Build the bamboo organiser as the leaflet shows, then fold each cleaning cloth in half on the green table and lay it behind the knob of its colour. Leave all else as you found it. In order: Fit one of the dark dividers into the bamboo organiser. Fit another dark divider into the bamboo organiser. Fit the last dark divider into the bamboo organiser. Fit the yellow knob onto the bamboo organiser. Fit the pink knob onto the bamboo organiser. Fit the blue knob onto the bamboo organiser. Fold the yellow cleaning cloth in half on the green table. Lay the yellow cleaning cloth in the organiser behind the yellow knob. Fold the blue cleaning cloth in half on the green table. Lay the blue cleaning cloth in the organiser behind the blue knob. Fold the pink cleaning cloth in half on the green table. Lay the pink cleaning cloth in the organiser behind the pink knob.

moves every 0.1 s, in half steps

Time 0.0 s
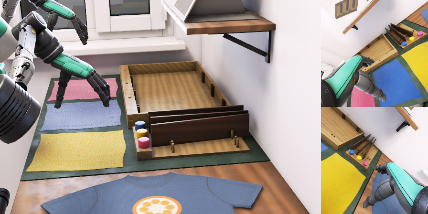C519 R449601546500600500598500519096t515488623i521606624m504606625r487607622l472604602e431572457 L425582633499600500402499482096t515512623i521394624m504394625r487393622l472396602e357585681

hold
R497492499e506504504 L497492499
R496476500499500498500e515508509 L496476500e505486502
R496458500e515500513 L493458499501500497500e509474500
R497448499e512496517 L495450498e513466499
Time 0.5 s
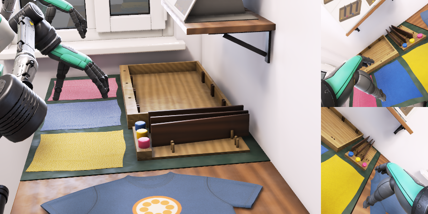C519 R449596546501600500598499519096t515488623i521606624m504606625r487607622l472604602e433573459 L424577633500600500402500483096t515512623i521394624m504394625r487393622l472396602e358582680

R497454499500500500500e508492514 L497452499e511466500
R500462500e502488510 L500460500e508468499
R502466499e499484507 L501466502e501466497
R500472500e498488505 L502472499e499472498
R500474500e499490507 L502472499e504474498
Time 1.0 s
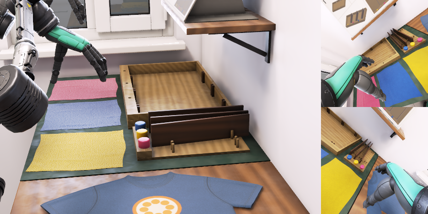C519 R448585545501600500598499519096t515488623i521606624m504606625r487607622l472604602e434569462 L424566633500600501402500483096t515512623i521394624m504394625r487393622l472396602e359573680

R503472501e500494511 L503472501e507476497
R503478501e501500513 L505478502501500502500e505480498
R503494501499500503500e500510511 L504492500e504490498
Re501514506 L503502501e504500500
hold
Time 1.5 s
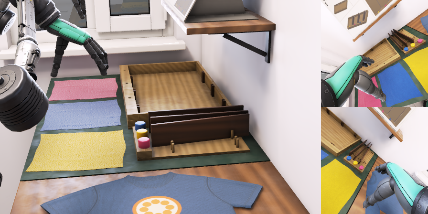C519 R449581545499600500598501519096t515488623i521606624m504606625r487607622l472604602e434570464 L425562633500600501402500483096t515512623i521394624m504394625r487393622l472396602e360569679

L500500500
hold
hold
B501507498
B502520495
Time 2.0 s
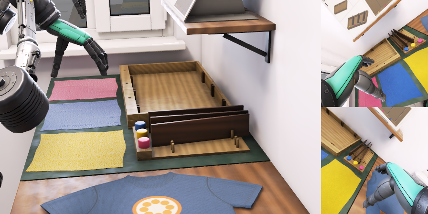C519 R449581546500600501598500519096t515488623i521606624m504606625r487607622l472604602e434570465 L425562634500600501401500483096t515512623i521394624m504394625r487393622l472396602e361569680

L499502507498500501500 B503534492
B504543490
R499498512 B505548488
B505548488
B504541490
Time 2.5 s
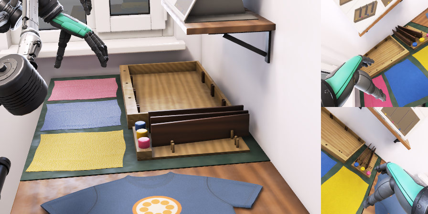C519 R447581568500600500599500515096t515488623i521606624m504606625r487607622l472604602e429570485 L427563656499600500401499487096t515512623i521394624m504394625r487393622l472396602e364569702

B503530492
B501517496
hold
hold
L499496494
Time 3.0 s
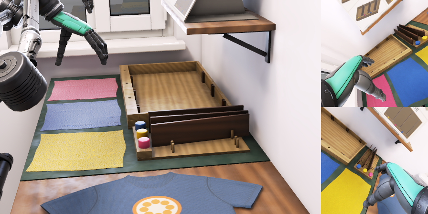C519 R446581572500600500599500514096t515488623i521606624m504606625r487607622l472604602e427570492 L427562660499600500401499488096t515512623i521394624m504394625r487393622l472396602e366569710

hold
hold
hold
hold
R499498498 L500500496m500501500r500501500
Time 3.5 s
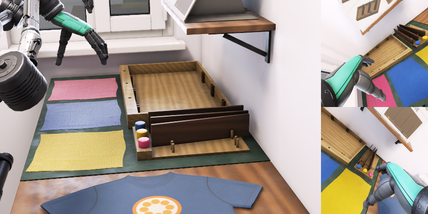C519 R447581572500600500599500514096t515488623i521606624m504606625r487607622l472604602e427570492 L427562661499600500401499488096t515512623i521394624m504394625r487393622l472396602e366569710

R490488502e497480499 L509508492504506498500t500494501i500506501m500506500r500506500l500504502
R480474504e495462498 L520520485505516496500t500489501i500511501m500512500r500512500l500509504
R474462505e494452501 L530530474508524494500t500488501i500512501m500512500r500512500
R469458505e493450503 L538538466512530493500t500487500i500512500m500512500r500512500l500504502
R471462504e490452502 L544544461513534490500t500488500i500511500m500512500r500512500l501506503
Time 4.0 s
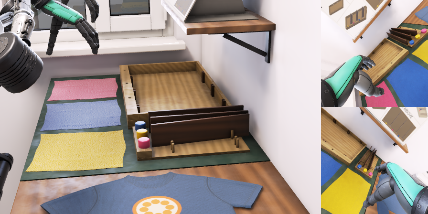C519 R440573573500600500599500514096t515488623i521606624m504606625r487607622l472604602e426561492 L435570654505600508400504508072t515497624i521410626m504409625r488409622l472404606e368571710

R477468503e489458500 L546546460513536490500t500488500i500511500m500512500r500512500l501510503
R488480503e492474497 L544546461513536490500t500487500i500511500m500512500r500512500l500515502
L543546464511534491500t500489500i500511500m500512500r500512500l500514501
L545546463511534491500t500490500i500512500m500512500r500512500l500511500
R500500500 L547546462513536490500t500491500i500513500m500512500r500512500l500512500
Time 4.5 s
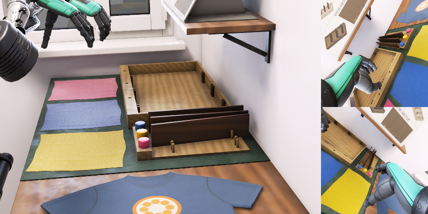C519 R438569574500600500599500514096t515488623i521606624m504606625r487607622l472604602e424555492 L448583644517597516409509541036t515479624i521428626m504429625r488428622l473424609e373576708

L544546461513536490500t500491500i500506500m500505500r500505500l500512500
L543546464513534490500t500492500i500506500m500505500r500505500l500505500
L545546463513534490500t500497500m500504500r500503500l500504500
L545546463513536490500i500502500m500501500
L545546463511536491500t500494499i500504499m500502500
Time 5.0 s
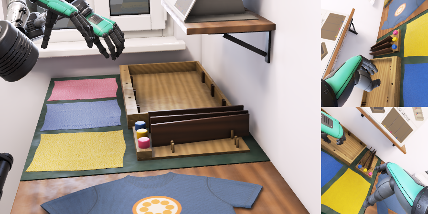C519 R438569574500600500599500514096t515488623i521606624m504606625r487607622l472604602e424555492 L460595634531593519429509570021t515472625i521436626m504435625r488435622l472434609e381583705

L545546463511534491500t500498500i500501500r500501500
L545546463513534490500t500497499i500502499m500502499
L545546463513536490500t500501500i500499500m500501500
L550546459513536490500
L554548454513534490500t500500501i500500501r500501500l500501500
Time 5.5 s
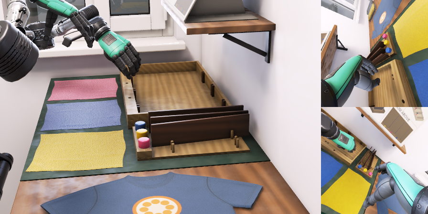C519 R438569574500600500599500514096t515488623i521606624m504606625r487607622l472604602e424555492 L474608623545588518457504590017t515469624i521437625m504437625r488436622l472434609e390590698

L562546447516532491500t500497500i500501500m500501500e551514458
L569542437518530490500t500499500i500501500
L574536430516524491500
L577528427514518492500t500501500
L578520424514510492500
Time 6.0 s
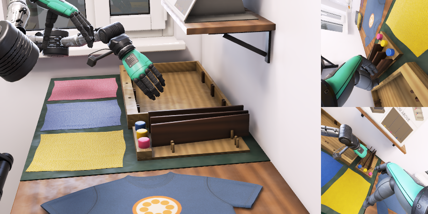C519 R438569574500600500599500514096t515488623i521606624m504606625r487607622l472604602e424555492 L492618606554582518477494597015t515468624i521438625m504438625r488437622l472435609e407593682

L577512422512504493500
L577508421512502493500
L578508420512500493500
L579506422512500493500
L575506426512500493500
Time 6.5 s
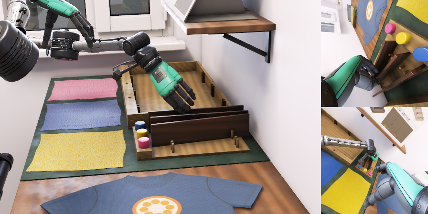C519 R438569574500600500599500514096t515488623i521606624m504606625r487607622l472604602e424555492 L516621583560576527479482596015t515468624i521438625m504438625r488437622l472435609e421589652

L559506439508500494500e516462392
L540502456507500495500e504464420
L522496480502500495500e501480458
hold
hold
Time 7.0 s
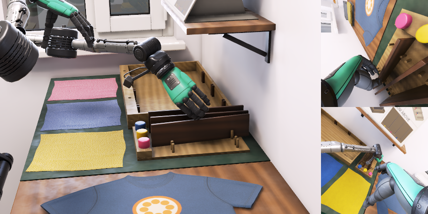C519 R438569574500600500599500514096t515488623i521606624m504606625r487607622l472604602e424555492 L523622575562573530479479595015t515468624i521438625m504438625r488437622l472435609e423583633

hold
hold
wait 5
R498498501 L500498500
hold
hold
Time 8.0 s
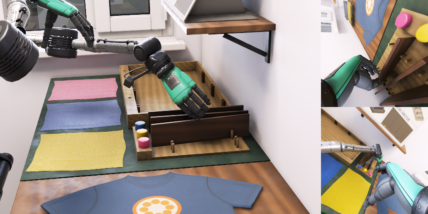C519 R438569574500600500599501514096t515488623i521606624m504606625r487607622l472604602e424555492 L523622576562573530479479595015t515468624i521438625m504438625r488437622l472435609e423583634

hold
L502508499500506500500
L503516497502510499500
L503528497503508501500e497500493
L501536497e498498495
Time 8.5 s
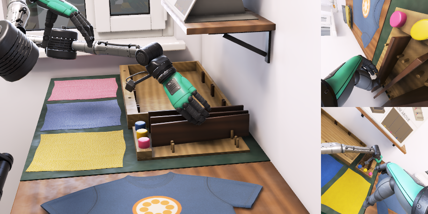C519 R438569574500600500599501514096t515488623i521606624m504606625r487607622l472604602e424555492 L524626575563572527484478596015t515468624i521438625m504438625r488437622l472435609e423583632

L500536500500502500500e499502498
L500532500t500498500i500503500m500503500r500503500l500503500
L499518503t500496500i500505500m500505500r500505500l500505500
L498508501t500496500i500505500m500505500r500505500l500505500
Lt500496500i500505500m500505500r500505500l500506500
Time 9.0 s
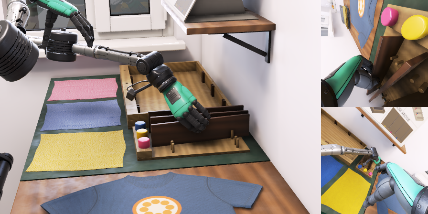C519 R438569574500600500599501514096t515488623i521606624m504606625r487607622l472604602e424555492 L524632575563573527484478596008t515465624i521442626m504443625r488442622l472440609e423584632

Lt500498500i500506500m500505500r500505500l500506500
Lt500501500i500501500m500505500r500505500l501506500
Lt500497499i500503499m500500499r500506500l501505500
Lt500490497i500504498m500500499
Lt501485495i499507497m500501498
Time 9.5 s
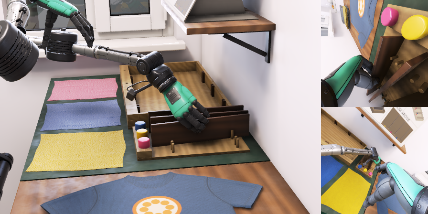C519 R438569574499600500599501514096t515488623i521606624m504606625r487607622l472604602e424555492 L524632575563573527484478596005t515465624i521444626m504446625r487449622l473448609e423585632

L498498501t501484495i499509497m500503499
L498490501500504500500r500503499
L500476500500508500500t501486496
L502458499497506499500i500510496r501504498
L500442496496504500500m500503498r501502499e502466510
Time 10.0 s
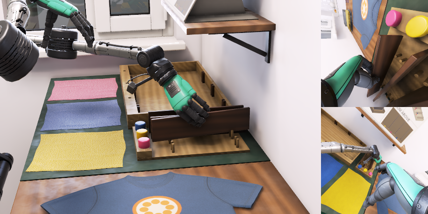C519 R438569574499600500599501514096t515488623i521606624m504606625r487607622l472604602e424555492 L524626575565573523488479597003t516463624i521444626m504446625r487450622l473448609e423583633

L499432494495502498500e506460508
L498428496493500499500e503466512
L494442522e499482538
L490462557496500500500
L485480585
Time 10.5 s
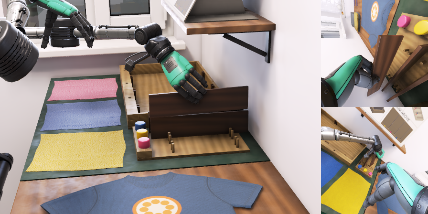C519 R438569574499600500599500514096t515488623i521606624m504606625r487607622l472604602e424555492 L522612582566573519489484598003t516463624i522444626m504446624r488450622l473448609e423576643

L481494602
L479500607
L479502607
L481504606e469506583
L481504606t500487495i499509497r500503498e464506577
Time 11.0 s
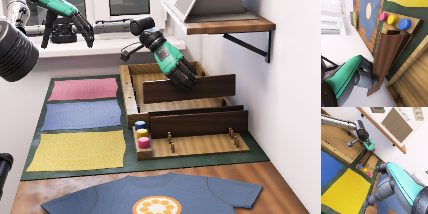C519 R438569574499600500599501514096t515488623i521606624m504606625r487607622l472604602e424555492 L517612610566573519489484598003t516463624i522444626m504446624r488450622l473448609e417579669

L482506608500502500500e461510570
L482506608e458510564
L484506608498502501500e459512557
L483506606498502501500e459514551
L485506605499504498500e459510546
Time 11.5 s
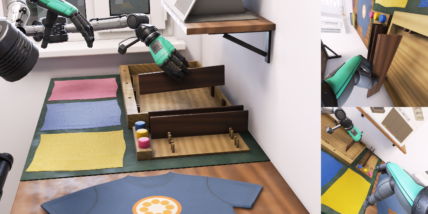C519 R438569574499600500599501514096t515488623i521606624m504606625r487607622l472604602e424555492 L513613637566573517491486599003t516463624i521444626m504446624r487450621l473448609e406582686

L484506608499504498500e461508541
L484506608e463506536
L483506606497502499500
L485506605
L483508606500502500500
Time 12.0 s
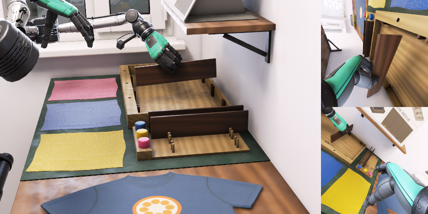C519 R438569574499600500599501514096t515488623i521606624m504606625r487607622l472604602e424555492 L509615669568572514493487599003t516463624i521444626m504446624r487450621l473448609e396584695

L483506606500504500500
L483506606499504498500
L485506605499502498500t499487495i499510496r501502499e493494505
L485506605497502499500e504490498
L485504605
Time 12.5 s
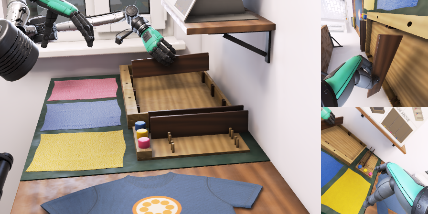C519 R438569574500600500599500514096t515488623i521606624m504606625r487607622l472604602e424554492 L505617698570571510496490599003t516464624i521444626m504447624r488450621l473448609e393584697

L485506600500502500500
L489504579500502500500
L492502552500502500500
L496500526t499487496r500501500
hold
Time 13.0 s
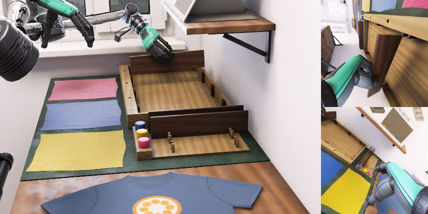C519 R438569574500600500599500514096t515488623i521606624m504606625r487607622l472604602e424555492 L503618713570571508498490600003t516464624i521444626m504446624r488450622l473448609e401580691

hold
Lr500503499
hold
hold
hold
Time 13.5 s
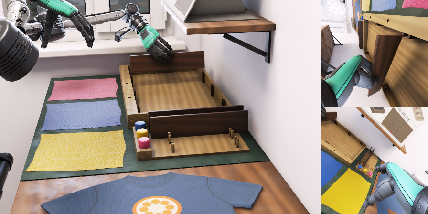C519 R438569574499600500599501514096t515488623i521606624m504606625r487607622l472604602e424555492 L503618713570571509498490599003t515464624i521444626m504446624r487450622l473448609e401580691

L496500502505500496500
L495502502509500492500
L494502501508500492500
L497500497
L499502494
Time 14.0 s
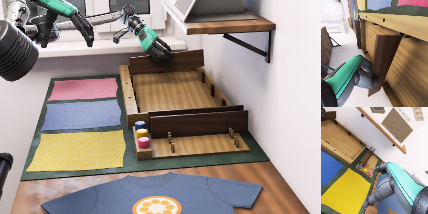C519 R438569574500600500599500514096t515488623i521606624m504606625r487607622l472604602e424555492 L502619714573567512497485599003t515464624i521444626m504446624r487450622l473448609e395584696

L501504493
L501504493
L499502494
L499502494502500499500
L500504496
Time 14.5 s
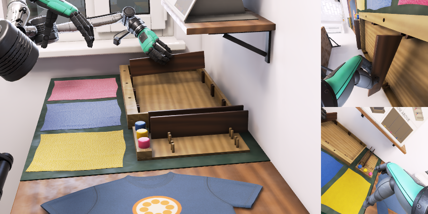C519 R438569574500600500599501514096t515488623i521606624m504606625r487607622l472604602e424555492 L503620712573567513497485599003t515464624i521444626m504446624r487450622l473448609e394585697

L499506498
L499506503
L498504505
L498504505
hold
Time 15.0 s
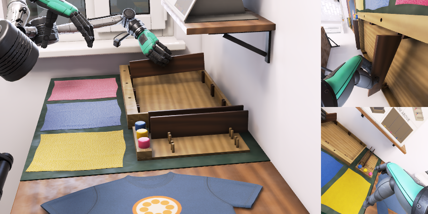C519 R438569574500600500599501514096t515488623i521606624m504606625r487607622l472604602e424555492 L502622713573567512497485599003t515464624i521444626m504446624r487450622l473448609e394585696

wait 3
Lt498487496m501502500r501503498
hold
hold
L497500499501502502500
L497504497502502504500
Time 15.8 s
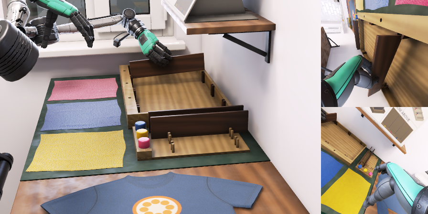C519 R438569574500600500599501514096t515488623i521606624m504606625r487607622l472604602e424555492 L502622713573567512498484599004t515464624i521444626m505446625r487450621l473448609e395585696

L497504497502500504500
L499504498502500504500
L500504500
L501502497499500503500
L502504499500500504500
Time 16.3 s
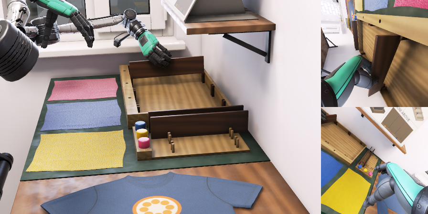C519 R438569574500600500599501514096t515488623i521606624m504606625r487607622l472604602e424555492 L502624712571569513498484599004t515464624i521444626m505446625r487450621l473448609e396585695

L502504499
L502504499499500503500
L500504500500500504500
L500508500
L500510500
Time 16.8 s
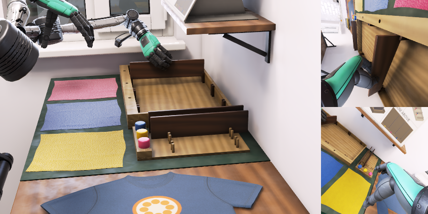C519 R438569574500600500599501514096t515488623i521606624m504606625r487607622l472604602e424555492 L503625712569572513499484599004t515464624i521444626m505446625r487450621l473448609e399584693

L500508500
hold
L500498500
hold
Lt499486495m500503498
hold
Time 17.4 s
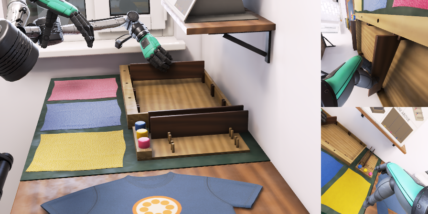C519 R438569574500600500599501514096t515488623i521606624m504606625r487607622l472604602e424555492 L503627712569572513499483599003t515464624i521444626m505446625r487450621l473448609e399585692

hold
L500500500501500497500
L500506500500500496500
L498514501
L500520500
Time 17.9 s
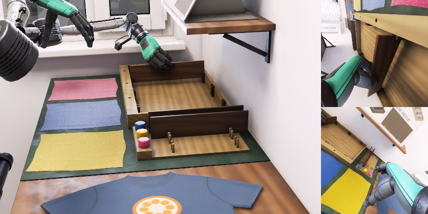C519 R438569574500600500599500514096t515488623i521606624m504606625r487607622l472604602e424555492 L502628712570570513499483599003t515464624i521444626m504447625r487450621l473448609e398586693

L502522499
L502522499
L502516499
hold
hold
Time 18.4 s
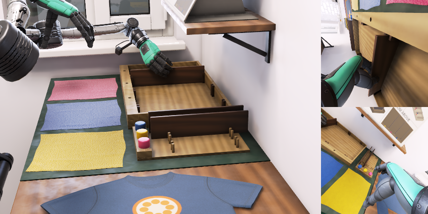C519 R438569574499600500599501514096t515488623i521606624m504606625r487607622l472604602e424555492 L503632712570570513499483599003t515464624i521444626m504446625r487450621l473448609e398587692

hold
L500496500501500502500
L500494500500500504500
L500492500498500505500
L500490500500500504500
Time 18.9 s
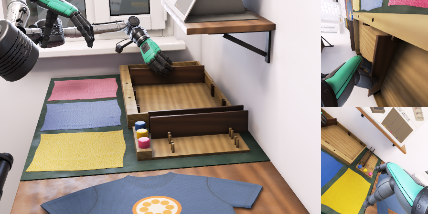C519 R438569574500600500599501514096t515488623i521606624m504606625r487607622l472604602e424555492 L503631712568573512499484599003t515464624i521444626m504446625r487450621l473448609e401586691

hold
L498496501501500502500
hold
hold
hold
L499502498
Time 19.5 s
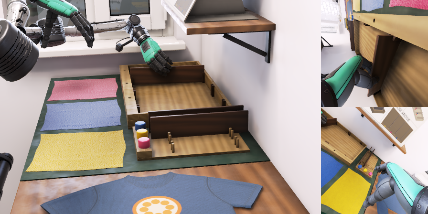C519 R438569574500600500599501514096t515488623i521606624m504606625r487607622l472604602e424555492 L503631712567573513500483599003t515464624i521444626m504447625r487450621l473448609e402585690

L500506500499500498500
L500508500
L500508500501500497500
hold
hold
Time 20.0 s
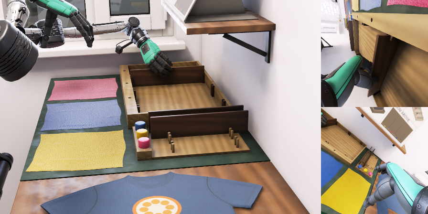C519 R438569574500600500599500514096t515488623i521606624m504606625r487607622l472604602e424555492 L503632712568572513499483599003t515464624i521444626m504447624r487450621l473448609e401586690

hold
L500502500t500490497i499507498m500502499r500501500
Lt500496499i500502499m500501500
Lt500501500i500499500m500499500r500499500l500499500
Lt500501500i500499500l500498500
Lt500502500i500498500m500498500r500498500l500497500
L500496500t500502500i500497500m500497500r500497500l500497500
L500478500t500505500i500494500m500493500r500492500l500494500
L499458498t500504500m500493501r500489500l500493500
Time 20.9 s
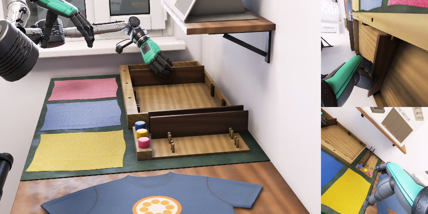C519 R438569574499600500599501514096t515488623i521606624m504606625r487607622l472604602e424555492 L503631712568572513499483599012t515468625i521440626m504442625r487446621l473444609e401586691

L498442496t500502500l500494500
L501436488r500494500l500493500e488476516
L508454457m500499500e478488520
L512476423e475504522
L515488404
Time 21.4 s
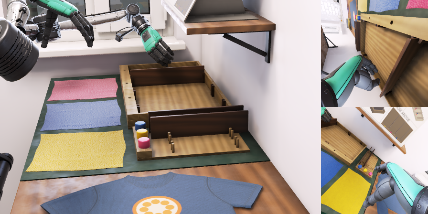C519 R438569574500600500599500514096t515488623i521606624m504606625r487607622l472604602e424555492 L504618703568572513499483599018t515470625i521436626m504437625r487436621l473435609e396583695

L515496400
L517496399
L516498397
L516498397e511500491
L516496397e517496488
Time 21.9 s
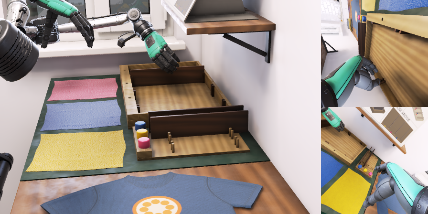C519 R438569574499600500599501514096t515488623i521606624m504606625r487607622l472604602e424555492 L508618678568573513499483599018t515470625i521436626m504437625r487436621l473434609e396585695

L516496397e521498482
L516500397e525502478
L519496398e529498472
L516498397e532498469
L516496397e532496464
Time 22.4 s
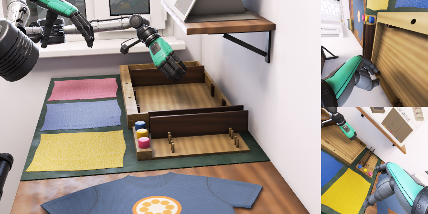C519 R438569574500600500599500514096t515488623i521606624m504606625r487607622l472604602e424555492 L513618647568573513499483599018t515470625i521436626m504437625r487436621l473434609e404584688

L516498397e534498459
L514496398e535496456
L514496398e536494452
L517498399e535494445
L517498399t500499500i500501500m500501500r500501500l500501500e535492441
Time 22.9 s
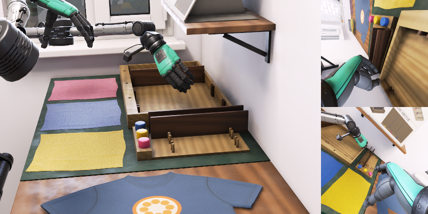C519 R438569574500600500599501514096t515488623i521606624m504606625r487607622l472604602e424555492 L517617622568573513500483599018t515470625i521436626m504437625r487436621l473434609e414582675

L516502397497498499500e531494436
L516504397496496500500
L516510401493492499500
L514518407491488500500
L514516426491488500500
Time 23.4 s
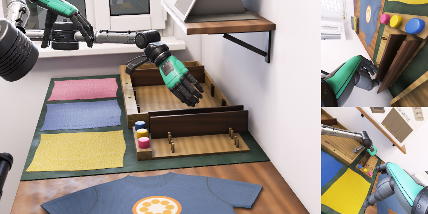C519 R438569574500600500599501514096t515488623i521606624m504606625r487607622l472604602e424555492 L521620591566574513494488599016t515469625i521437626m504438625r487437621l473435609e421582656

L509512450496492500500
L505506476497496499500
hold
L498498501
hold
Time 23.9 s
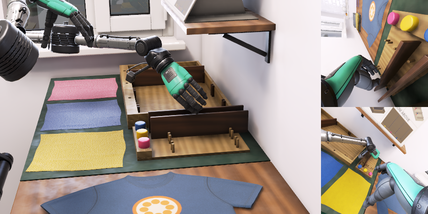C519 R438569574500600500599500514096t515488623i521606624m504606625r487607622l472604602e424555492 L522621584566574514490491599016t515469625i521437626m504438625r487437621l473435609e422583650

hold
hold
hold
L503514507500504500500
L507528512500506500500
L506536508500506500500
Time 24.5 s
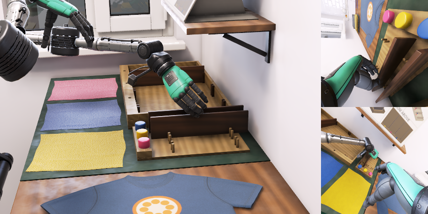C519 R438569574500600500599500514096t515488623i521606624m504606625r487607622l472604602e424555492 L523625586566574512492491599016t515469625i521437626m504438625r487437621l473435609e422585650

L501536502
L498536501
L500532500t500496500i500504500m500503500r500502500l500503500e499508498
L500520500t500494500i500507500m500505500r500504500l500505500
L499506503m500505500r500504500l500505500
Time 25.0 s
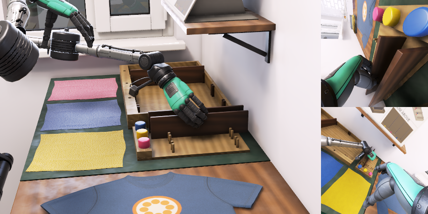C519 R438569574499600500599501514096t515488623i521606624m504606625r487607622l472604602e424555492 L524633586567574511493491599008t515465625i521442626m504441626r487440621l473439609e422588649

L499500503t500494500i500507500m500505500r500505500l500505500
Lt500499500i500503500m500505500r500505500l500505500
Li500502499m500505500r500505500l500506500
Lt500494498i500506498m500501499r500507500l500507500
Lt501487496i500508498m500500499r500507500
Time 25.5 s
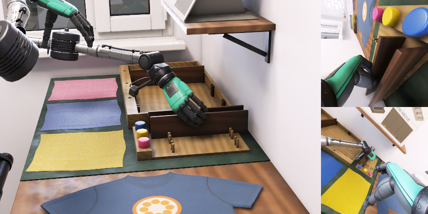C519 R438569574500600500599500514096t515488623i521606624m504606625r487607622l472604602e424555492 L523633586567574511493491599005t515465625i521444626m504446626r487448622l472448610e422588649

Lt501482494i499510497m500501498
L500498500t501482493i499511496m500503498r501502499
L500488500500504500500t501482494r501504498
L500474500500508500500m500502499
L499452498r500503499
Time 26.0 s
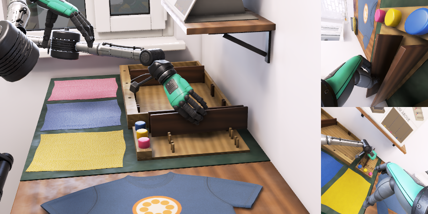C519 R438569574499600500599501514096t515488623i521606624m504606625r487607622l472604602e424555492 L524630586567574509497490599003t516463625i522444627m504446625r487449622l472449609e422588649

L498436496498502501500
L498426496
L497428503497500499500r501504498
L491446534
L483470571e485490570
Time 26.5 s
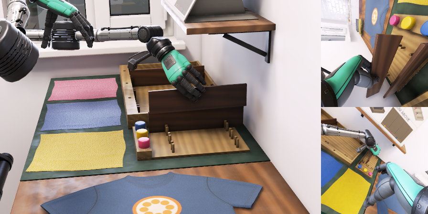C519 R438569574499600500599501514096t515488623i521606624m504606625r487607622l472604602e424555492 L522613591567574508497492600003t516463625i522444627m504446625r487449622l472449609e422581653

L476490596e473500588
L474500605e468508586
L475506607498500501500e464514581
L477508608e460514574
L480510609499500498500e457514567
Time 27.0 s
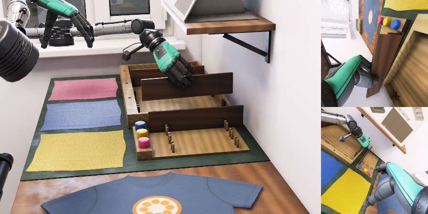C519 R438569574499600500599501514096t515488623i521606624m504606625r487607622l472604602e424555492 L516613619567573507497493600003t516463625i522444627m504446625r487449622l472449609e413583676

L480510609
L477512608499500498500
L479514607501500497500
L482512608501500497500
L481512606499500498500e458508538
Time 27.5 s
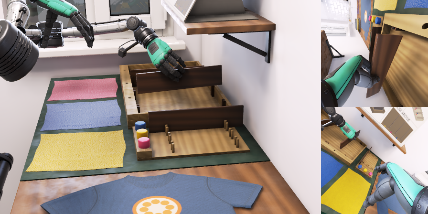C519 R438569574499600500599501514096t515488623i521606624m504606625r487607622l472604602e424555492 L511617649570571507497494600003t516463625i522444627m504446625r487449622l472450609e401587690

L479512607498500496500e461500537
L481510602e464504529
L485506581t499484494i498512495m500501500r501504498e474508516
L489506555500500500500e484504509
L495500528
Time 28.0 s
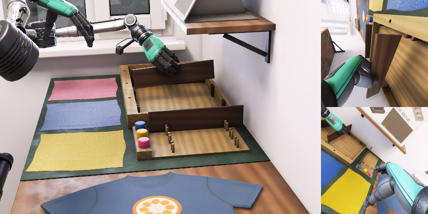C519 R438569574500600500599500514096t515488623i521606624m504606625r487607622l472604602e424555492 L507619670571570506497495600003t515463625i521444626m504446625r487449622l472450609e393588697

hold
hold
hold
L500500500
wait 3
L497500503505502498500
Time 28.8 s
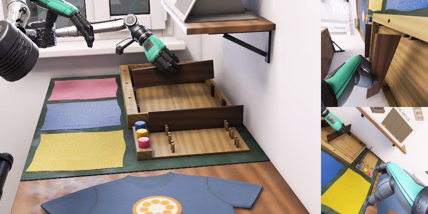C519 R438569574500600500599501514096t515488623i521606624m504606625r487607622l472604602e424555492 L508619671571570506497494600003t515463625i520444626m504445625r487449622l472450609e393588697

L496502506508506499500
L496502506508508499500
L499502503508508499500
L500502500
L500504496
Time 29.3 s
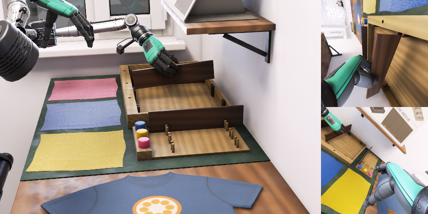C519 R438569574500600500599501514096t515488623i521606624m504606625r487607622l472604602e424555492 L507620672572569507502488599003t515463625i520444626m504445625r487449622l472450609e393588697

L499504494
L499502494
L500502496
L499502494
L499502494
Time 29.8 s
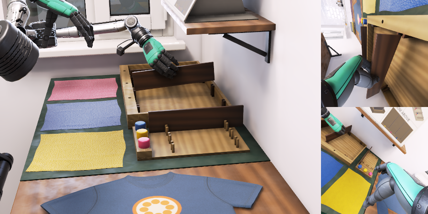C519 R438569574500600500599501514096t515488623i521606624m504606625r487607622l472604602e424555492 L507621670572569507502488599003t515463625i520444626m504445625r487449622l472450609e393589696

L500502496
L500504500
L498506505
L498506505
L498504505
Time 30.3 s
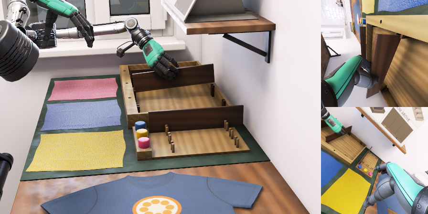C519 R438569574499600500599501514096t515488623i521606624m504606625r487607622l472604602e424555492 L507623670572569507502488599003t515463625i520444626m504446625r487449622l472450609e393589696

hold
L499500503
hold
L500498500
Lt498485495i500512496r501505498
hold
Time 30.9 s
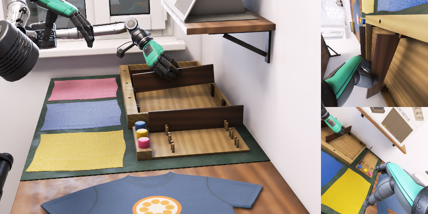C519 R438569574500600500599501514096t515488623i521606624m504606625r487607622l472604602e424555492 L507623671572569507502488599003t515463625i521444626m504446625r487450622l472450609e393590696

hold
L497500499501500502500
L497502497502500504500
L498502496502502505500
L499502498501502506500
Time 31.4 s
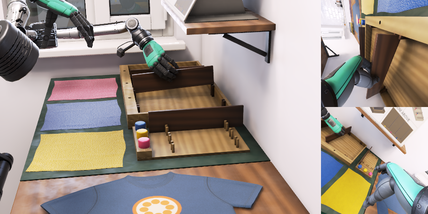C519 R438569574500600500599500514096t515488623i521606624m504606625r487607622l472604602e424555492 L507624671570571507503487599004t515463625i521444627m504446625r488450622l472450609e394589696

L500504500
L500504500499500503500
L500504500500500504500
L502504499
L502506499500500504500
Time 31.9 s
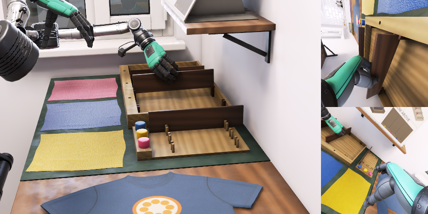C519 R438569574500600500599500514096t515488623i521606624m504606625r487607622l472604602e424555492 L507626670568573507504487599004t515463625i521444627m504446625r488450622l472450609e396589695

L500506500
L500508500
L500510500
L500506500
hold
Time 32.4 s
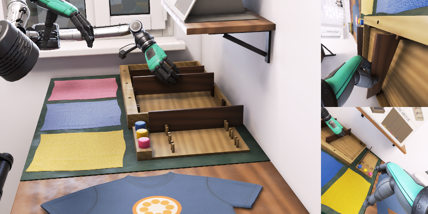C519 R438569574500600500599501514096t515488623i521606624m504606625r487607622l472604602e424555492 L507628671567574507504488599004t515463625i521444627m504446625r488450622l472450609e396590694

hold
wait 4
L500508500
L500518500
L500526500
L502526499
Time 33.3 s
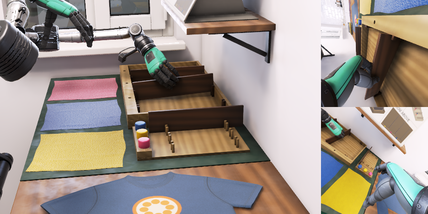C519 R438569574500600500599500514096t515488623i521606624m504606625r487607622l472604602e424555492 L507632671567574507504488599003t515463625i521444627m504446625r488450622l472450609e396591694

L503520501
hold
hold
L500498500500500504500
L500494500501500506500
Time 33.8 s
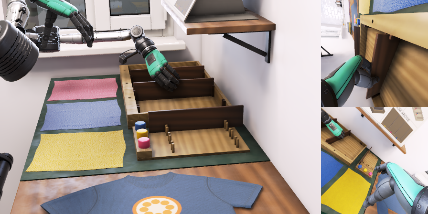C519 R438569574500600500599500514096t515488623i521606624m504606625r487607622l472604602e424555492 L507633671565576506504488599004t515463625i521444627m504446625r488450622l472450609e397592693

L500490500499500507500
L500488500499500507500
hold
hold
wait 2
Lm500500501r501505497
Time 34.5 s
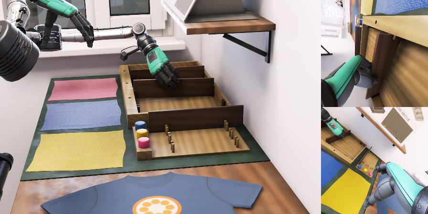C519 R438569574500600500599500514096t515488623i521606624m504606625r487607622l472604602e424555492 L507632671562578506505488599004t515463625i521444627m504446625r488450622l472450609e399590692

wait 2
Lt499492497i499506498m500500499r500502499
Lt500501500i500501500m500500499r500500501
L499496498i500499500m500499500r500499500l500499500
L499494498t500501500i500498500m500498500r500498500l500498500
L498482501497496497500t500501500i500498500m500497500r500497500l500497500e493490510
L498470501493490494500t500502500i500497500m500497500r500497500l500496500
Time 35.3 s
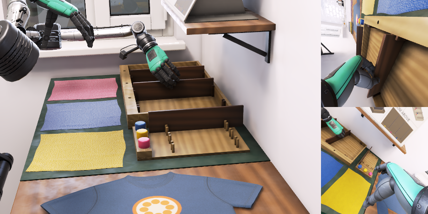C519 R438569574499600500599501514096t515488623i521606624m504606625r487607622l472604602e424555492 L507630671563578506503489599008t516466625i521442627m504444625r487448622l472448609e398590692

L499458498490486493500t500506499i500492499m500493500r500489500l500488500
L497454499489486494500t500494499i500503499m500503500r500502500l500496500
L488454499489486494500i500509499m500505500l500503500
L475460498490488493500t500494500i500508499m500506500r500506500l500506500
L451478493494494496500t500495500i500507499m500506500r500503499l500505500
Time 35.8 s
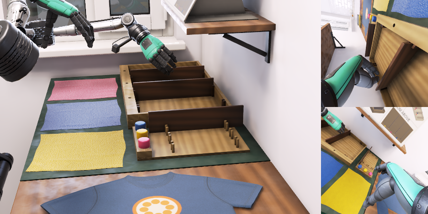C519 R438569574499600500599501514096t515488623i521606624m504606625r487607622l472604602e424555492 L503618670567574508490499599001t515462624i521447626m504446626r487448622l472445610e391588699

L433494492497498499500t499496500
L426500491t500496500
L426502491t500495499i499504499m500502499e431484532
L426504491t502484494i499510496m500505497e434476529
L429504492t503474488i498516494m501507496e436480524
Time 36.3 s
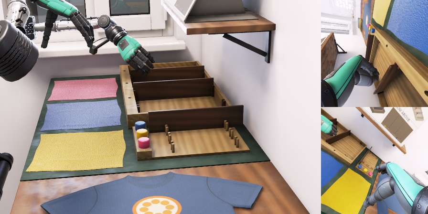C519 R438569574499600500599501514096t515488623i521606624m504606625r487607622l472604602e424555492 L483618668567574508489500599000t515457624i522449626m504451625r487449621l472447610e372584708

L445506494t502481491i499512495m501505497
L463508496t502492497i499507497m500502499
L482512499t501501499i500502499m499499500
L496518500t501500500i500499500m499499501
L500522500t501498499
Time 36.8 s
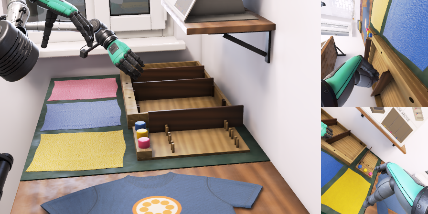C519 R438569574500600500599500514096t515488623i521606624m504606625r487607622l472604602e424555492 L476622667567574507489500599000t514460624i521451625m504450625r487449621l472447610e364583710

L500520500t501496499
L500518500
L500518500t501496499
Lm501501499
Lt501497498
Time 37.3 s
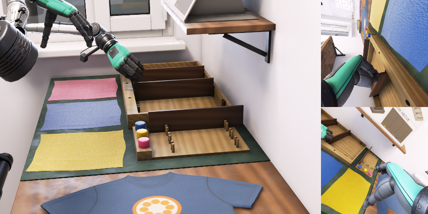C519 R438569574500600500599500514096t515488623i521606624m504606625r487607622l472604602e424555492 L476624667567574507489500599000t513460624i521452625m504450625r487449621l472447610e364584710

L501512502
Lt501496499
Lt501495499
Lt501495499
hold
L499516503
L499520503t501496498i501496501
L499520503
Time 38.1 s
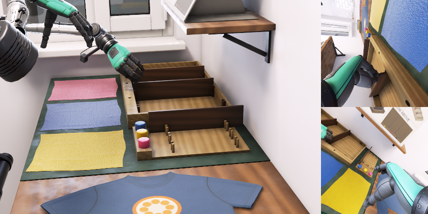C519 R438569574500600500599500514096t515488623i521606624m504606625r487607622l472604602e424555492 L476625667568573507489500599000t513461624i521453624m504450625r487449621l472447610e364584710

hold
hold
L511508504t501496499i502493502
L520496506t501500499i502491502m500497500r500497500l500497500
L531480506t501507500i502485502m500492500r500491501l500493500
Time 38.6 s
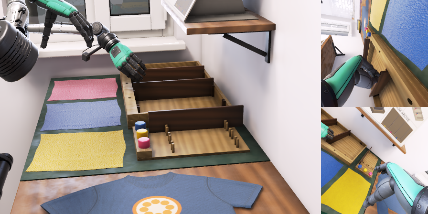C519 R438569574500600500599500514096t515488623i521606624m504606625r487607622l472604602e424555492 L479624667566574507489500599000t513461623i522450625m504449624r487447621l472446610e366584710

L535466504t500512500i502482502m500491500r500489500l500490500
L531462502t500510501i500487500m500489501l500493500
L522468501r500495500l500493500
L512482501i499499499
Lt501500500
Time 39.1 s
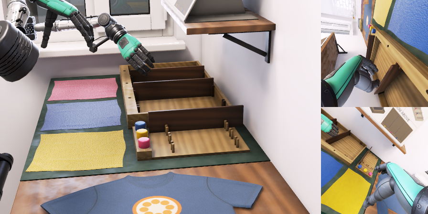C519 R438569574500600500599500514096t515488623i521606624m504606625r487607622l472604602e424555492 L485617668566574507489500599021t513472624i522435626m504437625r487437622l472434610e372585708

Lt501499500i499501499
L500500500
hold
Lt501499501
Lt501499501i499501500
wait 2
Lt500499500
L501498497
L511496484
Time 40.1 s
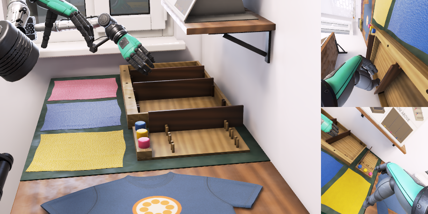C519 R438569574500600500599500514096t515488623i521606624m504606625r487607622l472604602e424555492 L485617668567574507489500599018t515470625i521437625m504437625r487437622l472434610e373585708

L522494466
L537496440
L551498421e563504470
L557500410e571502462
L557498410
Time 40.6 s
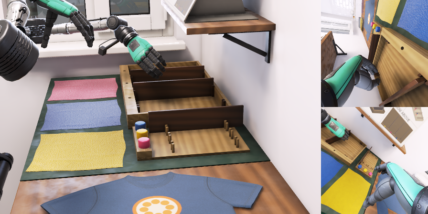C519 R438569574500600500599500514096t515488623i521606624m504606625r487607622l472604602e424554492 L496616651566574507489500599018t515470625i521437625m504437625r487437622l472434610e387586701

L556502408
L558500407
L558500407
L556498408t500499500r500501500l501501500e564494433
L553502407i500501500m500501500e560490428
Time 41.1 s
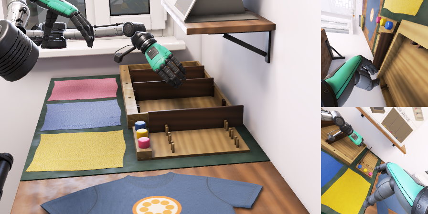C519 R438569574500600500599500514096t515488623i521606624m504606625r487607622l472604602e424555492 L510617628566575507489500599018t515469625i521437625m504437625r487437622l472434610e406587685

L550506404e556494423
L538514403e548500425
L526518406e537502429
L517514423497500499500e525502443
L509512446
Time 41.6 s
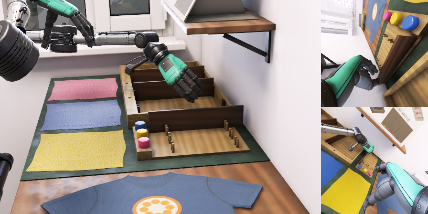C519 R438569574500600500599500514096t515488623i521606624m504606625r487607622l472604602e424555492 L521620601566575507489500599016t515469625i521438625m504437625r487437622l473435610e418586665

L503508472
hold
hold
hold
L500498500
hold
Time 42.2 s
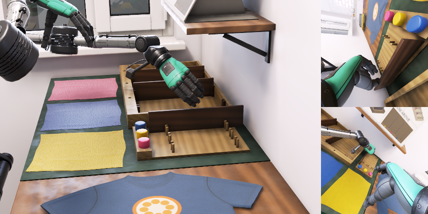C519 R438569574500600500599500514096t515488623i521606624m504606625r487607622l472604602e424555492 L522621597566575507489501599016t515469625i521438625m504437625r487437622l473435610e418587662

hold
hold
L501514502502504499500
L499530503502508499500
L499538503
L501538502
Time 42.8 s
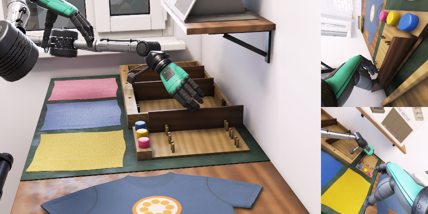C519 R438569574500600500599501514096t515488623i521606624m504606625r487607622l472604602e424555492 L522626598567574505493500600016t515469625i521438625m504437625r487437622l473435610e418590662

L500538500
L499532498t500497500i500502500m500503500r500503500l500504500
L499520498t500494500i500504500m500505500r500505500l500506500
Li500505500m500505500r500505500
L498500501t500494500i500505500m500505500r500506500l500506500
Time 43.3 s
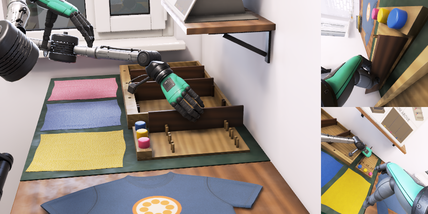C519 R438569574500600500599501514096t515488623i521606624m504606625r487607622l472604602e424555492 L522633598567574505493500600008t515464625i521441625m504442626r487442622l473440610e418593661

Lt500495500i500505500m500505500r500506500l500506500
Lt500499500i500505500m500506500r500506500l500506500
Lt500494498i500502499m500501499r500502499
Lt501487495i500503498m500501498r501502499
Lt502480493i500505497m500501498r501502499
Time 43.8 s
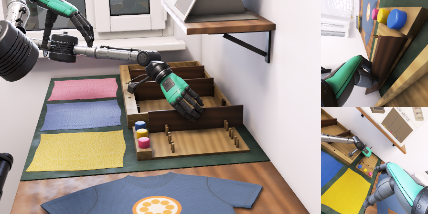C519 R438569574500600500599500514096t515488623i521606624m504606625r487607622l472604602e424555492 L522633598567574505493500600004t515464625i521444625m504444626r487446622l473447610e418593661

L500498500t502482493m500503498r501502499
L499486498500504500500t501484494i500507497
L499472498500508500500r500503499
L500454500
L499440503502502499500t501485495
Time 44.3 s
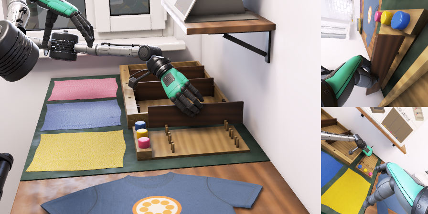C519 R438569574499600500599501514096t515488623i521606624m504606625r487607622l472604602e424555492 L522628598567574502497500600003t516462624i521443625m504444625r487445622l473447610e418591661

L494436516e502466519
L488444533
L478468564
L469492590500500500500
L466508602502500495500
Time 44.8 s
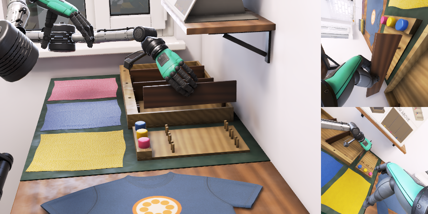C519 R438569574499600500599501514096t515488623i521606624m504606625r487607622l472604602e424555492 L518617611567574503497499600003t516461624i521443625m504444625r487446622l473447610e414587673

L468512597503500492500e448512575
L475510578501500493500t499486495i499509497r501503499e456506559
L482506554502500495500
L490504526501500497500
L497500508
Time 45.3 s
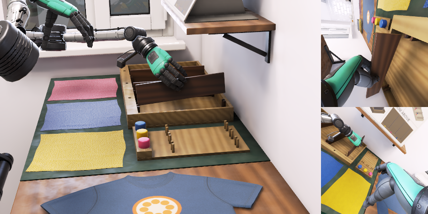C519 R438569574499600500599501514096t515488623i521606624m504606625r487607622l472604602e424555492 L512619629572569504497498600003t516461624i521442625m504444625r488447622l473447610e404589687

hold
hold
hold
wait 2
L500500504504502500500
L499502507511506500500
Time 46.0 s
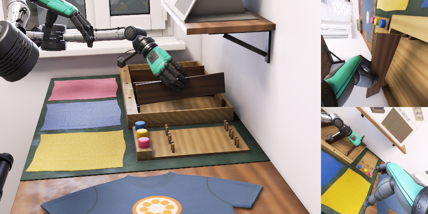C519 R438569574500600500599501514096t515488623i521606624m504606625r487607622l472604602e424555492 L512619629572569505498495600003t516461624i521442625m504444625r488447622l473447610e404589687

L499502507513508501500
L501502506512508501500
L501502502
L499504498
L499504494t498486495r500502499
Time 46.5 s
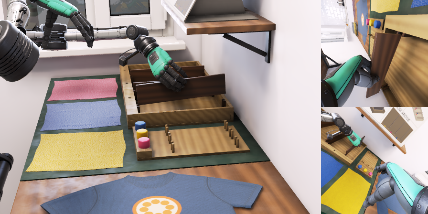C519 R438569574499600500599501514096t515488623i521606624m504606625r487607622l472604602e424555492 L512620630572569506502489599003t516461624i521442625m504444625r488447622l473447610e405589686

L499502494
L499502494
L499504494
L499504494
L500502496
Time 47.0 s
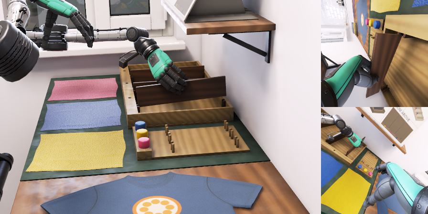C519 R438569574499600500599501514096t515488623i521606624m504606625r487607622l472604602e424555492 L512622628572570506502489599003t516462624i521443625m504444625r488447622l473447610e406589685

L499504498
L499506503
L499506507
L499504507
hold
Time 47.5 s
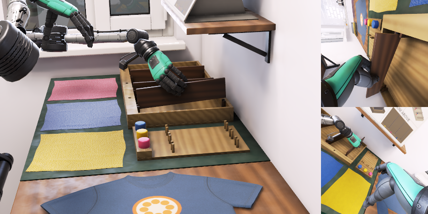C519 R438569574499600500599501514096t515488623i521606624m504606625r487607622l472604602e424555492 L512623629572570506502489599003t516462624i521443625m504444625r488447622l473447610e405590685

hold
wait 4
Lt497487495i499510497m500503499
hold
hold
L496500500
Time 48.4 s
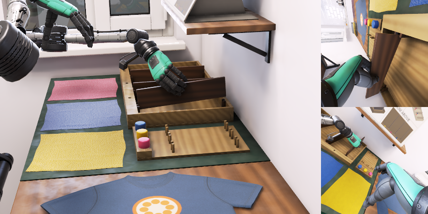C519 R438569574499600500599501514096t515488623i521606624m504606625r487607622l472604602e424555492 L512623629572570506502489599003t515462624i520443626m504444625r488447622l473447610e405590685

L494502501499502503500
L496502500498502505500
L499502498
L500502500499500503500
L501504502500500504500
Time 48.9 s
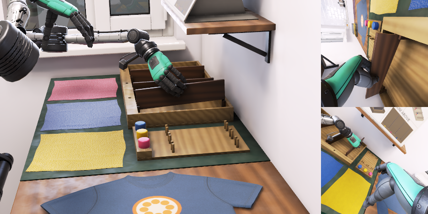C519 R438569574499600500599501514096t515488623i521606624m504606625r487607622l472604602e424555492 L512624629569572505503490599003t515462624i520443626m504444625r488447622l473447610e405590685

L501504502
L502504499501500502500
L502504499500500504500
L502504499
L500508500
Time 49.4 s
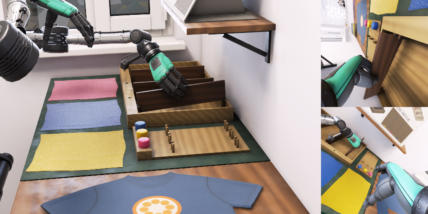C519 R438569574500600500599500514096t515488623i521606624m504606625r487607622l472604602e424555492 L512626629567574505504490599003t515462624i520443626m504444625r488447622l473447610e407590683

L500512500
hold
hold
L498500501
hold
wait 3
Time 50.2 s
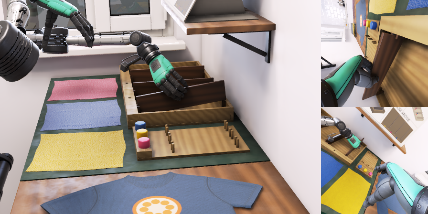C519 R438569574500600500599501514096t515488623i521606624m504606625r487607622l472604602e424555492 L512627629567574505504490599003t515462624i520443626m504445625r488447622l473447610e406591683

L500496500500500504500
L500490500501500506500
L499486498501500506500
L497486497501500506500
L497488499501498506500
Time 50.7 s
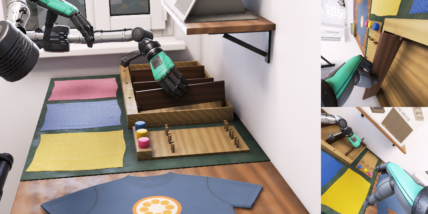C519 R438569574500600500599501514096t515488623i521606624m504606625r487607622l472604602e424555492 L512625629563577505504490599003t515462624i520443626m504445625r488447622l473447610e408589682

L499490498501498506500
L500494500500500504500
L500500500499500503500
L500502500499500503500
L500504500500500504500
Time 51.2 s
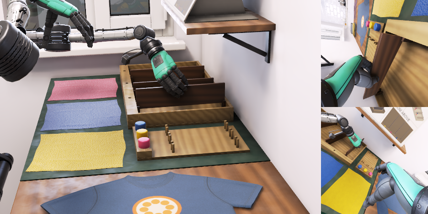C519 R438569574500600500599501514096t515488623i521606624m504606625r487607622l472604602e424555492 L512625629560580505504491599003t515462624i520443626m504445625r488447622l473447610e409589680

L500504500
L502504499501500502500
L502504499499500503500
L501504502499500503500
L501508502
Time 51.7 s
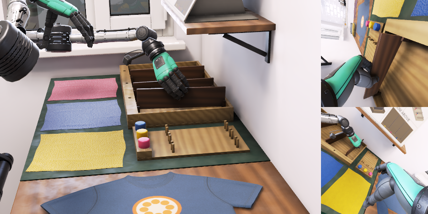C519 R438569574500600500599501514096t515488623i521606624m504606625r487607622l472604602e424555492 L512627629558581505504491600003t515462624i520443626m504445625r488447622l473447610e410589679

L500510500
Lt499487495m500502499
hold
Li500510495
hold
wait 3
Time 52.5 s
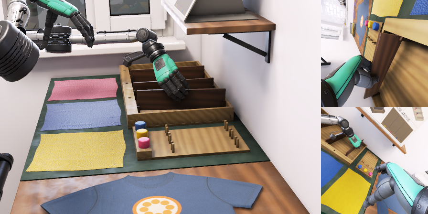C519 R438569574499600500599501514096t515488623i521606624m504606625r487607622l472604602e424555492 L512628629558581505504491600003t515462624i520443625m504444625r488447622l473447610e410589679

L498496501501500497500
L497494499
L497494499500500496500
L498494501501502493500
L498496501
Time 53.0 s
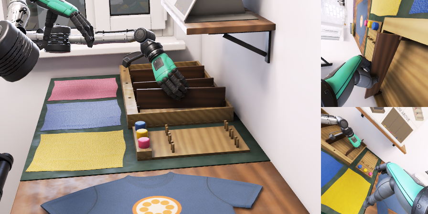C519 R438569574499600500599501514096t515488623i521606624m504606625r487607622l472604602e424555492 L512627629561579506504490599003t515462624i520443625m504444625r488447622l473447610e409590680

hold
hold
hold
hold
L498500501499500498500
L497502499500500496500
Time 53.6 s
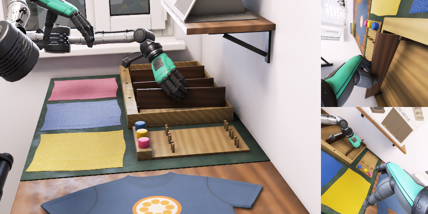C519 R438569574499600500599501514096t515488623i521606624m504606625r487607622l472604602e424555492 L512627629562578505504490599003t515462624i520443625m504444625r488447622l473447610e409590680

L497512499500500496500
L498522501501500497500e495504504
L498526501
L498524501
L497516499
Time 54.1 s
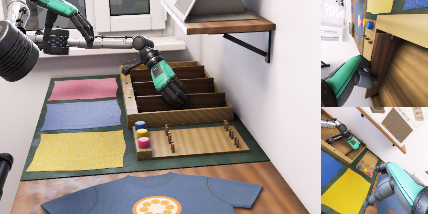C519 R438569574500600500599500514096t515488623i521606624m504606625r487607622l472604602e424555492 L512633629564577506504490599003t515462624i520443625m504445625r488447622l473447610e408592681

L500506500
hold
hold
L500506500
L500512500499500498500
hold
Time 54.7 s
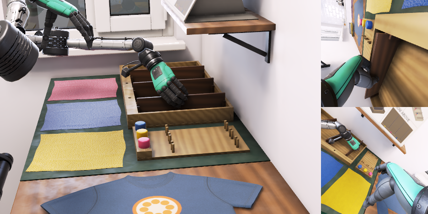C519 R438569574500600500599500514096t515488623i521606624m504606625r487607622l472604602e424555492 L512634629565576505503490599003t514462624i520443624m504445625r488448622l473447610e407593681

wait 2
L501506502t500493498i500505499m500501500r500501500
L501502502t500499500i500499500m500500501r500500501
L503500501t500501500m500499500r500499500l500499500
L502496499t500502500i500499500m500498500r500498499l500498500
Lt500502500i500498500m500497500r500497499l500497500
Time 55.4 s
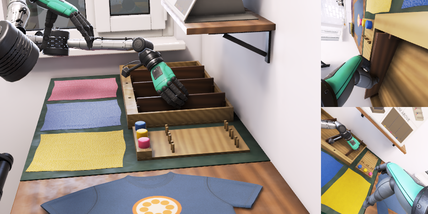C519 R438569574499600500599501514096t515488623i521606624m504606625r487607622l472604602e424555492 L512634629564576505504490599007t514464625i520441625m504443625r488446622l473446610e407593681

L500494500t500502500i500497500m500497500r500497500l500496500
L498484501t500505500i500495500m500495500r500491500l500493500
L500468500t501504500m500495500
L500454500i501499501l500494500
L499446498l500494500
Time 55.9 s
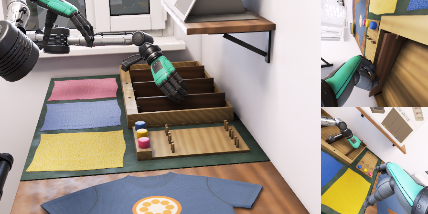C519 R438569574500600500599500514096t515488623i521606624m504606625r487607622l472604602e424555492 L512627629564576505504490599017t514469625i520436625m504437626r487437621l473438610e408590682

L500450500i501500500
L500462500
L500478500
hold
hold
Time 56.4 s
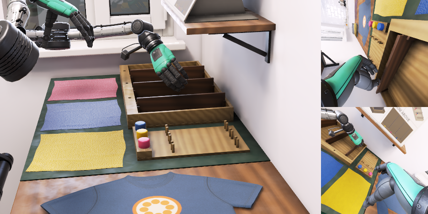C519 R438569574499600500599501514096t515488623i521606624m504606625r487607622l472604602e424555492 L512619629564576505504490599018t515469625i521437625m504436626r487437621l473434610e408587682

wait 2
Lt500502500i500498501
Lt500510502i500488503m500493501r500504498l500501499
Lt500525502i501475502m501479502r501518485l503513494
Lt500535500i502465499m502471502r502525465l507526477
Lt501533497i502473497m502470500r503519455l506524463
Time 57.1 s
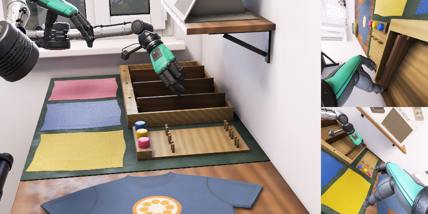C519 R438569574500600500599500514096t515488623i521606624m504606625r487607622l472604602e424555492 L512619629564576505504490599075t515499626i523405627m505412628r490459596l478455595e408587682

Li501483496m502476497r501506465l503513460
Ll500502476
Lt500503499l501500491
Lr500500498l501500498
Lr500500498l500500498
Ll500500498
Lr500500498l500500498
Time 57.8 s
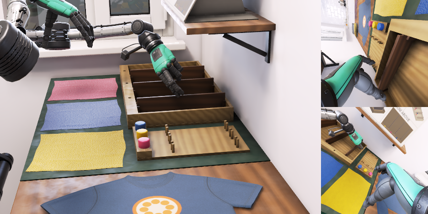C519 R438569574500600500599500514096t515488623i521606624m504606625r487607622l472604602e424555492 L512619629564576505504490599096t515512623i523399626m506394625r490461568l479462562e408587682

L498498496500498500500t500492501i501500499m500504500r500499498l500499498e499492503
L494498485498494505500t500486501i501506499m500510500
L488496473496488511500t500484501i501508499m500513500
L483496455492482517500t500487500m500513500
L480494443487476521500t499487500i500508499m500513500
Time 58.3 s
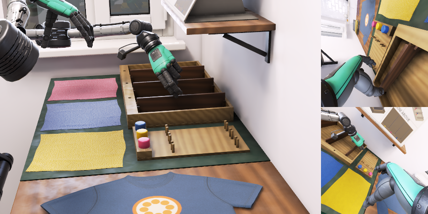C519 R438569574500600500599501514096t515488623i521606624m504606625r487607622l472604602e424555492 L510619624558581508495493600074t516496624i524408625m506407625r490460566l479461560e410585681

L475494439488474523500t499487500i500512500m500512500
L475494437488472523500t500493500i500513500m500512500
L475494437486472523500t500496500i500506500m500505500
L475496437486474523500t500498500i500505500m500505500e515484478
L477494438488474523500t500499500i500501500m500501500
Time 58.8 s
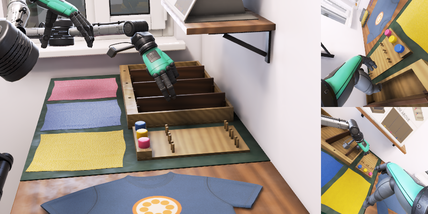C519 R438569574500600500599501514096t515488623i521606624m504606625r487607622l472604602e424555492 L502618607536593510471501596048t515484624i524421625m506421625r490460566l479461560e413582675

L477494438488472523500t501494500i500504500m500503500r500499498l500500498
L475496439486472523500t501500500i500501500m500501500r500499500l500501500
L475498439487474525500t500494500i500504500m500503500r500500499l500500499
L476496441487474525500t500502500i500501500m500501500r500500501l501500501
L473500438488474523500
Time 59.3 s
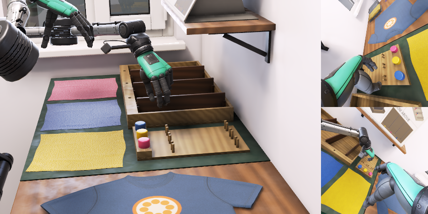C519 R438569574500600500599501514096t515488623i521606624m504606625r487607622l472604602e424555492 L495618590511599505447502585040t515480624i524425625m506424625r490460565l478461559e418580666

L463514431490478517500i500499500m500499500
L458528429493484514500e507504477
L462532443494492507500
L472528462
L486516482500500500500
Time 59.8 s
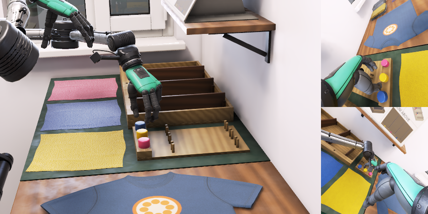C519 R438569574499600500599501514096t515488623i521606624m504606625r487607622l472604602e424555492 L485624574500600500437500578044t515483624i524424625m506424625r490460566l479461559e420582661

hold
hold
hold
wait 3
L500512500
L501526502
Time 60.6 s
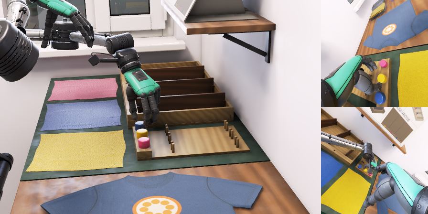C519 R438569574500600500599500514096t515488623i521606624m504606625r487607622l472604602e424555492 L484626573500600500437500578044t515483624i524424625m506424625r490460566l479461559e420583661

L501536502
L501538502t500497500i500502500m500502500
L500532500t500495500i500505500m500505500
L500522500t500495500
Lt500495500i500505500m500505500
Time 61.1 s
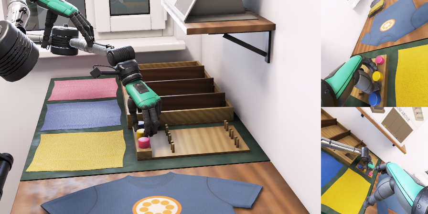C519 R438569574499600500599501514096t515488623i521606624m504606625r487607622l472604602e424555492 L485634574500600500437500578038t515480624i524427625m506427625r490460566l479461559e419587661

L498504501t500496500i500505500m500504500
Lt500496500m500504500
Lt500496500i500505500m500504500
L500498500t500496500i500505500m500504500
Lt500501500i499500500m500505500
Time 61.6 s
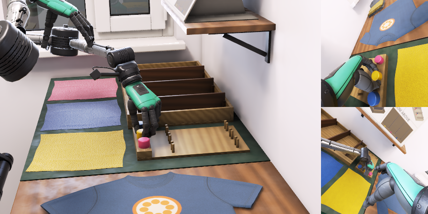C519 R438569574500600500599500514096t515488623i521606624m504606625r487607622l472604602e424555492 L484635574500600500437500578027t515475625i524434626m506434625r490460566l479461559e419587661

Lt500496499i499502499m500501499
Lt501489498i499504499m500502499r500500498l500500499
L500496500t501485496i500506498m500503498r500500497l500500497
L500484500m500504499
L498468501i499508498m500506498r500500497l501500497
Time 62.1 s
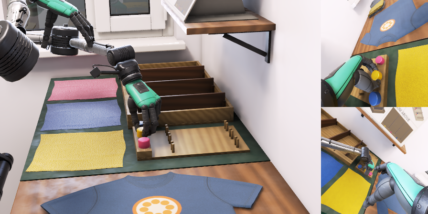C519 R438569574499600500599501514096t515488623i521606624m504606625r487607622l472604602e424555492 L484633574500600500437500578025t515473624i524433625m506433625r490460563l479461557e419587661

L492460508r500500497l501499498
L486458519t501488497l501499498e495476524
L473456542t501487497r500500497l500500498
L462456567500498500500t501486497i499509498m499506498l500500498
L463466586498494501500t501485497m499507498r500499497l500500498
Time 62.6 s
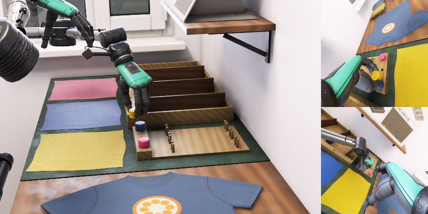C519 R438569574499600500599501514096t515488623i521606624m504606625r487607622l472604602e424555492 L478621585501600500436501577024t515473624i524434625m506434625r490460559l479460553e416582671

L471480598499492503500t501483495i498510497m500508497l500499498
L478492605501488502500r500499498e448494575
L484498608501486502500m500507497l500499499e444492571
L486498609501486502500r499499499l500499499e440496563
L488500608501488502500e440498557
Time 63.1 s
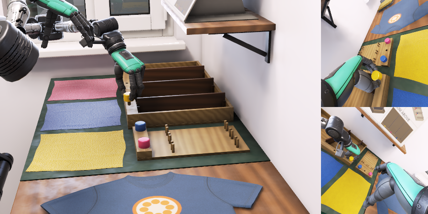C519 R438569574499600500599501514096t515488623i521606624m504606625r487607622l472604602e424555492 L473619614501600500427501569024t515473624i524434625m506435625r490458557l478458551e401581692

L488500608501488502500e439496551
L486502607501486502500m500506498r500499499
L487500606500486500500
L487500606501486502500
L488498608501486502500
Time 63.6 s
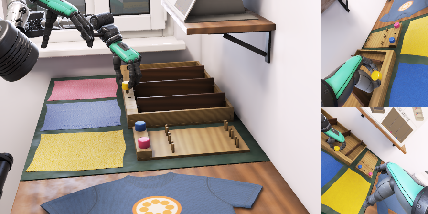C519 R438569574499600500599501514096t515488623i521606624m504606625r487607622l472604602e424555492 L470620643500600500419500559024t515473624i524434625m506435625r490457556l478458551e383580704

L487500606500486500500
L487498606500486500500
L486500607501486502500
L486500607503488501500
L487500606502488499500
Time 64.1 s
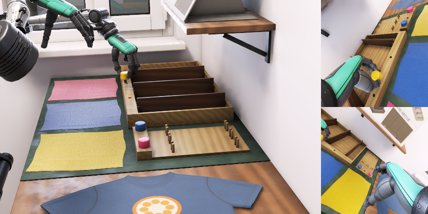C519 R438569574499600500599501514096t515488623i521606624m504606625r487607622l472604602e424555492 L467620669500600500413500549024t515473624i524434625m506435625r490457556l478458551e368579710

L487498606500486500500
L487498606500486500500
L487500606501486502500
L487500606501486502500
L487500606500486500500
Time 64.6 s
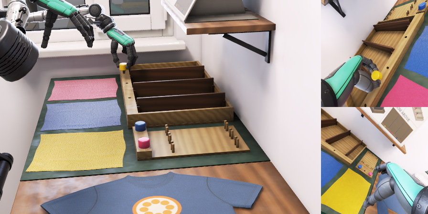C519 R438569574500600500599500514096t515488623i521606624m504606625r487607622l472604602e424555492 L464620702500600500407500536024t515473624i524434625m506435625r490457556l478458551e359577712

L487500606502486499500
L492502606502490499500e503494501
L498506599500494500500
L501508578
L504510553
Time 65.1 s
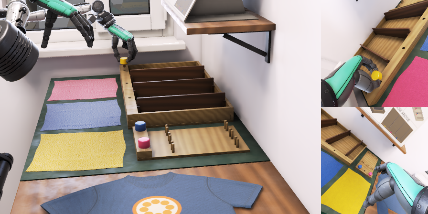C519 R438569574500600500599500514096t515488623i521606624m504606625r487607622l472604602e424555492 L463621727500600499404500530024t515473624i524434625m506435625r490457556l478458551e361577711

L501504528
hold
hold
hold
hold
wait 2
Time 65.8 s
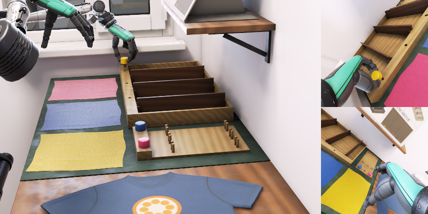C519 R438569574500600500599500514096t515488623i521606624m504606625r487607622l472604602e424555492 L463622729500600500404500530024t515473624i524434625m506435625r490457556l478458551e362577711

L496508502499500498500
L495516502498500496500
L495516502498500496500
L496512502
L498512501497500499500
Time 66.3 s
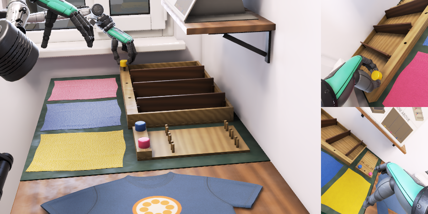C519 R438569574500600500599500514096t515488623i521606624m504606625r487607622l472604602e424555492 L462625730502600499404502530024t515473624i524434625m506435625r490457556l478458551e361578711

L499510498
L499504498500500500500
L500500500
hold
hold
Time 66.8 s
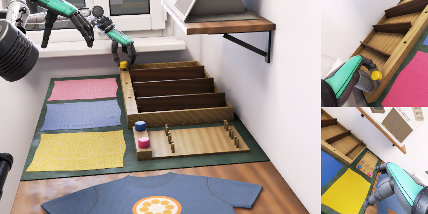C519 R438569574500600500599500514096t515488623i521606624m504606625r487607622l472604602e424555492 L462626729502600498404503529024t515473624i524434625m506435625r490457556l478458551e361578711

L500506500
L500514500
L500518500
L499516498
hold
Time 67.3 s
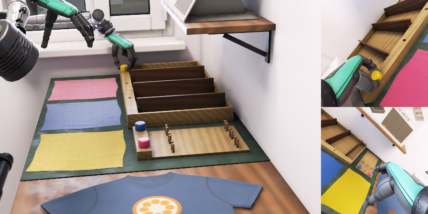C519 R438569574500600500599500514096t515488623i521606624m504606625r487607622l472604602e424555492 L462630729502600498404503529024t515473624i524434625m506435625r490457556l478458551e361579711

L498502501
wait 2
L500500500t501487497i499508498m500505498
Lt500496499i500503499m500502499
Lt500501500i500499500m500499500
Lt500501500i500499500m500499500
Lt500502500i500498500m500498500
L500496500t500502500i500498500m500498500
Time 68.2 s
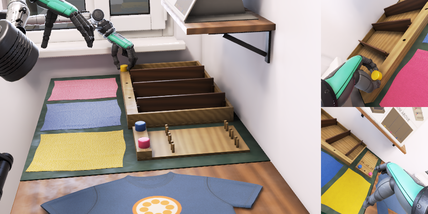C519 R438569574500600500599501514096t515488623i521606624m504606625r487607622l472604602e424555492 L462630729502600498404503529028t515475624i524432625m506433625r490457556l478458551e361579711

L500478500t500506500i499494500m500494500r500501501l500501501
L498460496t500507500i500492500m500492500r500503503l500500503
L497454473i500494500r500502506l500501503
L496460445l501502506
L497474418500502500500r500500503
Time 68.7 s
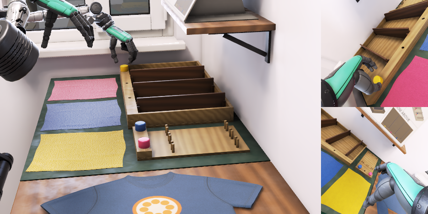C519 R438569574500600500599501514096t515488623i521606624m504606625r487607622l472604602e424555492 L462621723502600498404503529043t515482624i524424625m506424625r490460561l478460555e358577712

L501486403500506500500r500500502l500500503
L509494396500508500500r500500502l500500502
L513498396500510500500r500500502
L515500395498512501500r500500502
L515500395498514501500r500500502l501500501e525500498
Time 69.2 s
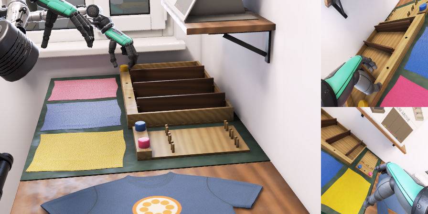C519 R438569574499600500599501514096t515488623i521606624m504606625r487607622l472604602e424555492 L463619699502600499407503536044t515483624i524424625m506424625r490460564l478461559e358577712

L515498395500514500500
L515496395500512500500
L513500396501512502500
L515500395500512500500
L515500395500512500500
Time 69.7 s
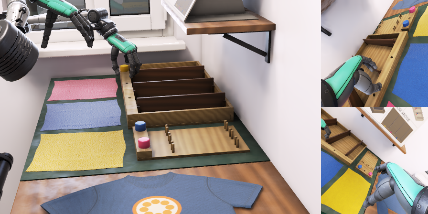C519 R438569574500600500599501514096t515488623i521606624m504606625r487607622l472604602e424555492 L468619667501600499412502548044t515483624i524424625m506424625r490460566l479461560e368579710

L515500395500512500500e555502485
L515498395500512500500
L515498395500512500500
L515496395500512500500
L513498396500512500500
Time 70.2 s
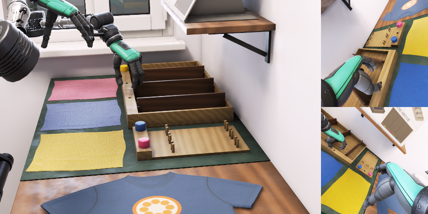C519 R438569574500600500599500514096t515488623i521606624m504606625r487607622l472604602e425555492 L472619638501600499418501558044t515483624i524424625m506424625r490460566l479461560e385580703

L513498396500512500500
L515500395500512500500e563500455
L515500395500512500500e563496449
L513498396499512498500e559498446
L513500396499512498500
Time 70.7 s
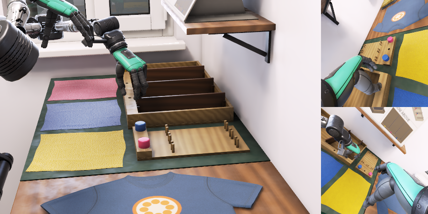C519 R438569574500600500599500514096t515488623i521606624m504606625r487607622l472604602e424555492 L475619612500600500425500566044t515483624i524424625m506424625r490460566l479461560e402580690

L515498395500512500500
L515498395500512500500
L513500396499512498500
L514502398499512498500e543494422
L516504397500512500500
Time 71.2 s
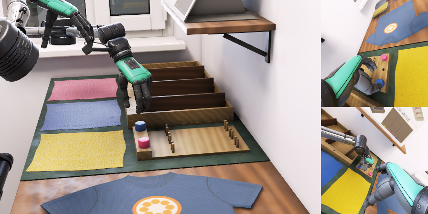C519 R438569574500600500599500514096t515488623i521606624m504606625r487607622l472604602e424555492 L479619584500600500433500574044t515483624i524424625m506424625r490460566l479461560e417580669

L519512400
L521522408499504498500
L519524428
L514518452
L507510477
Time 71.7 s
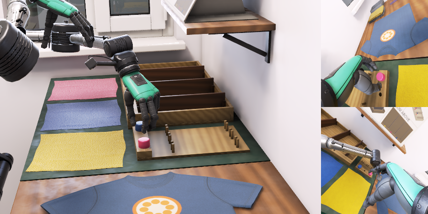C519 R438569574500600500599501514096t515488623i521606624m504606625r487607622l472604602e424555492 L484624559499600500437499578044t515483624i524424625m506424625r490460566l479461560e423582648

hold
hold
hold
hold
hold
hold
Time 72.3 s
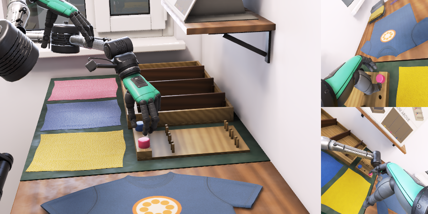C519 R438569574500600500599501514096t515488623i521606624m504606625r487607622l472604602e424555492 L484625558500600500437500578044t515483624i524424625m506424625r490460566l479461560e423582648

L505512502
L509526505
L509536505e499510498
L508538503t500497500i500503500m500502500
L503532501t500495500i500505500m500504500
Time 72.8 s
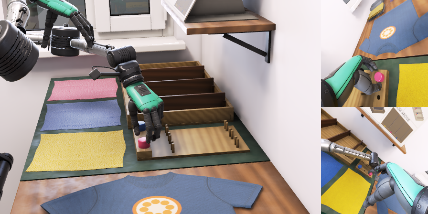C519 R438569574500600500599500514096t515488623i521606624m504606625r487607622l472604602e424555492 L486632559500600500437500578043t515483624i524425625m506424625r490460566l479461560e422585647

L500524500i500505500m500504500
Lt500496500i500505500m500504500
L500504500t500497500i500505500m500504500
L500500500t500497500i500505500m500504500
Lt500496500i500505500m500504500
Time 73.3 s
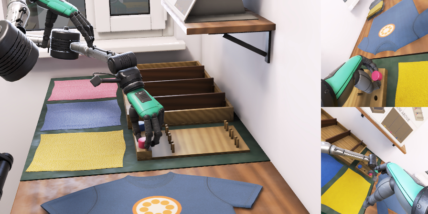C519 R438569574500600500599500514096t515488623i521606624m504606625r487607622l472604602e424555492 L486635559500600500437500578030t515477624i524433625m506431625r490460566l479461560e422586647

Lt500496500i500505500m500504500
Lt500501500i500501500m500504500
Lm500504500
Lm500504500
L500496500t501495499i499504499m501500500
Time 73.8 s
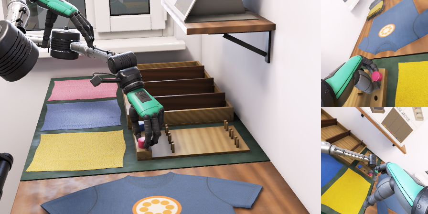C519 R438569574500600500599501514096t515488623i521606624m504606625r487607622l472604602e424555492 L486635559500600500437500578028t515478624i524434626m506436625r490460566l479461560e422586647

L500484500t501489498i499506499m500501499r500500498l500500498
L498470501r500500497
L492462508t501489498m500503498l501500497
L486458517t501489498i499507498m500505498r500500497
L468456538t501488497i499508497r500500497l501500498
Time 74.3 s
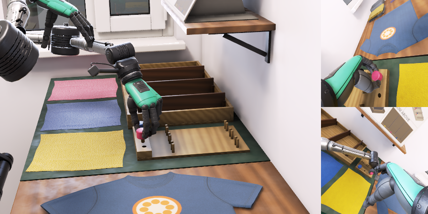C519 R438569574499600500599501514096t515488623i521606624m504606625r487607622l472604602e424555492 L485627561500600500437500578025t515475624i524435626m506436625r490460563l479461557e422583650

L456456559t501487497m500505498l500500498e485480576
L456464580500498500500t501485496i499509497m500506498r500500497l500500498e477482587
L464476592501496502500t502484496l500500498e468492591
L474488601501496502500t502483496i498510498m499507498r500499497l500499498e462498587
L483498606501496502500l500499498e456502580
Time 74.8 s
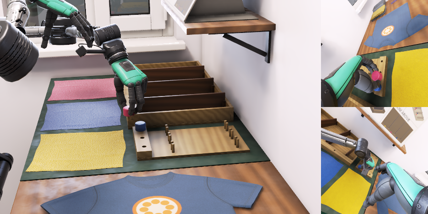C519 R438569574499600500599501514096t515488623i521606624m504606625r487607622l472604602e424555492 L475620582501600500435501576024t514475624i524435625m506436625r490460559l479460554e415580673

L487498606501494502500i498510497l500499498e452502575
L487500606501494502500e448502571
L487502606501494502500r500499499l500499499e444502566
L487500606501494502500e441500561
L487500606501494502500e439500555
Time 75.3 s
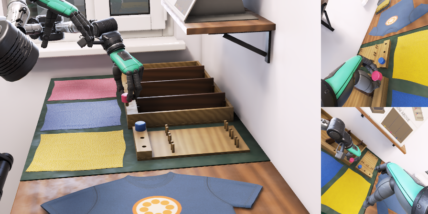C519 R438569574500600500599500514096t515488623i521606624m504606625r487607622l472604602e424555492 L472619611501600500431501572024t514475624i524436625m505436625r490459557l478459551e400581692

L487500606501494502500r499499499e438498549
L487500606501494502500e439496544
L487500606501494502500e439496540
L488500603501494502500e439496535
L488498603500496500500
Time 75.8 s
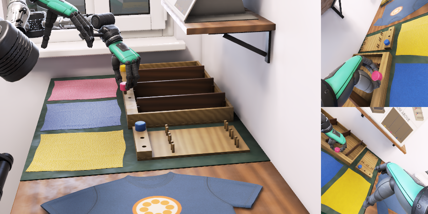C519 R438569574500600500599501514096t515488623i521606624m504606625r487607622l472604602e424555492 L469620640500600500427500568024t514475624i524436625m505436625r490458556l478458551e383580704

L487500604500496500500
L487500606501494502500
L489500605501494502500
L488500603500494500500
L493504604
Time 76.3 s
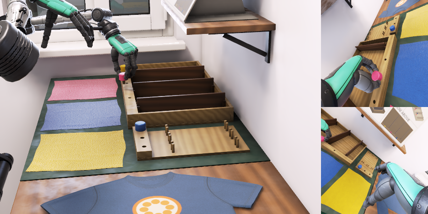C519 R438569574500600500599500514096t515488623i521606624m504606625r487607622l472604602e424555492 L466620669500600500423501564024t514475624i524436625m505436625r490458556l478458551e369579710

L499508598501498502500
L503508577501498502500
L504506553
L501504528e500494500
hold
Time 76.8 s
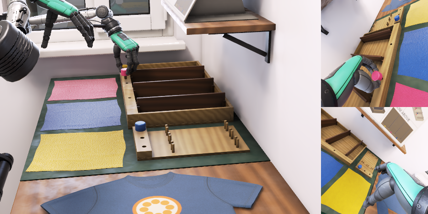C519 R438569574499600500599501514096t515488623i521606624m504606625r487607622l472604602e424555492 L467622687500600500422500563024t514475624i524436625m505436625r490458556l478458551e367579710

hold
hold
hold
hold
hold
L502508499504500498500
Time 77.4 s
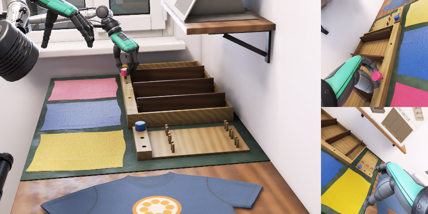C519 R438569574499600500599501514096t515488623i521606624m504606625r487607622l472604602e424555492 L467622687500600500422500563024t514475624i524436625m505436625r490458556l478458551e367579710

L505516498
L505518496504500498500
L502516499
L500512500
L500508500
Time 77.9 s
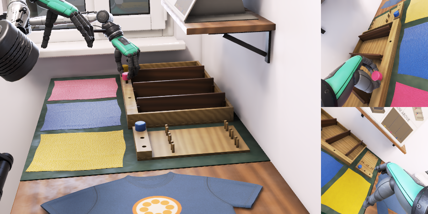C519 R438569574500600500599501514096t515488623i521606624m504606625r487607622l472604602e424555492 L468626687501600503422499563024t514475624i524436625m505436625r490458556l478458551e367580710

L500504500
hold
hold
hold
hold
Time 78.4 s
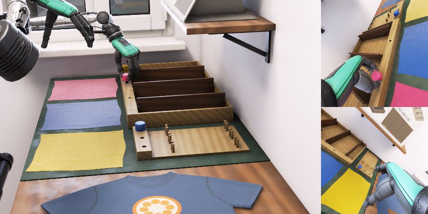C519 R438569574500600500599501514096t515488623i521606624m504606625r487607622l472604602e424555492 L468627687501600503422499563024t514475624i524436625m505437625r490458556l478458551e367580710

L499506498
L500514500
L500518500
L500516500
L499510498
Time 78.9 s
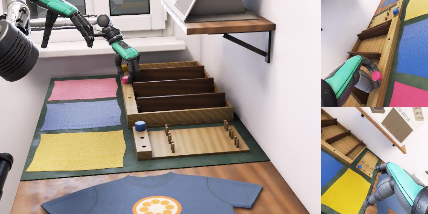C519 R438569574500600500599500514096t515488623i521606624m504606625r487607622l472604602e424555492 L468630687501600503422499563024t514475624i524436625m505437625r490458556l478458551e367580710

hold
hold
hold
L499502498t501491498i499504499m500503499
L499500498t500499500i500500501m500500501
Lt500501500i500499500m500499500
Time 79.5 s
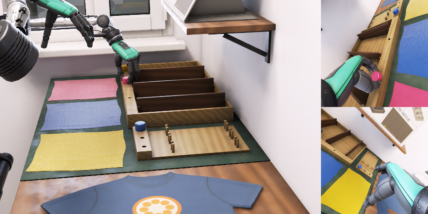C519 R438569574500600500599501514096t515488623i521606624m504606625r487607622l472604602e424555492 L468630687501600503422499563026t513477624i524435626m505436625r490458556l478458551e367580710

Lt500501500i500498500m500498500
Lt500501499i500498499m500498499
L500496500t501502500i500497500m500497500
L500480500t501508500i500490500m500490500r500500503l500501501
L500462496t501507500r500501504l501503503
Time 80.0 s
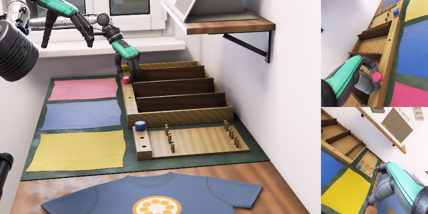C519 R438569574500600500599501514096t515488623i521606624m504606625r487607622l472604602e424555492 L468627687501600502422499563039t514482624i524428625m505429625r490458557l478459552e367580710

L496456476t501503500m501492500r500502508l501502505
L494458450l500501503
L498470425500502500500i500499500l500500502
L500486406r500500502l500500502
L508494398498506501500r500500502e535496491
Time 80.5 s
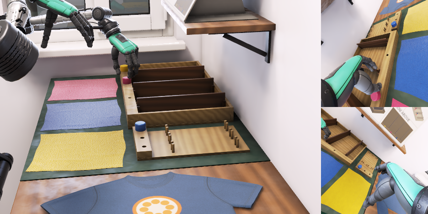C519 R438569574500600500599500514096t515488623i521606624m504606625r487607622l472604602e424555492 L467620668501600502423499564045t515483624i524424625m506423625r490460565l478461557e369579710

L514496398498508501500l501500502e546500486
L518498396500508500500l501500502e553506481
L518500396498508501500e556506478
L517498399497508499500
L517498399497508499500
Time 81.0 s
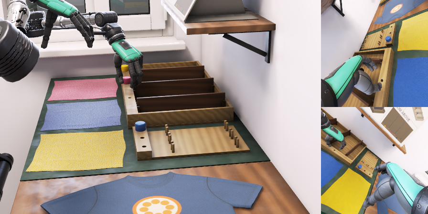C519 R438569574500600500599501514096t515488623i521606624m504606625r487607622l472604602e425555492 L471619640500600501429499570045t515483624i524424625m506423625r490460566l479461559e383580704

L517498399500508500500
L517498399500508500500
L517498399497508499500
L517500399497508499500e557498451
L518502401500508500500e557496445
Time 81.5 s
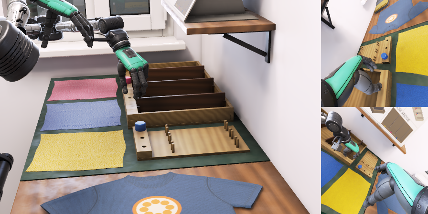C519 R438569574500600500599500514096t515488623i521606624m504606625r487607622l472604602e424555492 L476619613500600501434499575045t515483624i524424625m506423625r490460566l479461559e400581692

L519504400499506498500e556498438
L521514403497504499500
L524522411
L520524430500502500500
L512518453
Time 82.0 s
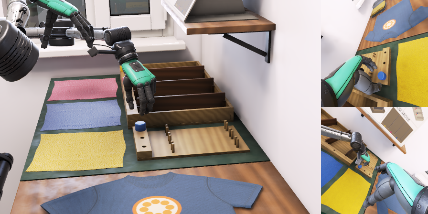C519 R438569574499600500599501514096t515488623i521606624m504606625r487607622l472604602e424555492 L481624589499600501437499578045t515483624i524424625m506423625r490460566l479461559e413583675

L506508478499500498500
hold
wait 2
L500500500
hold
hold
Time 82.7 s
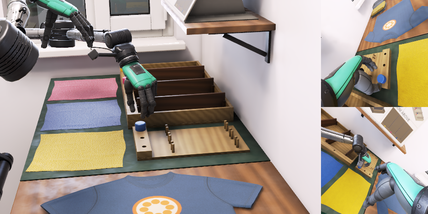C519 R438569574500600500599501514096t515488623i521606624m504606625r487607622l472604602e424555492 L482624588500600500437500577045t515483624i524424625m506423625r490460566l479461559e415583673

L501514502
L503528503
L503536503
L503536503t500497500i500503500m500502500
L501532502t500495500i500505500m500505500e498508501
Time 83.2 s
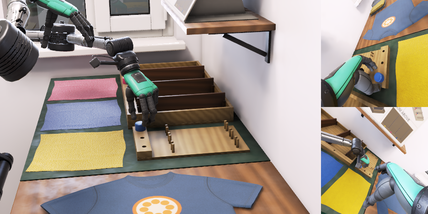C519 R438569574499600500599501514096t515488623i521606624m504606625r487607622l472604602e424555492 L483632588500600500437500577044t515483624i524424625m506424625r490460566l479461559e414587673

L500524500t500495500i500505500
L500512500t500496500i500505500m500505500
Lt500496500i500505500m500505500
Lt500496500i500505500
Lt500496500i500505500m500505500
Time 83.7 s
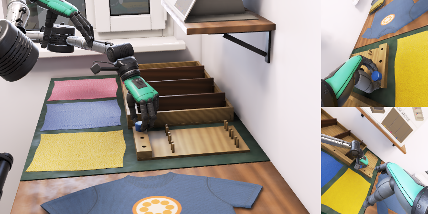C519 R438569574500600500599500514096t515488623i521606624m504606625r487607622l472604602e424555492 L483635588500600500437500577029t515476624i524433625m506432625r490460566l479461559e414587673

Lt500496500i500505500m500505500
Lt500501500i500500499
Lt500496499i499502499m500501499
Lt501488497i499505498m500503498r500499498l500500499
L498498501t501485497i499506499r500500497l501500497
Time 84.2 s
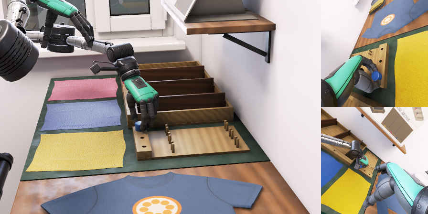C519 R438569574500600500599501514096t515488623i521606624m504606625r487607622l472604602e424555492 L483635588500600500437500577025t515475624i524434625m506434625r490460565l479461559e414587673

L498484501t501487497m500504499
L498470501i499507498m500505498r500500497l501499497
L496462506i499508498r500500497
L490460513m500506498l500500498
L476458535t501488497r500500497l500500498
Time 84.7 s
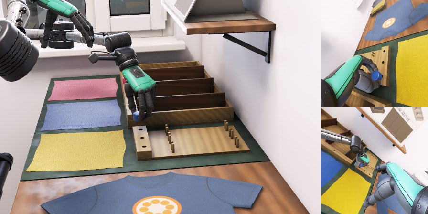C519 R438569574499600500599501514096t515488623i521606624m504606625r487607622l472604602e424555492 L481627591500600500437500577025t515474624i524434625m507434625r490460561l479460555e413584675

L461456556t501487497l500500498
L459462577500504500500t501486497i499508498m499506498r500499497l500499498e455482566
L465474590500510500500t502484496i499509498m499507498l500499498e448488566
L475486598501514502500r500499498e447498558
L485496600501516502500r500499498l500499499e449504548
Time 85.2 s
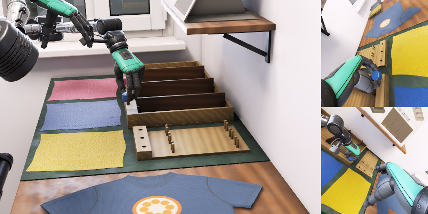C519 R438569574499600500599501514096t515488623i521606624m504606625r487607622l472604602e424555492 L472619614501600500443500582024t515474624i524435626m506435625r490459557l478459552e401582691

L488500603501516502500m500507497l500499499e449500544
L488502603501514502500
L494504601501510502500r500498499
L500508596501508502500
L502510575
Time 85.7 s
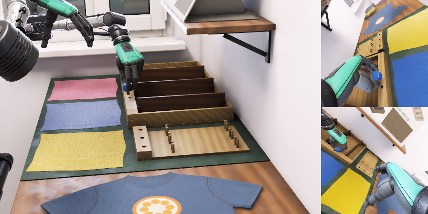C519 R438569574500600500599500514096t515488623i521606624m504606625r487607622l472604602e424555492 L471621640500600500451500587024t515474624i524435626m506435625r490457556l478458551e389583701

L503508551
L502502525
hold
hold
hold
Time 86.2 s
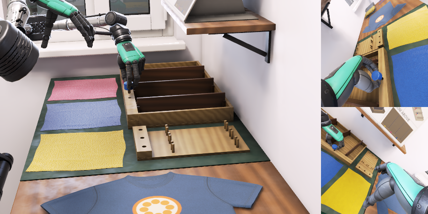C519 R438569574500600500599500514096t515488623i521606624m504606625r487607622l472604602e424555492 L472621645500600500451500587024t515474624i524435626m506435625r490457556l478458551e387583702

hold
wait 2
L499510503497500499500
L500518504495500498500
L500520504
L501514502499500498500
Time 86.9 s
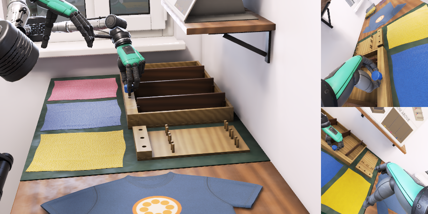C519 R438569574500600500599501514096t515488623i521606624m504606625r487607622l472604602e424555492 L472624646501600498451502587024t515474624i524435626m506435625r490457556l478458551e386584702

L500512500499500498500
L499508498
L498504501
L500502500
hold
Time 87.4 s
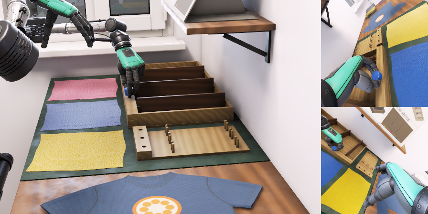C519 R438569574500600500599500514096t515488623i521606624m504606625r487607622l472604602e424555492 L472627646502600498451503587024t515474624i524435626m506435625r490457556l478458551e385585702

hold
hold
L498506501
L500514500
L500518500
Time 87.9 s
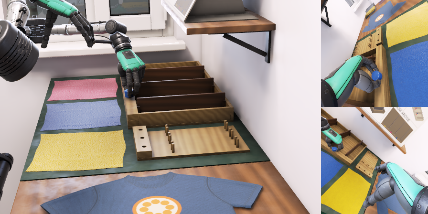C519 R438569574500600500599500514096t515488623i521606624m504606625r487607622l472604602e424555492 L472629646501600498451503587024t515474624i524435626m506435625r490457556l478458551e385586702

L500516500
Li498510497m500506498
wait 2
Lt501487497i499507498m500504499
L500502500t500496499i500502499m500501499
Lt500501500i500499500m500499500
Lt500501500i500499500m500499500
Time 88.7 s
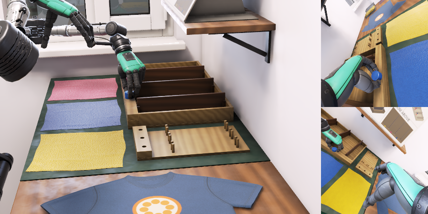C519 R438569574500600500599501514096t515488623i521606624m504606625r487607622l472604602e424555492 L472630646501600498451503587027t515475624i524434625m506434625r490457556l478458551e385586702

Lt500502500i500498500m500498500
L498496501t500502500i500498500m500498500
L497478499t500505500i500493500m500494500r500501501l500501501e499486503
L495460498t500507500i500491500m500492500r500501502
L477448497t500505500i499493500m500493500r500502506l501502505
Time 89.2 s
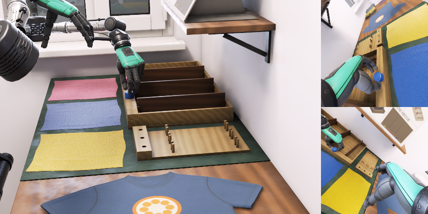C519 R438569574500600500599500514096t515488623i521606624m504606625r487607622l472604602e424555492 L471624645502600498451503587041t515481624i524425625m506426625r490458557l478459552e385584703

R502502499t500502501i500498501m500497500r500497500l500498501 L456448493500498500500t500501500i499499500m500498500r500501504l501501504
R517518495t500508501i500492501m500492500r500492500l500494503e488500481 L445454480500492500500t500504500i500496500m500495500r500503504l501502504e479488511
R537536490500498500500t500511501i500489501m500488500r500488500l500492504e476498465 L455466467498484501500t500510500i500491500m500490500r500501505l501501503e470484515
R555554485500496500500t500512500i500487500m500488500r500488500e476510460 L492484458498474501500t500511500i500488500m500488500
R568566481502496499500t500511500i500490500m500489500r500489500l500495502e485532465 L530496454501470502500i500492500l500500502e512494497
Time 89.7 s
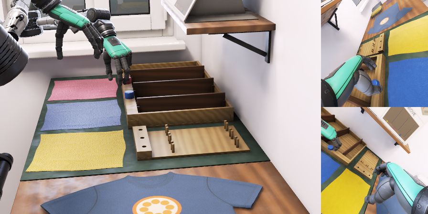C519 R447578571499600500599501515076t515501624i521592625m504593625r488593622l472596606e421555487 L463616638502600498439503579062t515491624i524414626m506415625r490460565l479461558e379580706

R577576482502496499500t500510501i500496500m500497500r500494500l501494503e489544470 L546504451501468502500e551502476
R577576482502496499500t500503500i500499500m500499500r500499500l501494502e492546477 L551504452501468502500l500500501e555502471
R574576481499496498500t500505500i500498500m500499500r500499500e496552482 L549504452501468502500r500500501l500500501
R573572481499496498500t500513499i500492500m500495500l500498501 L550500454502466499500
R573574481501496497500t500501500i500499500m500499500 L549502452502466499500
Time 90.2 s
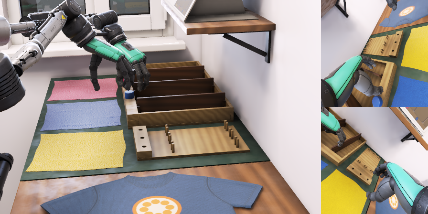C519 R468599567499600500598501519057t515514624i521584626m504588625r488588622l473590609e419568481 L476617625500600499417501556066t515494624i524413626m506413625r490460566l479461559e393580698

R574574481501496497500t500495500i500501500m500499500 L549504452500466500500
R574574481502496499500 L547502453500468500500
R571570482502496499500 L546504456502470499500
R555556487499496498500 L537504464502474499500
R538538492 L525500476502482499500
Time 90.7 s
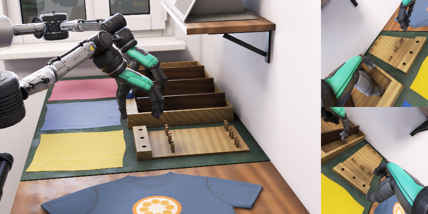C519 R486616562499600500597501523066t515506624i521587625m504588625r488588622l473590609e420576481 L488618614500600500405500532066t515494624i524413626m506413625r490460566l479461559e407579686

R520518496 L512500488500490500500
L503500497
hold
hold
hold
Lt500502500i500497500m500499500r500500501
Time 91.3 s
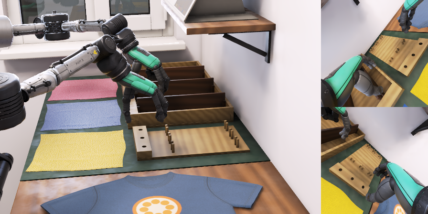C519 R487618562500600500597500523066t515506624i521587625m504588625r488588622l473590609e420577481 L489618613500600500405500530066t515494624i524413626m506413625r490460566l479461559e408579683

Lt500508501i499491501m500494501r500502511l501501504
Lt500514500i498487500m499487501r498488540l501499527
Lt501515498i497488499m498484500r496456553l497475546
Lt501511498i498491498m498487499r496439542l492440539
Lr499450516l492438516
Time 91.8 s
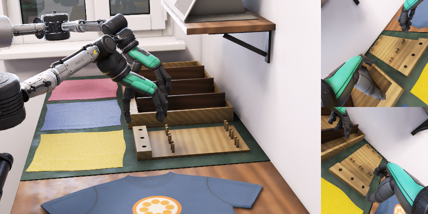C519 R487618562500600500597500523066t515506624i521587625m504588625r488588622l473590609e420577481 L489618613500600500405500530096t515511623i521396625m504395625r486413624l474422610e408579683

Lr501472500l497463498
Lr501487498l500488495
Ll500494497
Lr500497499 B493498501
B481494504
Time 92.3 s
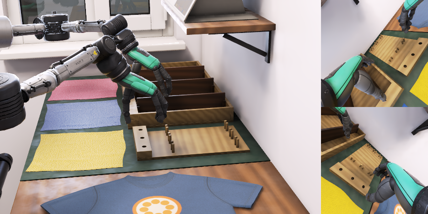C519 R486619562499600500597501523066t515506624i521587625m504588625r488588622l473590609e419577481 L488619613499600500404499529096t515513623i521395624m504394625r487393622l472396602e407579683

B469489506
L489490494501500497500 B458485508
B450482510
B445480511
B444479511
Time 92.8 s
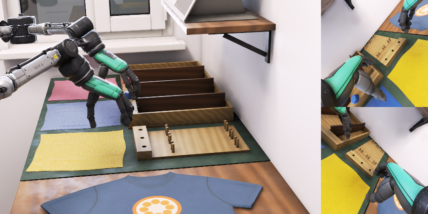C519 R462618554500600500596500527066t515506624i521587625m504588625r488588622l473590609e400577472 L461618605500600500403500526096t515513623i521395624m504394625r487393621l472396602e382579674

B445479510
L500498500 B450481509
B457485508
B468489507
B480493504
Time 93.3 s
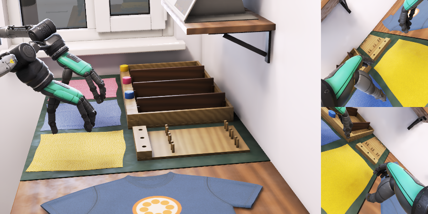C519 R440617546500600500595500530066t515506624i521587625m504588625r488588622l473590609e380577462 L438617597501600500403501523096t515513623i521395624m504394625r487393621l472396602e355579663

hold
hold
hold
hold
hold
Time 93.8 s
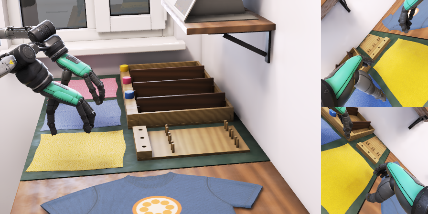C519 R440618546500600500595500530066t515506624i521587625m504588625r488588622l473590609e379577461 L438618597500600500403500523096t515513623i521395624m504394625r487393621l472396602e353579662

hold
hold
hold
hold
hold
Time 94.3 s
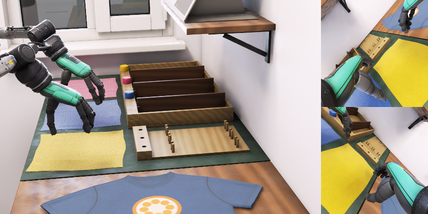C519 R440618546500600500595500530066t515506624i521587625m504588625r488588622l473590609e379577461 L438618597500600500403500523096t515513623i521395624m504394625r487393621l472396602e353579662

R500518504501500497500 L498518496499500498500t500496501i500507501m500505500r500505500l500502501
R503542507501498497500 L501542493498500496500t500491501i500513501m500510500r500510500l501507504
R506570515502496495500 L505570491500500496500t499488501i500514500m500513500r500512500l501508504
R507582516501498493500 L504584489499500494500t499486501i500510500m500513501r500512500
R504576514502498495500 L502578490498500495500t500494500m500506500r500506500l500508503
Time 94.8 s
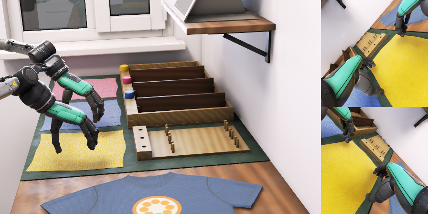C519 R442634549504600501595496531066t515506624i521587625m504588625r488588622l473590609e379583462 L439634594504600499403504523073t515498625i521411625m504409625r488408621l473404606e353586661

R502558510 L499560494498502496500t500495500m500505500r500506500l500507503
R502544504e500512504 L498544496t500499500m500500499l500505502e499512498
R500534500e501506502 L500534500t500493500i500504500m500502500
R499522498 L500522500t500498500i500501500m500502500
R499516498 L498518501t500495500i500502500
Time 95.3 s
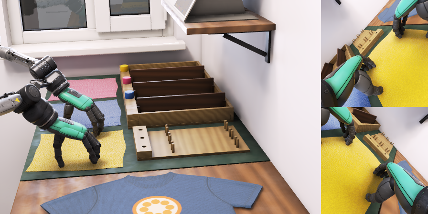C519 R442642550505600502595495532066t515506624i521587625m504588625r488588622l473590609e379586463 L439643594505600498403505524066t514494624i521414626m504411625r488412621l473412609e352590661

R499516498 Lt501500500i500498500
hold
hold
R504512498499500498500t501503500i500498500m500497500r500497500l500499500 L504510500t501497500i500503500m500503500r500503500l499500500
R505508498t501506500i500495500m500495500r500495500l500496500 L505508502t501495500i500504500m500505500r500505500l500502500
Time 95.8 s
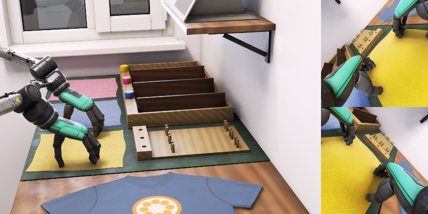C519 R442642550504600501595496532065t515506624i521586625m504586625r488587622l473588609e380587464 L439643594504600499403504524065t514494624i521414626m504414625r488413621l473413610e353590660

R507506497m500495500r500495500 L508506503i500504500m500505500r500505500l500502500
R509506496i500495500m500495500r500495500l500496500 L509506505i500505500m500505500r500505500l500500499
R511506495t500502500i500495500m500495500r500495500l500495500 L510506502t500498500i500505500m500505500r500505500
R511506495i500495500m500495500r500495500l500495500 L510506502i500505500m500505500r500505500l499497498
R512506497t498503500i500495500m500495500r500495500l500496500 L511506504501500497500t499497500i500505500m500505500r500505500l499492498
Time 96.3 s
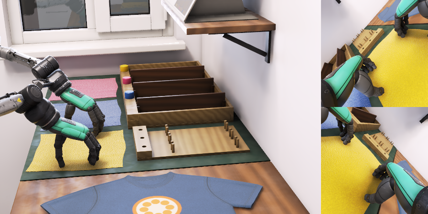C519 R443642549504600501595496532060t518503624i521578626m504578625r488579622l473581609e380587464 L440643594504600499403504524061t517497624i521422626m504422625r488421621l474417611e353590660

R512506497i500495500m500495500r500495500l500496500 L511506504t499496501i500505500m500505500r500505500
R511506495t497504501i500495500m500495500r500495500l500495500 L511506504t498496500i500505500m500505500r500505500
R511506495i500495500m500495500r500495500 L511506504t498496500i500506500m500505500r500505500
R511506495t497504500i500495500m500495500r500495500l500496500 L511506506t498496500i500506500m500505500r500505500
R509506496t496502500i500494500m500495500r500495500l500495500 L511506506i500506500m500505500r500505500
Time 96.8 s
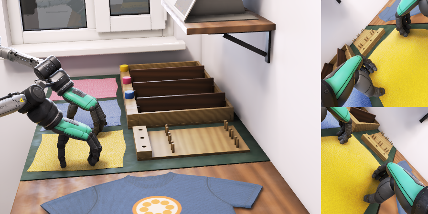C519 R445642549504600502595495532055t519500624i521570626m504570625r488571622l473574609e380587464 L442643595504600499403504523054t518499624i521430626m504430625r488429621l473410609e354590659

R509506496i500494500m500495500r500495500 L511506504i500506500m500505500r500505500
R511506495i500494500m500495500r500495500l500495500 L511506504i500506500m500505500r500505500
R511506495i500494500m500495500r500495500l500495500 L511506506i500506500m500505500r500505500
R511506495i500494500m500495500r500495500l500495500 L511506506i500506500m500505500r500505500
R511506495i500494500m500495500r500495500l500495500 L509506505t496496500i500506500m500505500r500505500
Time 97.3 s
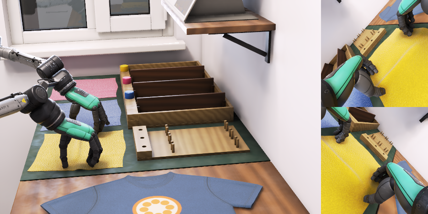C519 R447642548504600502595495532048t519499624i521561626m504563625r488563622l472566609e380587464 L444643595504600499403504523046t519500624i521439626m504438625r488437621l473410609e354590658

R511506495i500494500m500495500r500495500l500495500 L509506505i500506500m500505500r500505500
R510506498i500494500m500495500r500495500l500495500 L511506504i500506499m500505500r500505500
R510506498i500494500m500495500r500495500l500495500 L511506504i500506499m500505500r500505500
R509506496t497503500i500494499m500495499r500495500l500495500 L509506505i500506500m500505500r500505500
R507504497i500493499m500494500r500495500l500495500 L507504506m500505500r500505500
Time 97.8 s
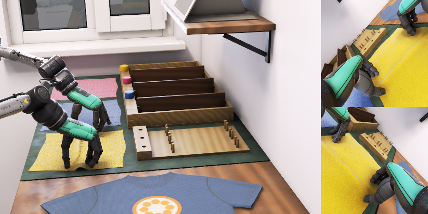C519 R448642548504600502595495532039t518499624i521552625m504555625r488555622l472559609e380587465 L445643595504600499403504523038t519500624i521448626m504445625r488444622l472410609e355590657

Ri500494499m500495500r500495500l500494500 Li500505499m500505500r500505500
R505502498m500495500r500494500l500494500 Li500505498m500505500r500505500
Rm500495500r500494500l500494500 L503502503m500505500r500505500
Rt497510500i500498499m500498499l501495500 Lt496492500i500499500m500500499r500505500
R503500497t498525499i499490496m500495497 L503502503t497481500i499505499m500502498
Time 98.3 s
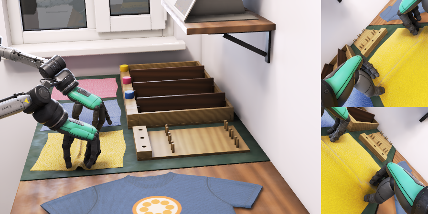C519 R449642548505600502595495532029t518503624i521546624m504548625r488547622l472550610e380587465 L446643596505600499403505523029t518496624i521453624m504451625r488452622l472410609e355590657

Rt499539495i498484492m501492495 L503500503t497491500i500500501m500502500l500505500
R502490499t500541491i497485492m501490496 L503490501t497488500
R499476503t502529491 L499476498t498489500l500504500
R490458502t502527491 L488458499t499490500l500505500
R478446499t502528490 L480446498t500491500l500506500
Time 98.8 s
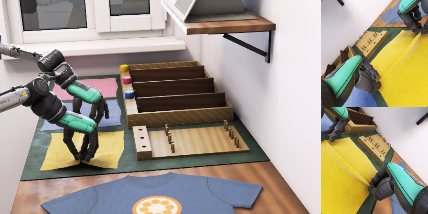C519 R448638548505600501595495532000t517526623i520539621m505539621r488547622l473549609e380585464 L445638596505600499403505524010t515479624i521455624m504453625r488453622l472416609e355589659

R471438498i498490494e493472484 L472436495t500491500e490470517
R468436497t501528489 L467434495t500492500l500505500e488468518
R471442498 L470442496t500492500l500505500e491474515
R477454497 L477456497t500493500i500495501m500496500r500496500l500505500
R487474499 L488476499t500493500l500505500
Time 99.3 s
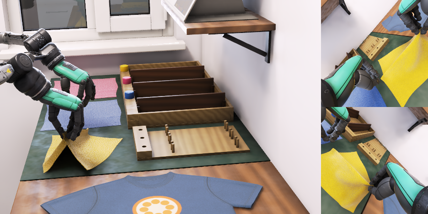C519 R441622547505600502595494532000t517527623i520540622m505539621r488547622l473549609e378579460 L438622595505600499403506524000t515468625i521454624m504453625r488453622l472425609e352582663

Lt500494500l500505500
Lt500493500l500505500
Lt500493499l500505500
Li500499500m500501499l500506500
L498498501t501494498l500510500
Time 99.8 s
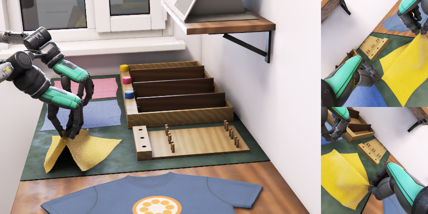C519 R440621547505600501595495532000t517527623i520540622m505539621r488547622l473549609e378579460 L437621595505600499403505524000t514462625i520452625m504450625r488449622l472434609e352581663

Lt501494498m500501500l500514500
hold
hold
Ll501502500
hold
hold
Lt501495498i501499500
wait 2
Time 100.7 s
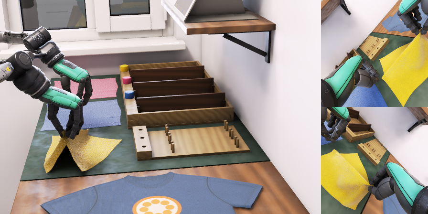C519 R440621547505600501595495532000t517527623i520540622m505539621r488547622l473549609e378579460 L437621595505600499403505524000t514462624i521452625m504451625r488449622l473447609e352581663

R507512497 L502504499
R513526494 L502508499t500501500i501491503m500495501r499495501l499495501
R516536491 L502512499t500516501i502477503m499485501r499485502l497483503
R518538490 L503512501t500529500i501465501m500468501r499467500l498474502
R518538490 L503512501t500530500i499471499m500468500r501472499l500473499
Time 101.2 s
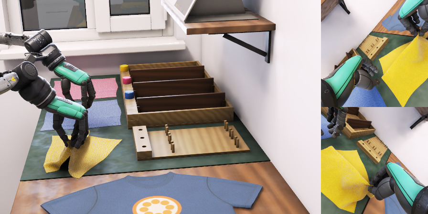C519 R444628545505600501595495532000t517527623i520540622m505539621r488547622l473549609e378581460 L438624595505600499403505524026t514475625i523432628m504435626r487434624l470431612e352582663

R518538490 L502512499l502481497
R518538492 L502512499t501508500i499492499r501491499l502489497
R516538493 L503512501t501502500m500497499
R516536491 L503510501
R514532492 L502508499l501499500
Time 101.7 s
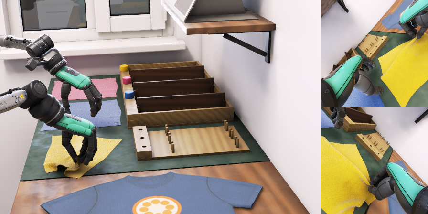C519 R449639543505600501595495532000t517527623i520540622m505539621r488547622l473549609e378585461 L439627595505600499403505524066t515494625i521413626m504413625r488413622l472411609e352584662

R507518497 L500504500
Re500494500
hold
hold
R499500498
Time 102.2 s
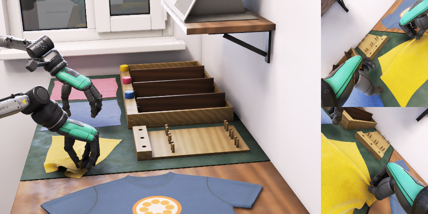C519 R449641543505600501595495532000t517527623i520540622m505539621r488547622l473549609e378585461 L439627595505600499403505524066t515494625i521413626m504413625r488412622l473410609e352584662

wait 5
L500500500
hold
hold
hold
hold
L499500498
hold
hold
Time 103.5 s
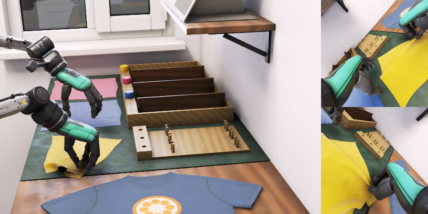C519 R449641543505600501595495532000t517527623i520540622m505539621r488547622l473549609e378585461 L439628595505600499403505524066t515494625i521413626m504413625r488412622l473410609e352584662

hold
L502510490500502500500
L507524482500504500500
L512536473500506500500
L514542472500506500500
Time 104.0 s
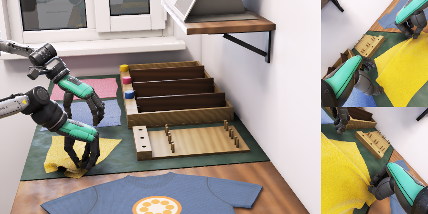C519 R449641543505600501595495532000t517527623i520540622m505539621r488547622l473549609e378585461 L441634590505600499404505527066t515494625i521413626m504413625r488412622l473410609e354586659

L510542478
L504540489499502498500
L501530497
L498522501500500500500e500502500
L500514500
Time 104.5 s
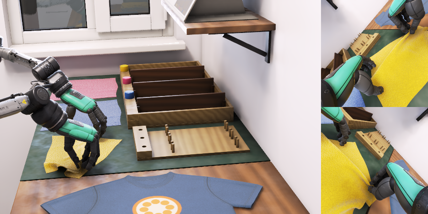C519 R449641543505600501595495532000t517527623i520540622m505539621r488547622l473549609e378585461 L442642588505600499404505528066t515494625i521413626m504413625r488412622l473410609e355590657

L500510500
L498508501
L498508501
hold
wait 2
L501508502t500498499m500503500r500502500l500502500
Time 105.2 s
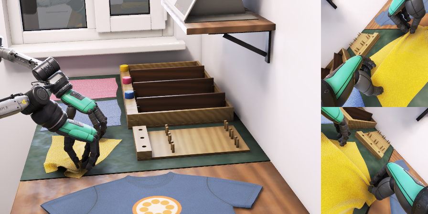C519 R449641543505600502595495532000t517527623i520540622m505539621r488547622l473549609e378585461 L442643588505600499404505528066t515494625i521413626m504413625r488412622l473410609e356590656

L503508503t500496499i500503499m500505500r500505500l500504500
L506508504t500495500m500505500l500504500
L506506504t500493501i500504500m500505501r500505500l500504500
L509506505t499497501i500505500m500505500r500505500l500505500
L509506505t499497500i500505500m500505500r500505500
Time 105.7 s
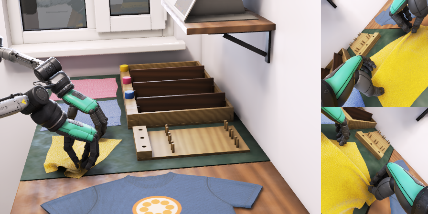C519 R449641543505600502595495532000t517527623i520540622m505539621r488547622l473549609e378585461 L443643588504600499404504528063t517497624i521418625m504420626r488419622l473417609e356590656

L509506505t498498500i500505500m500506500r500505500l500504500
L509506505t498498500i500505500m500505500r500505500l500504500
L509506505i500505500m500505500r500505500l500504500
L508506508i500505500m500505500r500505500l500504500
L508506508t497497500i500505500m500505500r500505500l500504500
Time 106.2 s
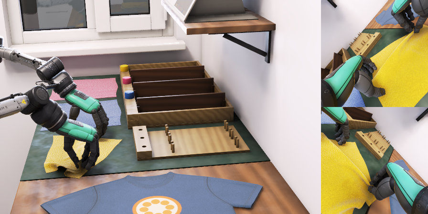C519 R449641542505600502595495532000t517527623i520540622m505539621r488547622l473549609e378585461 L444643589504600499404504528059t518500624i521426625m504428625r488427622l473424609e357590655

L510506507i500505500m500505500r500505500l500504500
L509506505i500505500m500505500r500505500l500504500
L509506505i500505500m500505500r500505500l500505500
L509506505i500505500m500505500r500505500l500505500
L509506505i500505500m500505500r500505500l500505500
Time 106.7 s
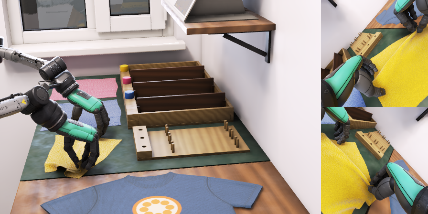C519 R449641543505600502595495532000t517527623i520540622m505539621r488547622l473549609e378585461 L446643590504600499404504528050t519501624i521435625m504436625r488435622l473431609e357590654

L507506506i500505500m500505500r500505500l500505500
L507506506i500505500m500505500r500505500l500505500
L510506507i500505500m500505500r500505500l500505500
L510506507i500505500m500506500r500506500l500505500
Li500505500m500506500r500506500l500505500
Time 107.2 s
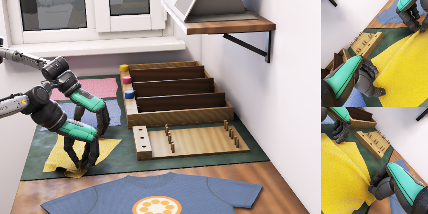C519 R449641543505600502595495532000t517527623i520540622m505539621r488547622l473549609e378585461 L448643590504600498404504528043t519501624i521442625m504445626r488444622l472439609e358590653

L504504505i500505500m500506500r500506500l500505500
Li500505500m500506499r500506500l500505500
Li500506500m500506500r500506500l500505500
L502502504i500506499r500505499l500506500
Li500506498l500506500
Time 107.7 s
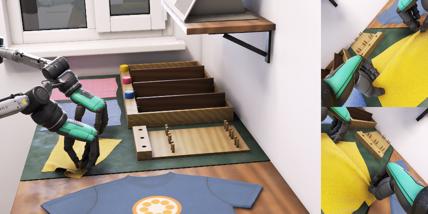C519 R449641543505600502595495532000t517527623i520540622m505539621r488547622l473549609e378585461 L448643590505600499404505528032t517499624i521451625m504453626r488452622l472448610e358590653

Lt498482500i499507497m500503498
L501500502t500468498i498511495m501506496
R500492500 L501490502t501458493i498516492m501509494
R498484501 L498476501t502463490i499515493
R489468500 L488458499t502473491m500504498
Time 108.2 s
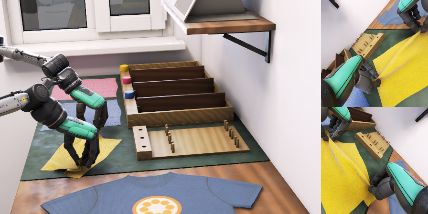C519 R449639543505600501595495532000t517527623i520540622m505539621r488547622l473549609e378585461 L448639591505600499404505528000t517473623i520458622m505460621r488453621l472451609e358589654

R480452498 L479446496t502474491i499513493
R472440497 L472438497t502472490e493470518
R468436497 L468434497
R471442498 L472440495
R477452497 L477454497
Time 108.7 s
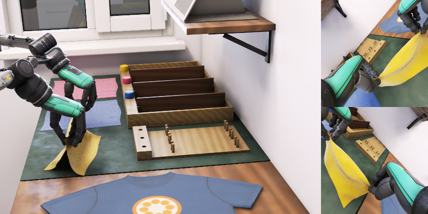C519 R442623542505600501595494532000t517527623i520540622m505539621r488547622l473549609e375580457 L441623590506600499404506528000t517472623i520457623m506458623r488453621l472451609e355583659

R487474499 L487474499
R496492500
hold
hold
hold
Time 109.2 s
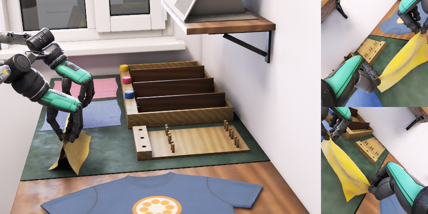C519 R441621542505600501595495532000t517527623i520540622m505539621r488547622l473549609e375579456 L440621590505600499404505528000t517472623i520457623m506458623r488453621l472451609e355581659

hold
hold
hold
hold
hold
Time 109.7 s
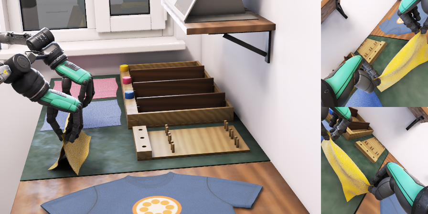C519 R441621542505600501595495532000t517527623i520540622m505539621r488547622l473549609e375579456 L440621590505600499404505528000t517472623i520457623m506458623r488453621l472451609e355581659

R483488501 L482488499
R465476500 L465476500
R450464500e486482484 L450464500
R442460501e486480484 L441460500
R439460500e485482485 L438462499
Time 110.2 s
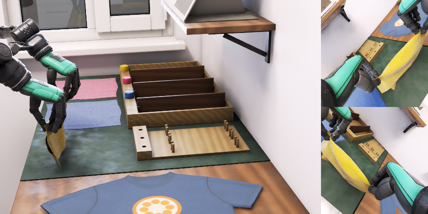C519 R429613542506600502595494532000t517527623i520540622m505539621r488547622l473549609e372576453 L428614590506600499404506528000t517472623i520457623m506458623r488453621l472451609e351579664

R439464500 L438464499
R447468499 L446466497
R456476500 L457478497
R478486499 L478486499
L493498499
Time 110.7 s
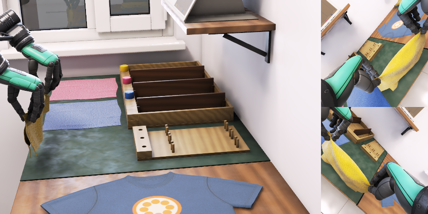C519 R418607542506600501595494532000t517527623i520540622m505539621r488547622l473549609e369573451 L418607590506600499404506528000t517472623i520457623m506458623r488453621l472451609e346576669

R506516499 L504516500
R512534501 L511534500
R518546501 L518546501
R524552500 L525552502e507516495
R536548502 L538550501e511514491
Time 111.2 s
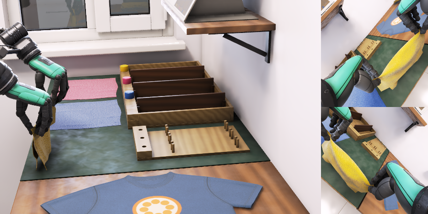C519 R423618542505600501595495532000t517527623i520540622m505539621r488547622l473549609e370577451 L422618590505600499404505528000t517472623i520457623m506458623r488453621l472451609e347580668

R548544501 L549542503
R555538500e513506514 L554538503
R555540500 L554540503
R554538503 L554540503
R554542503 L554542503
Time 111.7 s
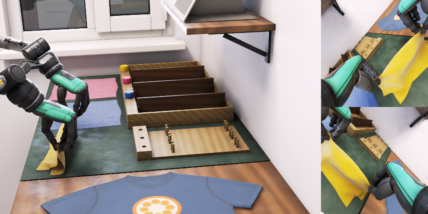C519 R438629542504600501595495532000t517527623i520540622m505539621r488547622l473549609e374580455 L437629590504600499404505528000t517472623i520457623m506458623r488453621l472451609e353584662

R551540502 L551540502
R548538501 L547540503
R539534500 L540534502
R533530501 L533530501
R527528501 L527526501
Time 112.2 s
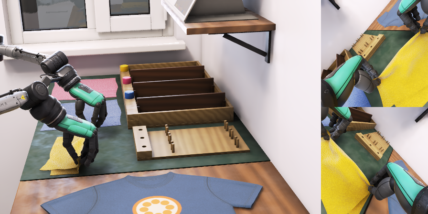C519 R450639543505600501595495532000t517527623i520540622m505539621r488547622l473549609e378585461 L448639591505600499404505528000t517472623i520457623m506458623r488453621l472451609e357589654

R522524501t501527490m500499499 L522524501t501474490
R515512500t500521494i499498499m500506502r499505500l498505501 L516514502t500480494i500505497m499497500r499494501l499495501
R509502500t499507499i501515503m498518504r499513501l497516501 L509504500t499494499i501488502m499484503r499489501l499488501
R506498499t498497501i501527503m499527504r499521500l499523501 L504498500t498503501i500480502m499476503r499478502l500482500
R504498500t499492502i501524502m500522503r500517500l501517499 L504498500t498507501i499476501m499481501r500484500
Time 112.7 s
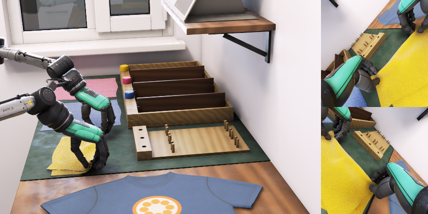C519 R453641543505600501595495532015t515530623i521559625m503561625r487563622l471567611e379586463 L452642591505600499404505528014t516470623i521443625m505440625r487437623l471437610e359590651

R504498500i500517501m501513501r501510499l502507499 L507498501t499509502m499487500r501490499l500490499e504492498
R506498499i500506500r501504500l501502499e503492501 L506496499t499504501i500492501r501496499l501494499
R506496499t500499500m500502499 L504496500i500498500m500497500
R506494499i500499500m500500499 L504496500m500498500r500498500l501497500
R509494500t500495500i500505500m500506500r500505500l500506500 L509494500t500506500i500494500m500493500r500493500l500493500
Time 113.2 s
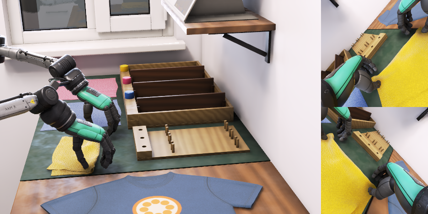C519 R455641543505600501595495532030t515524624i521569625m504569625r488570622l472572610e380585464 L454641591505600499404505528031t515476625i521430625m504430625r488430622l472428609e360589650

R513490501t500493500i500507500m500507500r500507500l500507500 L513488501i500493500m500493500r500493500l500493500
R514484503 L515482500
R512478501m500503500 L512478501
R500466500 L500468500
R487458499 L487460499
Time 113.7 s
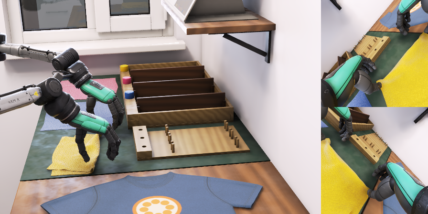C519 R457635543505600501595495532044t515517624i521576625m504576625r488576622l472578610e381583465 L456635591505600499404505528043t515482625i521424625m504424625r488423622l472422609e361587649

R480458500 L480456500
R482464499 L482462499
R491478500 L490478498
R497492499
hold
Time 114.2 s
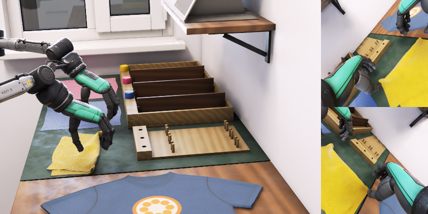C519 R454628543505600501595495532044t515517624i521576625m504576625r488577622l472578610e380581463 L453629591505600499404505528043t515482625i521424625m504424625r488423622l472422609e360584652

hold
hold
R498506501501500502500 L488506507498498495500
R496516502499500503500 L474516516497498488500
R495528504498500505500 L461526526496496482500
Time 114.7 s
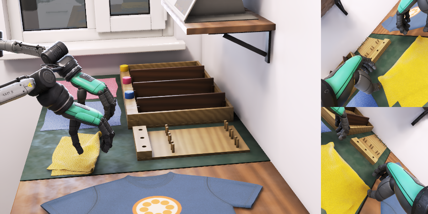C519 R454630543504600501595496532044t515517624i521576625m504576625r488576622l472578610e380582463 L451630592509600498404510527043t515482625i521424625m504424625r488423622l472422609e357586656

R495532504498498505500 L451532528495494478500
R496536502498498505500 L458536523494496481500e451522548
R497536499e502504504 L471536513494498487500
R497532499 L487532506
R500524500 L496528502
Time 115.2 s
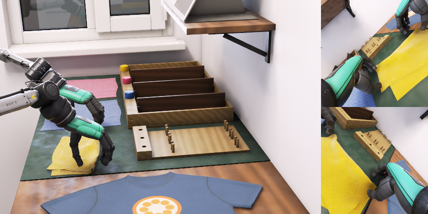C519 R453640543500600500594500533044t515517624i521576625m504576625r488577622l472578610e380584464 L442640597524597494406525523043t515482625i521424625m504424625r488423622l472422609e346592666

R500520500 L500522500
R500512500 L500514500
R500506500 Lt501501500
L501512502
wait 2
Lt502503500
Lt502503501
R502502499
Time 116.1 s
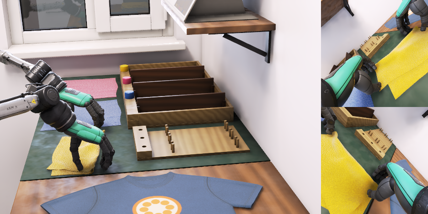C519 R453642543500600500594500533044t515517624i521576625m504576625r488577622l472578610e380585465 L442641597523597494406524523043t514482624i521424625m504424625r488423622l472422609e346593665

Lt502503501
R504504498
Lt502504501
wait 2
L495510498
L488508492t502505500
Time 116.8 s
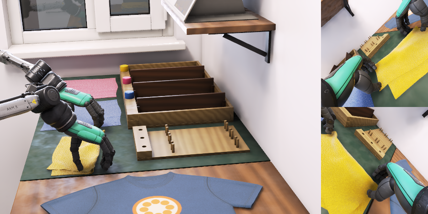C519 R453642543500600500594500533045t516517624i521576625m504576625r488577622l472578610e380585465 L442641597523597494406524523042t514480624i521424625m504424625r488423622l472422609e346593666

L484506488
L479504483t504508500
R499502498 L477504482t504508501
Rt499502500 L477504482
L477504482500500500500t504507501
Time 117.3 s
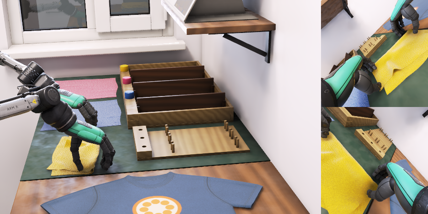C519 R453642543500600500594500533045t516517624i521576625m504576625r488577622l472578610e380585465 L437641593524597494406524523043t514482624i521424625m504424625r488423622l472422609e345594666

L476504484t504507501
L478506484
L480506485t504507501
L486506489
Rt498502499
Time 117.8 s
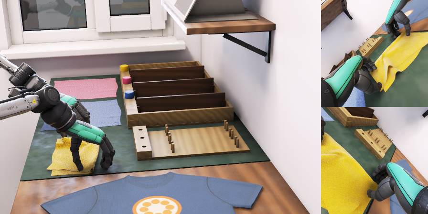C519 R453642543500600500594500533044t515517625i521576625m504576625r488577622l472578610e380585465 L432641590524597494406525523044t515482625i521424625m504424625r488423622l472422609e344595667

L497506497
hold
Rt499501500 Lt504507500
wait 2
L491506504
L484506509
L485500511
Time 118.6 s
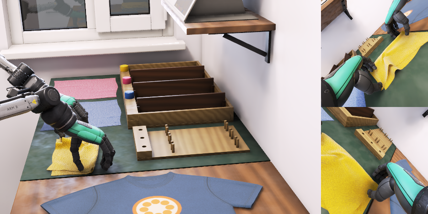C519 R453643543500600500595500533043t515518624i521576625m504576625r488577622l472578610e380585465 L430641591524597494406525523044t518483624i521424625m504424625r488423622l472422609e343595668

R500502500500500500500t500500501 L488492512t500507500
L499474507501498502500e502480505
L513458501502498505500t498500500
L536460493504498514500t497495500
Rt500499500 L555470491504498520500t497494500
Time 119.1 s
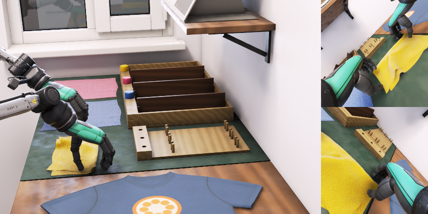C519 R453642543500600500595500533043t515518625i521576625m504576625r488577622l472578610e380585465 L432634592519598496404519522049t517487624i521424625m504424625r488423622l472422609e346590667

L563476490505498522500
Rt500499500 L563476490505496522500
L552478490504496518500
L538484492503498512500
Rt501499499 L519492498501500506500
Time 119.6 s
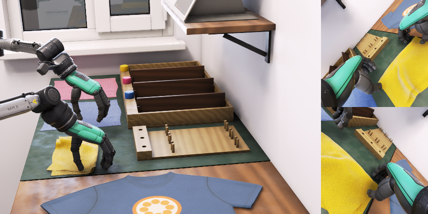C519 R453642543500600500595500533044t515518625i521576625m504576625r488577622l472578610e380585465 L446629590501600500402501521045t515483624i521424625m504424625r488423622l472422609e359585653

hold
hold
L500500500
hold
Rt500499501
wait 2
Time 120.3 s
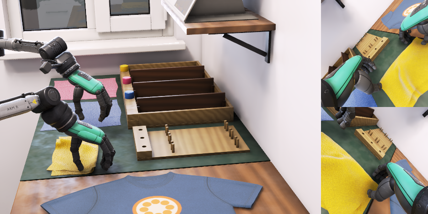C519 R453643543500600500595500533044t515518624i521576625m504576625r488577622l472578610e380585465 L447629590500600500402500521045t515483624i521424625m504424625r488423622l472422609e360585652

R500502500 L497518499500498500500
L496538500500496500500e498510501
Rt501498500 L496548500502496499500
L496546502500496500500
L497540499500498500500
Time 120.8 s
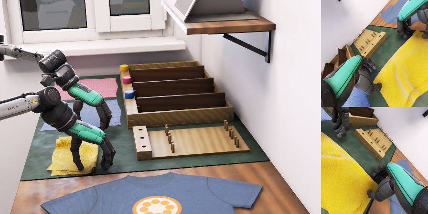C519 R453643543500600500595500533044t515517624i521576625m504576625r488577622l472578610e380585465 L446639590500600500402500518045t515483624i521424625m504424625r488423622l472422609e359588652

L498532501
L500522500
Rt501499501 L500514500
L500508500
hold
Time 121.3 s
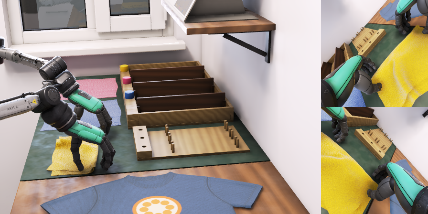C519 R453642543500600500595500533044t515518625i521576625m504576625r488577622l472578610e380585465 L446643590500600500402500518045t515483624i521424625m504424625r488423622l472422609e359590652

hold
R498504501t500503500i500497500m500497500r500496500l501499500 L498504501t500497500i500502500m500503500r500503500l500503500
R496506500t500505500i500495500m500495500r500494500l501496500 L494504501t500495500i500504500m500505500r500505500l500506500
R495504498t500505500i500495500m500495500 L494502501i500504500r500505500
R494504496t501506500i500495500m500495500r500494500 L495502502t501496500i500504500m500505500r500505500l500506500
R495504498t500506500i500495500m500495500r500494500l500497500 L495502502t501496500i500504500m500505500r500505500l500505500
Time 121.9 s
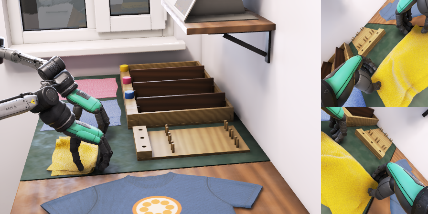C519 R452642543500600500595500533033t515522625i521571625m504571625r488570622l473575610e380585464 L445643590500600500402500518035t515479624i521428625m504429625r488429622l472428609e358590653

R495504498t500505500i500495500m500495500r500494500l500497500 L494502501t500496500i500504500m500505500r500505500l500505500
R495504498t500506500i500495500m500495500r500494500l500497500 L494502501t500496500i500504500m500505500r500505500l500505500
R495502498t500506500i500495500m500495500r500494500l500496500 L495500502t500496500i500504500m500505500r500505500l500505500
R495502498t500506500i500495500m500495500r500494500l500496500 L495500502t501497500i500504500m500505500r500505500l500505500
R495502498t500507499i500495500m500494500r500494499l500496500 L496500502t500497500i500504500m500505500r500505500l500505500
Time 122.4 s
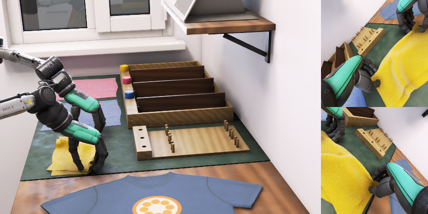C519 R451642542500600500595500533020t515528625i521564625m504563626r488561622l473570610e379585463 L443643590500600500402500518023t515473624i521434625m504436625r488436622l472435609e357590654

R494504496t500507499i500495500m500494500r500494499l500495500 L496500500t500497500i500504500m500505500r500506500l500505500
R495504498t500507500i500495500m500494500r500494500l500495500 L494500501t500497500i500504500m500505500r500506500l501505500
R495502498t500506500i500494500m500494500r500495500l500494500 Lt500496500i500505500m500505500r500506500l501505500
Rt500506500i500494500m500494500r500495500l500494500 L498502501t500496500i500505500m500505500r500506500l500505500
Rt500507499i500493499m500494499r500494500l500494500 L498502501t500496500i500505500m500505500r500506500l500505500
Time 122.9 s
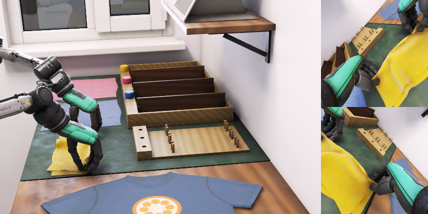C519 R449642542500600500595500533004t515536625i521556626m504554626r487552622l473561610e378585462 L442643590500600500402500518011t515468624i521440625m504444626r488446622l472444609e357590655

Rt500508499i500493499m500494499r500495500l500494500 Lt500496500i500505500m500506500r500506500l500505500
Rt500508499i500493499m500494499l500494499 Lt500495500i500505500m500506500r500506500l500505500
Rt500503499i500494499l500494499 Lt500495500i500506500m500506500l500504500
Rt501510497i499495498m500497498l500493500 Lt500494499i500506499m500505499
R500502500t502519493i499491496m501495497 L502500499t500494500i500507499
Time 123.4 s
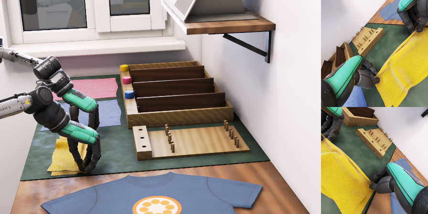C519 R449642542500600500595500533000t515536626i522552626m503550626r487547622l472553609e378585462 L442643590500600500402500518003t515466625i521446626m504450627r488453622l472450609e356590655

R498494501t503527490i498488495m501493496 L501492497t500495499i500504499
R497480503t503529489i498488495 L498478496t501487496i499507498m501506497
R495462502 L494462496t502478492i498511496m501508496e502478505
R489446500 L490448498t502474490i498513494m501509495
R484436498 L484438498
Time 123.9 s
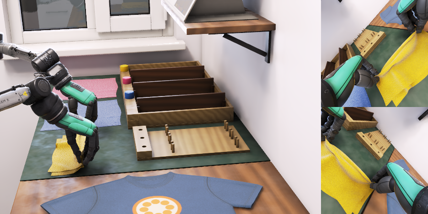C519 R448635542500600500595500533000t514539625i519552626m504549626r487547622l472549610e378583461 L441635590500600500402500518000t515462625i520449626m503453626r488454622l472451609e357587656

R480432500i501486494e496470491 L481432497
R483440501 L483440496
R487454499 L486452497
R493474499 L491476500
hold
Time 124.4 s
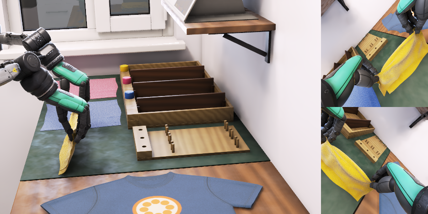C519 R444621542500600500595500533000t515540625i521553626m504549626r487547622l472549610e377578459 L437622589500600500402500518000t514461625i519447626m502453626r488454622l472451609e356582658

hold
hold
L500498500
hold
R498498501
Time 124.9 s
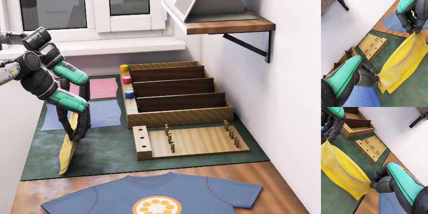C519 R444621542500600500595500533000t515540625i521553626m504549626r487547622l472549610e377578459 L437621589500600500402500518000t514461625i519447626m502453626r488454622l472451609e356581658

hold
hold
R497500499
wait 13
R498496501 L499496498
R494480501 L493480499
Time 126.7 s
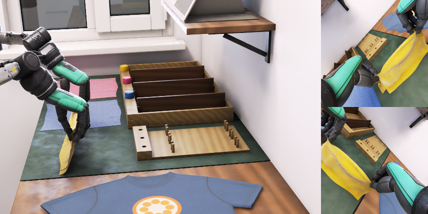C519 R444621542500600500595500533000t515540625i521553626m504549626r487547622l472549610e377578459 L437621589500600500402500518000t514461625i519447626m502453626r488454622l472451609e356581658

R488458499 L486458497
R485432496501500497500 L481434495e498468505
R487418495500498491500 L476418491501502497500e499460503
R502422490500496480500 L479420483503504492500
R520434487502496471500 L486432473504504489500
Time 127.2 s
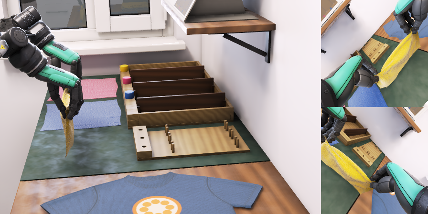C519 R441606541505600500594495534000t515540625i521553626m504549626r487547622l472549610e375573457 L433606588502600501402502519000t514461625i519447626m502453626r488454622l472451609e356574659

R533450486503494466500 L493448468506506489500
R539462485502494464500 L497460469506506489500
R538474488502494464500 L497472469506506489500
R537482490504494463500 L497476469506506489500
R535486491504494463500 L497484469507506486500
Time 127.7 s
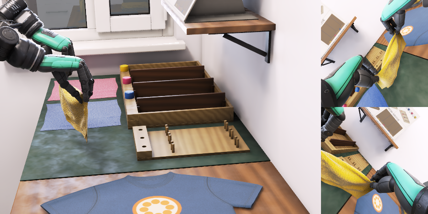C519 R453594537540592504584462538000t515540625i521553626m504549626r487547622l472549610e371574452 L432594579514599506404513525000t515461624i519447626m502453626r488454622l472451609e359569654

R534490492502494464500 L498490466507506486500
R534494494503494462500e485512487 L500490465506506489500
R536494493503494462500 L501488462506508489500
R534494494504494463500 L501490462505506487500e511488480
R531494495503496466500 L502492464505506487500e511490480
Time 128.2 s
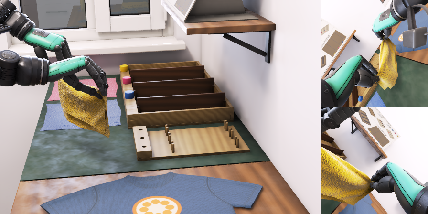C519 R464591536568572509563435542000t515540625i521553626m504549626r487547622l472549610e368578449 L432591569527596511408522531000t515461624i519447626m502453626r488454622l472451609e362567649

R524496496501496473500 L501492471504506489500e508492483
R518496496502496480500 L500494480
R508498499501498488500 L500498491501502497500
L499500498
hold
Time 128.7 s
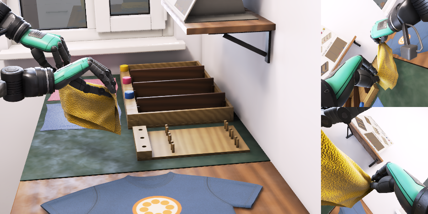C519 R468590535578561512552426542000t515540625i521553626m504549626r487547622l472549610e367582449 L433590565532594512410526535000t515461624i519447626m502453626r488454622l472451609e363566646

hold
hold
hold
hold
hold
hold
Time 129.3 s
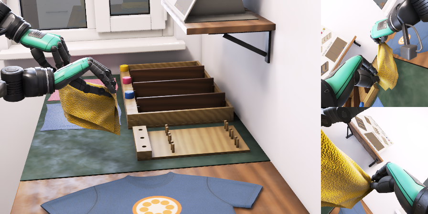C519 R468590535578561512552426542000t515540625i521553626m504549626r487547622l472549610e367582449 L432590565532594512410526535000t515461624i519447626m502453626r488454622l472451609e363566646

R500498500
hold
hold
B501500501
B503500505
B507501511
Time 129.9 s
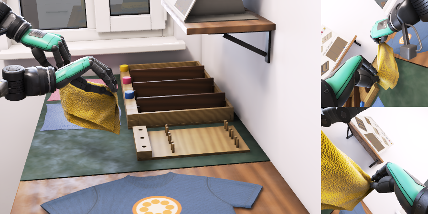C519 R469590537578561513551425543000t515540625i521553626m504549626r487547622l472549610e369582450 L433590566532594512410526534000t515461624i519447626m502453626r488454622l472451609e363566647

B512502517
B516503522
B519503527
B523504532
B526505537
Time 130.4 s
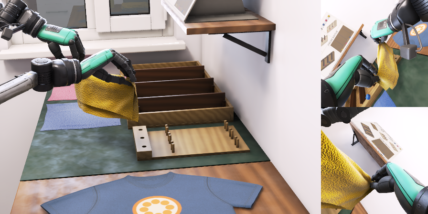C519 R478590556577561520547425547000t515540625i521553626m504549626r487547622l472549610e387582461 L440590582531594515407526526000t515461624i519447626m502453626r488454622l472451609e363566657

B529505541
B531505545
B533506548
B535507550
B537507552
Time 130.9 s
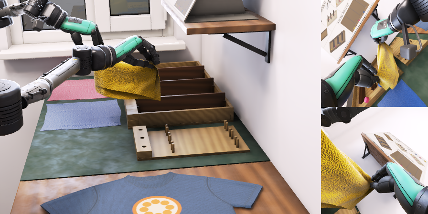C519 R493590600572561534538425555000t515540625i521553626m504549626r487547622l472549610e418582486 L450590618527594521404526508000t514461624i519447626m502453626r488454622l472451609e361566675

B538507554
B538507555
B538507555
B538507554
B537507553
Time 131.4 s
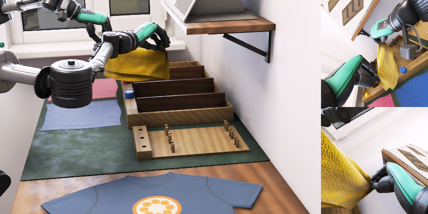C519 R499590650563561548525426562000t515540625i521553626m504549626r487547622l472549610e449582522 L453590659523594526404526487000t514461624i519447626m502453626r488454622l472451609e354566695

B536507552
B535507550
B533506547
B530505543
B527505539
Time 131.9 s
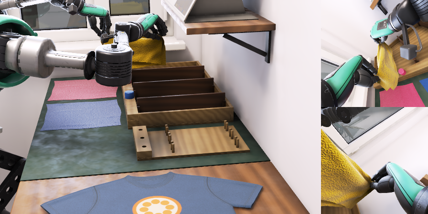C519 R495590693553561558514426565000t515540625i521553626m504549626r487547622l472549610e469582560 L449590694518594529408526471000t514461624i519447626m502453626r488454622l472451609e344566712

B524505535
B521504530
B518503525
B514502519
B510501514
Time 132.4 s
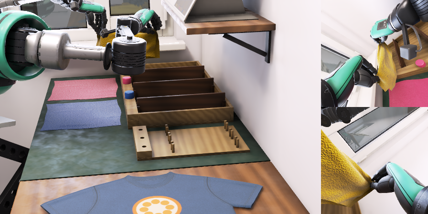C519 R490590716547561563508426566000t515540625i521553626m504549626r487547622l472549610e478582583 L444590712515594531411526462000t514461624i519447626m502453626r488454622l472451609e337566721

B506501508
hold
hold
hold
hold
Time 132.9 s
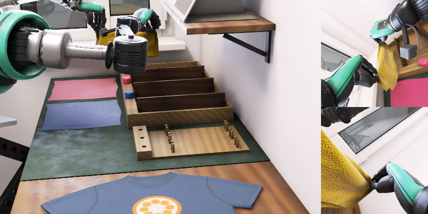C519 R489590718547561564507425566000t515540625i521553626m504549626r487547622l472549610e479582586 L443590714514594531412526461000t514461624i519447626m502453626r488454622l472451609e336566722

hold
hold
hold
hold
hold
hold
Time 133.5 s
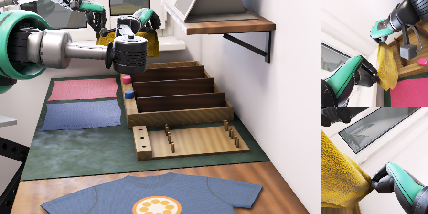C519 R489590718547561564507426566000t515540625i521553626m504549626r487547622l472549610e479582586 L443590714514594531412526461000t514461624i519447626m502453626r488454622l472451609e336566722

hold
hold
hold
hold
R505518496 L505518496
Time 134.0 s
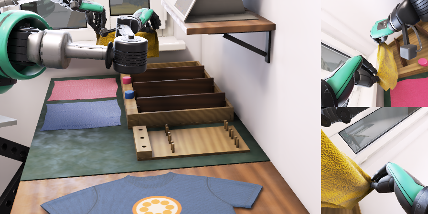C519 R489590718547561564507425566000t515540625i521553626m504549626r487547622l472549610e479582586 L443590714514594531412527461000t514461624i519447626m502453626r488454622l472451609e336566722

R515534494500498500500 L514534492500498500500
R540536496 L539536494
R563526499 L563526499
R577520501 L577520501
R580516502 L580514502
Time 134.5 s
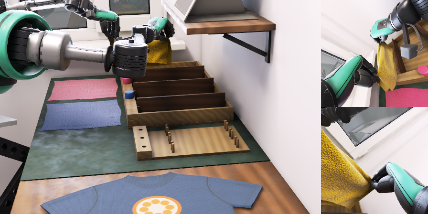C519 R504598718546561564506426567000t515540625i521553626m504549626r487547622l472549610e478584585 L458598713514594531412526460000t514461624i519447626m502453626r488454622l472451609e347570718

R578512503 L578512503e565498463
R576510504 L576512504
R570512500 L571514502e556496458
R560516498 L561516500e548496459
R542524492 L543520494
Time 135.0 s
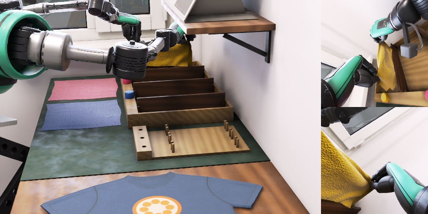C519 R521602718546562564506426567000t515540625i521553626m504549626r487547622l472549610e478586588 L475602713513594531412526460000t514461624i519447626m502453626r488454622l472451609e363569707

R526528491 L528528490
R514536496498500501500 L515536495
R507538506496500502500 L506540504
R503540512493502503500 L501542513500500500500
R499540518492502506500 L497542519498498501500
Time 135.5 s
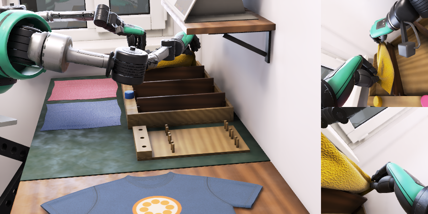C519 R525612718545564562508428569000t515540625i521553626m504549626r487547622l472549610e477591591 L479612713514594531412526460000t514461624i519447626m502453626r488454622l472451609e366574704

R498536529491500508500 L495538528
R498534540487500510500 L495536539498500501500
R497532547484500509500 L494534546
R495530548485500511500 L494532546496500502500
R495530548485500511500 L493532544e495510504
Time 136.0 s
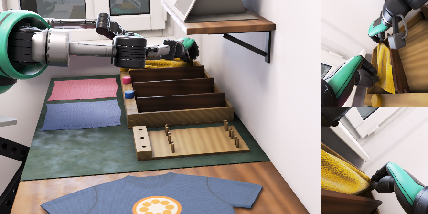C519 R524623730538576553514439578000t515540625i521553626m504549626r487547622l472549610e477584605 L478623725512595529412524459000t514461624i519447626m502453626r488454622l472451609e365579705

R499532546487502510500 L494534542497500499500e495510504
R497534543488502507500 L495534539497500499500
R497534538488500507500 L496532535498500501500
R497534534492500506500 L497528528
R499534527495500502500 L497526523
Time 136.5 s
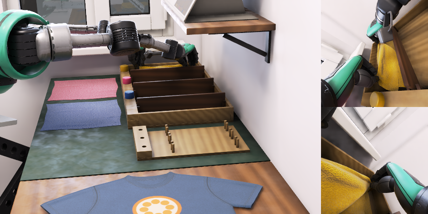C519 R524634741532583545519448583000t515540625i521553626m504549626r487547622l472549610e471579625 L477632734512596527412523459000t514461624i519447626m502453626r488454622l472451609e365583705

R497536519495500502500 L497524519500500500500
R498530516 L496518515
R498518510 L497510508
R499506503 L499504503
hold
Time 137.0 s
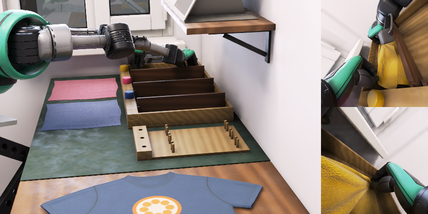C519 R523639743531584543519450584000t515540625i521553626m504549626r487547622l472549610e466582633 L477636737512596527412523459000t514461624i519447626m502453626r488454622l472451609e365585704

hold
hold
hold
R501498502t503525490l500501500 L500498500t503478491m502506497r500499500
Rt502516493i499492497m501499498r500505501l499505500 L500496500t502486494i501508497m502501498r499494500l499495501
R499496503t501499498i500505499m500510500r500510500l498514501 Lt501501498i502495499m500489500r499488500l499488501
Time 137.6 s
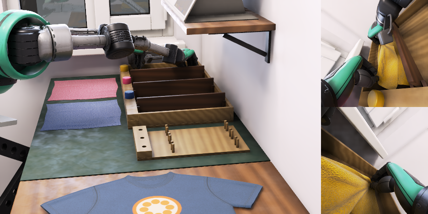C519 R523639744531584543519450584000t515540625i521553626m504550625r487549622l472551609e466582633 L477635737512596527412523459000t515461624i520447626m503451626r487450622l472448610e365585704

R499496503t500488499i500513500m500513500r499522502l499520501 L500496500t500512500i501487499m501486500r499481500l500482500
Rt500485500i500515500m500517500r500515500l501513500 Lt500514501i500486500m501482501r500485500
R499498503i500512500m500511500r500510499 L499496498t500512501i500489500m501488500r501491500l501493499
Rt500494500i500504499m500505500l501503499 Lt500505500i500496500m500494499r501496500l501496499
R498496501 L498496501t500501500m500499499
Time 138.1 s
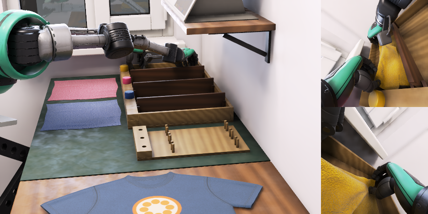C519 R523638744531584543519450584026t515527624i521568625m504568625r487567621l472568610e465582634 L477635737512596527412523459026t515474624i521432625m504433625r488433622l472432609e365585704

R499482498504500498500 L500484500l500498500
R498462496507500495500 L499468498
R499444494510500493500 L499454498502500499500
R497434493512500493500 L499446498
R498440495511500491500 L499450498502500499500
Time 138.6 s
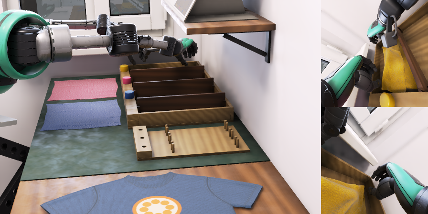C519 R523625744536579550516442580026t515526624i521567625m504567625r487567621l472570609e470580626 L477624737512595528412524459026t515474624i521432625m504433625r488432622l472430609e364581706

R498454496510500493500 L498462501
R501476497 L499478503
R500490500
hold
hold
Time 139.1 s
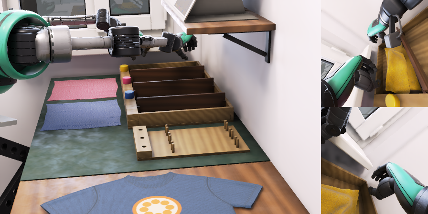C519 R523621743538576552515439578026t515526624i521567625m504567625r487567621l472570609e472580622 L477621737513595528412524459026t515474624i521432625m504433625r488432622l472430609e364579706

R482496493501500497500t500494500i500506500m500506500r500507500l500507500e509498481 L483494492t500506500i500494500m500494500r500494500l500494500e480490520
R462490484i500507500m500507500e517500460 L462488484t500507500i500493500m500493500r500493500l500493500
R438480473504500498500e522506440 L436478478502500499500
R418472466505500498500t500497500e521504432 L419472470
R410472459504502498500 L412472469498500501500
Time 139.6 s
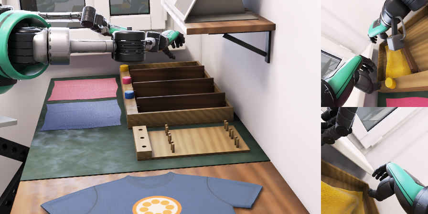C519 R508616737540574554514437576039t515520624i521574625m504574625r487574621l472576609e476581610 L462616732513595530412525459040t515480624i521426625m504426625r488425622l472424609e351576716

R411476452499504503500t500497500i500502500m500502500r500502500l501502500 L418476472496502502500t500502500i500498500m500498500r500498500l500498500
R421484443491508510500t500492500i500508500m500508500r500508500l501508500 L436484482493504505500t500508500i500493500m500492500r500493500l501494500
R433492436486514517500t500487500i500513500m500513500r500513500l501510500 L454492490490506507500t500513500i500488500m500487500r500487500l500487500
R448500436482516523500 L473498499488508507500
R462504438478516525500e502472471 L489502505488508507500i500494500
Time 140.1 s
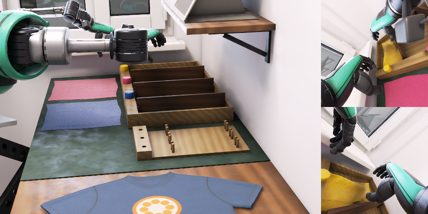C519 R490613720535583543530447579064t515507624i521587625m504586625r487587621l473587609e479577596 L449613728511597522409519462064t515492624i521414625m504413625r488413622l472410609e337575723

R472508440478518525500t500498500l500502500e501472478 L500506509488508507500
R475508443478518525500 L503508507488508507500
R478510444476518526500l500502500 L504508509488508507500
R478508444476518526500 L505506511488508507500
R478508444478518525500 L502508510487506506500
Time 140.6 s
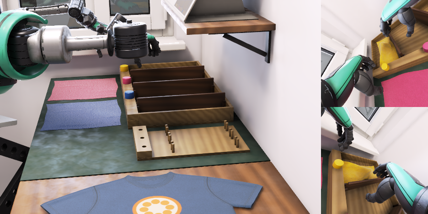C519 R483616704520596520553472580066t515506624i521587625m504587625r487588621l473588609e479572590 L449616731505599510406508468066t515494624i521413625m504413625r488412622l472410609e339575722

R478508444478518525500 L504508509489506505500
R478508444478518525500 L504506509489508505500
R479508448480516524500 L504506509490508507500
R484506459482514519500 L503506507492506506500
R489504470487510515500 L502504504495504502500
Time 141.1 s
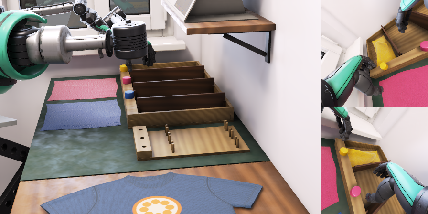C519 R477618690502600502567497574066t515506624i521587625m504587625r487588621l473588609e479571586 L450618732500600501404500473066t515494624i521413625m504413625r488412622l472410609e342577721

R494502485 L499502503
hold
hold
hold
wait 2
B495503494
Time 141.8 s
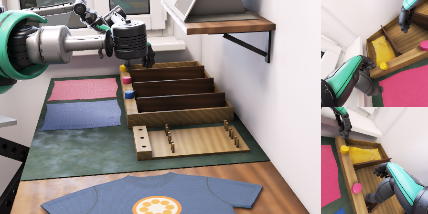C519 R476618689500600500568500573066t515506624i521587625m504587625r487588621l473588609e479571586 L450618733500600500403500474066t515494624i521413625m504413625r488412622l472410609e342577721

B486510485
B477517474
B469522465
B462528457
B457532450
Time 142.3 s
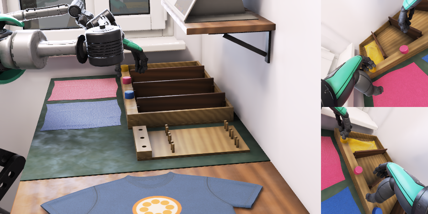C519 R469618669500600500576500565066t515506624i521587625m504587625r487588621l473588609e460571567 L447618715500600500401500484066t515494624i521413625m504413625r488412622l472410609e338577715

B453535446
B452536445
B452536445
B454534447
B459531452
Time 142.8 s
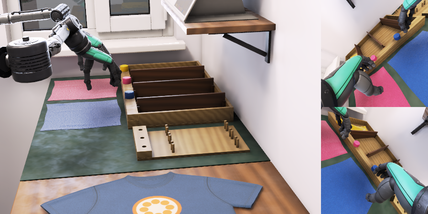C519 R447618634500600501587499549066t515506624i521587625m504587625r487588621l473588609e418571536 L436618684500600500400500505066t515494624i521413625m504413625r488412622l472410609e330577706

B465526459
B472520468
B481513479
B491507489
hold
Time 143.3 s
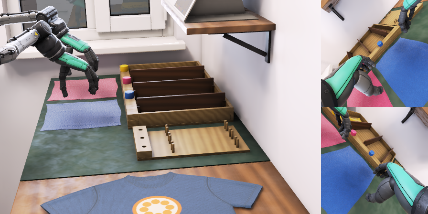C519 R434617619501600501592499539066t515506624i521587625m504587625r487588621l473588609e395571524 L428617669501600500401501515066t515494624i521413625m504413625r488412622l472410609e325577703

hold
hold
hold
R498516501501500497500 L497516493499500498500
R500540504501498497500 L501540487498500496500
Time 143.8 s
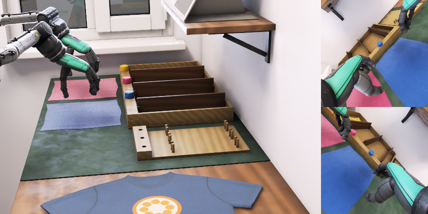C519 R435619619501600501592499539066t515506624i521587625m504587625r487588621l473588609e395572524 L429619669501600500401501515066t515494624i521413625m504413625r488412622l472410609e325578703

R502566505500498496500 L503568481500502496500
R505578507502498495500 L503580477499502494500
R502572505502498495500 L500574480499500494500
R499556503 L499556487
R498540501501500497500 L499540494499500498500e500514496
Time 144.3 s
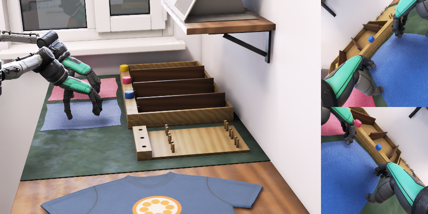C519 R436637621504600501591495541066t515506624i521587625m504587625r487588621l473588609e396577525 L429637664505600499401505516066t515494624i521413625m504413625r488412622l472410609e325587702

R500530500 L499532498e501508497
R500522500 L500522500
R500516500 L500518500
R500508500 L500508500
hold
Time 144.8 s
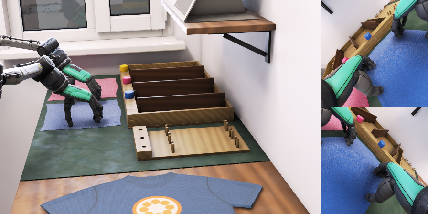C519 R436642621505600502591495541066t515506624i521587625m504587625r487588621l473588609e396579526 L429643664505600499401505516066t515494624i521413625m504413625r488412622l472410609e325589701

hold
hold
R502506499t501506500i500494500m500495500r500495500l499498500 L503506501t501494500i500505500m500505500r500504500l501504500
R505506498l499498500 L505506502
R507506497i500494500m500495500r500495500l499499499 L506506504i500505500m500505500r500504500l500504500
R510506498t500501500i500494500m500495500r500495500l500502499 L508506503t500498500i500505500m500505500r500505500l500504500
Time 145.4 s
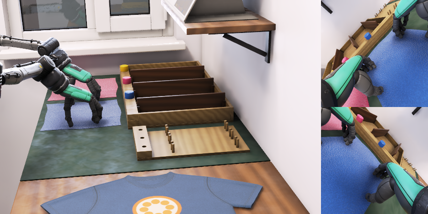C519 R436642621504600502591495541061t516506624i521582625m504583625r487583621l473583611e396579526 L430643664505600499401505516062t515494624i521418625m504417625r488416622l473415609e325589701

R511506500m500495500r500495500 L511506504i500505500m500505500r500505500l500505500
R511504500i500495500m500495500r500495500l499504498 L511504504i500505500m500505500r500505500l500504500
R512504497i500495501m500495500r500495500l499508498 L509504505t499497500i500505500m500505500r500505500l500504500
R511504495t498504501m500495500r500495500 L509504505i500505500m500505500r500505500l500504500
R509504496i500495500m500495500r500495500 L509504505i500505500m500505500r500506500l500504500
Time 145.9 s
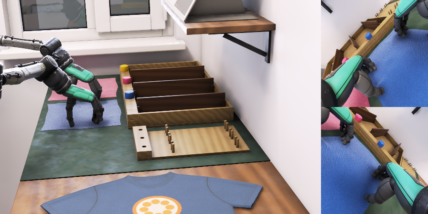C519 R438642620504600502591495541057t517503624i521575626m504576625r487576621l473586610e396579526 L431643665505600499401505516058t517497624i521425625m504424625r488423622l473421609e326589699

R510504498t498504501i500493500m500495500r500495500 L509504505i500505500m500505500r500506500l500504500
R510506498t498502500i500493500m500495500r500495500e501496502 L509504505i500505500m500505500r500506500l500504500
R509506496t498501500i500494500m500495500r500495500e499494498 L509504505i500505500m500505500r500506500l500504500
R511506495i500493500m500495500r500495500 L509504505i500505500m500505500r500506500l500504500
R511504495i500493500m500495500r500495500 L509504505i500505500m500505500r500506500l500505500
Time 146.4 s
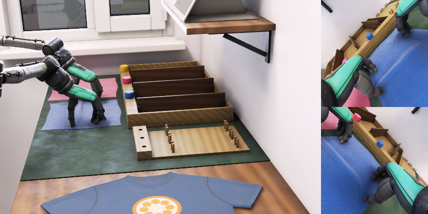C519 R439642620504600502591495541052t519499624i521565626m504567625r487568621l472590609e396578526 L433643665505600499401505516049t517497624i521433625m504433625r488433622l473428609e327589698

R509504496i500494500m500495500r500495500 Li500505500m500505500r500506500l500505500
R509504496i500493500m500495500r500495500 L507504506i500505500m500505500r500506500l500505500
R509504496i500493500m500495500r500495500 L509504505i500505500m500505500r500506499l500505500
R511504495t496503501i500493500m500495500r500495500 L509504505i500506500m500505500r500506499l500505500
R511504495t496503500i500493499m500495500r500495500 L509504505i500506500m500505500r500506500l500505500
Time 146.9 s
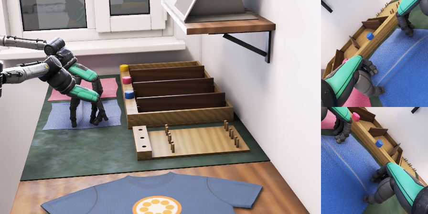C519 R441642620504600502591495540044t519498624i521554626m504559626r487560622l472590609e396578526 L435643666505600499401505516041t518496624i521441626m504441625r488442621l472436609e328589697

R511504495t496503500i500493498m500494500r500495500 L509504505i500506500m500505500l500506500
R509504496t496502500i500494498m500494500r500495500 L507504506i500506500m500505500r500505500l500506500
Rt496501500i500497499m500494499r500495500 Li500506499m500505500r500506500l500506500
R505502498m500494500r500495500 L503502503t497498500i500507499m500505500r500506500l500506500
Rm500495500r500495500 Lm500505500r500505500l500506500
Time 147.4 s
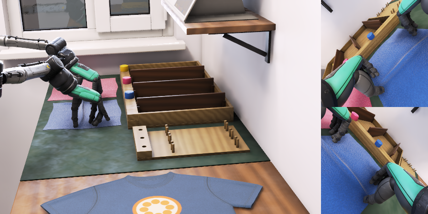C519 R442642619505600502591495540036t518498624i521547624m504551625r488553622l472590609e396578526 L436643666505600499401505516032t518496624i521450625m504447625r487450622l472444609e329589696

R504500498t497507501i500501501m500500499r500494500 L502500504m500505500l501506500
Rt498520501i499495498m501498498r500496500l500499500 Lt498485500m500501499
Rt499533498i498487494m501495496 L501500502t499473498i499507498m500503498
R502498499t501540495i498484492m501492496l500498501 L500498500t499486500i500501500m500501500
R501490502t499491499i501507503m499499502l500496500 L501488497t499490500
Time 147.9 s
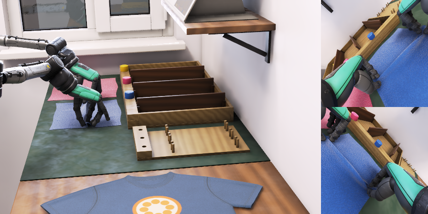C519 R443642619505600502591495541002t516523624i519536620m505544622r488547622l472589609e396578526 L436643667505600499401505516005t516475624i520457623m504453624r487453622l473451610e329589696

R499476503t500512498i501504502m499501502l500490500 L498474496t499494501i501497501
R489458500t501525493i500497498m500498500l500486500 L489460496t500491500
R478446499t503541487i498487493m501493496l500484500 L481448495t500492500
R469438498t499498501i501507503m500502502l501500500 L472436497t500492500
R468436497t500500502l501499500 L467434495t500493500e481468530
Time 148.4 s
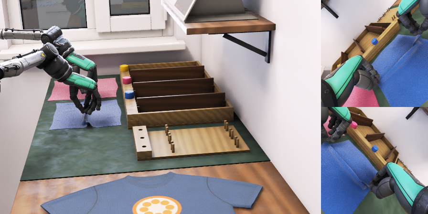C519 R440632619505600502591494541000t515534622i520543623m504541622r488547622l472572610e395575524 L433633666506600499401506516000t515468624i521456623m504453625r487453622l473451610e326585700

R475452498t500501502l500496500e496482491 L475450498t500493500i500494502m500497500r500496500l500497500e485472522
R489478500t500505501i500505502m500506501r500504500l500497500 L488480499t500492500l500496500
Rt500506500i500504501m500505500l500496500 Lt500493499
Rt500506500l500495500 Lt501495498i500499500
Rt500506500 Li500499500
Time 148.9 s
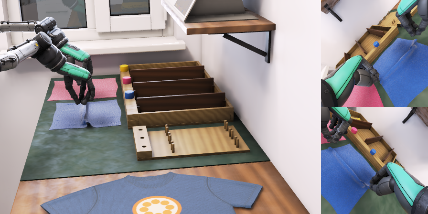C519 R436624619505600502591495541000t515537625i521548625m504550625r488550622l472569610e395573523 L429625665505600499401505516000t514462625i521452625m504450625r487450622l473447610e324581703

Rt500506500l500494499 L500498500
Rt501506498i500500499m500499499l500492499 Lt501494498i500499500m500501499
Rt501505498i500501500l500488500 Li500499500
Rm500499500
Rt501506498i500500499l501494500
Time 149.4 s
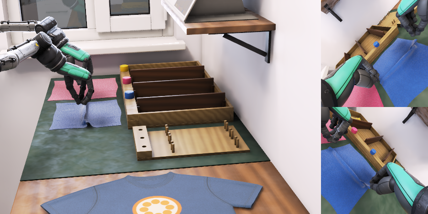C519 R436624619505600502591495541000t514539625i521548625m504550625r488551622l472555610e395573523 L429625665505600499401505516000t514462624i521452625m504451624r487450622l473447610e325581703

R496490500 L496490500
R490476498 L490478498
R490478498 L490478498
Rt501505499i500501500 Lt501495498
R500498500
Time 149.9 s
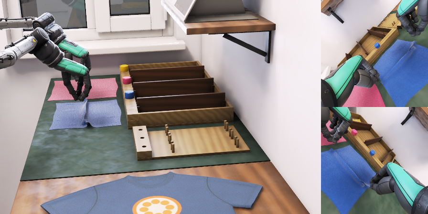C519 R434621619505600502591495541000t514539624i521548625m504549625r488551622l473553609e394572522 L428621665505600499401506516000t514462624i521452625m504451624r487450622l473447610e324580704

R500500500501500502500 L500500500
R500498500t501504498 Lt501495499
hold
Ri501501500 Li501498500
Rt501505499
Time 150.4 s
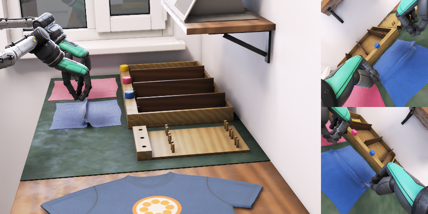C519 R434621619504600502591495541000t514538624i521548625m504549625r488551622l473553609e394572522 L428621665505600499401505516000t514462624i521453625m504451624r487450622l473447610e324580704

R500504500t501504499i501505501m500501500r500501500l500501500 L500504500t501496499i501495502m500499501r500499500
R503512501500502500500t501496500i501511502m500509501r499509501l498508501 L503512501t500504500i501489502m500490502r499491501l499493501
R505520502t500483500i501523502m500518501r500516501l498516501 L504520500500498500500t500516500i501477502m500482501r500483501l498482501
R508524503500504500500t500476500i502525501m500525500r500524500l499522500 L506524499501496502500t500523500i500473500m500478501r500473501l499476500
R508524503498504501500t500481500i499521498l501516500 L509524500m500486499r501481499l501482499
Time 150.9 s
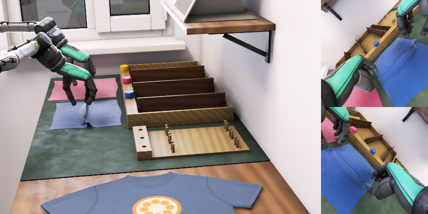C519 R436626619504600502592496538034t514521624i523570627m504570626r487571623l471572610e395574523 L429626665504600499401504514033t514478625i522429627m504431626r487428623l471427610e325581703

R507524501498504501500i499512498m500511499r500511499l501510499 L507524501501498502500m500488499l501490499
R505526502501504502500l502505499 L504524500500496500500l501496499
R505526502501504502500t501500500i499501500l501503499 L506524499500496500500t501500500i499500499m500495500
R507524501500504500500 L506524499
R507524501500504500500l500501500 L507526501501498502500
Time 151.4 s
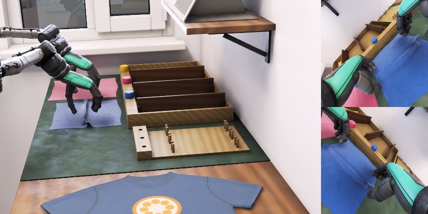C519 R438633620503600501594497535046t515516624i521577626m504577625r487577622l472579609e396576526 L431633665503600500401503512046t515484624i521423625m504423625r488422622l472420609e326584701

R505524502498504501500 L505526502501496502500
R503522503 L504522498
R503522501 L502520499
R500522500 L500522500
R500520500 L500522500e500504500
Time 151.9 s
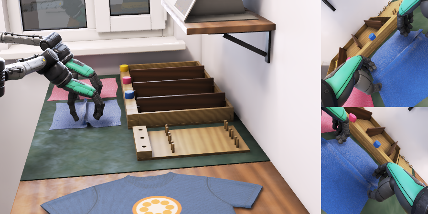C519 R438639620503600501594497534046t515516624i521577626m504577625r487577622l472580609e397578527 L432639665503600500401503511046t515483624i521423625m504423625r488422622l472420609e327587699

R500518500e501498502 L500520500e500502500
R497518499 L500516500
R498514501 L498516501
R500512500 L498512501
R500506500 L500506500
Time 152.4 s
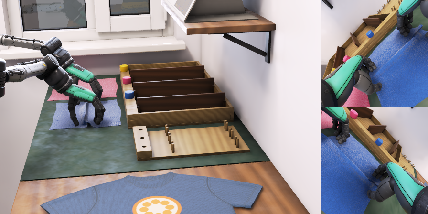C519 R438643620503600501594497534046t515516624i521577626m504577625r487577622l472580609e397578528 L432643665503600500401503511045t515483624i521423625m504423625r488422622l472420609e327588699

hold
Lt500501500
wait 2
Rt500504501i500496500m500497501r500496500l500496500 Lt500497500i500503500m500503500r500504500l500504500
Ri500494499m500495500r500495500l500495500 Lt500496500i500504500m500505500r500505500l500505500
Rt500505500i500494500m500495500r500495500l500495500 Lr500505500l500505500
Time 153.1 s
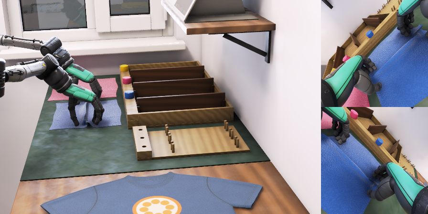C519 R438642620502600501594498534041t515517625i521573625m504574625r487573622l472576609e397578528 L431643665503600500401503511041t515482624i521426625m504426625r488426622l472424609e327588699

Rt500506500i500495500m500494500r500495500l500495500 Lt500496500i500504500m500505500r500505500l500505500
R504506498i500496500m500495500r500495500l500495500 Lt500496500i500504500m500504500r500505500l500505500
Rt501506500i500495500m500495500r500495500l500495500 Lm500505500r500505500l500505500
Rt501501500i500495500m500495500r500495500l500495500 Lt500495500i500504500m500504500r500505500l500505500
Ri500495500m500495500r500495500l500495500 Lm500504500r500505500l500505500
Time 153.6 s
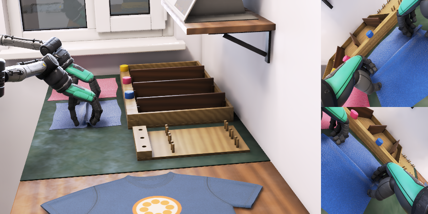C519 R438642620502600501594498534033t515518625i521566625m504567625r487567622l472569609e397578528 L431643665503600500401503511035t514482624i521431625m504432625r488433622l472431609e327588699

Ri500495500m500495500r500495500l500495500 Lt501494500i500504500m500504500r500505500l500505500
Rt500502499i500495500m500495500r500494500l500495500 Lt501493500i501503500m500504500r500505500l500505500
Ri500495500m500495500r500494500l500495500 Li501504500m500505500r500505500l500505500
Ri500495500m500495500r500494500l500495500 Lt500492499i500504500m500505500r500505500l500505500
Ri500495500m500495500r500494500l501495500 Lt500491499m500505500r500505500l500505500
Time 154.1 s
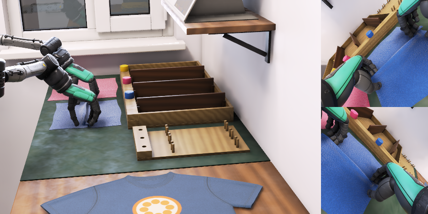C519 R438643620502600501594498534026t515517624i521558626m504558626r487557622l472560609e397578528 L431643665502600500401502511027t515480625i521437625m504440625r488442622l472440609e327588699

Ri500494500m500494500r500494500l501495500 Lt500496499i500504500m500505500r500505500l501505500
Ri500494500m500494500r500494500l500495500 Li500504500m500505500r500505500l501505500
Ri500494499m500494499r500494500l500495500 Li500504500m500505500r500505500l500505500
Ri500494498m500494499r500494500l500495500 Li500504500m500505500r500505500l500505500
Ri500495499m500494500l500495500 Li500504500m500505500r500505500l500505500
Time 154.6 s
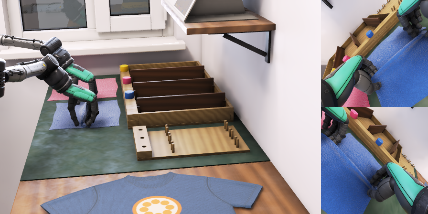C519 R438643620502600501594498534017t515517624i521549625m504549625r487548622l472553609e397578528 L431643665502600500401502511020t514481624i521443625m504447625r488449622l472448609e327588699

Rt501515498i500496499m500498499l500495500 Li500504500m500505500r500505500l500504500
Rt502529494i499489496m500496497 Li500504500m500505500
Rt504541487i498483492m501492495 Li500504500m500504500
Rt503533487i498484491m501491496 Li500505500
Rt503531487i498483491 L501504502i500505499
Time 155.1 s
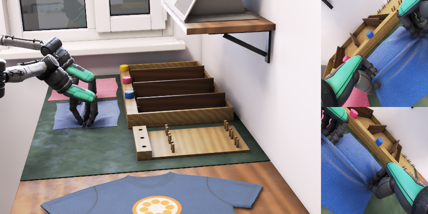C519 R438643620503600501594497534000t516532623i521546624m505545624r487547622l472549609e397578528 L432643665503600500401503511014t514479624i521449626m504453626r488453622l472451609e327588699

Rt503531487m500492496 Li500505499
Rt503531487 Lt501485498i499504498m500503498
Lt503473493i499509495m501507496
Rt503531486 Lt504462486i498516492m501509494
Rt503531486 Lt504469487
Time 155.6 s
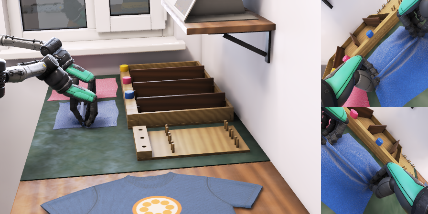C519 R438643620503600501594497534000t516533623i521547625m505545624r487547622l472549609e397578528 L432643665503600500401503511000t516467623i521454624m505456623r488453622l472451609e327589699

Lm500507496
Lt503469487i498516492
Lt503469486i498517491
hold
Lt503469486i498518491
hold
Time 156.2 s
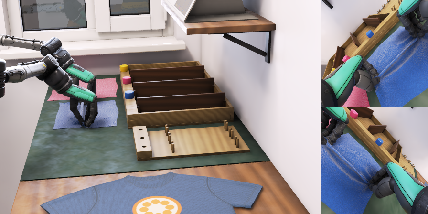C519 R438643620503600501594497534000t516533623i521547625m505545624r487547622l472549609e397578528 L432643665503600500401503511000t516467623i521454624m506456624r488453622l472451609e327588699

hold
Lt504467485
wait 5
R502500499
L500500500
hold
R499500498
hold
hold
R500500500 L501500502
hold
hold
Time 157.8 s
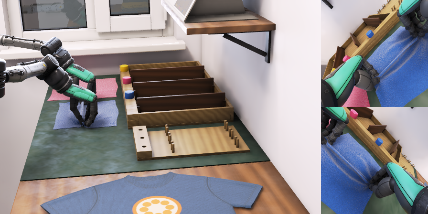C519 R438643620503600501594497534000t516534623i521547625m505545624r487547622l472549609e397578528 L432643665503600500401503511000t516467623i521454624m506456624r488453622l472451609e327588699

R500488500 L499488498
R498476501 L498474496
R492460501t503531486 L493460499
R485448500 L486450497
R480438500 L481438495
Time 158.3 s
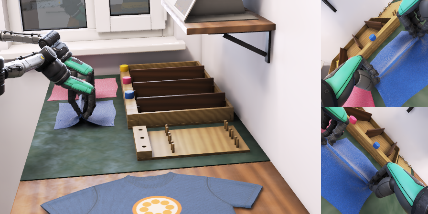C519 R437635620503600501594497534000t516534623i521548625m505545624r487547622l472549609e397576527 L430635665503600500401503511000t516466623i521454624m506456624r488453622l472451609e326585701

R477434497501500502500 L476432495e486466519
R480438498 L477440497
R482452499 L484452498
R489474500 L491474500498500501500
L497490499
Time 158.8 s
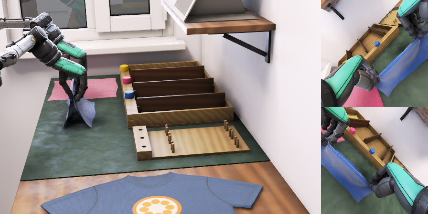C519 R432621620502600501594497534000t516534623i521548625m505545624r487547622l472549609e396573525 L425621664503600500401503510000t516466623i521454624m506456624r488453622l472451609e323579705

hold
hold
hold
hold
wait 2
R488488499 L487488499
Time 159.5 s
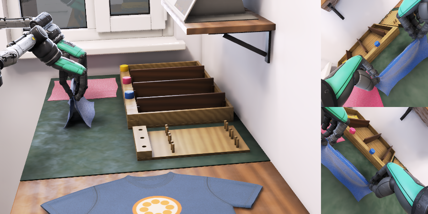C519 R432621620502600501594498534000t516534623i521548625m505545624r487547622l472549609e396573525 L426621664503600499401503510000t516466623i521454624m506456624r488453622l472451609e323579705

R474474496 L474474496
R461462495 L461462495
R452458495e496482495 L452458495
R447458495e496482495 L447460495
R447464495e497486497 L447464493
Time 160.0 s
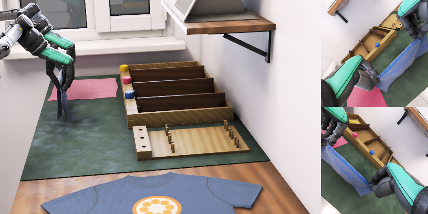C519 R421612619503600501594497534000t516534623i521548625m505545624r487547622l472549609e395569523 L415612663503600500401503510000t516466623i521454624m506456624r488453622l472451609e317576711

R455472496e498488501 L454470494
R463478496 L463478496
R480488498 L480488498
R496500500 L495498498
R506518499 L506516499
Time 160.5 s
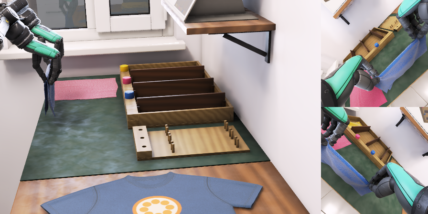C519 R414607618502600501594497534000t516534623i521548625m505545624r487547622l472549609e394568523 L407607662503600500401503510000t516466623i521454624m506456624r488453622l472451609e312574714

R512534501 L513534501
R518546501 L519546503e508514494
R523550503 L523552503e513514490
R537548504 L535548504
R548544505 L548544505
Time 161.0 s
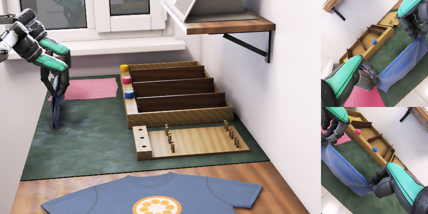C519 R418618619502600501594498534000t516534623i521548625m505545624r487546622l472549609e395571523 L412618663502600499401503511000t516466623i521454624m506456624r488453622l472451609e315578711

R553540505 L553542505
R554540505 L555540506
R554540505 L553540507
R553538505 L553540505
R550538504 L551540506
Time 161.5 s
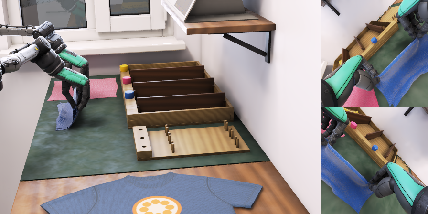C519 R433629620502600501594498534000t516534623i521548625m505545624r487546622l472549609e396575526 L426630664502600499401502511000t516466623i521454624m506456624r488453622l472451609e325583702

R548538505 L548538505
R541534504e507504516 L541534504
R532532503 L532528503
R528526503 L526526504
R522522501t503530487r500501500l500501500 L523524503t503469486i498517491m499507496r500499500
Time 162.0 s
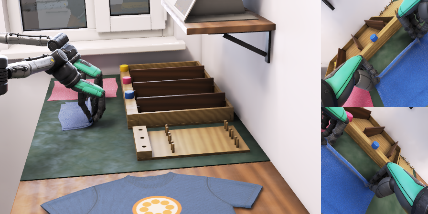C519 R445640621502600501594498534000t516534623i521548625m505545624r487546622l472549609e398577530 L438640666502600499401502511000t516466623i521454624m506456624r488453622l472451609e332588693

R516512502t502522492i499490495m500500498r500506500l499506501 L518512501t502477491i499508496m499500498r499494500l499495501
R509502500t500504499i500508501m499514501r499517502l499515501 L509502500t500495499i500489502m499486502r499483502l499488501
R506498499t499491501i500520501m500520502r500518501l500521500 L504498500t499508501i500480502m499478502r500481501l499481501
R504498500t499487501i500520500m500516500r500519500 L505498502t499513502i500481501m499482501r500481500l501486500
R504498500i499516499m500513500r501510499l501508499 L507498501i500484500m499487500r501491499l501490499
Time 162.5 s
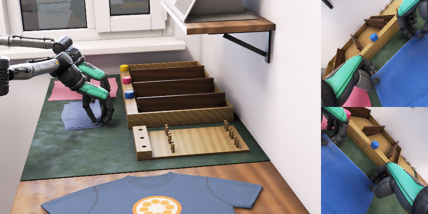C519 R448641622502600501594498534019t515529624i522564626m504563626r487566623l472568610e399578531 L442642666503600499401503510019t515470624i521437626m505437626r487434623l471434611e334588689

R506498499t499495501i499506500r501504499l501503499 L506498499t500506500i500493499r500496499l501494499
R507496501i499501500 L504498500t500501500i500498499r500500499l501496499
R505496502t500499500i500501500m500503500r500501499l500503500 L504496500t500499500i500501500r500501499l501499499
R507494501t500494500i500506500m500507500r500507500l500508500 L509492500t500505500i500496500m500495500r500495500l500495500
R512490501r500507500 L514490503t500507500i500493500m500493500r500493500l500493500
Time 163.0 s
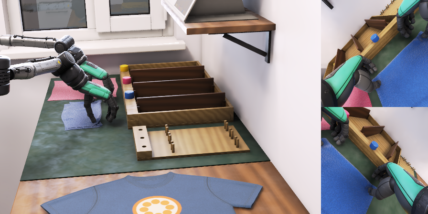C519 R450641622502600501594498534035t515522624i521572625m504572625r488572622l472574609e399578532 L444641666503600499401503510032t515476625i521430626m504430625r487430621l473428609e335588687

R514484503t500495500 L514484503
R512478501 L512478501
R500466500 L499466498
R488458497 L486458497e492478526
R481456497 L482458499e489476529
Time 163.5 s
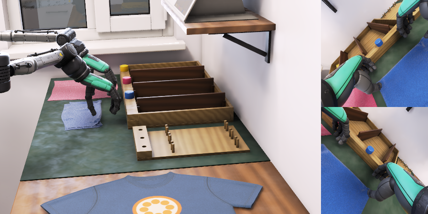C519 R451634622502600501594498534044t515518624i521576625m504576625r488577622l472579609e399576532 L445634666503600500401503510044t515483625i521424625m504424626r487423622l473422609e336584687

R482464499 L482464499
R489480500 L488478499
R497494499
hold
hold
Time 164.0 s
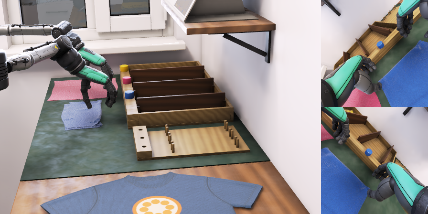C519 R449629622502600501594498534044t515518624i521576625m504576625r488577622l472579609e398574530 L442629666503600500401503510044t515483625i521423625m504424626r487423622l473422609e334582690

hold
R497514499498494501500 L499516503501502502500
R495532498499488503500 L498532505502504504500
R494546496499486503500 L497544503500504504500
R497548497499488503500e498506496 L499546503499504503500
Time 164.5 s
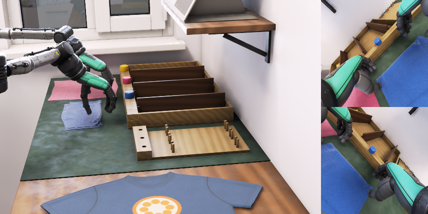C519 R448635621501600500591499540044t515518624i521576625m504576625r488577622l472579609e398576530 L442635667501600500401501513044t515483625i521423625m504424626r487423622l473422609e335584689

R497540499 L498542501
R498530501500498500500 L498532501
R497524499 L498524501
R499516498 L500514500
L500506500
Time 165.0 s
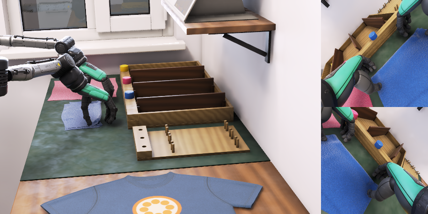C519 R448643621500600500590500543044t515517624i521576625m504576625r488577622l472579609e398578530 L442643667500600499401500514045t515483625i521423625m504424626r487423622l473422609e335588687

R500504500 L500506500
hold
hold
R497504499t500504500i500497500m500497500r500497500l500496500 L498504501t501496500i500503500m500503500r500503500l500503500
R497504497t500506500i500495500m500495500r500495500l500494500 L495504502t501494500i500505500m500505500r500505500l500505500
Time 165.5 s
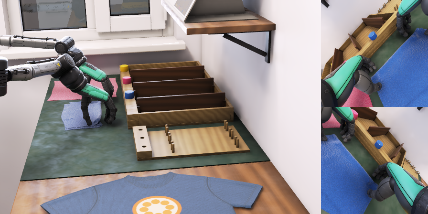C519 R447643621500600500590500543041t514519624i521575625m504575625r488575622l472577609e398578530 L441643667500600499401500514042t514482624i521425625m504425625r487425622l472423609e335588687

R494504496i500495500m500495500r500495500l500494500 L495504502m500505500r500505500l500505500
R494502496t501505500i500495500m500495500r500494500l500495500 L494502501500500500500t500495500i500505500m500505500r500505500l500505500
R497502497t501504500i500495500m500495500r500495500l500495500 L494502501t500495500i500505500m500505500r500505500l500505500
R497502497t500504500i500495500m500495500r500494500l500495500 L496502500t500496500i500505500m500505500r500505500l500505500
R494502496t500504500i500494500m500495500r500494500l500495500 L495502502t500496500i500505500m500505500r500505500l500505500
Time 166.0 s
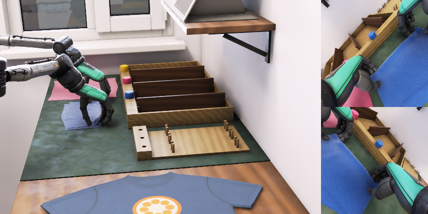C519 R446643620500600500590500543027t515525624i521567626m504567625r488567622l472568609e398578529 L440643667500600500401500514028t514476625i521433625m504433626r487433622l472431609e334588690

R494502496t500504500i500494500m500495500r500494500l500495500 L495500502t501495500i500505500m500506500r500505500l500505500
R494502496t500504500i500494500m500495500r500494500l500495500 L494500501t500495500i500505500m500506500r500505500l500505500
R494502496t500504500i500494500m500495500r500494500l500495500 L494502501t500495500i500505500m500506500r500505500l500505500
R494502496t500504500i500494500m500495500r500494500l500495500 L494502501t500495500i500505500m500506500r500505500l500505500
R495502498t500504500i500494500m500495500r500494500l500495500 L494502501t500495500i500505500m500506500r500505500l500505500
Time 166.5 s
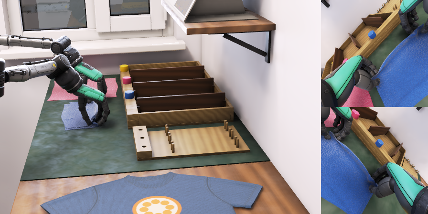C519 R444643620500600500590500543012t515532624i521558626m504559625r488557622l472560609e397578528 L438643667500600500401500514012t515469625i521440626m504442626r487441622l472439609e332589692

R497502497t500504500i500493499m500495500r500494500l501495500 L496502502t500495500i500505500m500506500r500505500l500505500
Rt500504500i500493499m500495500r500494500l501495500 L498502501t500495500i500506500m500506500r500505500l500505500
Rt500504500i500494499m500495500r500494499l500495500 Lt500494500i500506500m500506500r500505500l501505500
R500502500t500505500i500495499m500495500r500494499l500495500 L500502500t500493499i500506499m500506499r500505500l501505500
Rt500506500i500495499m500495500l500495500 Lt500493499i500507499m500506499r500505500l500505500
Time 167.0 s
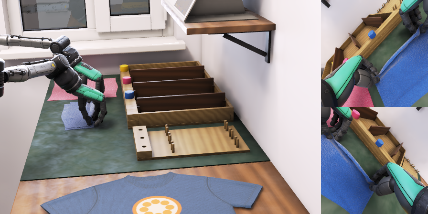C519 R444642619500600500590500543001t515535625i521550625m504552626r488548621l472552609e397578527 L437643667500600500401500514001t515464625i521447626m504449626r487448622l473447609e332589693

Rt500506500m500494500r500498500l500496500 Lt500492500i500507499r500505500l500505500
Rt500506498i499498499m500498499 Lt500496499i500504499m500503499
R502502499t501516495i499493497m500495497 L500502500t501486495i499507497m501506497
R501492502t502524491i498488495m501493496 L499492498t502478492i499511496m501508496
R499478503t503526490i498486495 L498478496t503473489i498514494m501509495
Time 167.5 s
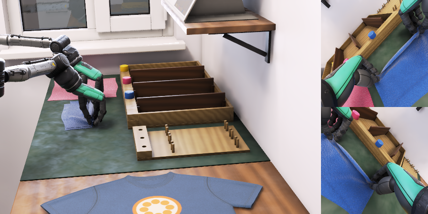C519 R444642620500600500590500543000t515538625i521551626m504549625r488547621l472549609e397578527 L437642667500600500401500514000t515463625i521449626m504451627r487453622l472451609e332588693

R493460503m501493497 L494460496
R487448501 L489446496i499514494e494470516
R484438498 L484438498
R481434497 L481434497
R482440499 L483440496
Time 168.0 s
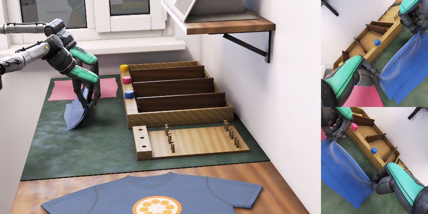C519 R440626620500600500590500543000t513537625i518550625m504549626r488547621l472549609e396574525 L434626666501600500401501513000t517462625i523449626m504453625r487453622l472451609e330582697

R487452499e498482495 L486452497
R493474499e499486498 L494472501
hold
R500498500
hold
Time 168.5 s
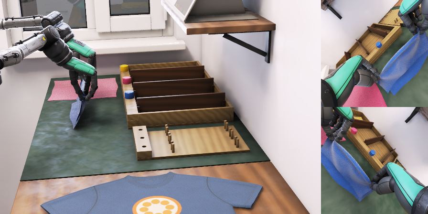C519 R439621619500600500590500543000t513537625i518550625m504549626r488547621l472549609e396572525 L433621666500600500401500514000t517462625i523449626m504454625r487453622l472451609e329579699

hold
hold
R494480501 L493480499
R487456499 L484456498
R481432502501496497500 L473432499500498500500e484464518
R479422507501492493500 L461420500500494500500
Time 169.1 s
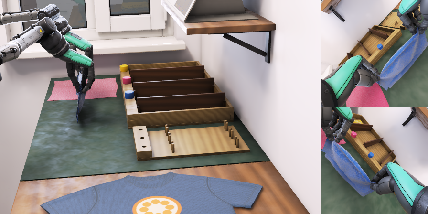C519 R437613620501600500590499544000t513537625i518550625m504549626r488547621l472549609e395570524 L430613666500600500401500513000t517462625i523449626m504454625r487453622l472451609e327575701

R484428518504484485500 L449426503500488500500
R491446530506478480500 L441444506500484500500
R500460535505474476500 L440458507501482502500
R503468536507472475500 L442468508499480503500
R503474536508472474500 L444474507498480501500
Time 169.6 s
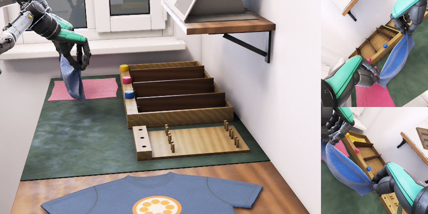C519 R435599626517598506579483559000t514537625i518550625m504549626r488547621l472549609e395568524 L416599667501600500400501500000t517462625i523449626m504454625r487453622l472451609e317568710

R501480537507474475500 L444478503500480500500
R498484540506474473500 L445482500501480502500e472480516
R497486543508474473500 L449484498501480502500
R496490545508472474500e502500505 L453488497499480503500
R495494548507472475500 L454490494499480503500
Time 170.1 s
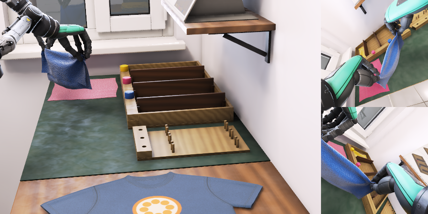C519 R436594639539590520552460576000t514537625i518550625m504549626r488547621l472549609e396568526 L400594668501600500402501479000t517462625i523449626m504454625r487453622l472451609e310564715

R493492549507474475500 L456492493501480502500
R489496549508474474500 L459494492500480500500
R487494549508472474500 L461492491500480500500
R485496550507472475500 L463492490501480502500
R484496553508474473500 L467492488501480502500
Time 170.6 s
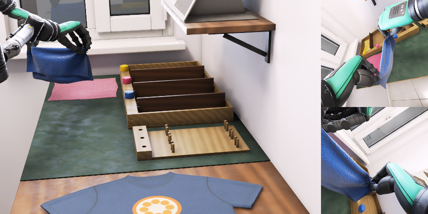C519 R433592654552577537520447582000t514537625i518550625m504549626r488547621l472549609e398571530 L389592666501600500408501461000t516462625i523449626m504454625r487453622l472451609e306562716

R480496555508474473500 L469494485501482502500
R478496553507474475500 L472494486500482500500
R479494551507474477500e509510526 L475492487498482501500
R484496542506478480500e508508523 L478494490499484503500
R490498528504486485500 L483496492501490502500
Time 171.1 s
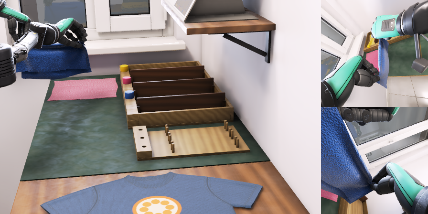C519 R428590668557562555488441580000t514537625i518550625m504549626r488547621l472549609e401574537 L382590663501600500416501446000t516461625i523449626m504454625r487453622l472451609e308559715

R496500515
R500498504502498499500 L497498497500498500500
hold
hold
hold
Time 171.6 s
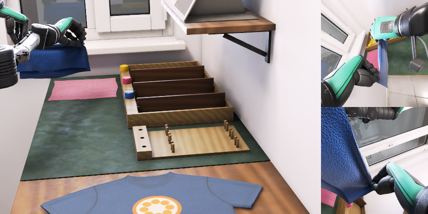C519 R427590670557560557484440578000t514537625i518550625m504549626r488547621l472549609e401575539 L381590662501600500418501443000t516461625i523448626m504453625r487453622l472451609e308559714

hold
hold
hold
B503498500
B509494499
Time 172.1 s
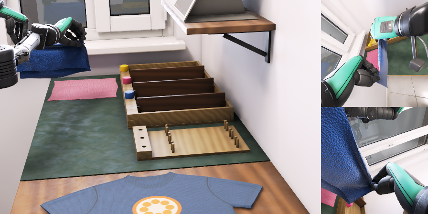C519 R427590670557559557484440578000t514537625i518550625m504549626r488547621l472549609e402575538 L381589662501600500417501444000t516461625i523448626m504453625r487453622l472451609e309559714

B515490498
B520487497
B524485496
B528482496
B532479496
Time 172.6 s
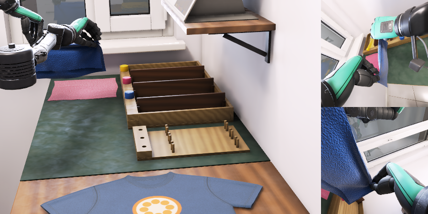C519 R442590669557560556485440579000t514537625i518550625m504549626r488547621l472549609e415575537 L396590661501600500417501445000t516461625i523448626m504454625r487453622l472451609e324559714

R502500499 B535478495
B536477495
B536476495
B536476495
B535478495
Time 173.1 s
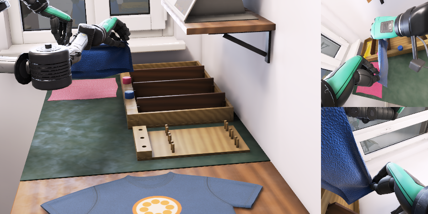C519 R467590665558560555487440579000t514537625i518550625m504549626r488547621l472549609e437575534 L420590658500600500416501446000t516461625i523448626m504454625r487453622l472451609e349559713

B533479496
B529481496
B525484496
B521487497
B515490498
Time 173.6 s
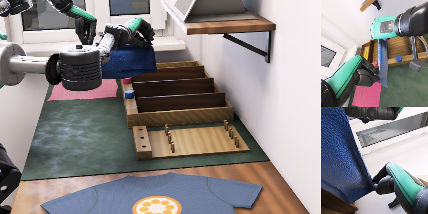C519 R486590662559560554488440579000t514537625i518550625m504549626r488547621l472549609e454575532 L439590656500600501415500447000t516461625i523448626m504454625r487453622l472451609e369559712

B509494499
hold
hold
hold
hold
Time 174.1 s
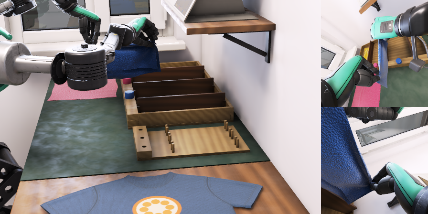C519 R488590662559559554488440579000t514537625i518550625m504549626r488547621l472549609e457575531 L442590656501600500415501447000t516461625i523448626m504454625r487453622l472451609e372559711

hold
hold
hold
hold
hold
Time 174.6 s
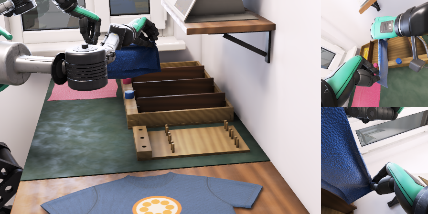C519 R489590662559560554488440579000t514537625i518550625m504549626r488547621l472549609e457575531 L442590656500600500415501447000t516461625i523448626m504454625r487453622l472451609e372559711

hold
R510504483 L509504481
R519508463 L518508462
R529514441 L529512441
R535518430 L536516428
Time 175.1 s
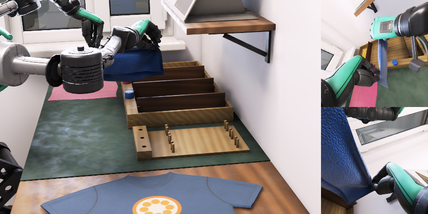C519 R492591655559559554488440579000t514537625i518550625m504549626r488547621l472549609e454575525 L445591649500600501415500447000t516461625i523448626m504454625r487453622l472451609e378559706

R540520428 L541518423500500500500
R547520432 L547518427e557494436
R558520444 L558518442e548496440
R569520459 L567518458e541504445
R577518477 L575518478e534508452
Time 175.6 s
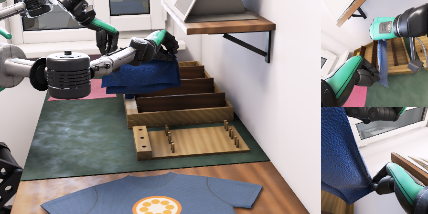C519 R506597639559559555488440579000t514537625i518550625m504549626r488547621l472549609e449574516 L460596632499600501415500447000t516461625i523448626m504454625r487453622l472451609e393558690

R580516493 L580516493e527506458
R581512502 L581514502
R580512502 L580514502
R575516502 L575516502
R567516499 L568516501
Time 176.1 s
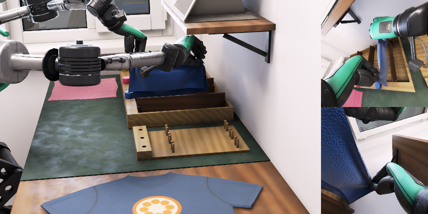C519 R528601638559560555487440579000t514537625i518550625m504549626r488547621l472549609e454572526 L481601631499600501415500447000t516461625i523448626m504453625r487453622l472451609e400561678

R550522494 L550522495
R531530491 L531530491502500499500
R517536495498502501500 L517536495504500498500
R510538502495502504500 L508540503505500496500
R503540512493500505500 L502544510505500496500
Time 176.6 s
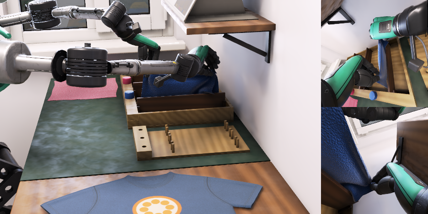C519 R537610637558561553489441580000t514537625i518550625m504549626r488547621l472549609e457575532 L490609630500600503415501448000t516461625i523448626m504453625r487453622l472451609e403566672

R500542520492500508500 L498544516505500498500e499512512
R498540531491500510500 L496542526510500498500
R498534540488500512500 L494538537512500497500e493520525
R497530547487500515500 L491536545514500496500e491532530
R496530552487500515500 L491534545514500496500
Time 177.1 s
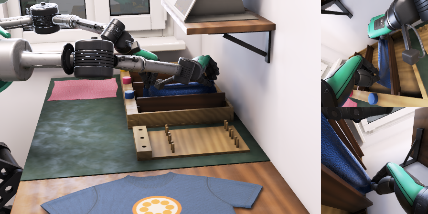C519 R536621646551572547494448585000t514537625i518550625m504549626r488547621l472549609e460573544 L489621638503599512415509448000t516461625i523448626m504453625r487453622l472451609e401571677

R496532552487502515500 L492534543514500496500
R497532549486502513500 L493536540514500498500
R498532545488500512500 L494536535513500499500
R498536540490500511500 L495534533510500498500
R497540534492500508500 L494532527
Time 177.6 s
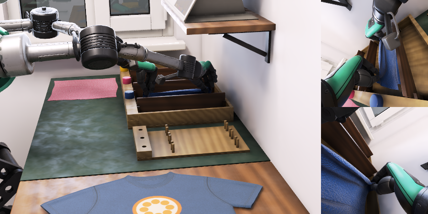C519 R535630657542582539500457591000t514537625i518550625m504549626r488547621l472549609e460571565 L488629649505597523415516449000t516461625i523448626m504453625r487453622l472451609e399575682

R498540525495500504500 L497530523504500498500
R499538518496500502500 L497528519504500498500
R498532516496500502500 L497524514504500498500
R498518510 L497514508
hold
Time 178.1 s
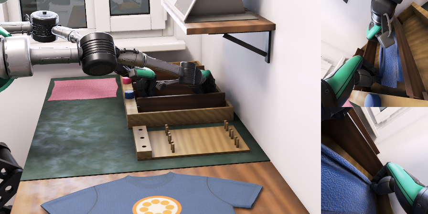C519 R534640663538586535502462592000t514537625i518550625m504549626r488547621l472549609e458578574 L487637654507596526416520450000t516461625i523448626m504453625r487453622l472451609e398579684

R500502500
hold
hold
R501502502e499510498 L500498500i497514494
R501500502t503517493i503493497m500499498r499505501l499505501e501512497 Lt500484494i497507497m501499499r500495500l499495501
R501500502t502501498i503508501m500511500r500510500l499511501 L500498500t499500498i499492501m500489501r500490500l499489501
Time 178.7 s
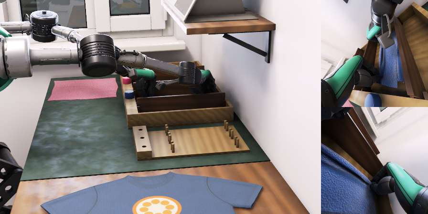C519 R534640664538586535502462592000t514537625i518550625m504549626r487548622l472550609e458579574 L487637654507596526416520450000t516461625i522448626m504453625r487452622l472450610e398578684

R500500504t501491499i502511500m500516500r499522502l500517500 L498498501t499511499i499487499m500485500r499478502l499482501
R498498505t500489500i501518501m501513500r500517501 L498496501t499515500i500485500m500481501r500484501l500483500
R499496503t500487501i501515500m500510500r500510499l501507499 L500494500i500490499m500487500r500490499l501490499
R500498500t501489501i501508499m500505500l501505500 Lm500494500
R500496500t501490500i500502499 L500496500t500501500i500500499l501499499
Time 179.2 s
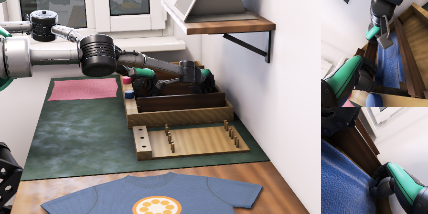C519 R534639665538586535502462592024t514528624i521568626m504567625r487567621l472567609e458579574 L487636654507596526416519450027t515474624i521432626m504432626r487432622l472431610e398578684

R499482498504500498500 L500484500498500501500
R500462496508500492500 L501466502495500502500e497478508
R498440495510500489500t500501501 L500448500490500502500
R492430492512500488500t500499501i500505500m500505500r500506500l500506500 L495440498488500503500t500503500i500497500m500497500r500497500l500497500
R477432486512500488500t500498500i500507500m500507500r500508500l500507500 L478440494488500503500t500507500i500493500m500493500r500493500l500493500
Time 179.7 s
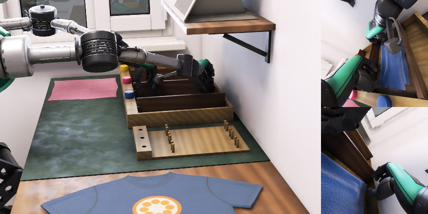C519 R534628664544580541499455589032t515522625i521569625m504569625r487569621l473571610e460573565 L487626654505598520415515449027t515474624i521432625m504432625r487431621l473430609e397573687

R456442480510500489500 L459446487490500502500
R433452471508500492500 L436456478492500501500e479476531
R412464464507500495500 L417464471495500502500e474478535
R402470464505504498500 L411470476495504502500e470484537
R403476468503510503500t500497501i500503500m500503500r500502500l500503500 L414474487495506504500t500503500i500498500m500498500r500498500l500498500e466488541
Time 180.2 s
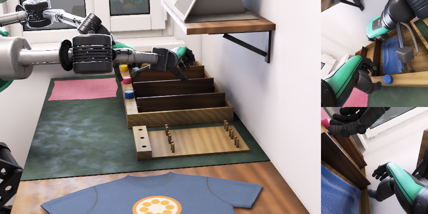C519 R515615655551573545497449586040t515519624i521574625m504574625r487575621l472576610e458570539 L469615648504599513414510449040t515480624i521426625m504425625r487425621l473423609e390568696

R415482480502520510500t500492501i500508500m500508500r500508500l500509500 L434478509495510504500t500508500i500492500m500493500r500492500l500494500e460490544
R430496489501528517500t500488500i500512500m500512500r500512500l500512499 L456486528495516504500t500513500i500487500m500488500r500487500l500490500
R449500498502530519500l500509499 L476490541497518503500l501492500
R461504502500530520500e503488512 L490494546497516503500
R469504503500530520500l500502500e505482522 L497496547497516503500
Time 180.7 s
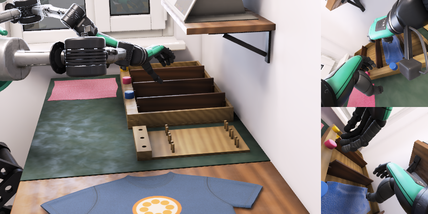C519 R498613652550579534525449582064t515507624i521587625m504587625r487587621l472589609e457568533 L458611656503600509408507461065t515493624i521413625m504414626r487412621l473413609e378567708

R471502504500532520500e507490525 L497496547497518503500l500499500
R472504506500532520500e507492532 L497496547498518501500
R472506506499530518500 L499496546498516501500
R472500506499530518500 L499494546498516501500l499498500
R471504504498532520500 L499496548498516501500
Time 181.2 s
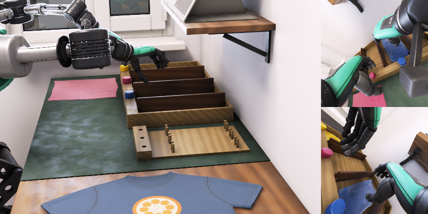C519 R491614653544587522554455571065t515507624i521587625m504587625r487587621l472590609e458566541 L457610667503600507403504475066t515494624i521413625m504413625r487412621l473412609e367569716

R471504504500532520500 L499496548498516501500
R473502503499530518500 L497496547498518501500
R473502503499530518500 L497496547496518502500
R474502505499532518500e502490545 L499496546497516503500
R474502505499532518500e500490546 L499496546499516503500
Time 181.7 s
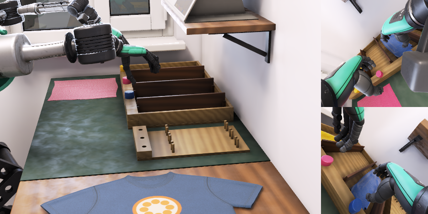C519 R482616653531595509582469549065t515507624i521587625m504587625r487587621l472590609e460565552 L457609681502600504400502492066t515494624i521413625m504413625r487412621l472410609e358571720

R474502505499530518500e500496544 L499496546498516501500
R473504503500530520500e499498538 L497496547498516501500
R473504503500532520500 L497498547498516501500
R473502503499532518500 L499494546498518501500
R475502502499530518500 L499496546498518501500
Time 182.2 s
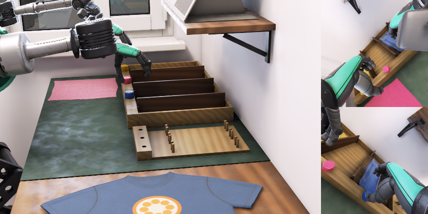C519 R474617654515599502596485522065t515507624i521587625m504587625r487587621l472590609e459564563 L457608694501600502400501509066t515494624i521413625m504413625r487412621l472410609e352572722

R475504502499530518500 L499496546498516501500e490498502
R477504501499530518500 L498496545499514503500
R481502502500522515500 L498496536498512501500
R486502502500514511500 L499498522498510501500
R494500501500508504500 L499498512
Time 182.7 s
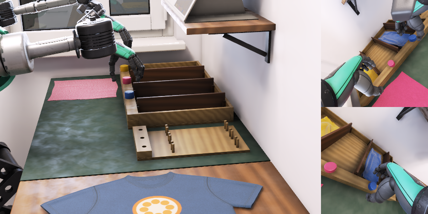C519 R468618654500600500600500499065t515507624i521587625m504587625r487587621l472590609e458566569 L457607704500600500402500522066t515494624i521413625m504413625r487412621l472410609e351573722

R497500499
hold
hold
R500498500 B500500501
B497501509
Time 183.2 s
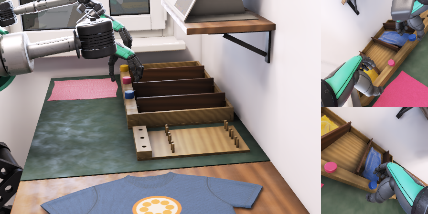C519 R468618655500600500600500498065t515507624i521587625m504587625r487587621l472590609e458566570 L456607705500600500402500522066t515494624i521413625m504413625r487412621l472410609e351573722

B493504525
B488506541
B484507554
B482508562
L499498498 B481509565
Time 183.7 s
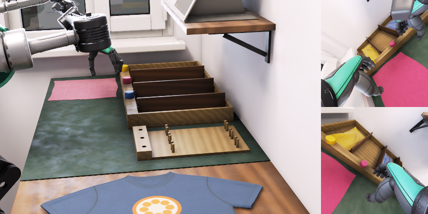C519 R446618676500600500599500517065t515507624i521587625m504587625r487587621l472590609e453566588 L425607723500600500400500503066t515494624i521413625m504413625r487412621l472410609e322573721

B482508562
B484507553
B488506540
B493504524
hold
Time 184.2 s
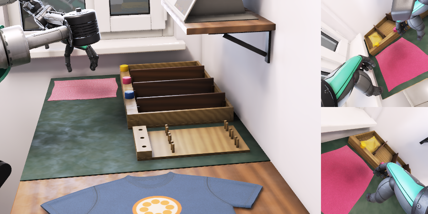C519 R425618689500600500595500531065t515507624i521587625m504587625r487587621l472590609e445566606 L397607733501600500401501488066t515494624i521413625m504413625r487412621l472410609e293573714

hold
hold
hold
hold
hold
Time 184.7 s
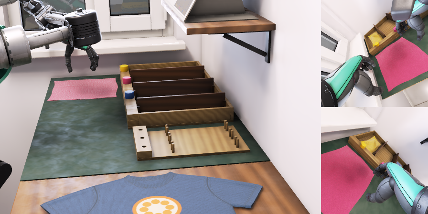C519 R425618689500600500595500531065t515507624i521587625m504587625r487587621l472590609e445566606 L398607733500600500401500488066t515494624i521413625m504413625r487412621l472410609e292573714

hold
hold
R511516504501500497500
R524538509
R540560517502498495500
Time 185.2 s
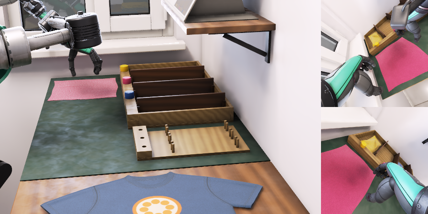C519 R428622690501600500595499531065t515507624i521587625m504587625r487587621l472590609e445568606 L398607733500600500401500488066t515494624i521413625m504413625r487412621l472410609e293573714

R548576520503498492500
R542572516503498492500e498528505
R529560511501498493500e496520506
R513544505
R503536501
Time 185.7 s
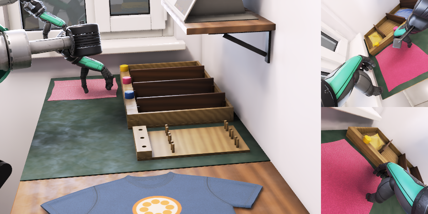C519 R437640694507600501594493533065t515507624i521587625m504587625r487587621l472590609e444575607 L398607733500600500401500488066t515494624i521413625m504413625r487412621l472410609e293573714

R500526500
R500518500
hold
hold
hold
Rt501500501
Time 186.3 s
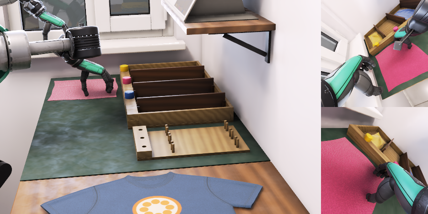C519 R437642694506600502594494533065t514506624i521587625m504587625r487587621l472590609e444577608 L398607733500600500401500488066t515494624i521413625m504413625r487412621l472410609e293573714

R501510497t502500501
hold
L501500502
hold
Rt502500500 L501500502
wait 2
R501510488 L516502493500506500500
R504510479 L534506483500512500500
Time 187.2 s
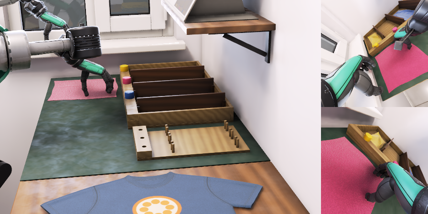C519 R438642693506600502594494533065t518507624i521587625m504587625r487587621l472590609e445577607 L400608732500600500400500491066t515494624i521413625m504413625r487412621l472410609e294573714

R506510473 L546508476500516500500
R508508468 L552508473500518500500
R508508464499500498500t492498500 L551508471500520500500
R508508464t489498500 L551508471500520500500
R508508464t487497500e513494475 L551508471500518500500
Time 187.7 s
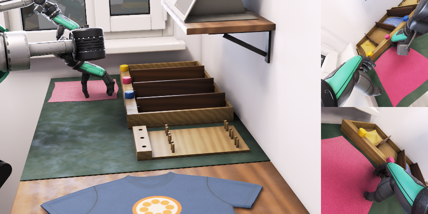C519 R439642686506600503594494532065t522507625i521587625m504587625r487587621l472590609e448577601 L413610724500600500400500509066t515494624i521413625m504413625r487412621l472410609e307575714

R508508464t487497500e513492475 L551510471500518500500
R509508461t486498500 L547514473500516500500
R508508459t487498499 L541518478502514499500
R508508459t487499499 L525526487502510499500e524506494
R509506461 L510536493e507508497
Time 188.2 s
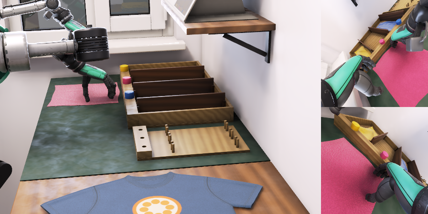C519 R441642677506600503595494532067t514505625i521587625m504587625r487587621l472590609e451575593 L423616719500600500402500521066t515494624i521413625m504413625r487412621l472410609e318577712

R507492466t491500499 L504538498
R502476475 L502536499
R486460484498498501500t503501500 L500532500
R470452487497500503500t508501500 L498524501
R457454486498500505500 L497520499
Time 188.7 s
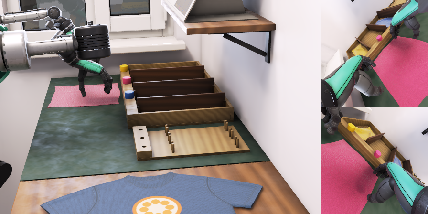C519 R438634671504600502594495532066t512506624i521587625m504587625r487587621l472590609e453572588 L424624719500600500402500521066t515494624i521413625m504413625r487412621l472410609e318580711

R452460484498500505500t505500500 L499516498
R456468484496500506500e497482508 L500512500
R464474487496500506500 L500510500
R480484494
hold
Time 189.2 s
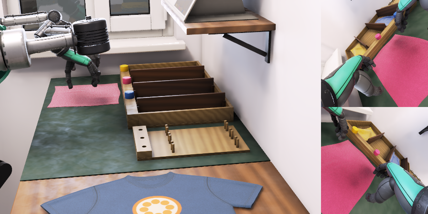C519 R428627668501600500595500533066t515506624i521587625m504587625r487587621l472590609e452569589 L424627719500600500402500521066t515494624i521413625m504413625r487412621l472410609e318582711

hold
hold
R497516503t500495500i500505500m500505500r500505500l500504498 L505516498t500505500i500495500m500495500r500495500l500496498
R496530506t500491500i500509500m500509500r500509500l500508497 L510532493499498498500t500509500i500491500m500491500r500491500l500493497
R497540508501502497500 L511542491l500493497
R497540508l500503499 L512542493499498498500
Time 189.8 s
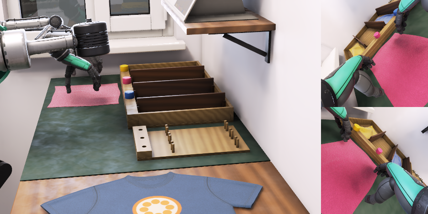C519 R428632669501600500595499532081t515499624i521595626m504595626r487595621l472597606e452571591 L425633718501600500402501520081t515501624i521405625m504405626r487404621l473407608e319585711

R497540503l500501500 L508542494499498498500e505512498
R500536500 L505538496501498497500
R500530500e498508505 L502530499
R500522500502500499500 L500524500
R500518500 L498518501
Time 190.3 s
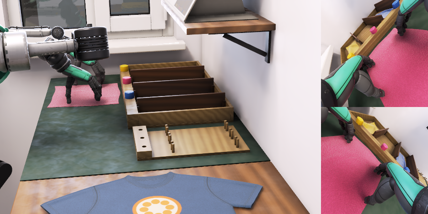C519 R428641670501600500595499532084t515497624i521596625m504596625r487596621l472596606e451575593 L427642717502600500402502519084t515503624i521404625m504404625r487403621l473405607e320588710

R499516498 L499514498
L500508500
hold
R500506500 Lm501499500
Lt501499501
Rm500501500
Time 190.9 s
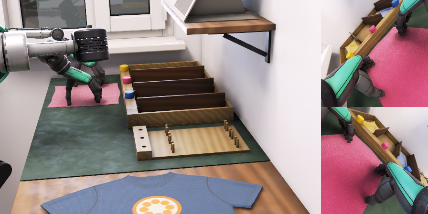C519 R428643670501600501595499532083t515497624i521596625m504596625r487596621l472596606e451576593 L427643717502600500402502519084t515503624i521404625m504404625r487403621l473405607e320589710

Rt500500501
R500506500t500504501i500498500m500497500r500496500l500497501 L498510501t500497500i500504500m500502500r501503500l500504502
R500510500t500510500i500492500m500492500r500490500l500492503 Lt500492500i500510500m500508500r501509500l500509502
R500512500t500511500i500488500m500488500r500487500l500488502 L498512501t500489500i500513500m500512500r500513500l500512502
Rt500512500i500488500m500488500r500487500l500488501 Lt501488500i500513500m500512500r500512500l500511501
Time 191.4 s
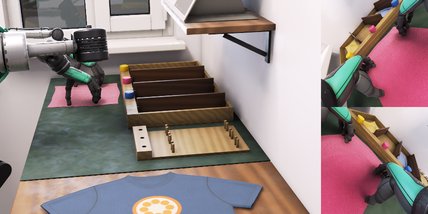C519 R427643670501600501595499532075t514499624i521586625m504592625r487585621l473584610e451576593 L426643717502600500402502519075t514502624i521415625m504409625r488414621l473416609e320589710

Rt501500500i500489500m501500500r500488500l500491499 Lt501499500i500513500m500512500r500512500l500511500
Ri500488500r500489500l500492499 Li500512500m500512500r500512500l500504500
Rt501509501i500498500m500498500r500501500l500503500 Lt501490501i500502500m500502500r500502500l500498500
R502512499t501525500i499492499m500493500 Lt502473500i499507499m500504499r500499500l500497500
Rt502539497i499485497m500489499 Lt502459496i499513497m500507498
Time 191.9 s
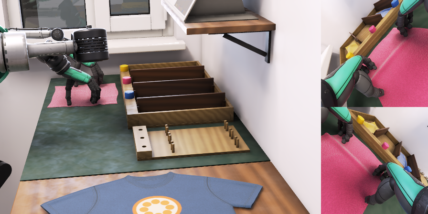C519 R427643670501600501595499532067t514501624i521578625m504588625r487579621l473582610e451576593 L426643717502600500402502519062t514498624i521427625m504416625r488422621l473420609e320589710

Rt503543495i499482497m500489499 Lt503456494i499516496m500509498
Rt504541493i500486497m500489498r500496500l500496500 Lt503460492i500514497m500509499r500504500l500504500
Rt504535490i500487497m500487498r500490500l500490500 Lt503472491i500514497m500513499r500510500l500510500
Rt503525492i500488498m500487499r500487500l500487500 L504508500t501489497m500512500r500514500l500513500
Rt501506498i500492499m500491500r500488500l500488500 Lt500500501i500506500r500512500l500512500
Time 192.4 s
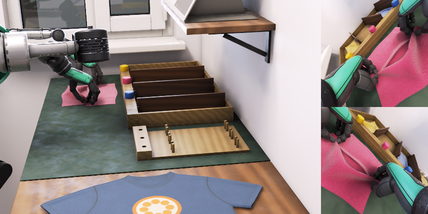C519 R428644670502600501595498532005t517544618i520557622m504570623r487569621l473571610e451576593 L428644716503600500402503519005t517457619i521443622m504431623r488433622l472431609e320589710

Rt500497502i500496500m500494501r501490500l500491500 Lt499504503i500504501m500505501r500509500l500509500
Rt499494503i500497501m500495501r501492500l500493500 Lt499507503i500503501r500506500l500507500
Rt499492504i500499501r500494500l500495500 Lt499508503m500502501r500506500l500505500
Rt499492503i500500501r500496500l500496500 Lt499506502i500503500r500505500l500505500
Rt499493502m500496501r500497500l500496500 Lt499505502
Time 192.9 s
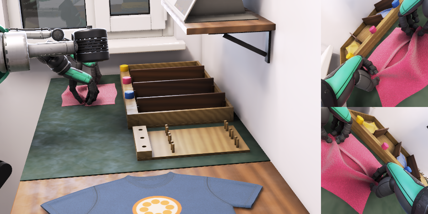C519 R428643670503600501595497532009t516537621i521556624m504568624r488559621l472561610e451576593 L427643717503600500402503519011t516465622i521444625m504436624r488443622l472442610e320589710

Rt499493502i500501501 Lt500504501i500502500r500502500
Rt499493502 Lt500504501i500502500r500502500l500501500
Rm500497500r500499500 Ll500501500
Rt500494502r500499500l500499500 Lt500504501
Lm500501501
Rt500499501i500498500m500495500r500499500 L496512502t500498500i500504499m500502500
R498510496t501510497i500492498m500492499 L499512503t501486496i499510497m500505499
R503510497t502522491i499486495m500488497r500499500 L502510504t503475490i499516494m500508497r500501500l500501500
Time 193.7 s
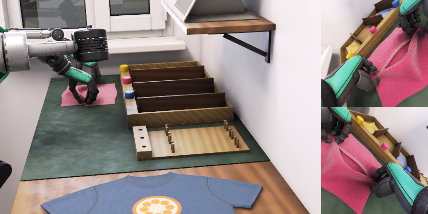C519 R428643670503600501595497532009t516536622i521554624m504567625r488556621l472558610e451576593 L428643717503600500402503519008t516465623i521445625m504439625r488446622l472444609e321589709

R505508496t503526488i499485493m500487496r500498500l500499500 L502510504t503472487i499519492m500509497r500502500l500502500
R503508497t503523489i499485493m500488496r500498500l500498500 L502508505i499518492m500507498
R507506497t504523489i500484493r500497500l500497500 L505508507t503476489i499519492m500505499r500502500l501502500
R509506496t504523489i500482493m500494498l500497500 L506508508t505476488i502520492r500503500l501503500
R510506498t503524489r500498500 L509508505t504475488i500521491m500505498r500503500
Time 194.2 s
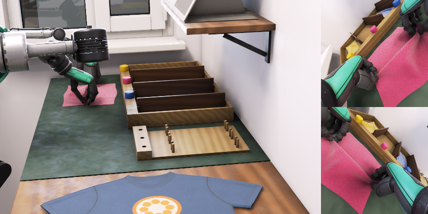C519 R430643670502600501595498532000t516542621i525551624m504557623r488553621l472555610e452576592 L429643718503600500402503519000t516459621i522448625m504446623r488449622l473447610e322589709

R506504499m500493498r500498500l500497500 L506508499t503474487i497521491m500506498r500503500l500503500
Rt504524488i496483492m501492497r500497500 L504506500l500503500
Rt505524488i496482492l500497500 Lt504473487i497521491r500502500
R505504498t505525488i497481492m501491497r500498500 Lt504472486i498522490m501505498r500502500
L502506504t505471486i498522490m501506498
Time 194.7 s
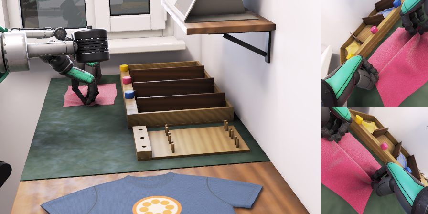C519 R430643670502600501595498532000t514542621i522552625m505556624r488550622l472551610e452576591 L429643717502600500402502519000t515460622i521449626m504448623r488452622l473450610e323589709

R504504498i497480491r500498500 Lt505470485
Rt506527487i498479491m500490496l501498500 L499506503i498522489
Ri498479490r500498500 Lt505469485m500507497
R503500497t506528486i498478490m500490495 L502502504
R503488497m501489495 L501490502
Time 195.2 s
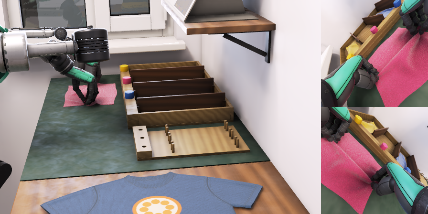C519 R430642670502600501595498532000t513542622i522552626m503555625r488547622l473549610e452576591 L430643717502600500402502519000t515460623i521449626m504448624r488453622l473451610e323589709

R499474498 L496474502
R488458499t506529485e499476503 L487456501
R479444496 L480444498
R473436494 L473434499
R472436497 L473434499
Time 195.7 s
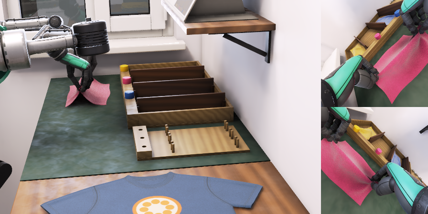C519 R427630669502600501595498531000t513541622i521552626m504555626r488547622l473549610e452570591 L426631717502600500402502519000t515459623i521448626m504448625r488453622l473451610e319584711

R477446497 L475444498e478470510
R484460498 L482458499
R491480500 L491478500
hold
hold
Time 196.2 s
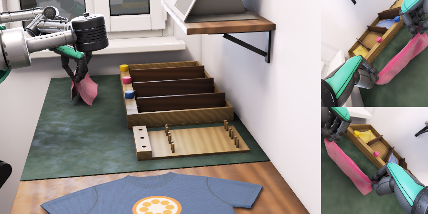C519 R423622669502600501595498532000t513541622i521552626m504555626r488547622l473549610e451567593 L422622717502600500402502519000t515459623i521448626m504448625r488453622l473451610e315580712

hold
hold
hold
hold
hold
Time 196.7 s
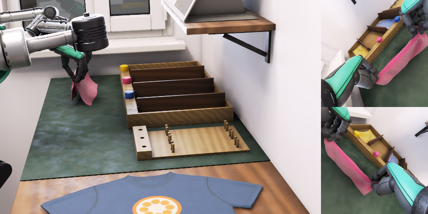C519 R423622669502600501595498532000t513541622i521552626m504555626r488547622l473549610e451567593 L422622717502600500402502519000t515459623i521448626m504448625r488453622l473451610e315580712

hold
hold
hold
hold
hold
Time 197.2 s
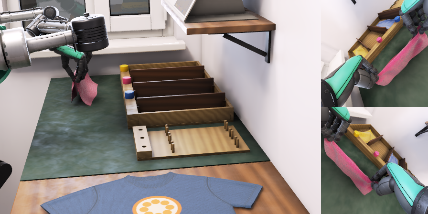C519 R423622669502600501595498532000t513541622i521552626m504555626r488547622l473549610e451567593 L422622717502600500402502519000t515459623i521448626m504448625r488453622l473451610e315580712

hold
hold
R490488498 L489486500
R480474498e495482509 L480472500
R467462499e486454517 L470462500
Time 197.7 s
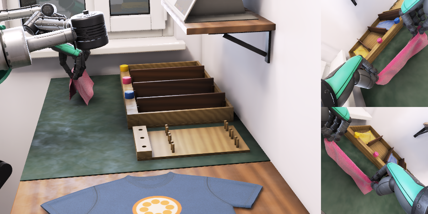C519 R420618669502600501595498532000t513541622i521552626m504555626r488547622l473549610e450565594 L419618717502600500402502519000t515459623i521448626m504448625r488453622l473451610e313579713

R459456501e480438520 L459456501
R452456499e473432523 L452456499
R448464496e472438521 L448464496e476492504
R457472497e475456518 L455472496e462492503
R469480498e480466513 L464478498e464488503
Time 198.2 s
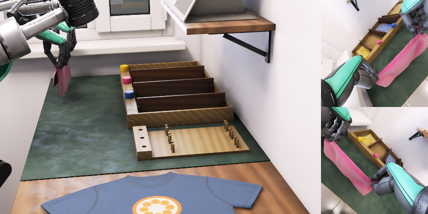C519 R408609668502600501595498532000t513541622i521552626m504555626r488547622l473549610e444549599 L407609716502600500402502519000t515459623i521448626m504448625r488453622l473451610e302575714

R482492499e487484510 L480492500
R496496500e496490500 L496496500
R505516498e497496499 L504516500
R513532499e503502497 L511532500
R518544501 L518544501
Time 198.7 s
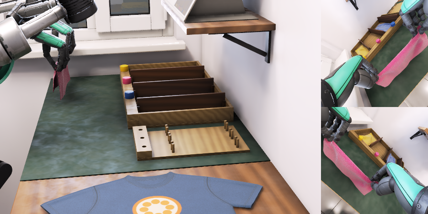C519 R409613669502600500595498531000t513541622i521552626m504555626r488547622l473549610e442547600 L407613716502600500402502519000t515459623i521448626m504448625r488453622l473451610e300576714

R524552500 L524552500
R538550501 L538550503
R549544503 L549544503
R555542502 L554540503
R557540501 L554540503e554510489
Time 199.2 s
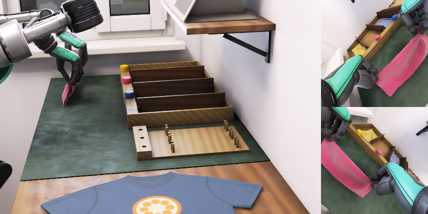C519 R420625669502600500595498532000t513541622i521552626m504555626r488547622l473549610e447554597 L419626717501600499402502519000t515459623i521448626m504448625r488453622l473451610e311582713

R555542502 L554540503e555508487
R555542500e516528478 L552540504
R555542500 L550542504
R551540502 L549538503
R542536501 L541532504
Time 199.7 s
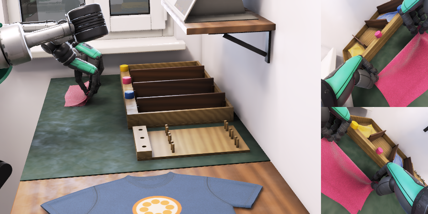C519 R434636670502600500595499532000t513541622i521552626m504555626r488547622l473549610e450560592 L433637717501600499402502519000t515459623i521448626m504448625r488453622l473451610e326585708

R535532500 L532530503
R530528498 L527526501
R525526498t506529486 L522522501
R517514499t504519491i499487494m500495496r499506501l499504500 L516514502t503480491i498514494m500501498r499494501l499495500
R511506500t503499499i500504499m500506499r499514501l497514501 L509504500t501500499i499497499m500491500r500487501l498485501
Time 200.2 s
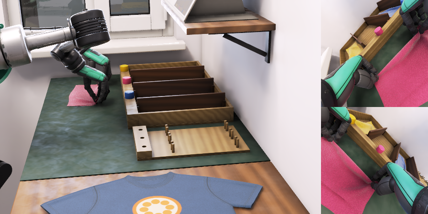C519 R441642670502600501595498532000t514542622i522552626m504556625r487550622l472551610e452564590 L440643718502600499402502519000t515459623i521447626m504447624r487450622l472448610e335589703

R506502499t502484502i499515500m500512499r499521500l499520500 L505498502t500515502i500485500m500485501r500477502l499478501
R506500499t501481502i499517499m501514500r500518500 L505498502t501518502i500483500m500486501r500484499l500484500
R506498499t500482503i499515500m500510501r501510499l501508499 L506498499t500517502i500485499m500490501r500490499l501493499
R506496499t500493501i500506500m500504501l501505499 L505498498t500507500i500494499l501497499
R506496499t500499500 L506498499t500501500
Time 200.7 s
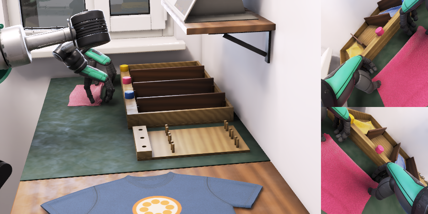C519 R442642670502600500595498532032t515523625i521570626m504570626r488570621l472570609e452564589 L441642718502600500402502519031t515476624i521430625m504431626r487431622l472429610e337588702

R507498501t500501500r500501500l501503500 L506496499t500499500r500499500
R510494502t500495500i500506500m500506500r500507500l500507500 L510494498t500506500i500494500m500494500r500493500l500493500
R513490501t500493500l500507500 L513490499m500493500
R513484501 L513484501t500506500
R511478500r500502500 L513476501
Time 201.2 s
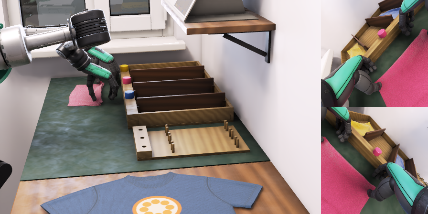C519 R446639671502600500595498532043t515518624i521576626m504576626r488576621l472578609e452563587 L444640718502600500402502519043t515482624i521424625m504424626r487424622l472422610e340587700

R499466498e498480495 L500466500
R487458499 L487458499
R480458500 L480458500
R482464499 L484464498
R490480498 L491478500
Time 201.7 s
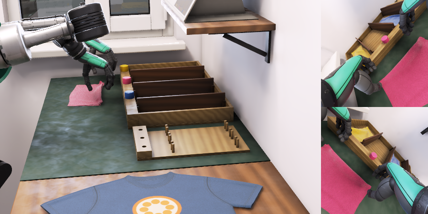C519 R443630670502600501595498532044t515517624i521576626m504576626r488577621l472579609e452559586 L442630718502600500402502519044t515483624i521424625m504423626r487424622l472422610e337583703

R497492499
hold
hold
hold
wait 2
R501518508499500503500 L495516498501504502500
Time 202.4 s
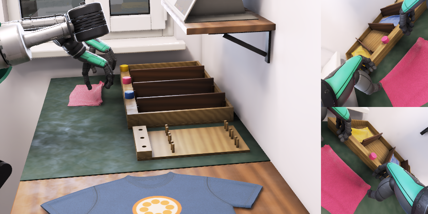C519 R442629670502600500595498532044t515517624i521576626m504576626r488577621l472579609e452558586 L441630718502600500402502519044t515483624i521424625m504423626r487424622l472422610e336583703

R502534514 L491534495499508503500
R502544514 L491546495499510503500e501514497
R502544510501500502500 L494544496501508502500
R500538504e499512512 L497538497
R500528500 L499530498
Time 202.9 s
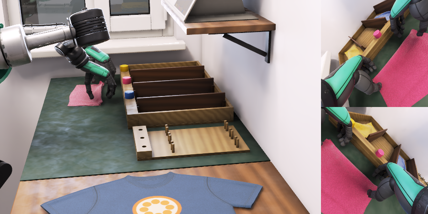C519 R443639673500600500595500532044t515517624i521576626m504576626r488577621l472579609e451563590 L440639717500600500403500525044t515483624i521424625m504423626r487424622l472422610e337587703

R499520498 L500520500
R500516500 L500514500
hold
hold
R500506500 L500508500
Rt501500500
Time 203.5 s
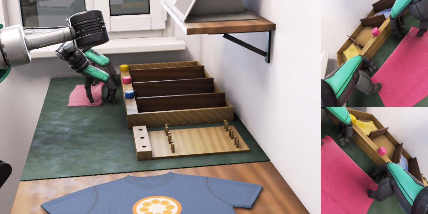C519 R443643673500600500595500532044t515517624i521576626m504576626r488577621l472579609e451564591 L440643717500600500403500525044t514483624i521424625m504423626r487424622l472422610e337588702

Rm500501500
hold
Rt501503501i500496500m500497500r500497500l500497500 L498506501t501497500i500502500m500503499r500504500l500501500
R497504499t500505501i500494500m500495500r500495500l500495500 L496506502t501495500i500504500m500506499r500506500l500503500
Rt500505500m500495500l500495500 L495506502t501495500i500504500m500505500r500506499
R495504498t501506500i500494500m500494500r500495500l500495500 L495504502i500504500m500504500r500506499l501504500
R495504498t501506500i500494500m500495500r500495500l500495500 L495504502t500496500i500504500m500504500r500506500l501504500
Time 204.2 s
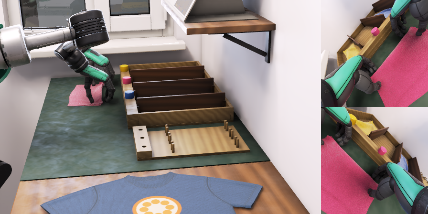C519 R442643673499600500595501532034t514521625i521570626m504571626r488571621l472573609e451564591 L439643717500600500403500525035t515479624i521428625m504429625r487430621l472425610e336588703

R495504498i500494500m500494500r500495500l500495500 L495504502t500496500i500504500m500505500l500504500
R495504498t501505500i500494500m500494500r500495500l500495500 L495504502i500504500r500505500l500503500
R495504498t500506500i500494500m500494500r500495500l500495500 L494502501t500496500i500504500m500504500r500506500l500504500
R495502498t500506500i500494500m500494500r500495500l500495500 L494502501i500504500m500505500l500505500
R495502498t501506500i500493500m500494500r500495500l500495500 L495502502t501497500i500504500r500505500l500505500
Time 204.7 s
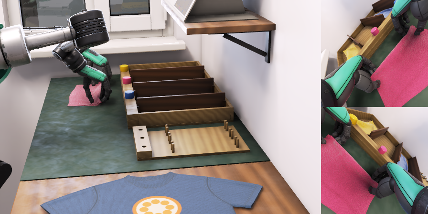C519 R440643672499600500595500532018t514528625i521560626m504561626r488563621l472565609e451564591 L437643718500600500403500525023t514473624i521435625m504436625r487439622l472431610e334589704

R497504497t501507500i500493500m500494500r500495500l500495500 L493502503t501496500i500504500m500505500r500506500l500506500
R497504497t501507500i500493500m500494500r500495500l501495500 L493502503i500504500m500505500l500506500
R495504498t500507499i500493499m500494499r500495500l501495500 L495502502t500497500i500504500m500505500r500506500l500506500
Rt500508499i500492498m500494499r500495500l500495500 L496502502t500498501i500504500m500505500r500506500l500506499
R497504499t500508499m500494500r500495500l500495500 Lt500498501i500505500m500505500r500506500l500506499
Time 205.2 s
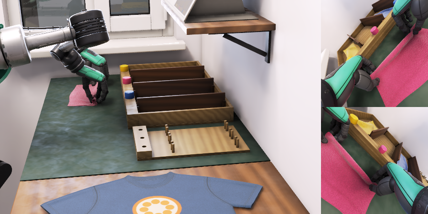C519 R439643672500600500595500532004t515534625i521552626m504553625r488556622l473558609e451564591 L436643718500600500403500525012t515468624i521440625m504442625r487446622l472440610e333589704

Rt500503499m500495500r500495500l500495500 L498502501t500497501i500505500m500505500r501506500l500506500
Rt500505498i499498499m500499499r500494500l500494500 Lt500495500i500505500m500505500l500505500
Rt501514496i499493498m501496498r500494500l500495500 Lt501494500i500505500m500505500l501505500
Rt502522493i498489496m501495497 Lt501493500i500506500m500506500l501505500
Rt503526490i498486494m501493496 Lt501492499i500507499
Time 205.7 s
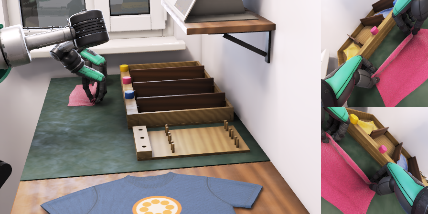C519 R438643672500600500595500532000t515536625i521551626m504551626r487547622l472549609e451564592 L435643718500600500403500525002t515464625i521446626m504449626r488453622l472449609e332589705

R502502499m500493496 L500502500t500495499i500508498
R501492502 L500494500t501486496i499508497m501505497
R499478503 L499482498t502478492i499511496m501507496
R495462502e496476500 L494462496t503472489i498513494m501509495
R488448499 L488446497
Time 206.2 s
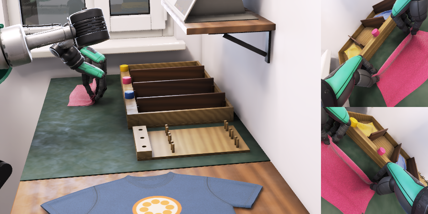C519 R438638673500600500595500531000t514537625i517551626m503551625r487547622l472549609e451562591 L435639718500600500403500525000t514463625i521449626m504450626r488453622l473451609e331587706

R482438499 L483436496
R481434497 L481434497
R484440498 L485440496e483470512
R487454499 L488452497e486472508
R491474500 L493474499
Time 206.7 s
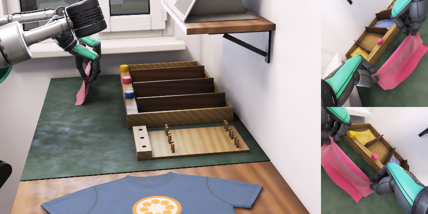C519 R434623672500600500595500532000t514537625i517551626m503551625r487547622l472549609e450556590 L431623717500600500403500525000t514462625i518448626m504450626r488453622l473451609e326580709

hold
L500500500
hold
hold
hold
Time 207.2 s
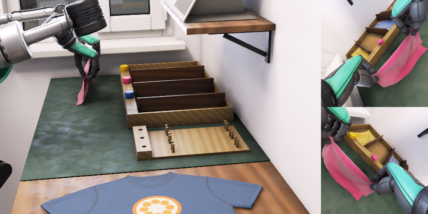C519 R434622672500600500595500532000t514537625i517551626m503551625r487547622l472549609e450555590 L430622717500600500403500525000t514462625i518448626m504450626r488453622l473451609e326579709

hold
hold
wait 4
R493478499 L493478499
R488456499 L486456497
R484432498501496497500e492466491 L476430495500496500500
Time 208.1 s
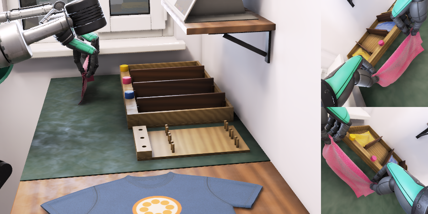C519 R433617672500600500595500531000t514537625i517551626m503551625r487547622l472549609e449553589 L429617717500600500403500525000t514462625i518448626m504450626r488453622l473451609e324577710

R484420498504490494500 L468420492500490500500
R496428502506482489500 L467428488500482500500
R516448506508474483500 L468448486500474500500
R526466508511470480500 L470466487500470500500e458472508
R527474508513470479500 L472472486500470500500
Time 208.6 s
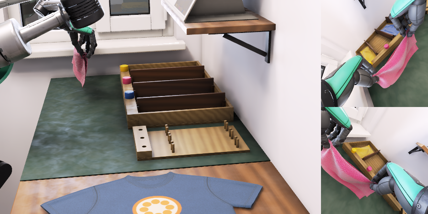C519 R433601673510599506588488546000t514537625i517551626m503551625r487547622l472549609e449547582 L421602715500600501400500509000t514462625i518448626m504450626r488453622l473451609e314570713

R526478508514470481500 L474474485500470500500
R526482508512470482500 L475478483498470501500
R526482510511472480500 L477482482498470501500
R523484514513472479500 L477484482500470500500
R522488516514470481500e506512463 L478486479500470500500
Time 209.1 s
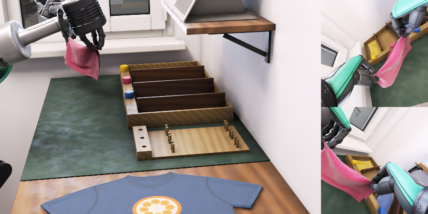C519 R442595677526594524565465567000t514537625i517552626m503551625r487547622l472549609e452550572 L414596710501600500403501478000t514462625i518448626m504450627r488453622l473451609e307565713

R521490517512470482500 L481486476500470500500
R519490518512470482500 L484488474500470500500
R518494521514470481500 L485492471500470500500e498478496
R518496521514470481500 L487494471501470502500
R516496521511470480500 L487492471501470502500
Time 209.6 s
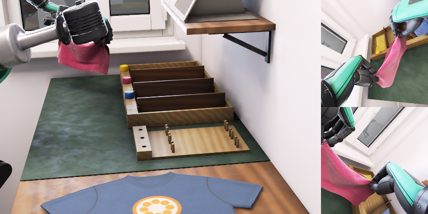C519 R447593683532585542536448577000t515537625i517552626m503550625r487547622l472549609e453555563 L409593703501600501413501451000t513462625i518448626m504450627r488453622l473451609e305560713

R512498523511470480500 L491494469498470501500
R510496524514470481500 L493494468498470501500
R509496525514470481500 L495494469500470500500
R508494527514470481500 L499494468500470500500
R506494528514470481500 L501494467500470500500
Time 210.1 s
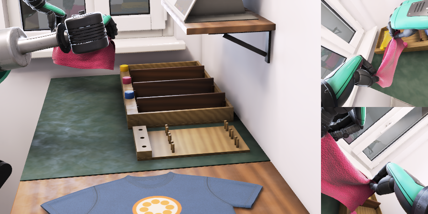C519 R450591691533573560503436576000t515538625i517552626m503550625r487547622l472549609e454561561 L407591694501600501431501428000t513462625i518448626m504450627r488453622l473451609e311556711

R503496527514470481500 L501492467500470500500
R500496526512472482500 L503494466501470502500e539474485
R500496526512472482500 L503494468501472502500
R501496522509476485500 L502494475500478500500
R502500514507484490500t502523491 L501496482500484500500
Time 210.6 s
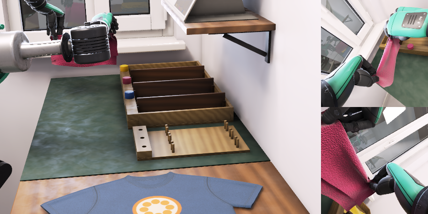C519 R450590698526561575473431567000t516538624i517553626m503550625r487547622l472549609e455568563 L408590686500600501452501412000t513462625i518448626m504450627r488453622l473451609e321551707

L500498489
R501498502502498499500
hold
hold
hold
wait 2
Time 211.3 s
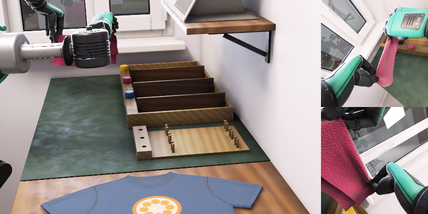C519 R450590700525559577469430564000t516538625i517553626m503550625r487547622l472549609e455571563 L408590685500600502455501411000t513462625i518448626m504450627r488453622l473451609e323550706

B502500498
B507500493
B514500485
B521500478
B527500472
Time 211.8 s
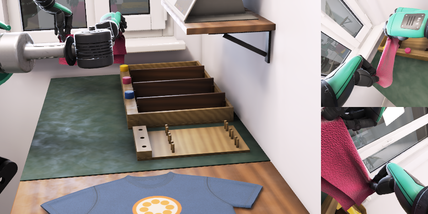C519 R460590698529559575472430566000t516538625i517553626m503550625r487547622l472549609e458571562 L417590686501600502450502413000t513462625i518448626m504450627r488453622l473451609e331550710

B531500468
B532500466
B532500467
B530500469
B525500473
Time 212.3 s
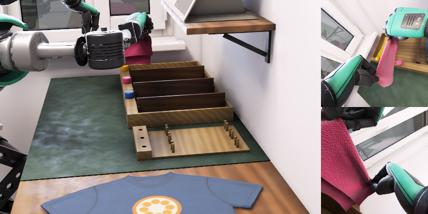C519 R484590694538559571481430569000t516538625i517553626m503550625r487547622l472549609e465571559 L440590687500600501440501420000t513462625i518448626m504450627r488453622l473451609e357550722

L497498499 B519500480
B512500487
B505500494
hold
hold
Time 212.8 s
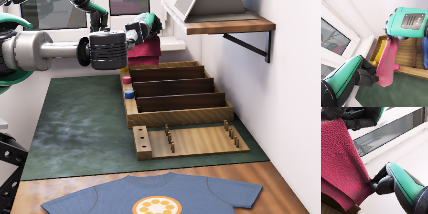C519 R490590692540559570483430569000t516538625i517553626m503550625r487547622l472549609e467571557 L445590686501600502437502422000t513462625i518448626m504450627r488453622l473451609e367550725

hold
hold
hold
hold
hold
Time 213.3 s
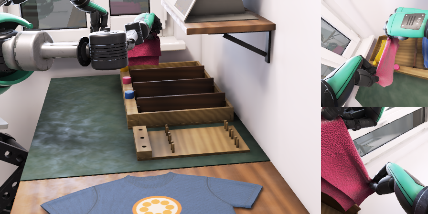C519 R490590692540559570483430569000t516538625i517553626m503550625r487547622l472549609e467571557 L445590687501600501437501422000t513462625i518448626m504450627r488453622l473451609e367550725

hold
hold
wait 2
R507506482 L506506480
R515516460 L517516460
R531524445 L532526443500498500500
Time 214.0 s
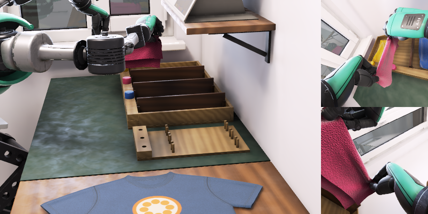C519 R491592688540559570483430569000t516538625i517553626m503550625r487547622l472549609e466573554 L447591683501600501437501422000t513462625i518448626m504450627r488453622l473451609e370551722

R542530442500498500500 L544530437
R560528456 L561526456
R575522478 L574520479500500500500e547506453
R582518497 L582518497e543504453
R584516503 L585516504
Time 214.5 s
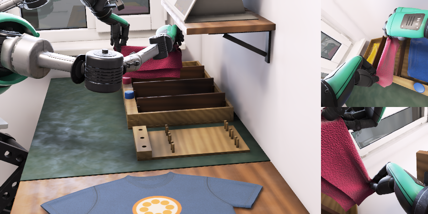C519 R511599679539559570482430569000t516538625i517553626m503550625r487547622l472549609e464583550 L467599673499600501438501421000t513462625i518448626m504450627r488453622l473451609e385553709

R585514504 L584514507499500498500
R580514504 L580514504
R565518498 L565518500
R547524493 L547524497
R530530493 L531530495
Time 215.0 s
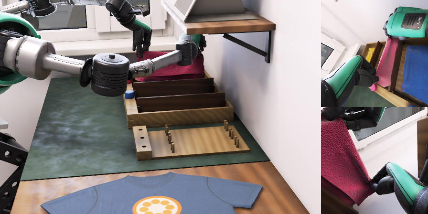C519 R529605679539559571483430569000t516538625i517553626m503550625r487547622l472549609e466588560 L484604673499600501438500421000t513462625i518448626m504450627r488453622l473451609e394558697

R518536496496502500500 L518538496504500498500
R508542503493502503500 L508542503505500498500e506532499
R502542514492500506500 L500546511507500497500e500534511
R498544525487500506500 L495546524511500495500e497534519
R497538534485500506500 L495542533514500496500e494536520
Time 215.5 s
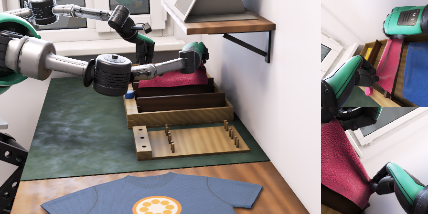C519 R530617682536567565485435575000t516538625i517553626m503550625r487547622l472549609e467590566 L486616676502600508438508422000t513462625i518448626m504450627r488453622l473451609e396566697

R496534545484502509500 L492538541514500496500e490544526
R495530553482502510500 L492534547515500495500e491540524
R495532554481500511500 L492538547517500495500e488540523
R496532552481500511500 L492538543515500495500e489536520
R497536549482500510500 L493538540514500498500
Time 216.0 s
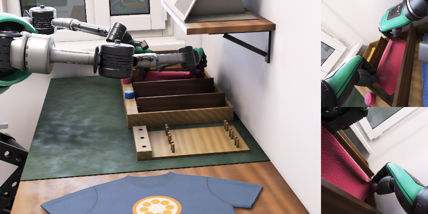C519 R529627696529580552491448585000t516538625i517553626m503550625r487547622l472549609e469584583 L484627688506597522439521424000t513462625i518448626m504450627r488453622l473451609e393577703

R498538545486500508500 L494538537514500498500
R496538537489502505500 L496536530512500497500
R495540528491502504500 L495534524507500497500
R497538523495500502500 L495530519
R497536519496500502500 L496526517504500498500
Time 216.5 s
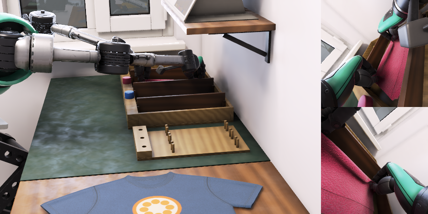C519 R528638704525585546494454589000t516538625i517553626m503550625r487547622l472549609e465587600 L483636696508595529439528426000t513462625i518448626m504450627r488453622l473451609e391582706

R500520509 L498516510
R499506503
R500498500499500498500
R500500500
hold
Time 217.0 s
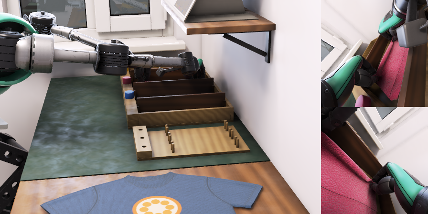C519 R528640705525586545494455589000t516538625i517553626m503550625r487547622l472549609e464589603 L483637697508595530439529426000t513462625i518448626m504450627r488453622l473451609e391583706

hold
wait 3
R500498500 L500498500
R501496502t501518493i503487495m501497498r500503500l500503500 Lt504479492i502511496m500506496r499497500l499497500
R500496504t500505497i504499499m501507500r500507500l499510501 L500496500t502494497i502499499m500495499r499490500l498490501
Rt499492499i502512499m501515500r499517500l499517501 Lt501508499i502491499m500490498r499479502l499484501
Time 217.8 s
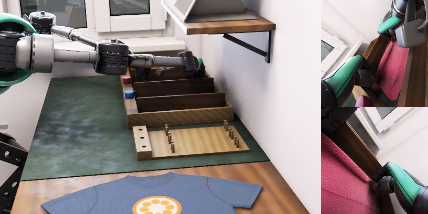C519 R528639705525586545494455589001t517538624i520554626m504554625r487551621l472555610e464588603 L483637697508595530439529426000t515461624i520447626m504447626r487447622l471445610e391583706

R499496503t498488500i501514500m500512499r500519500l500517500 L500496500t500513499i501485500m500485499r500486500l500483500
R499496503t498486501i501515499m500512500r500514500 Lt500515500i501484500m500487499r501493499l501490499
Rt499493501i501506500m500506501 Lt500508500i501491500m500492500r501496499l501494499
R500496500m500503501 L498496501t500502500i500498500
R499482498504500498500 L498482501496500502500
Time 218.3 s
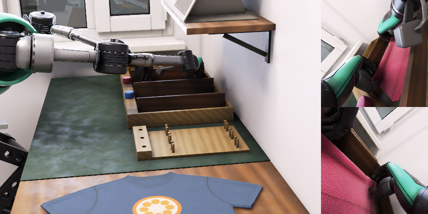C519 R528638706526586545494455589026t514526624i521568625m504568625r487568622l472569609e464588604 L483636697508595530439529426027t515474624i521432625m504433625r488433622l472430609e391582706

R498462496509500496500t501499500 L500464500492500501500
R497444493513500494500 L500450500490500502500e495472509
R494436492516500491500t500498500i500502500m500502500r500502500l501503500 L496442500488500503500t500503500i500497500m500497500r500496500l500497500e494468511
R479434487516500491500t500493500i500507500m500507500r500507500l501508500 L481438495486500504500t500507500i500493500m500493500r500493500l500493500e487470521
R461442480512500493500 L461446486486500504500
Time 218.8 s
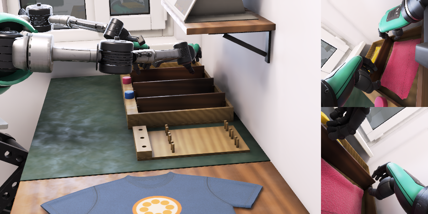C519 R526624704531578554491446584031t515524624i521570625m504570625r487570622l473573610e468584591 L482624696506598521439520424032t515476624i521429625m504430625r488429622l472427609e388576710

R435452472511498495500 L438456479490500502500
R415464465509498496500 L418464472495500502500
R407470462507498497500 L409470468495500502500e462486538
R410474465505498498500 L414472468495500502500
R429480472504500498500 L432480475
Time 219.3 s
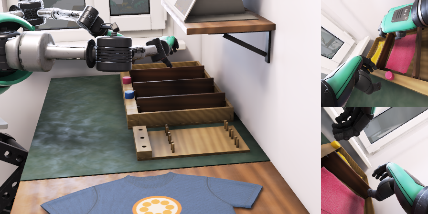C519 R503613694535572560488440579040t515519624i521574625m504575625r487575622l473577610e469576568 L459613688505599514438514423040t515481624i521425625m504426625r488426622l472423609e379572720

R453488481503500501500 L453488483497498503500
R477496493 L474494492
R493500499500498500500 L492498497
hold
hold
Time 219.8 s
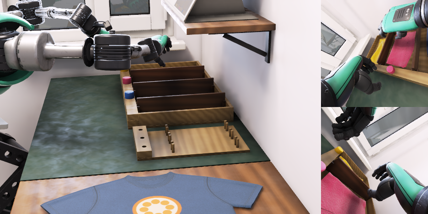C519 R499612693534571561488439578040t515519624i521574625m504575625r487575622l473577610e469574564 L454612686503599513439512422040t515481624i521425625m504426625r488426622l472423609e377572722

hold
hold
hold
L499500498
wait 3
B497501500
B488503500
B476506500
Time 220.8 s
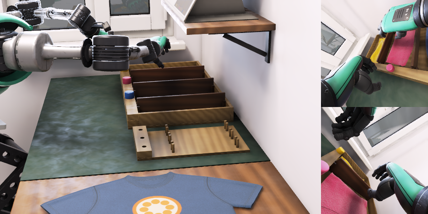C519 R498613692534572561488439578040t515519624i521574625m504575625r487575622l473577610e466574563 L453613686503599513439512422040t515481624i521425625m504426625r488426622l472423609e375572721

B465510499
L491492495 B455513499
B447515500
B442516500
B441516500
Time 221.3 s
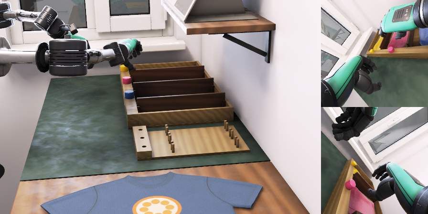C519 R469612681534571561488439578040t515519624i521574625m504575625r487575622l473577610e442574553 L425612674503599513438512422040t515481624i521425625m504426625r488426622l472423609e351572711

B441516500
B445515500
B452513499
B461511500
B471508500
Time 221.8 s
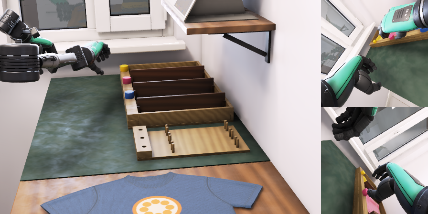C519 R443611671535571561488439578040t515519624i521574625m504575625r487575622l473577610e415574542 L399611664504599513439513422040t515481624i521425625m504426625r488426622l472423609e324572701

B483505500
hold
hold
hold
hold
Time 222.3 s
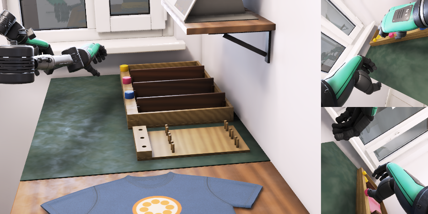C519 R442613670534571561488439578040t515519624i521574625m504575625r487575622l473577610e411574541 L398612664503599513438512422040t515481624i521425625m504426625r488426622l472423609e320572699

hold
hold
hold
hold
hold
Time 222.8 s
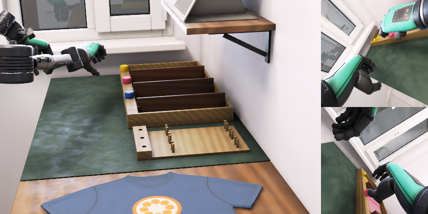C519 R442612670534571561488439578040t515519624i521574625m504575625r487575622l473577610e411574541 L397612663503599513438512422040t515481624i521425625m504426625r488426622l472423609e320572699

hold
hold
hold
hold
hold
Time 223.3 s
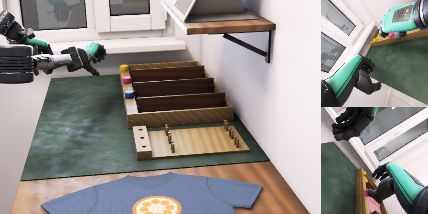C519 R441612670534571561488439578040t515519624i521574625m504575625r487575622l473577610e411574541 L397612663503599513438512422040t515481624i521425625m504426625r488426622l472423609e320572699

hold
hold
hold
hold
hold
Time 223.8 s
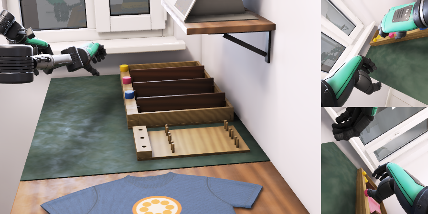C519 R441612670535571561488439578040t515519624i521574625m504575625r487575622l473577610e411574541 L397612663503599513438512422040t515481624i521425625m504426625r488426622l472423609e320572699

done
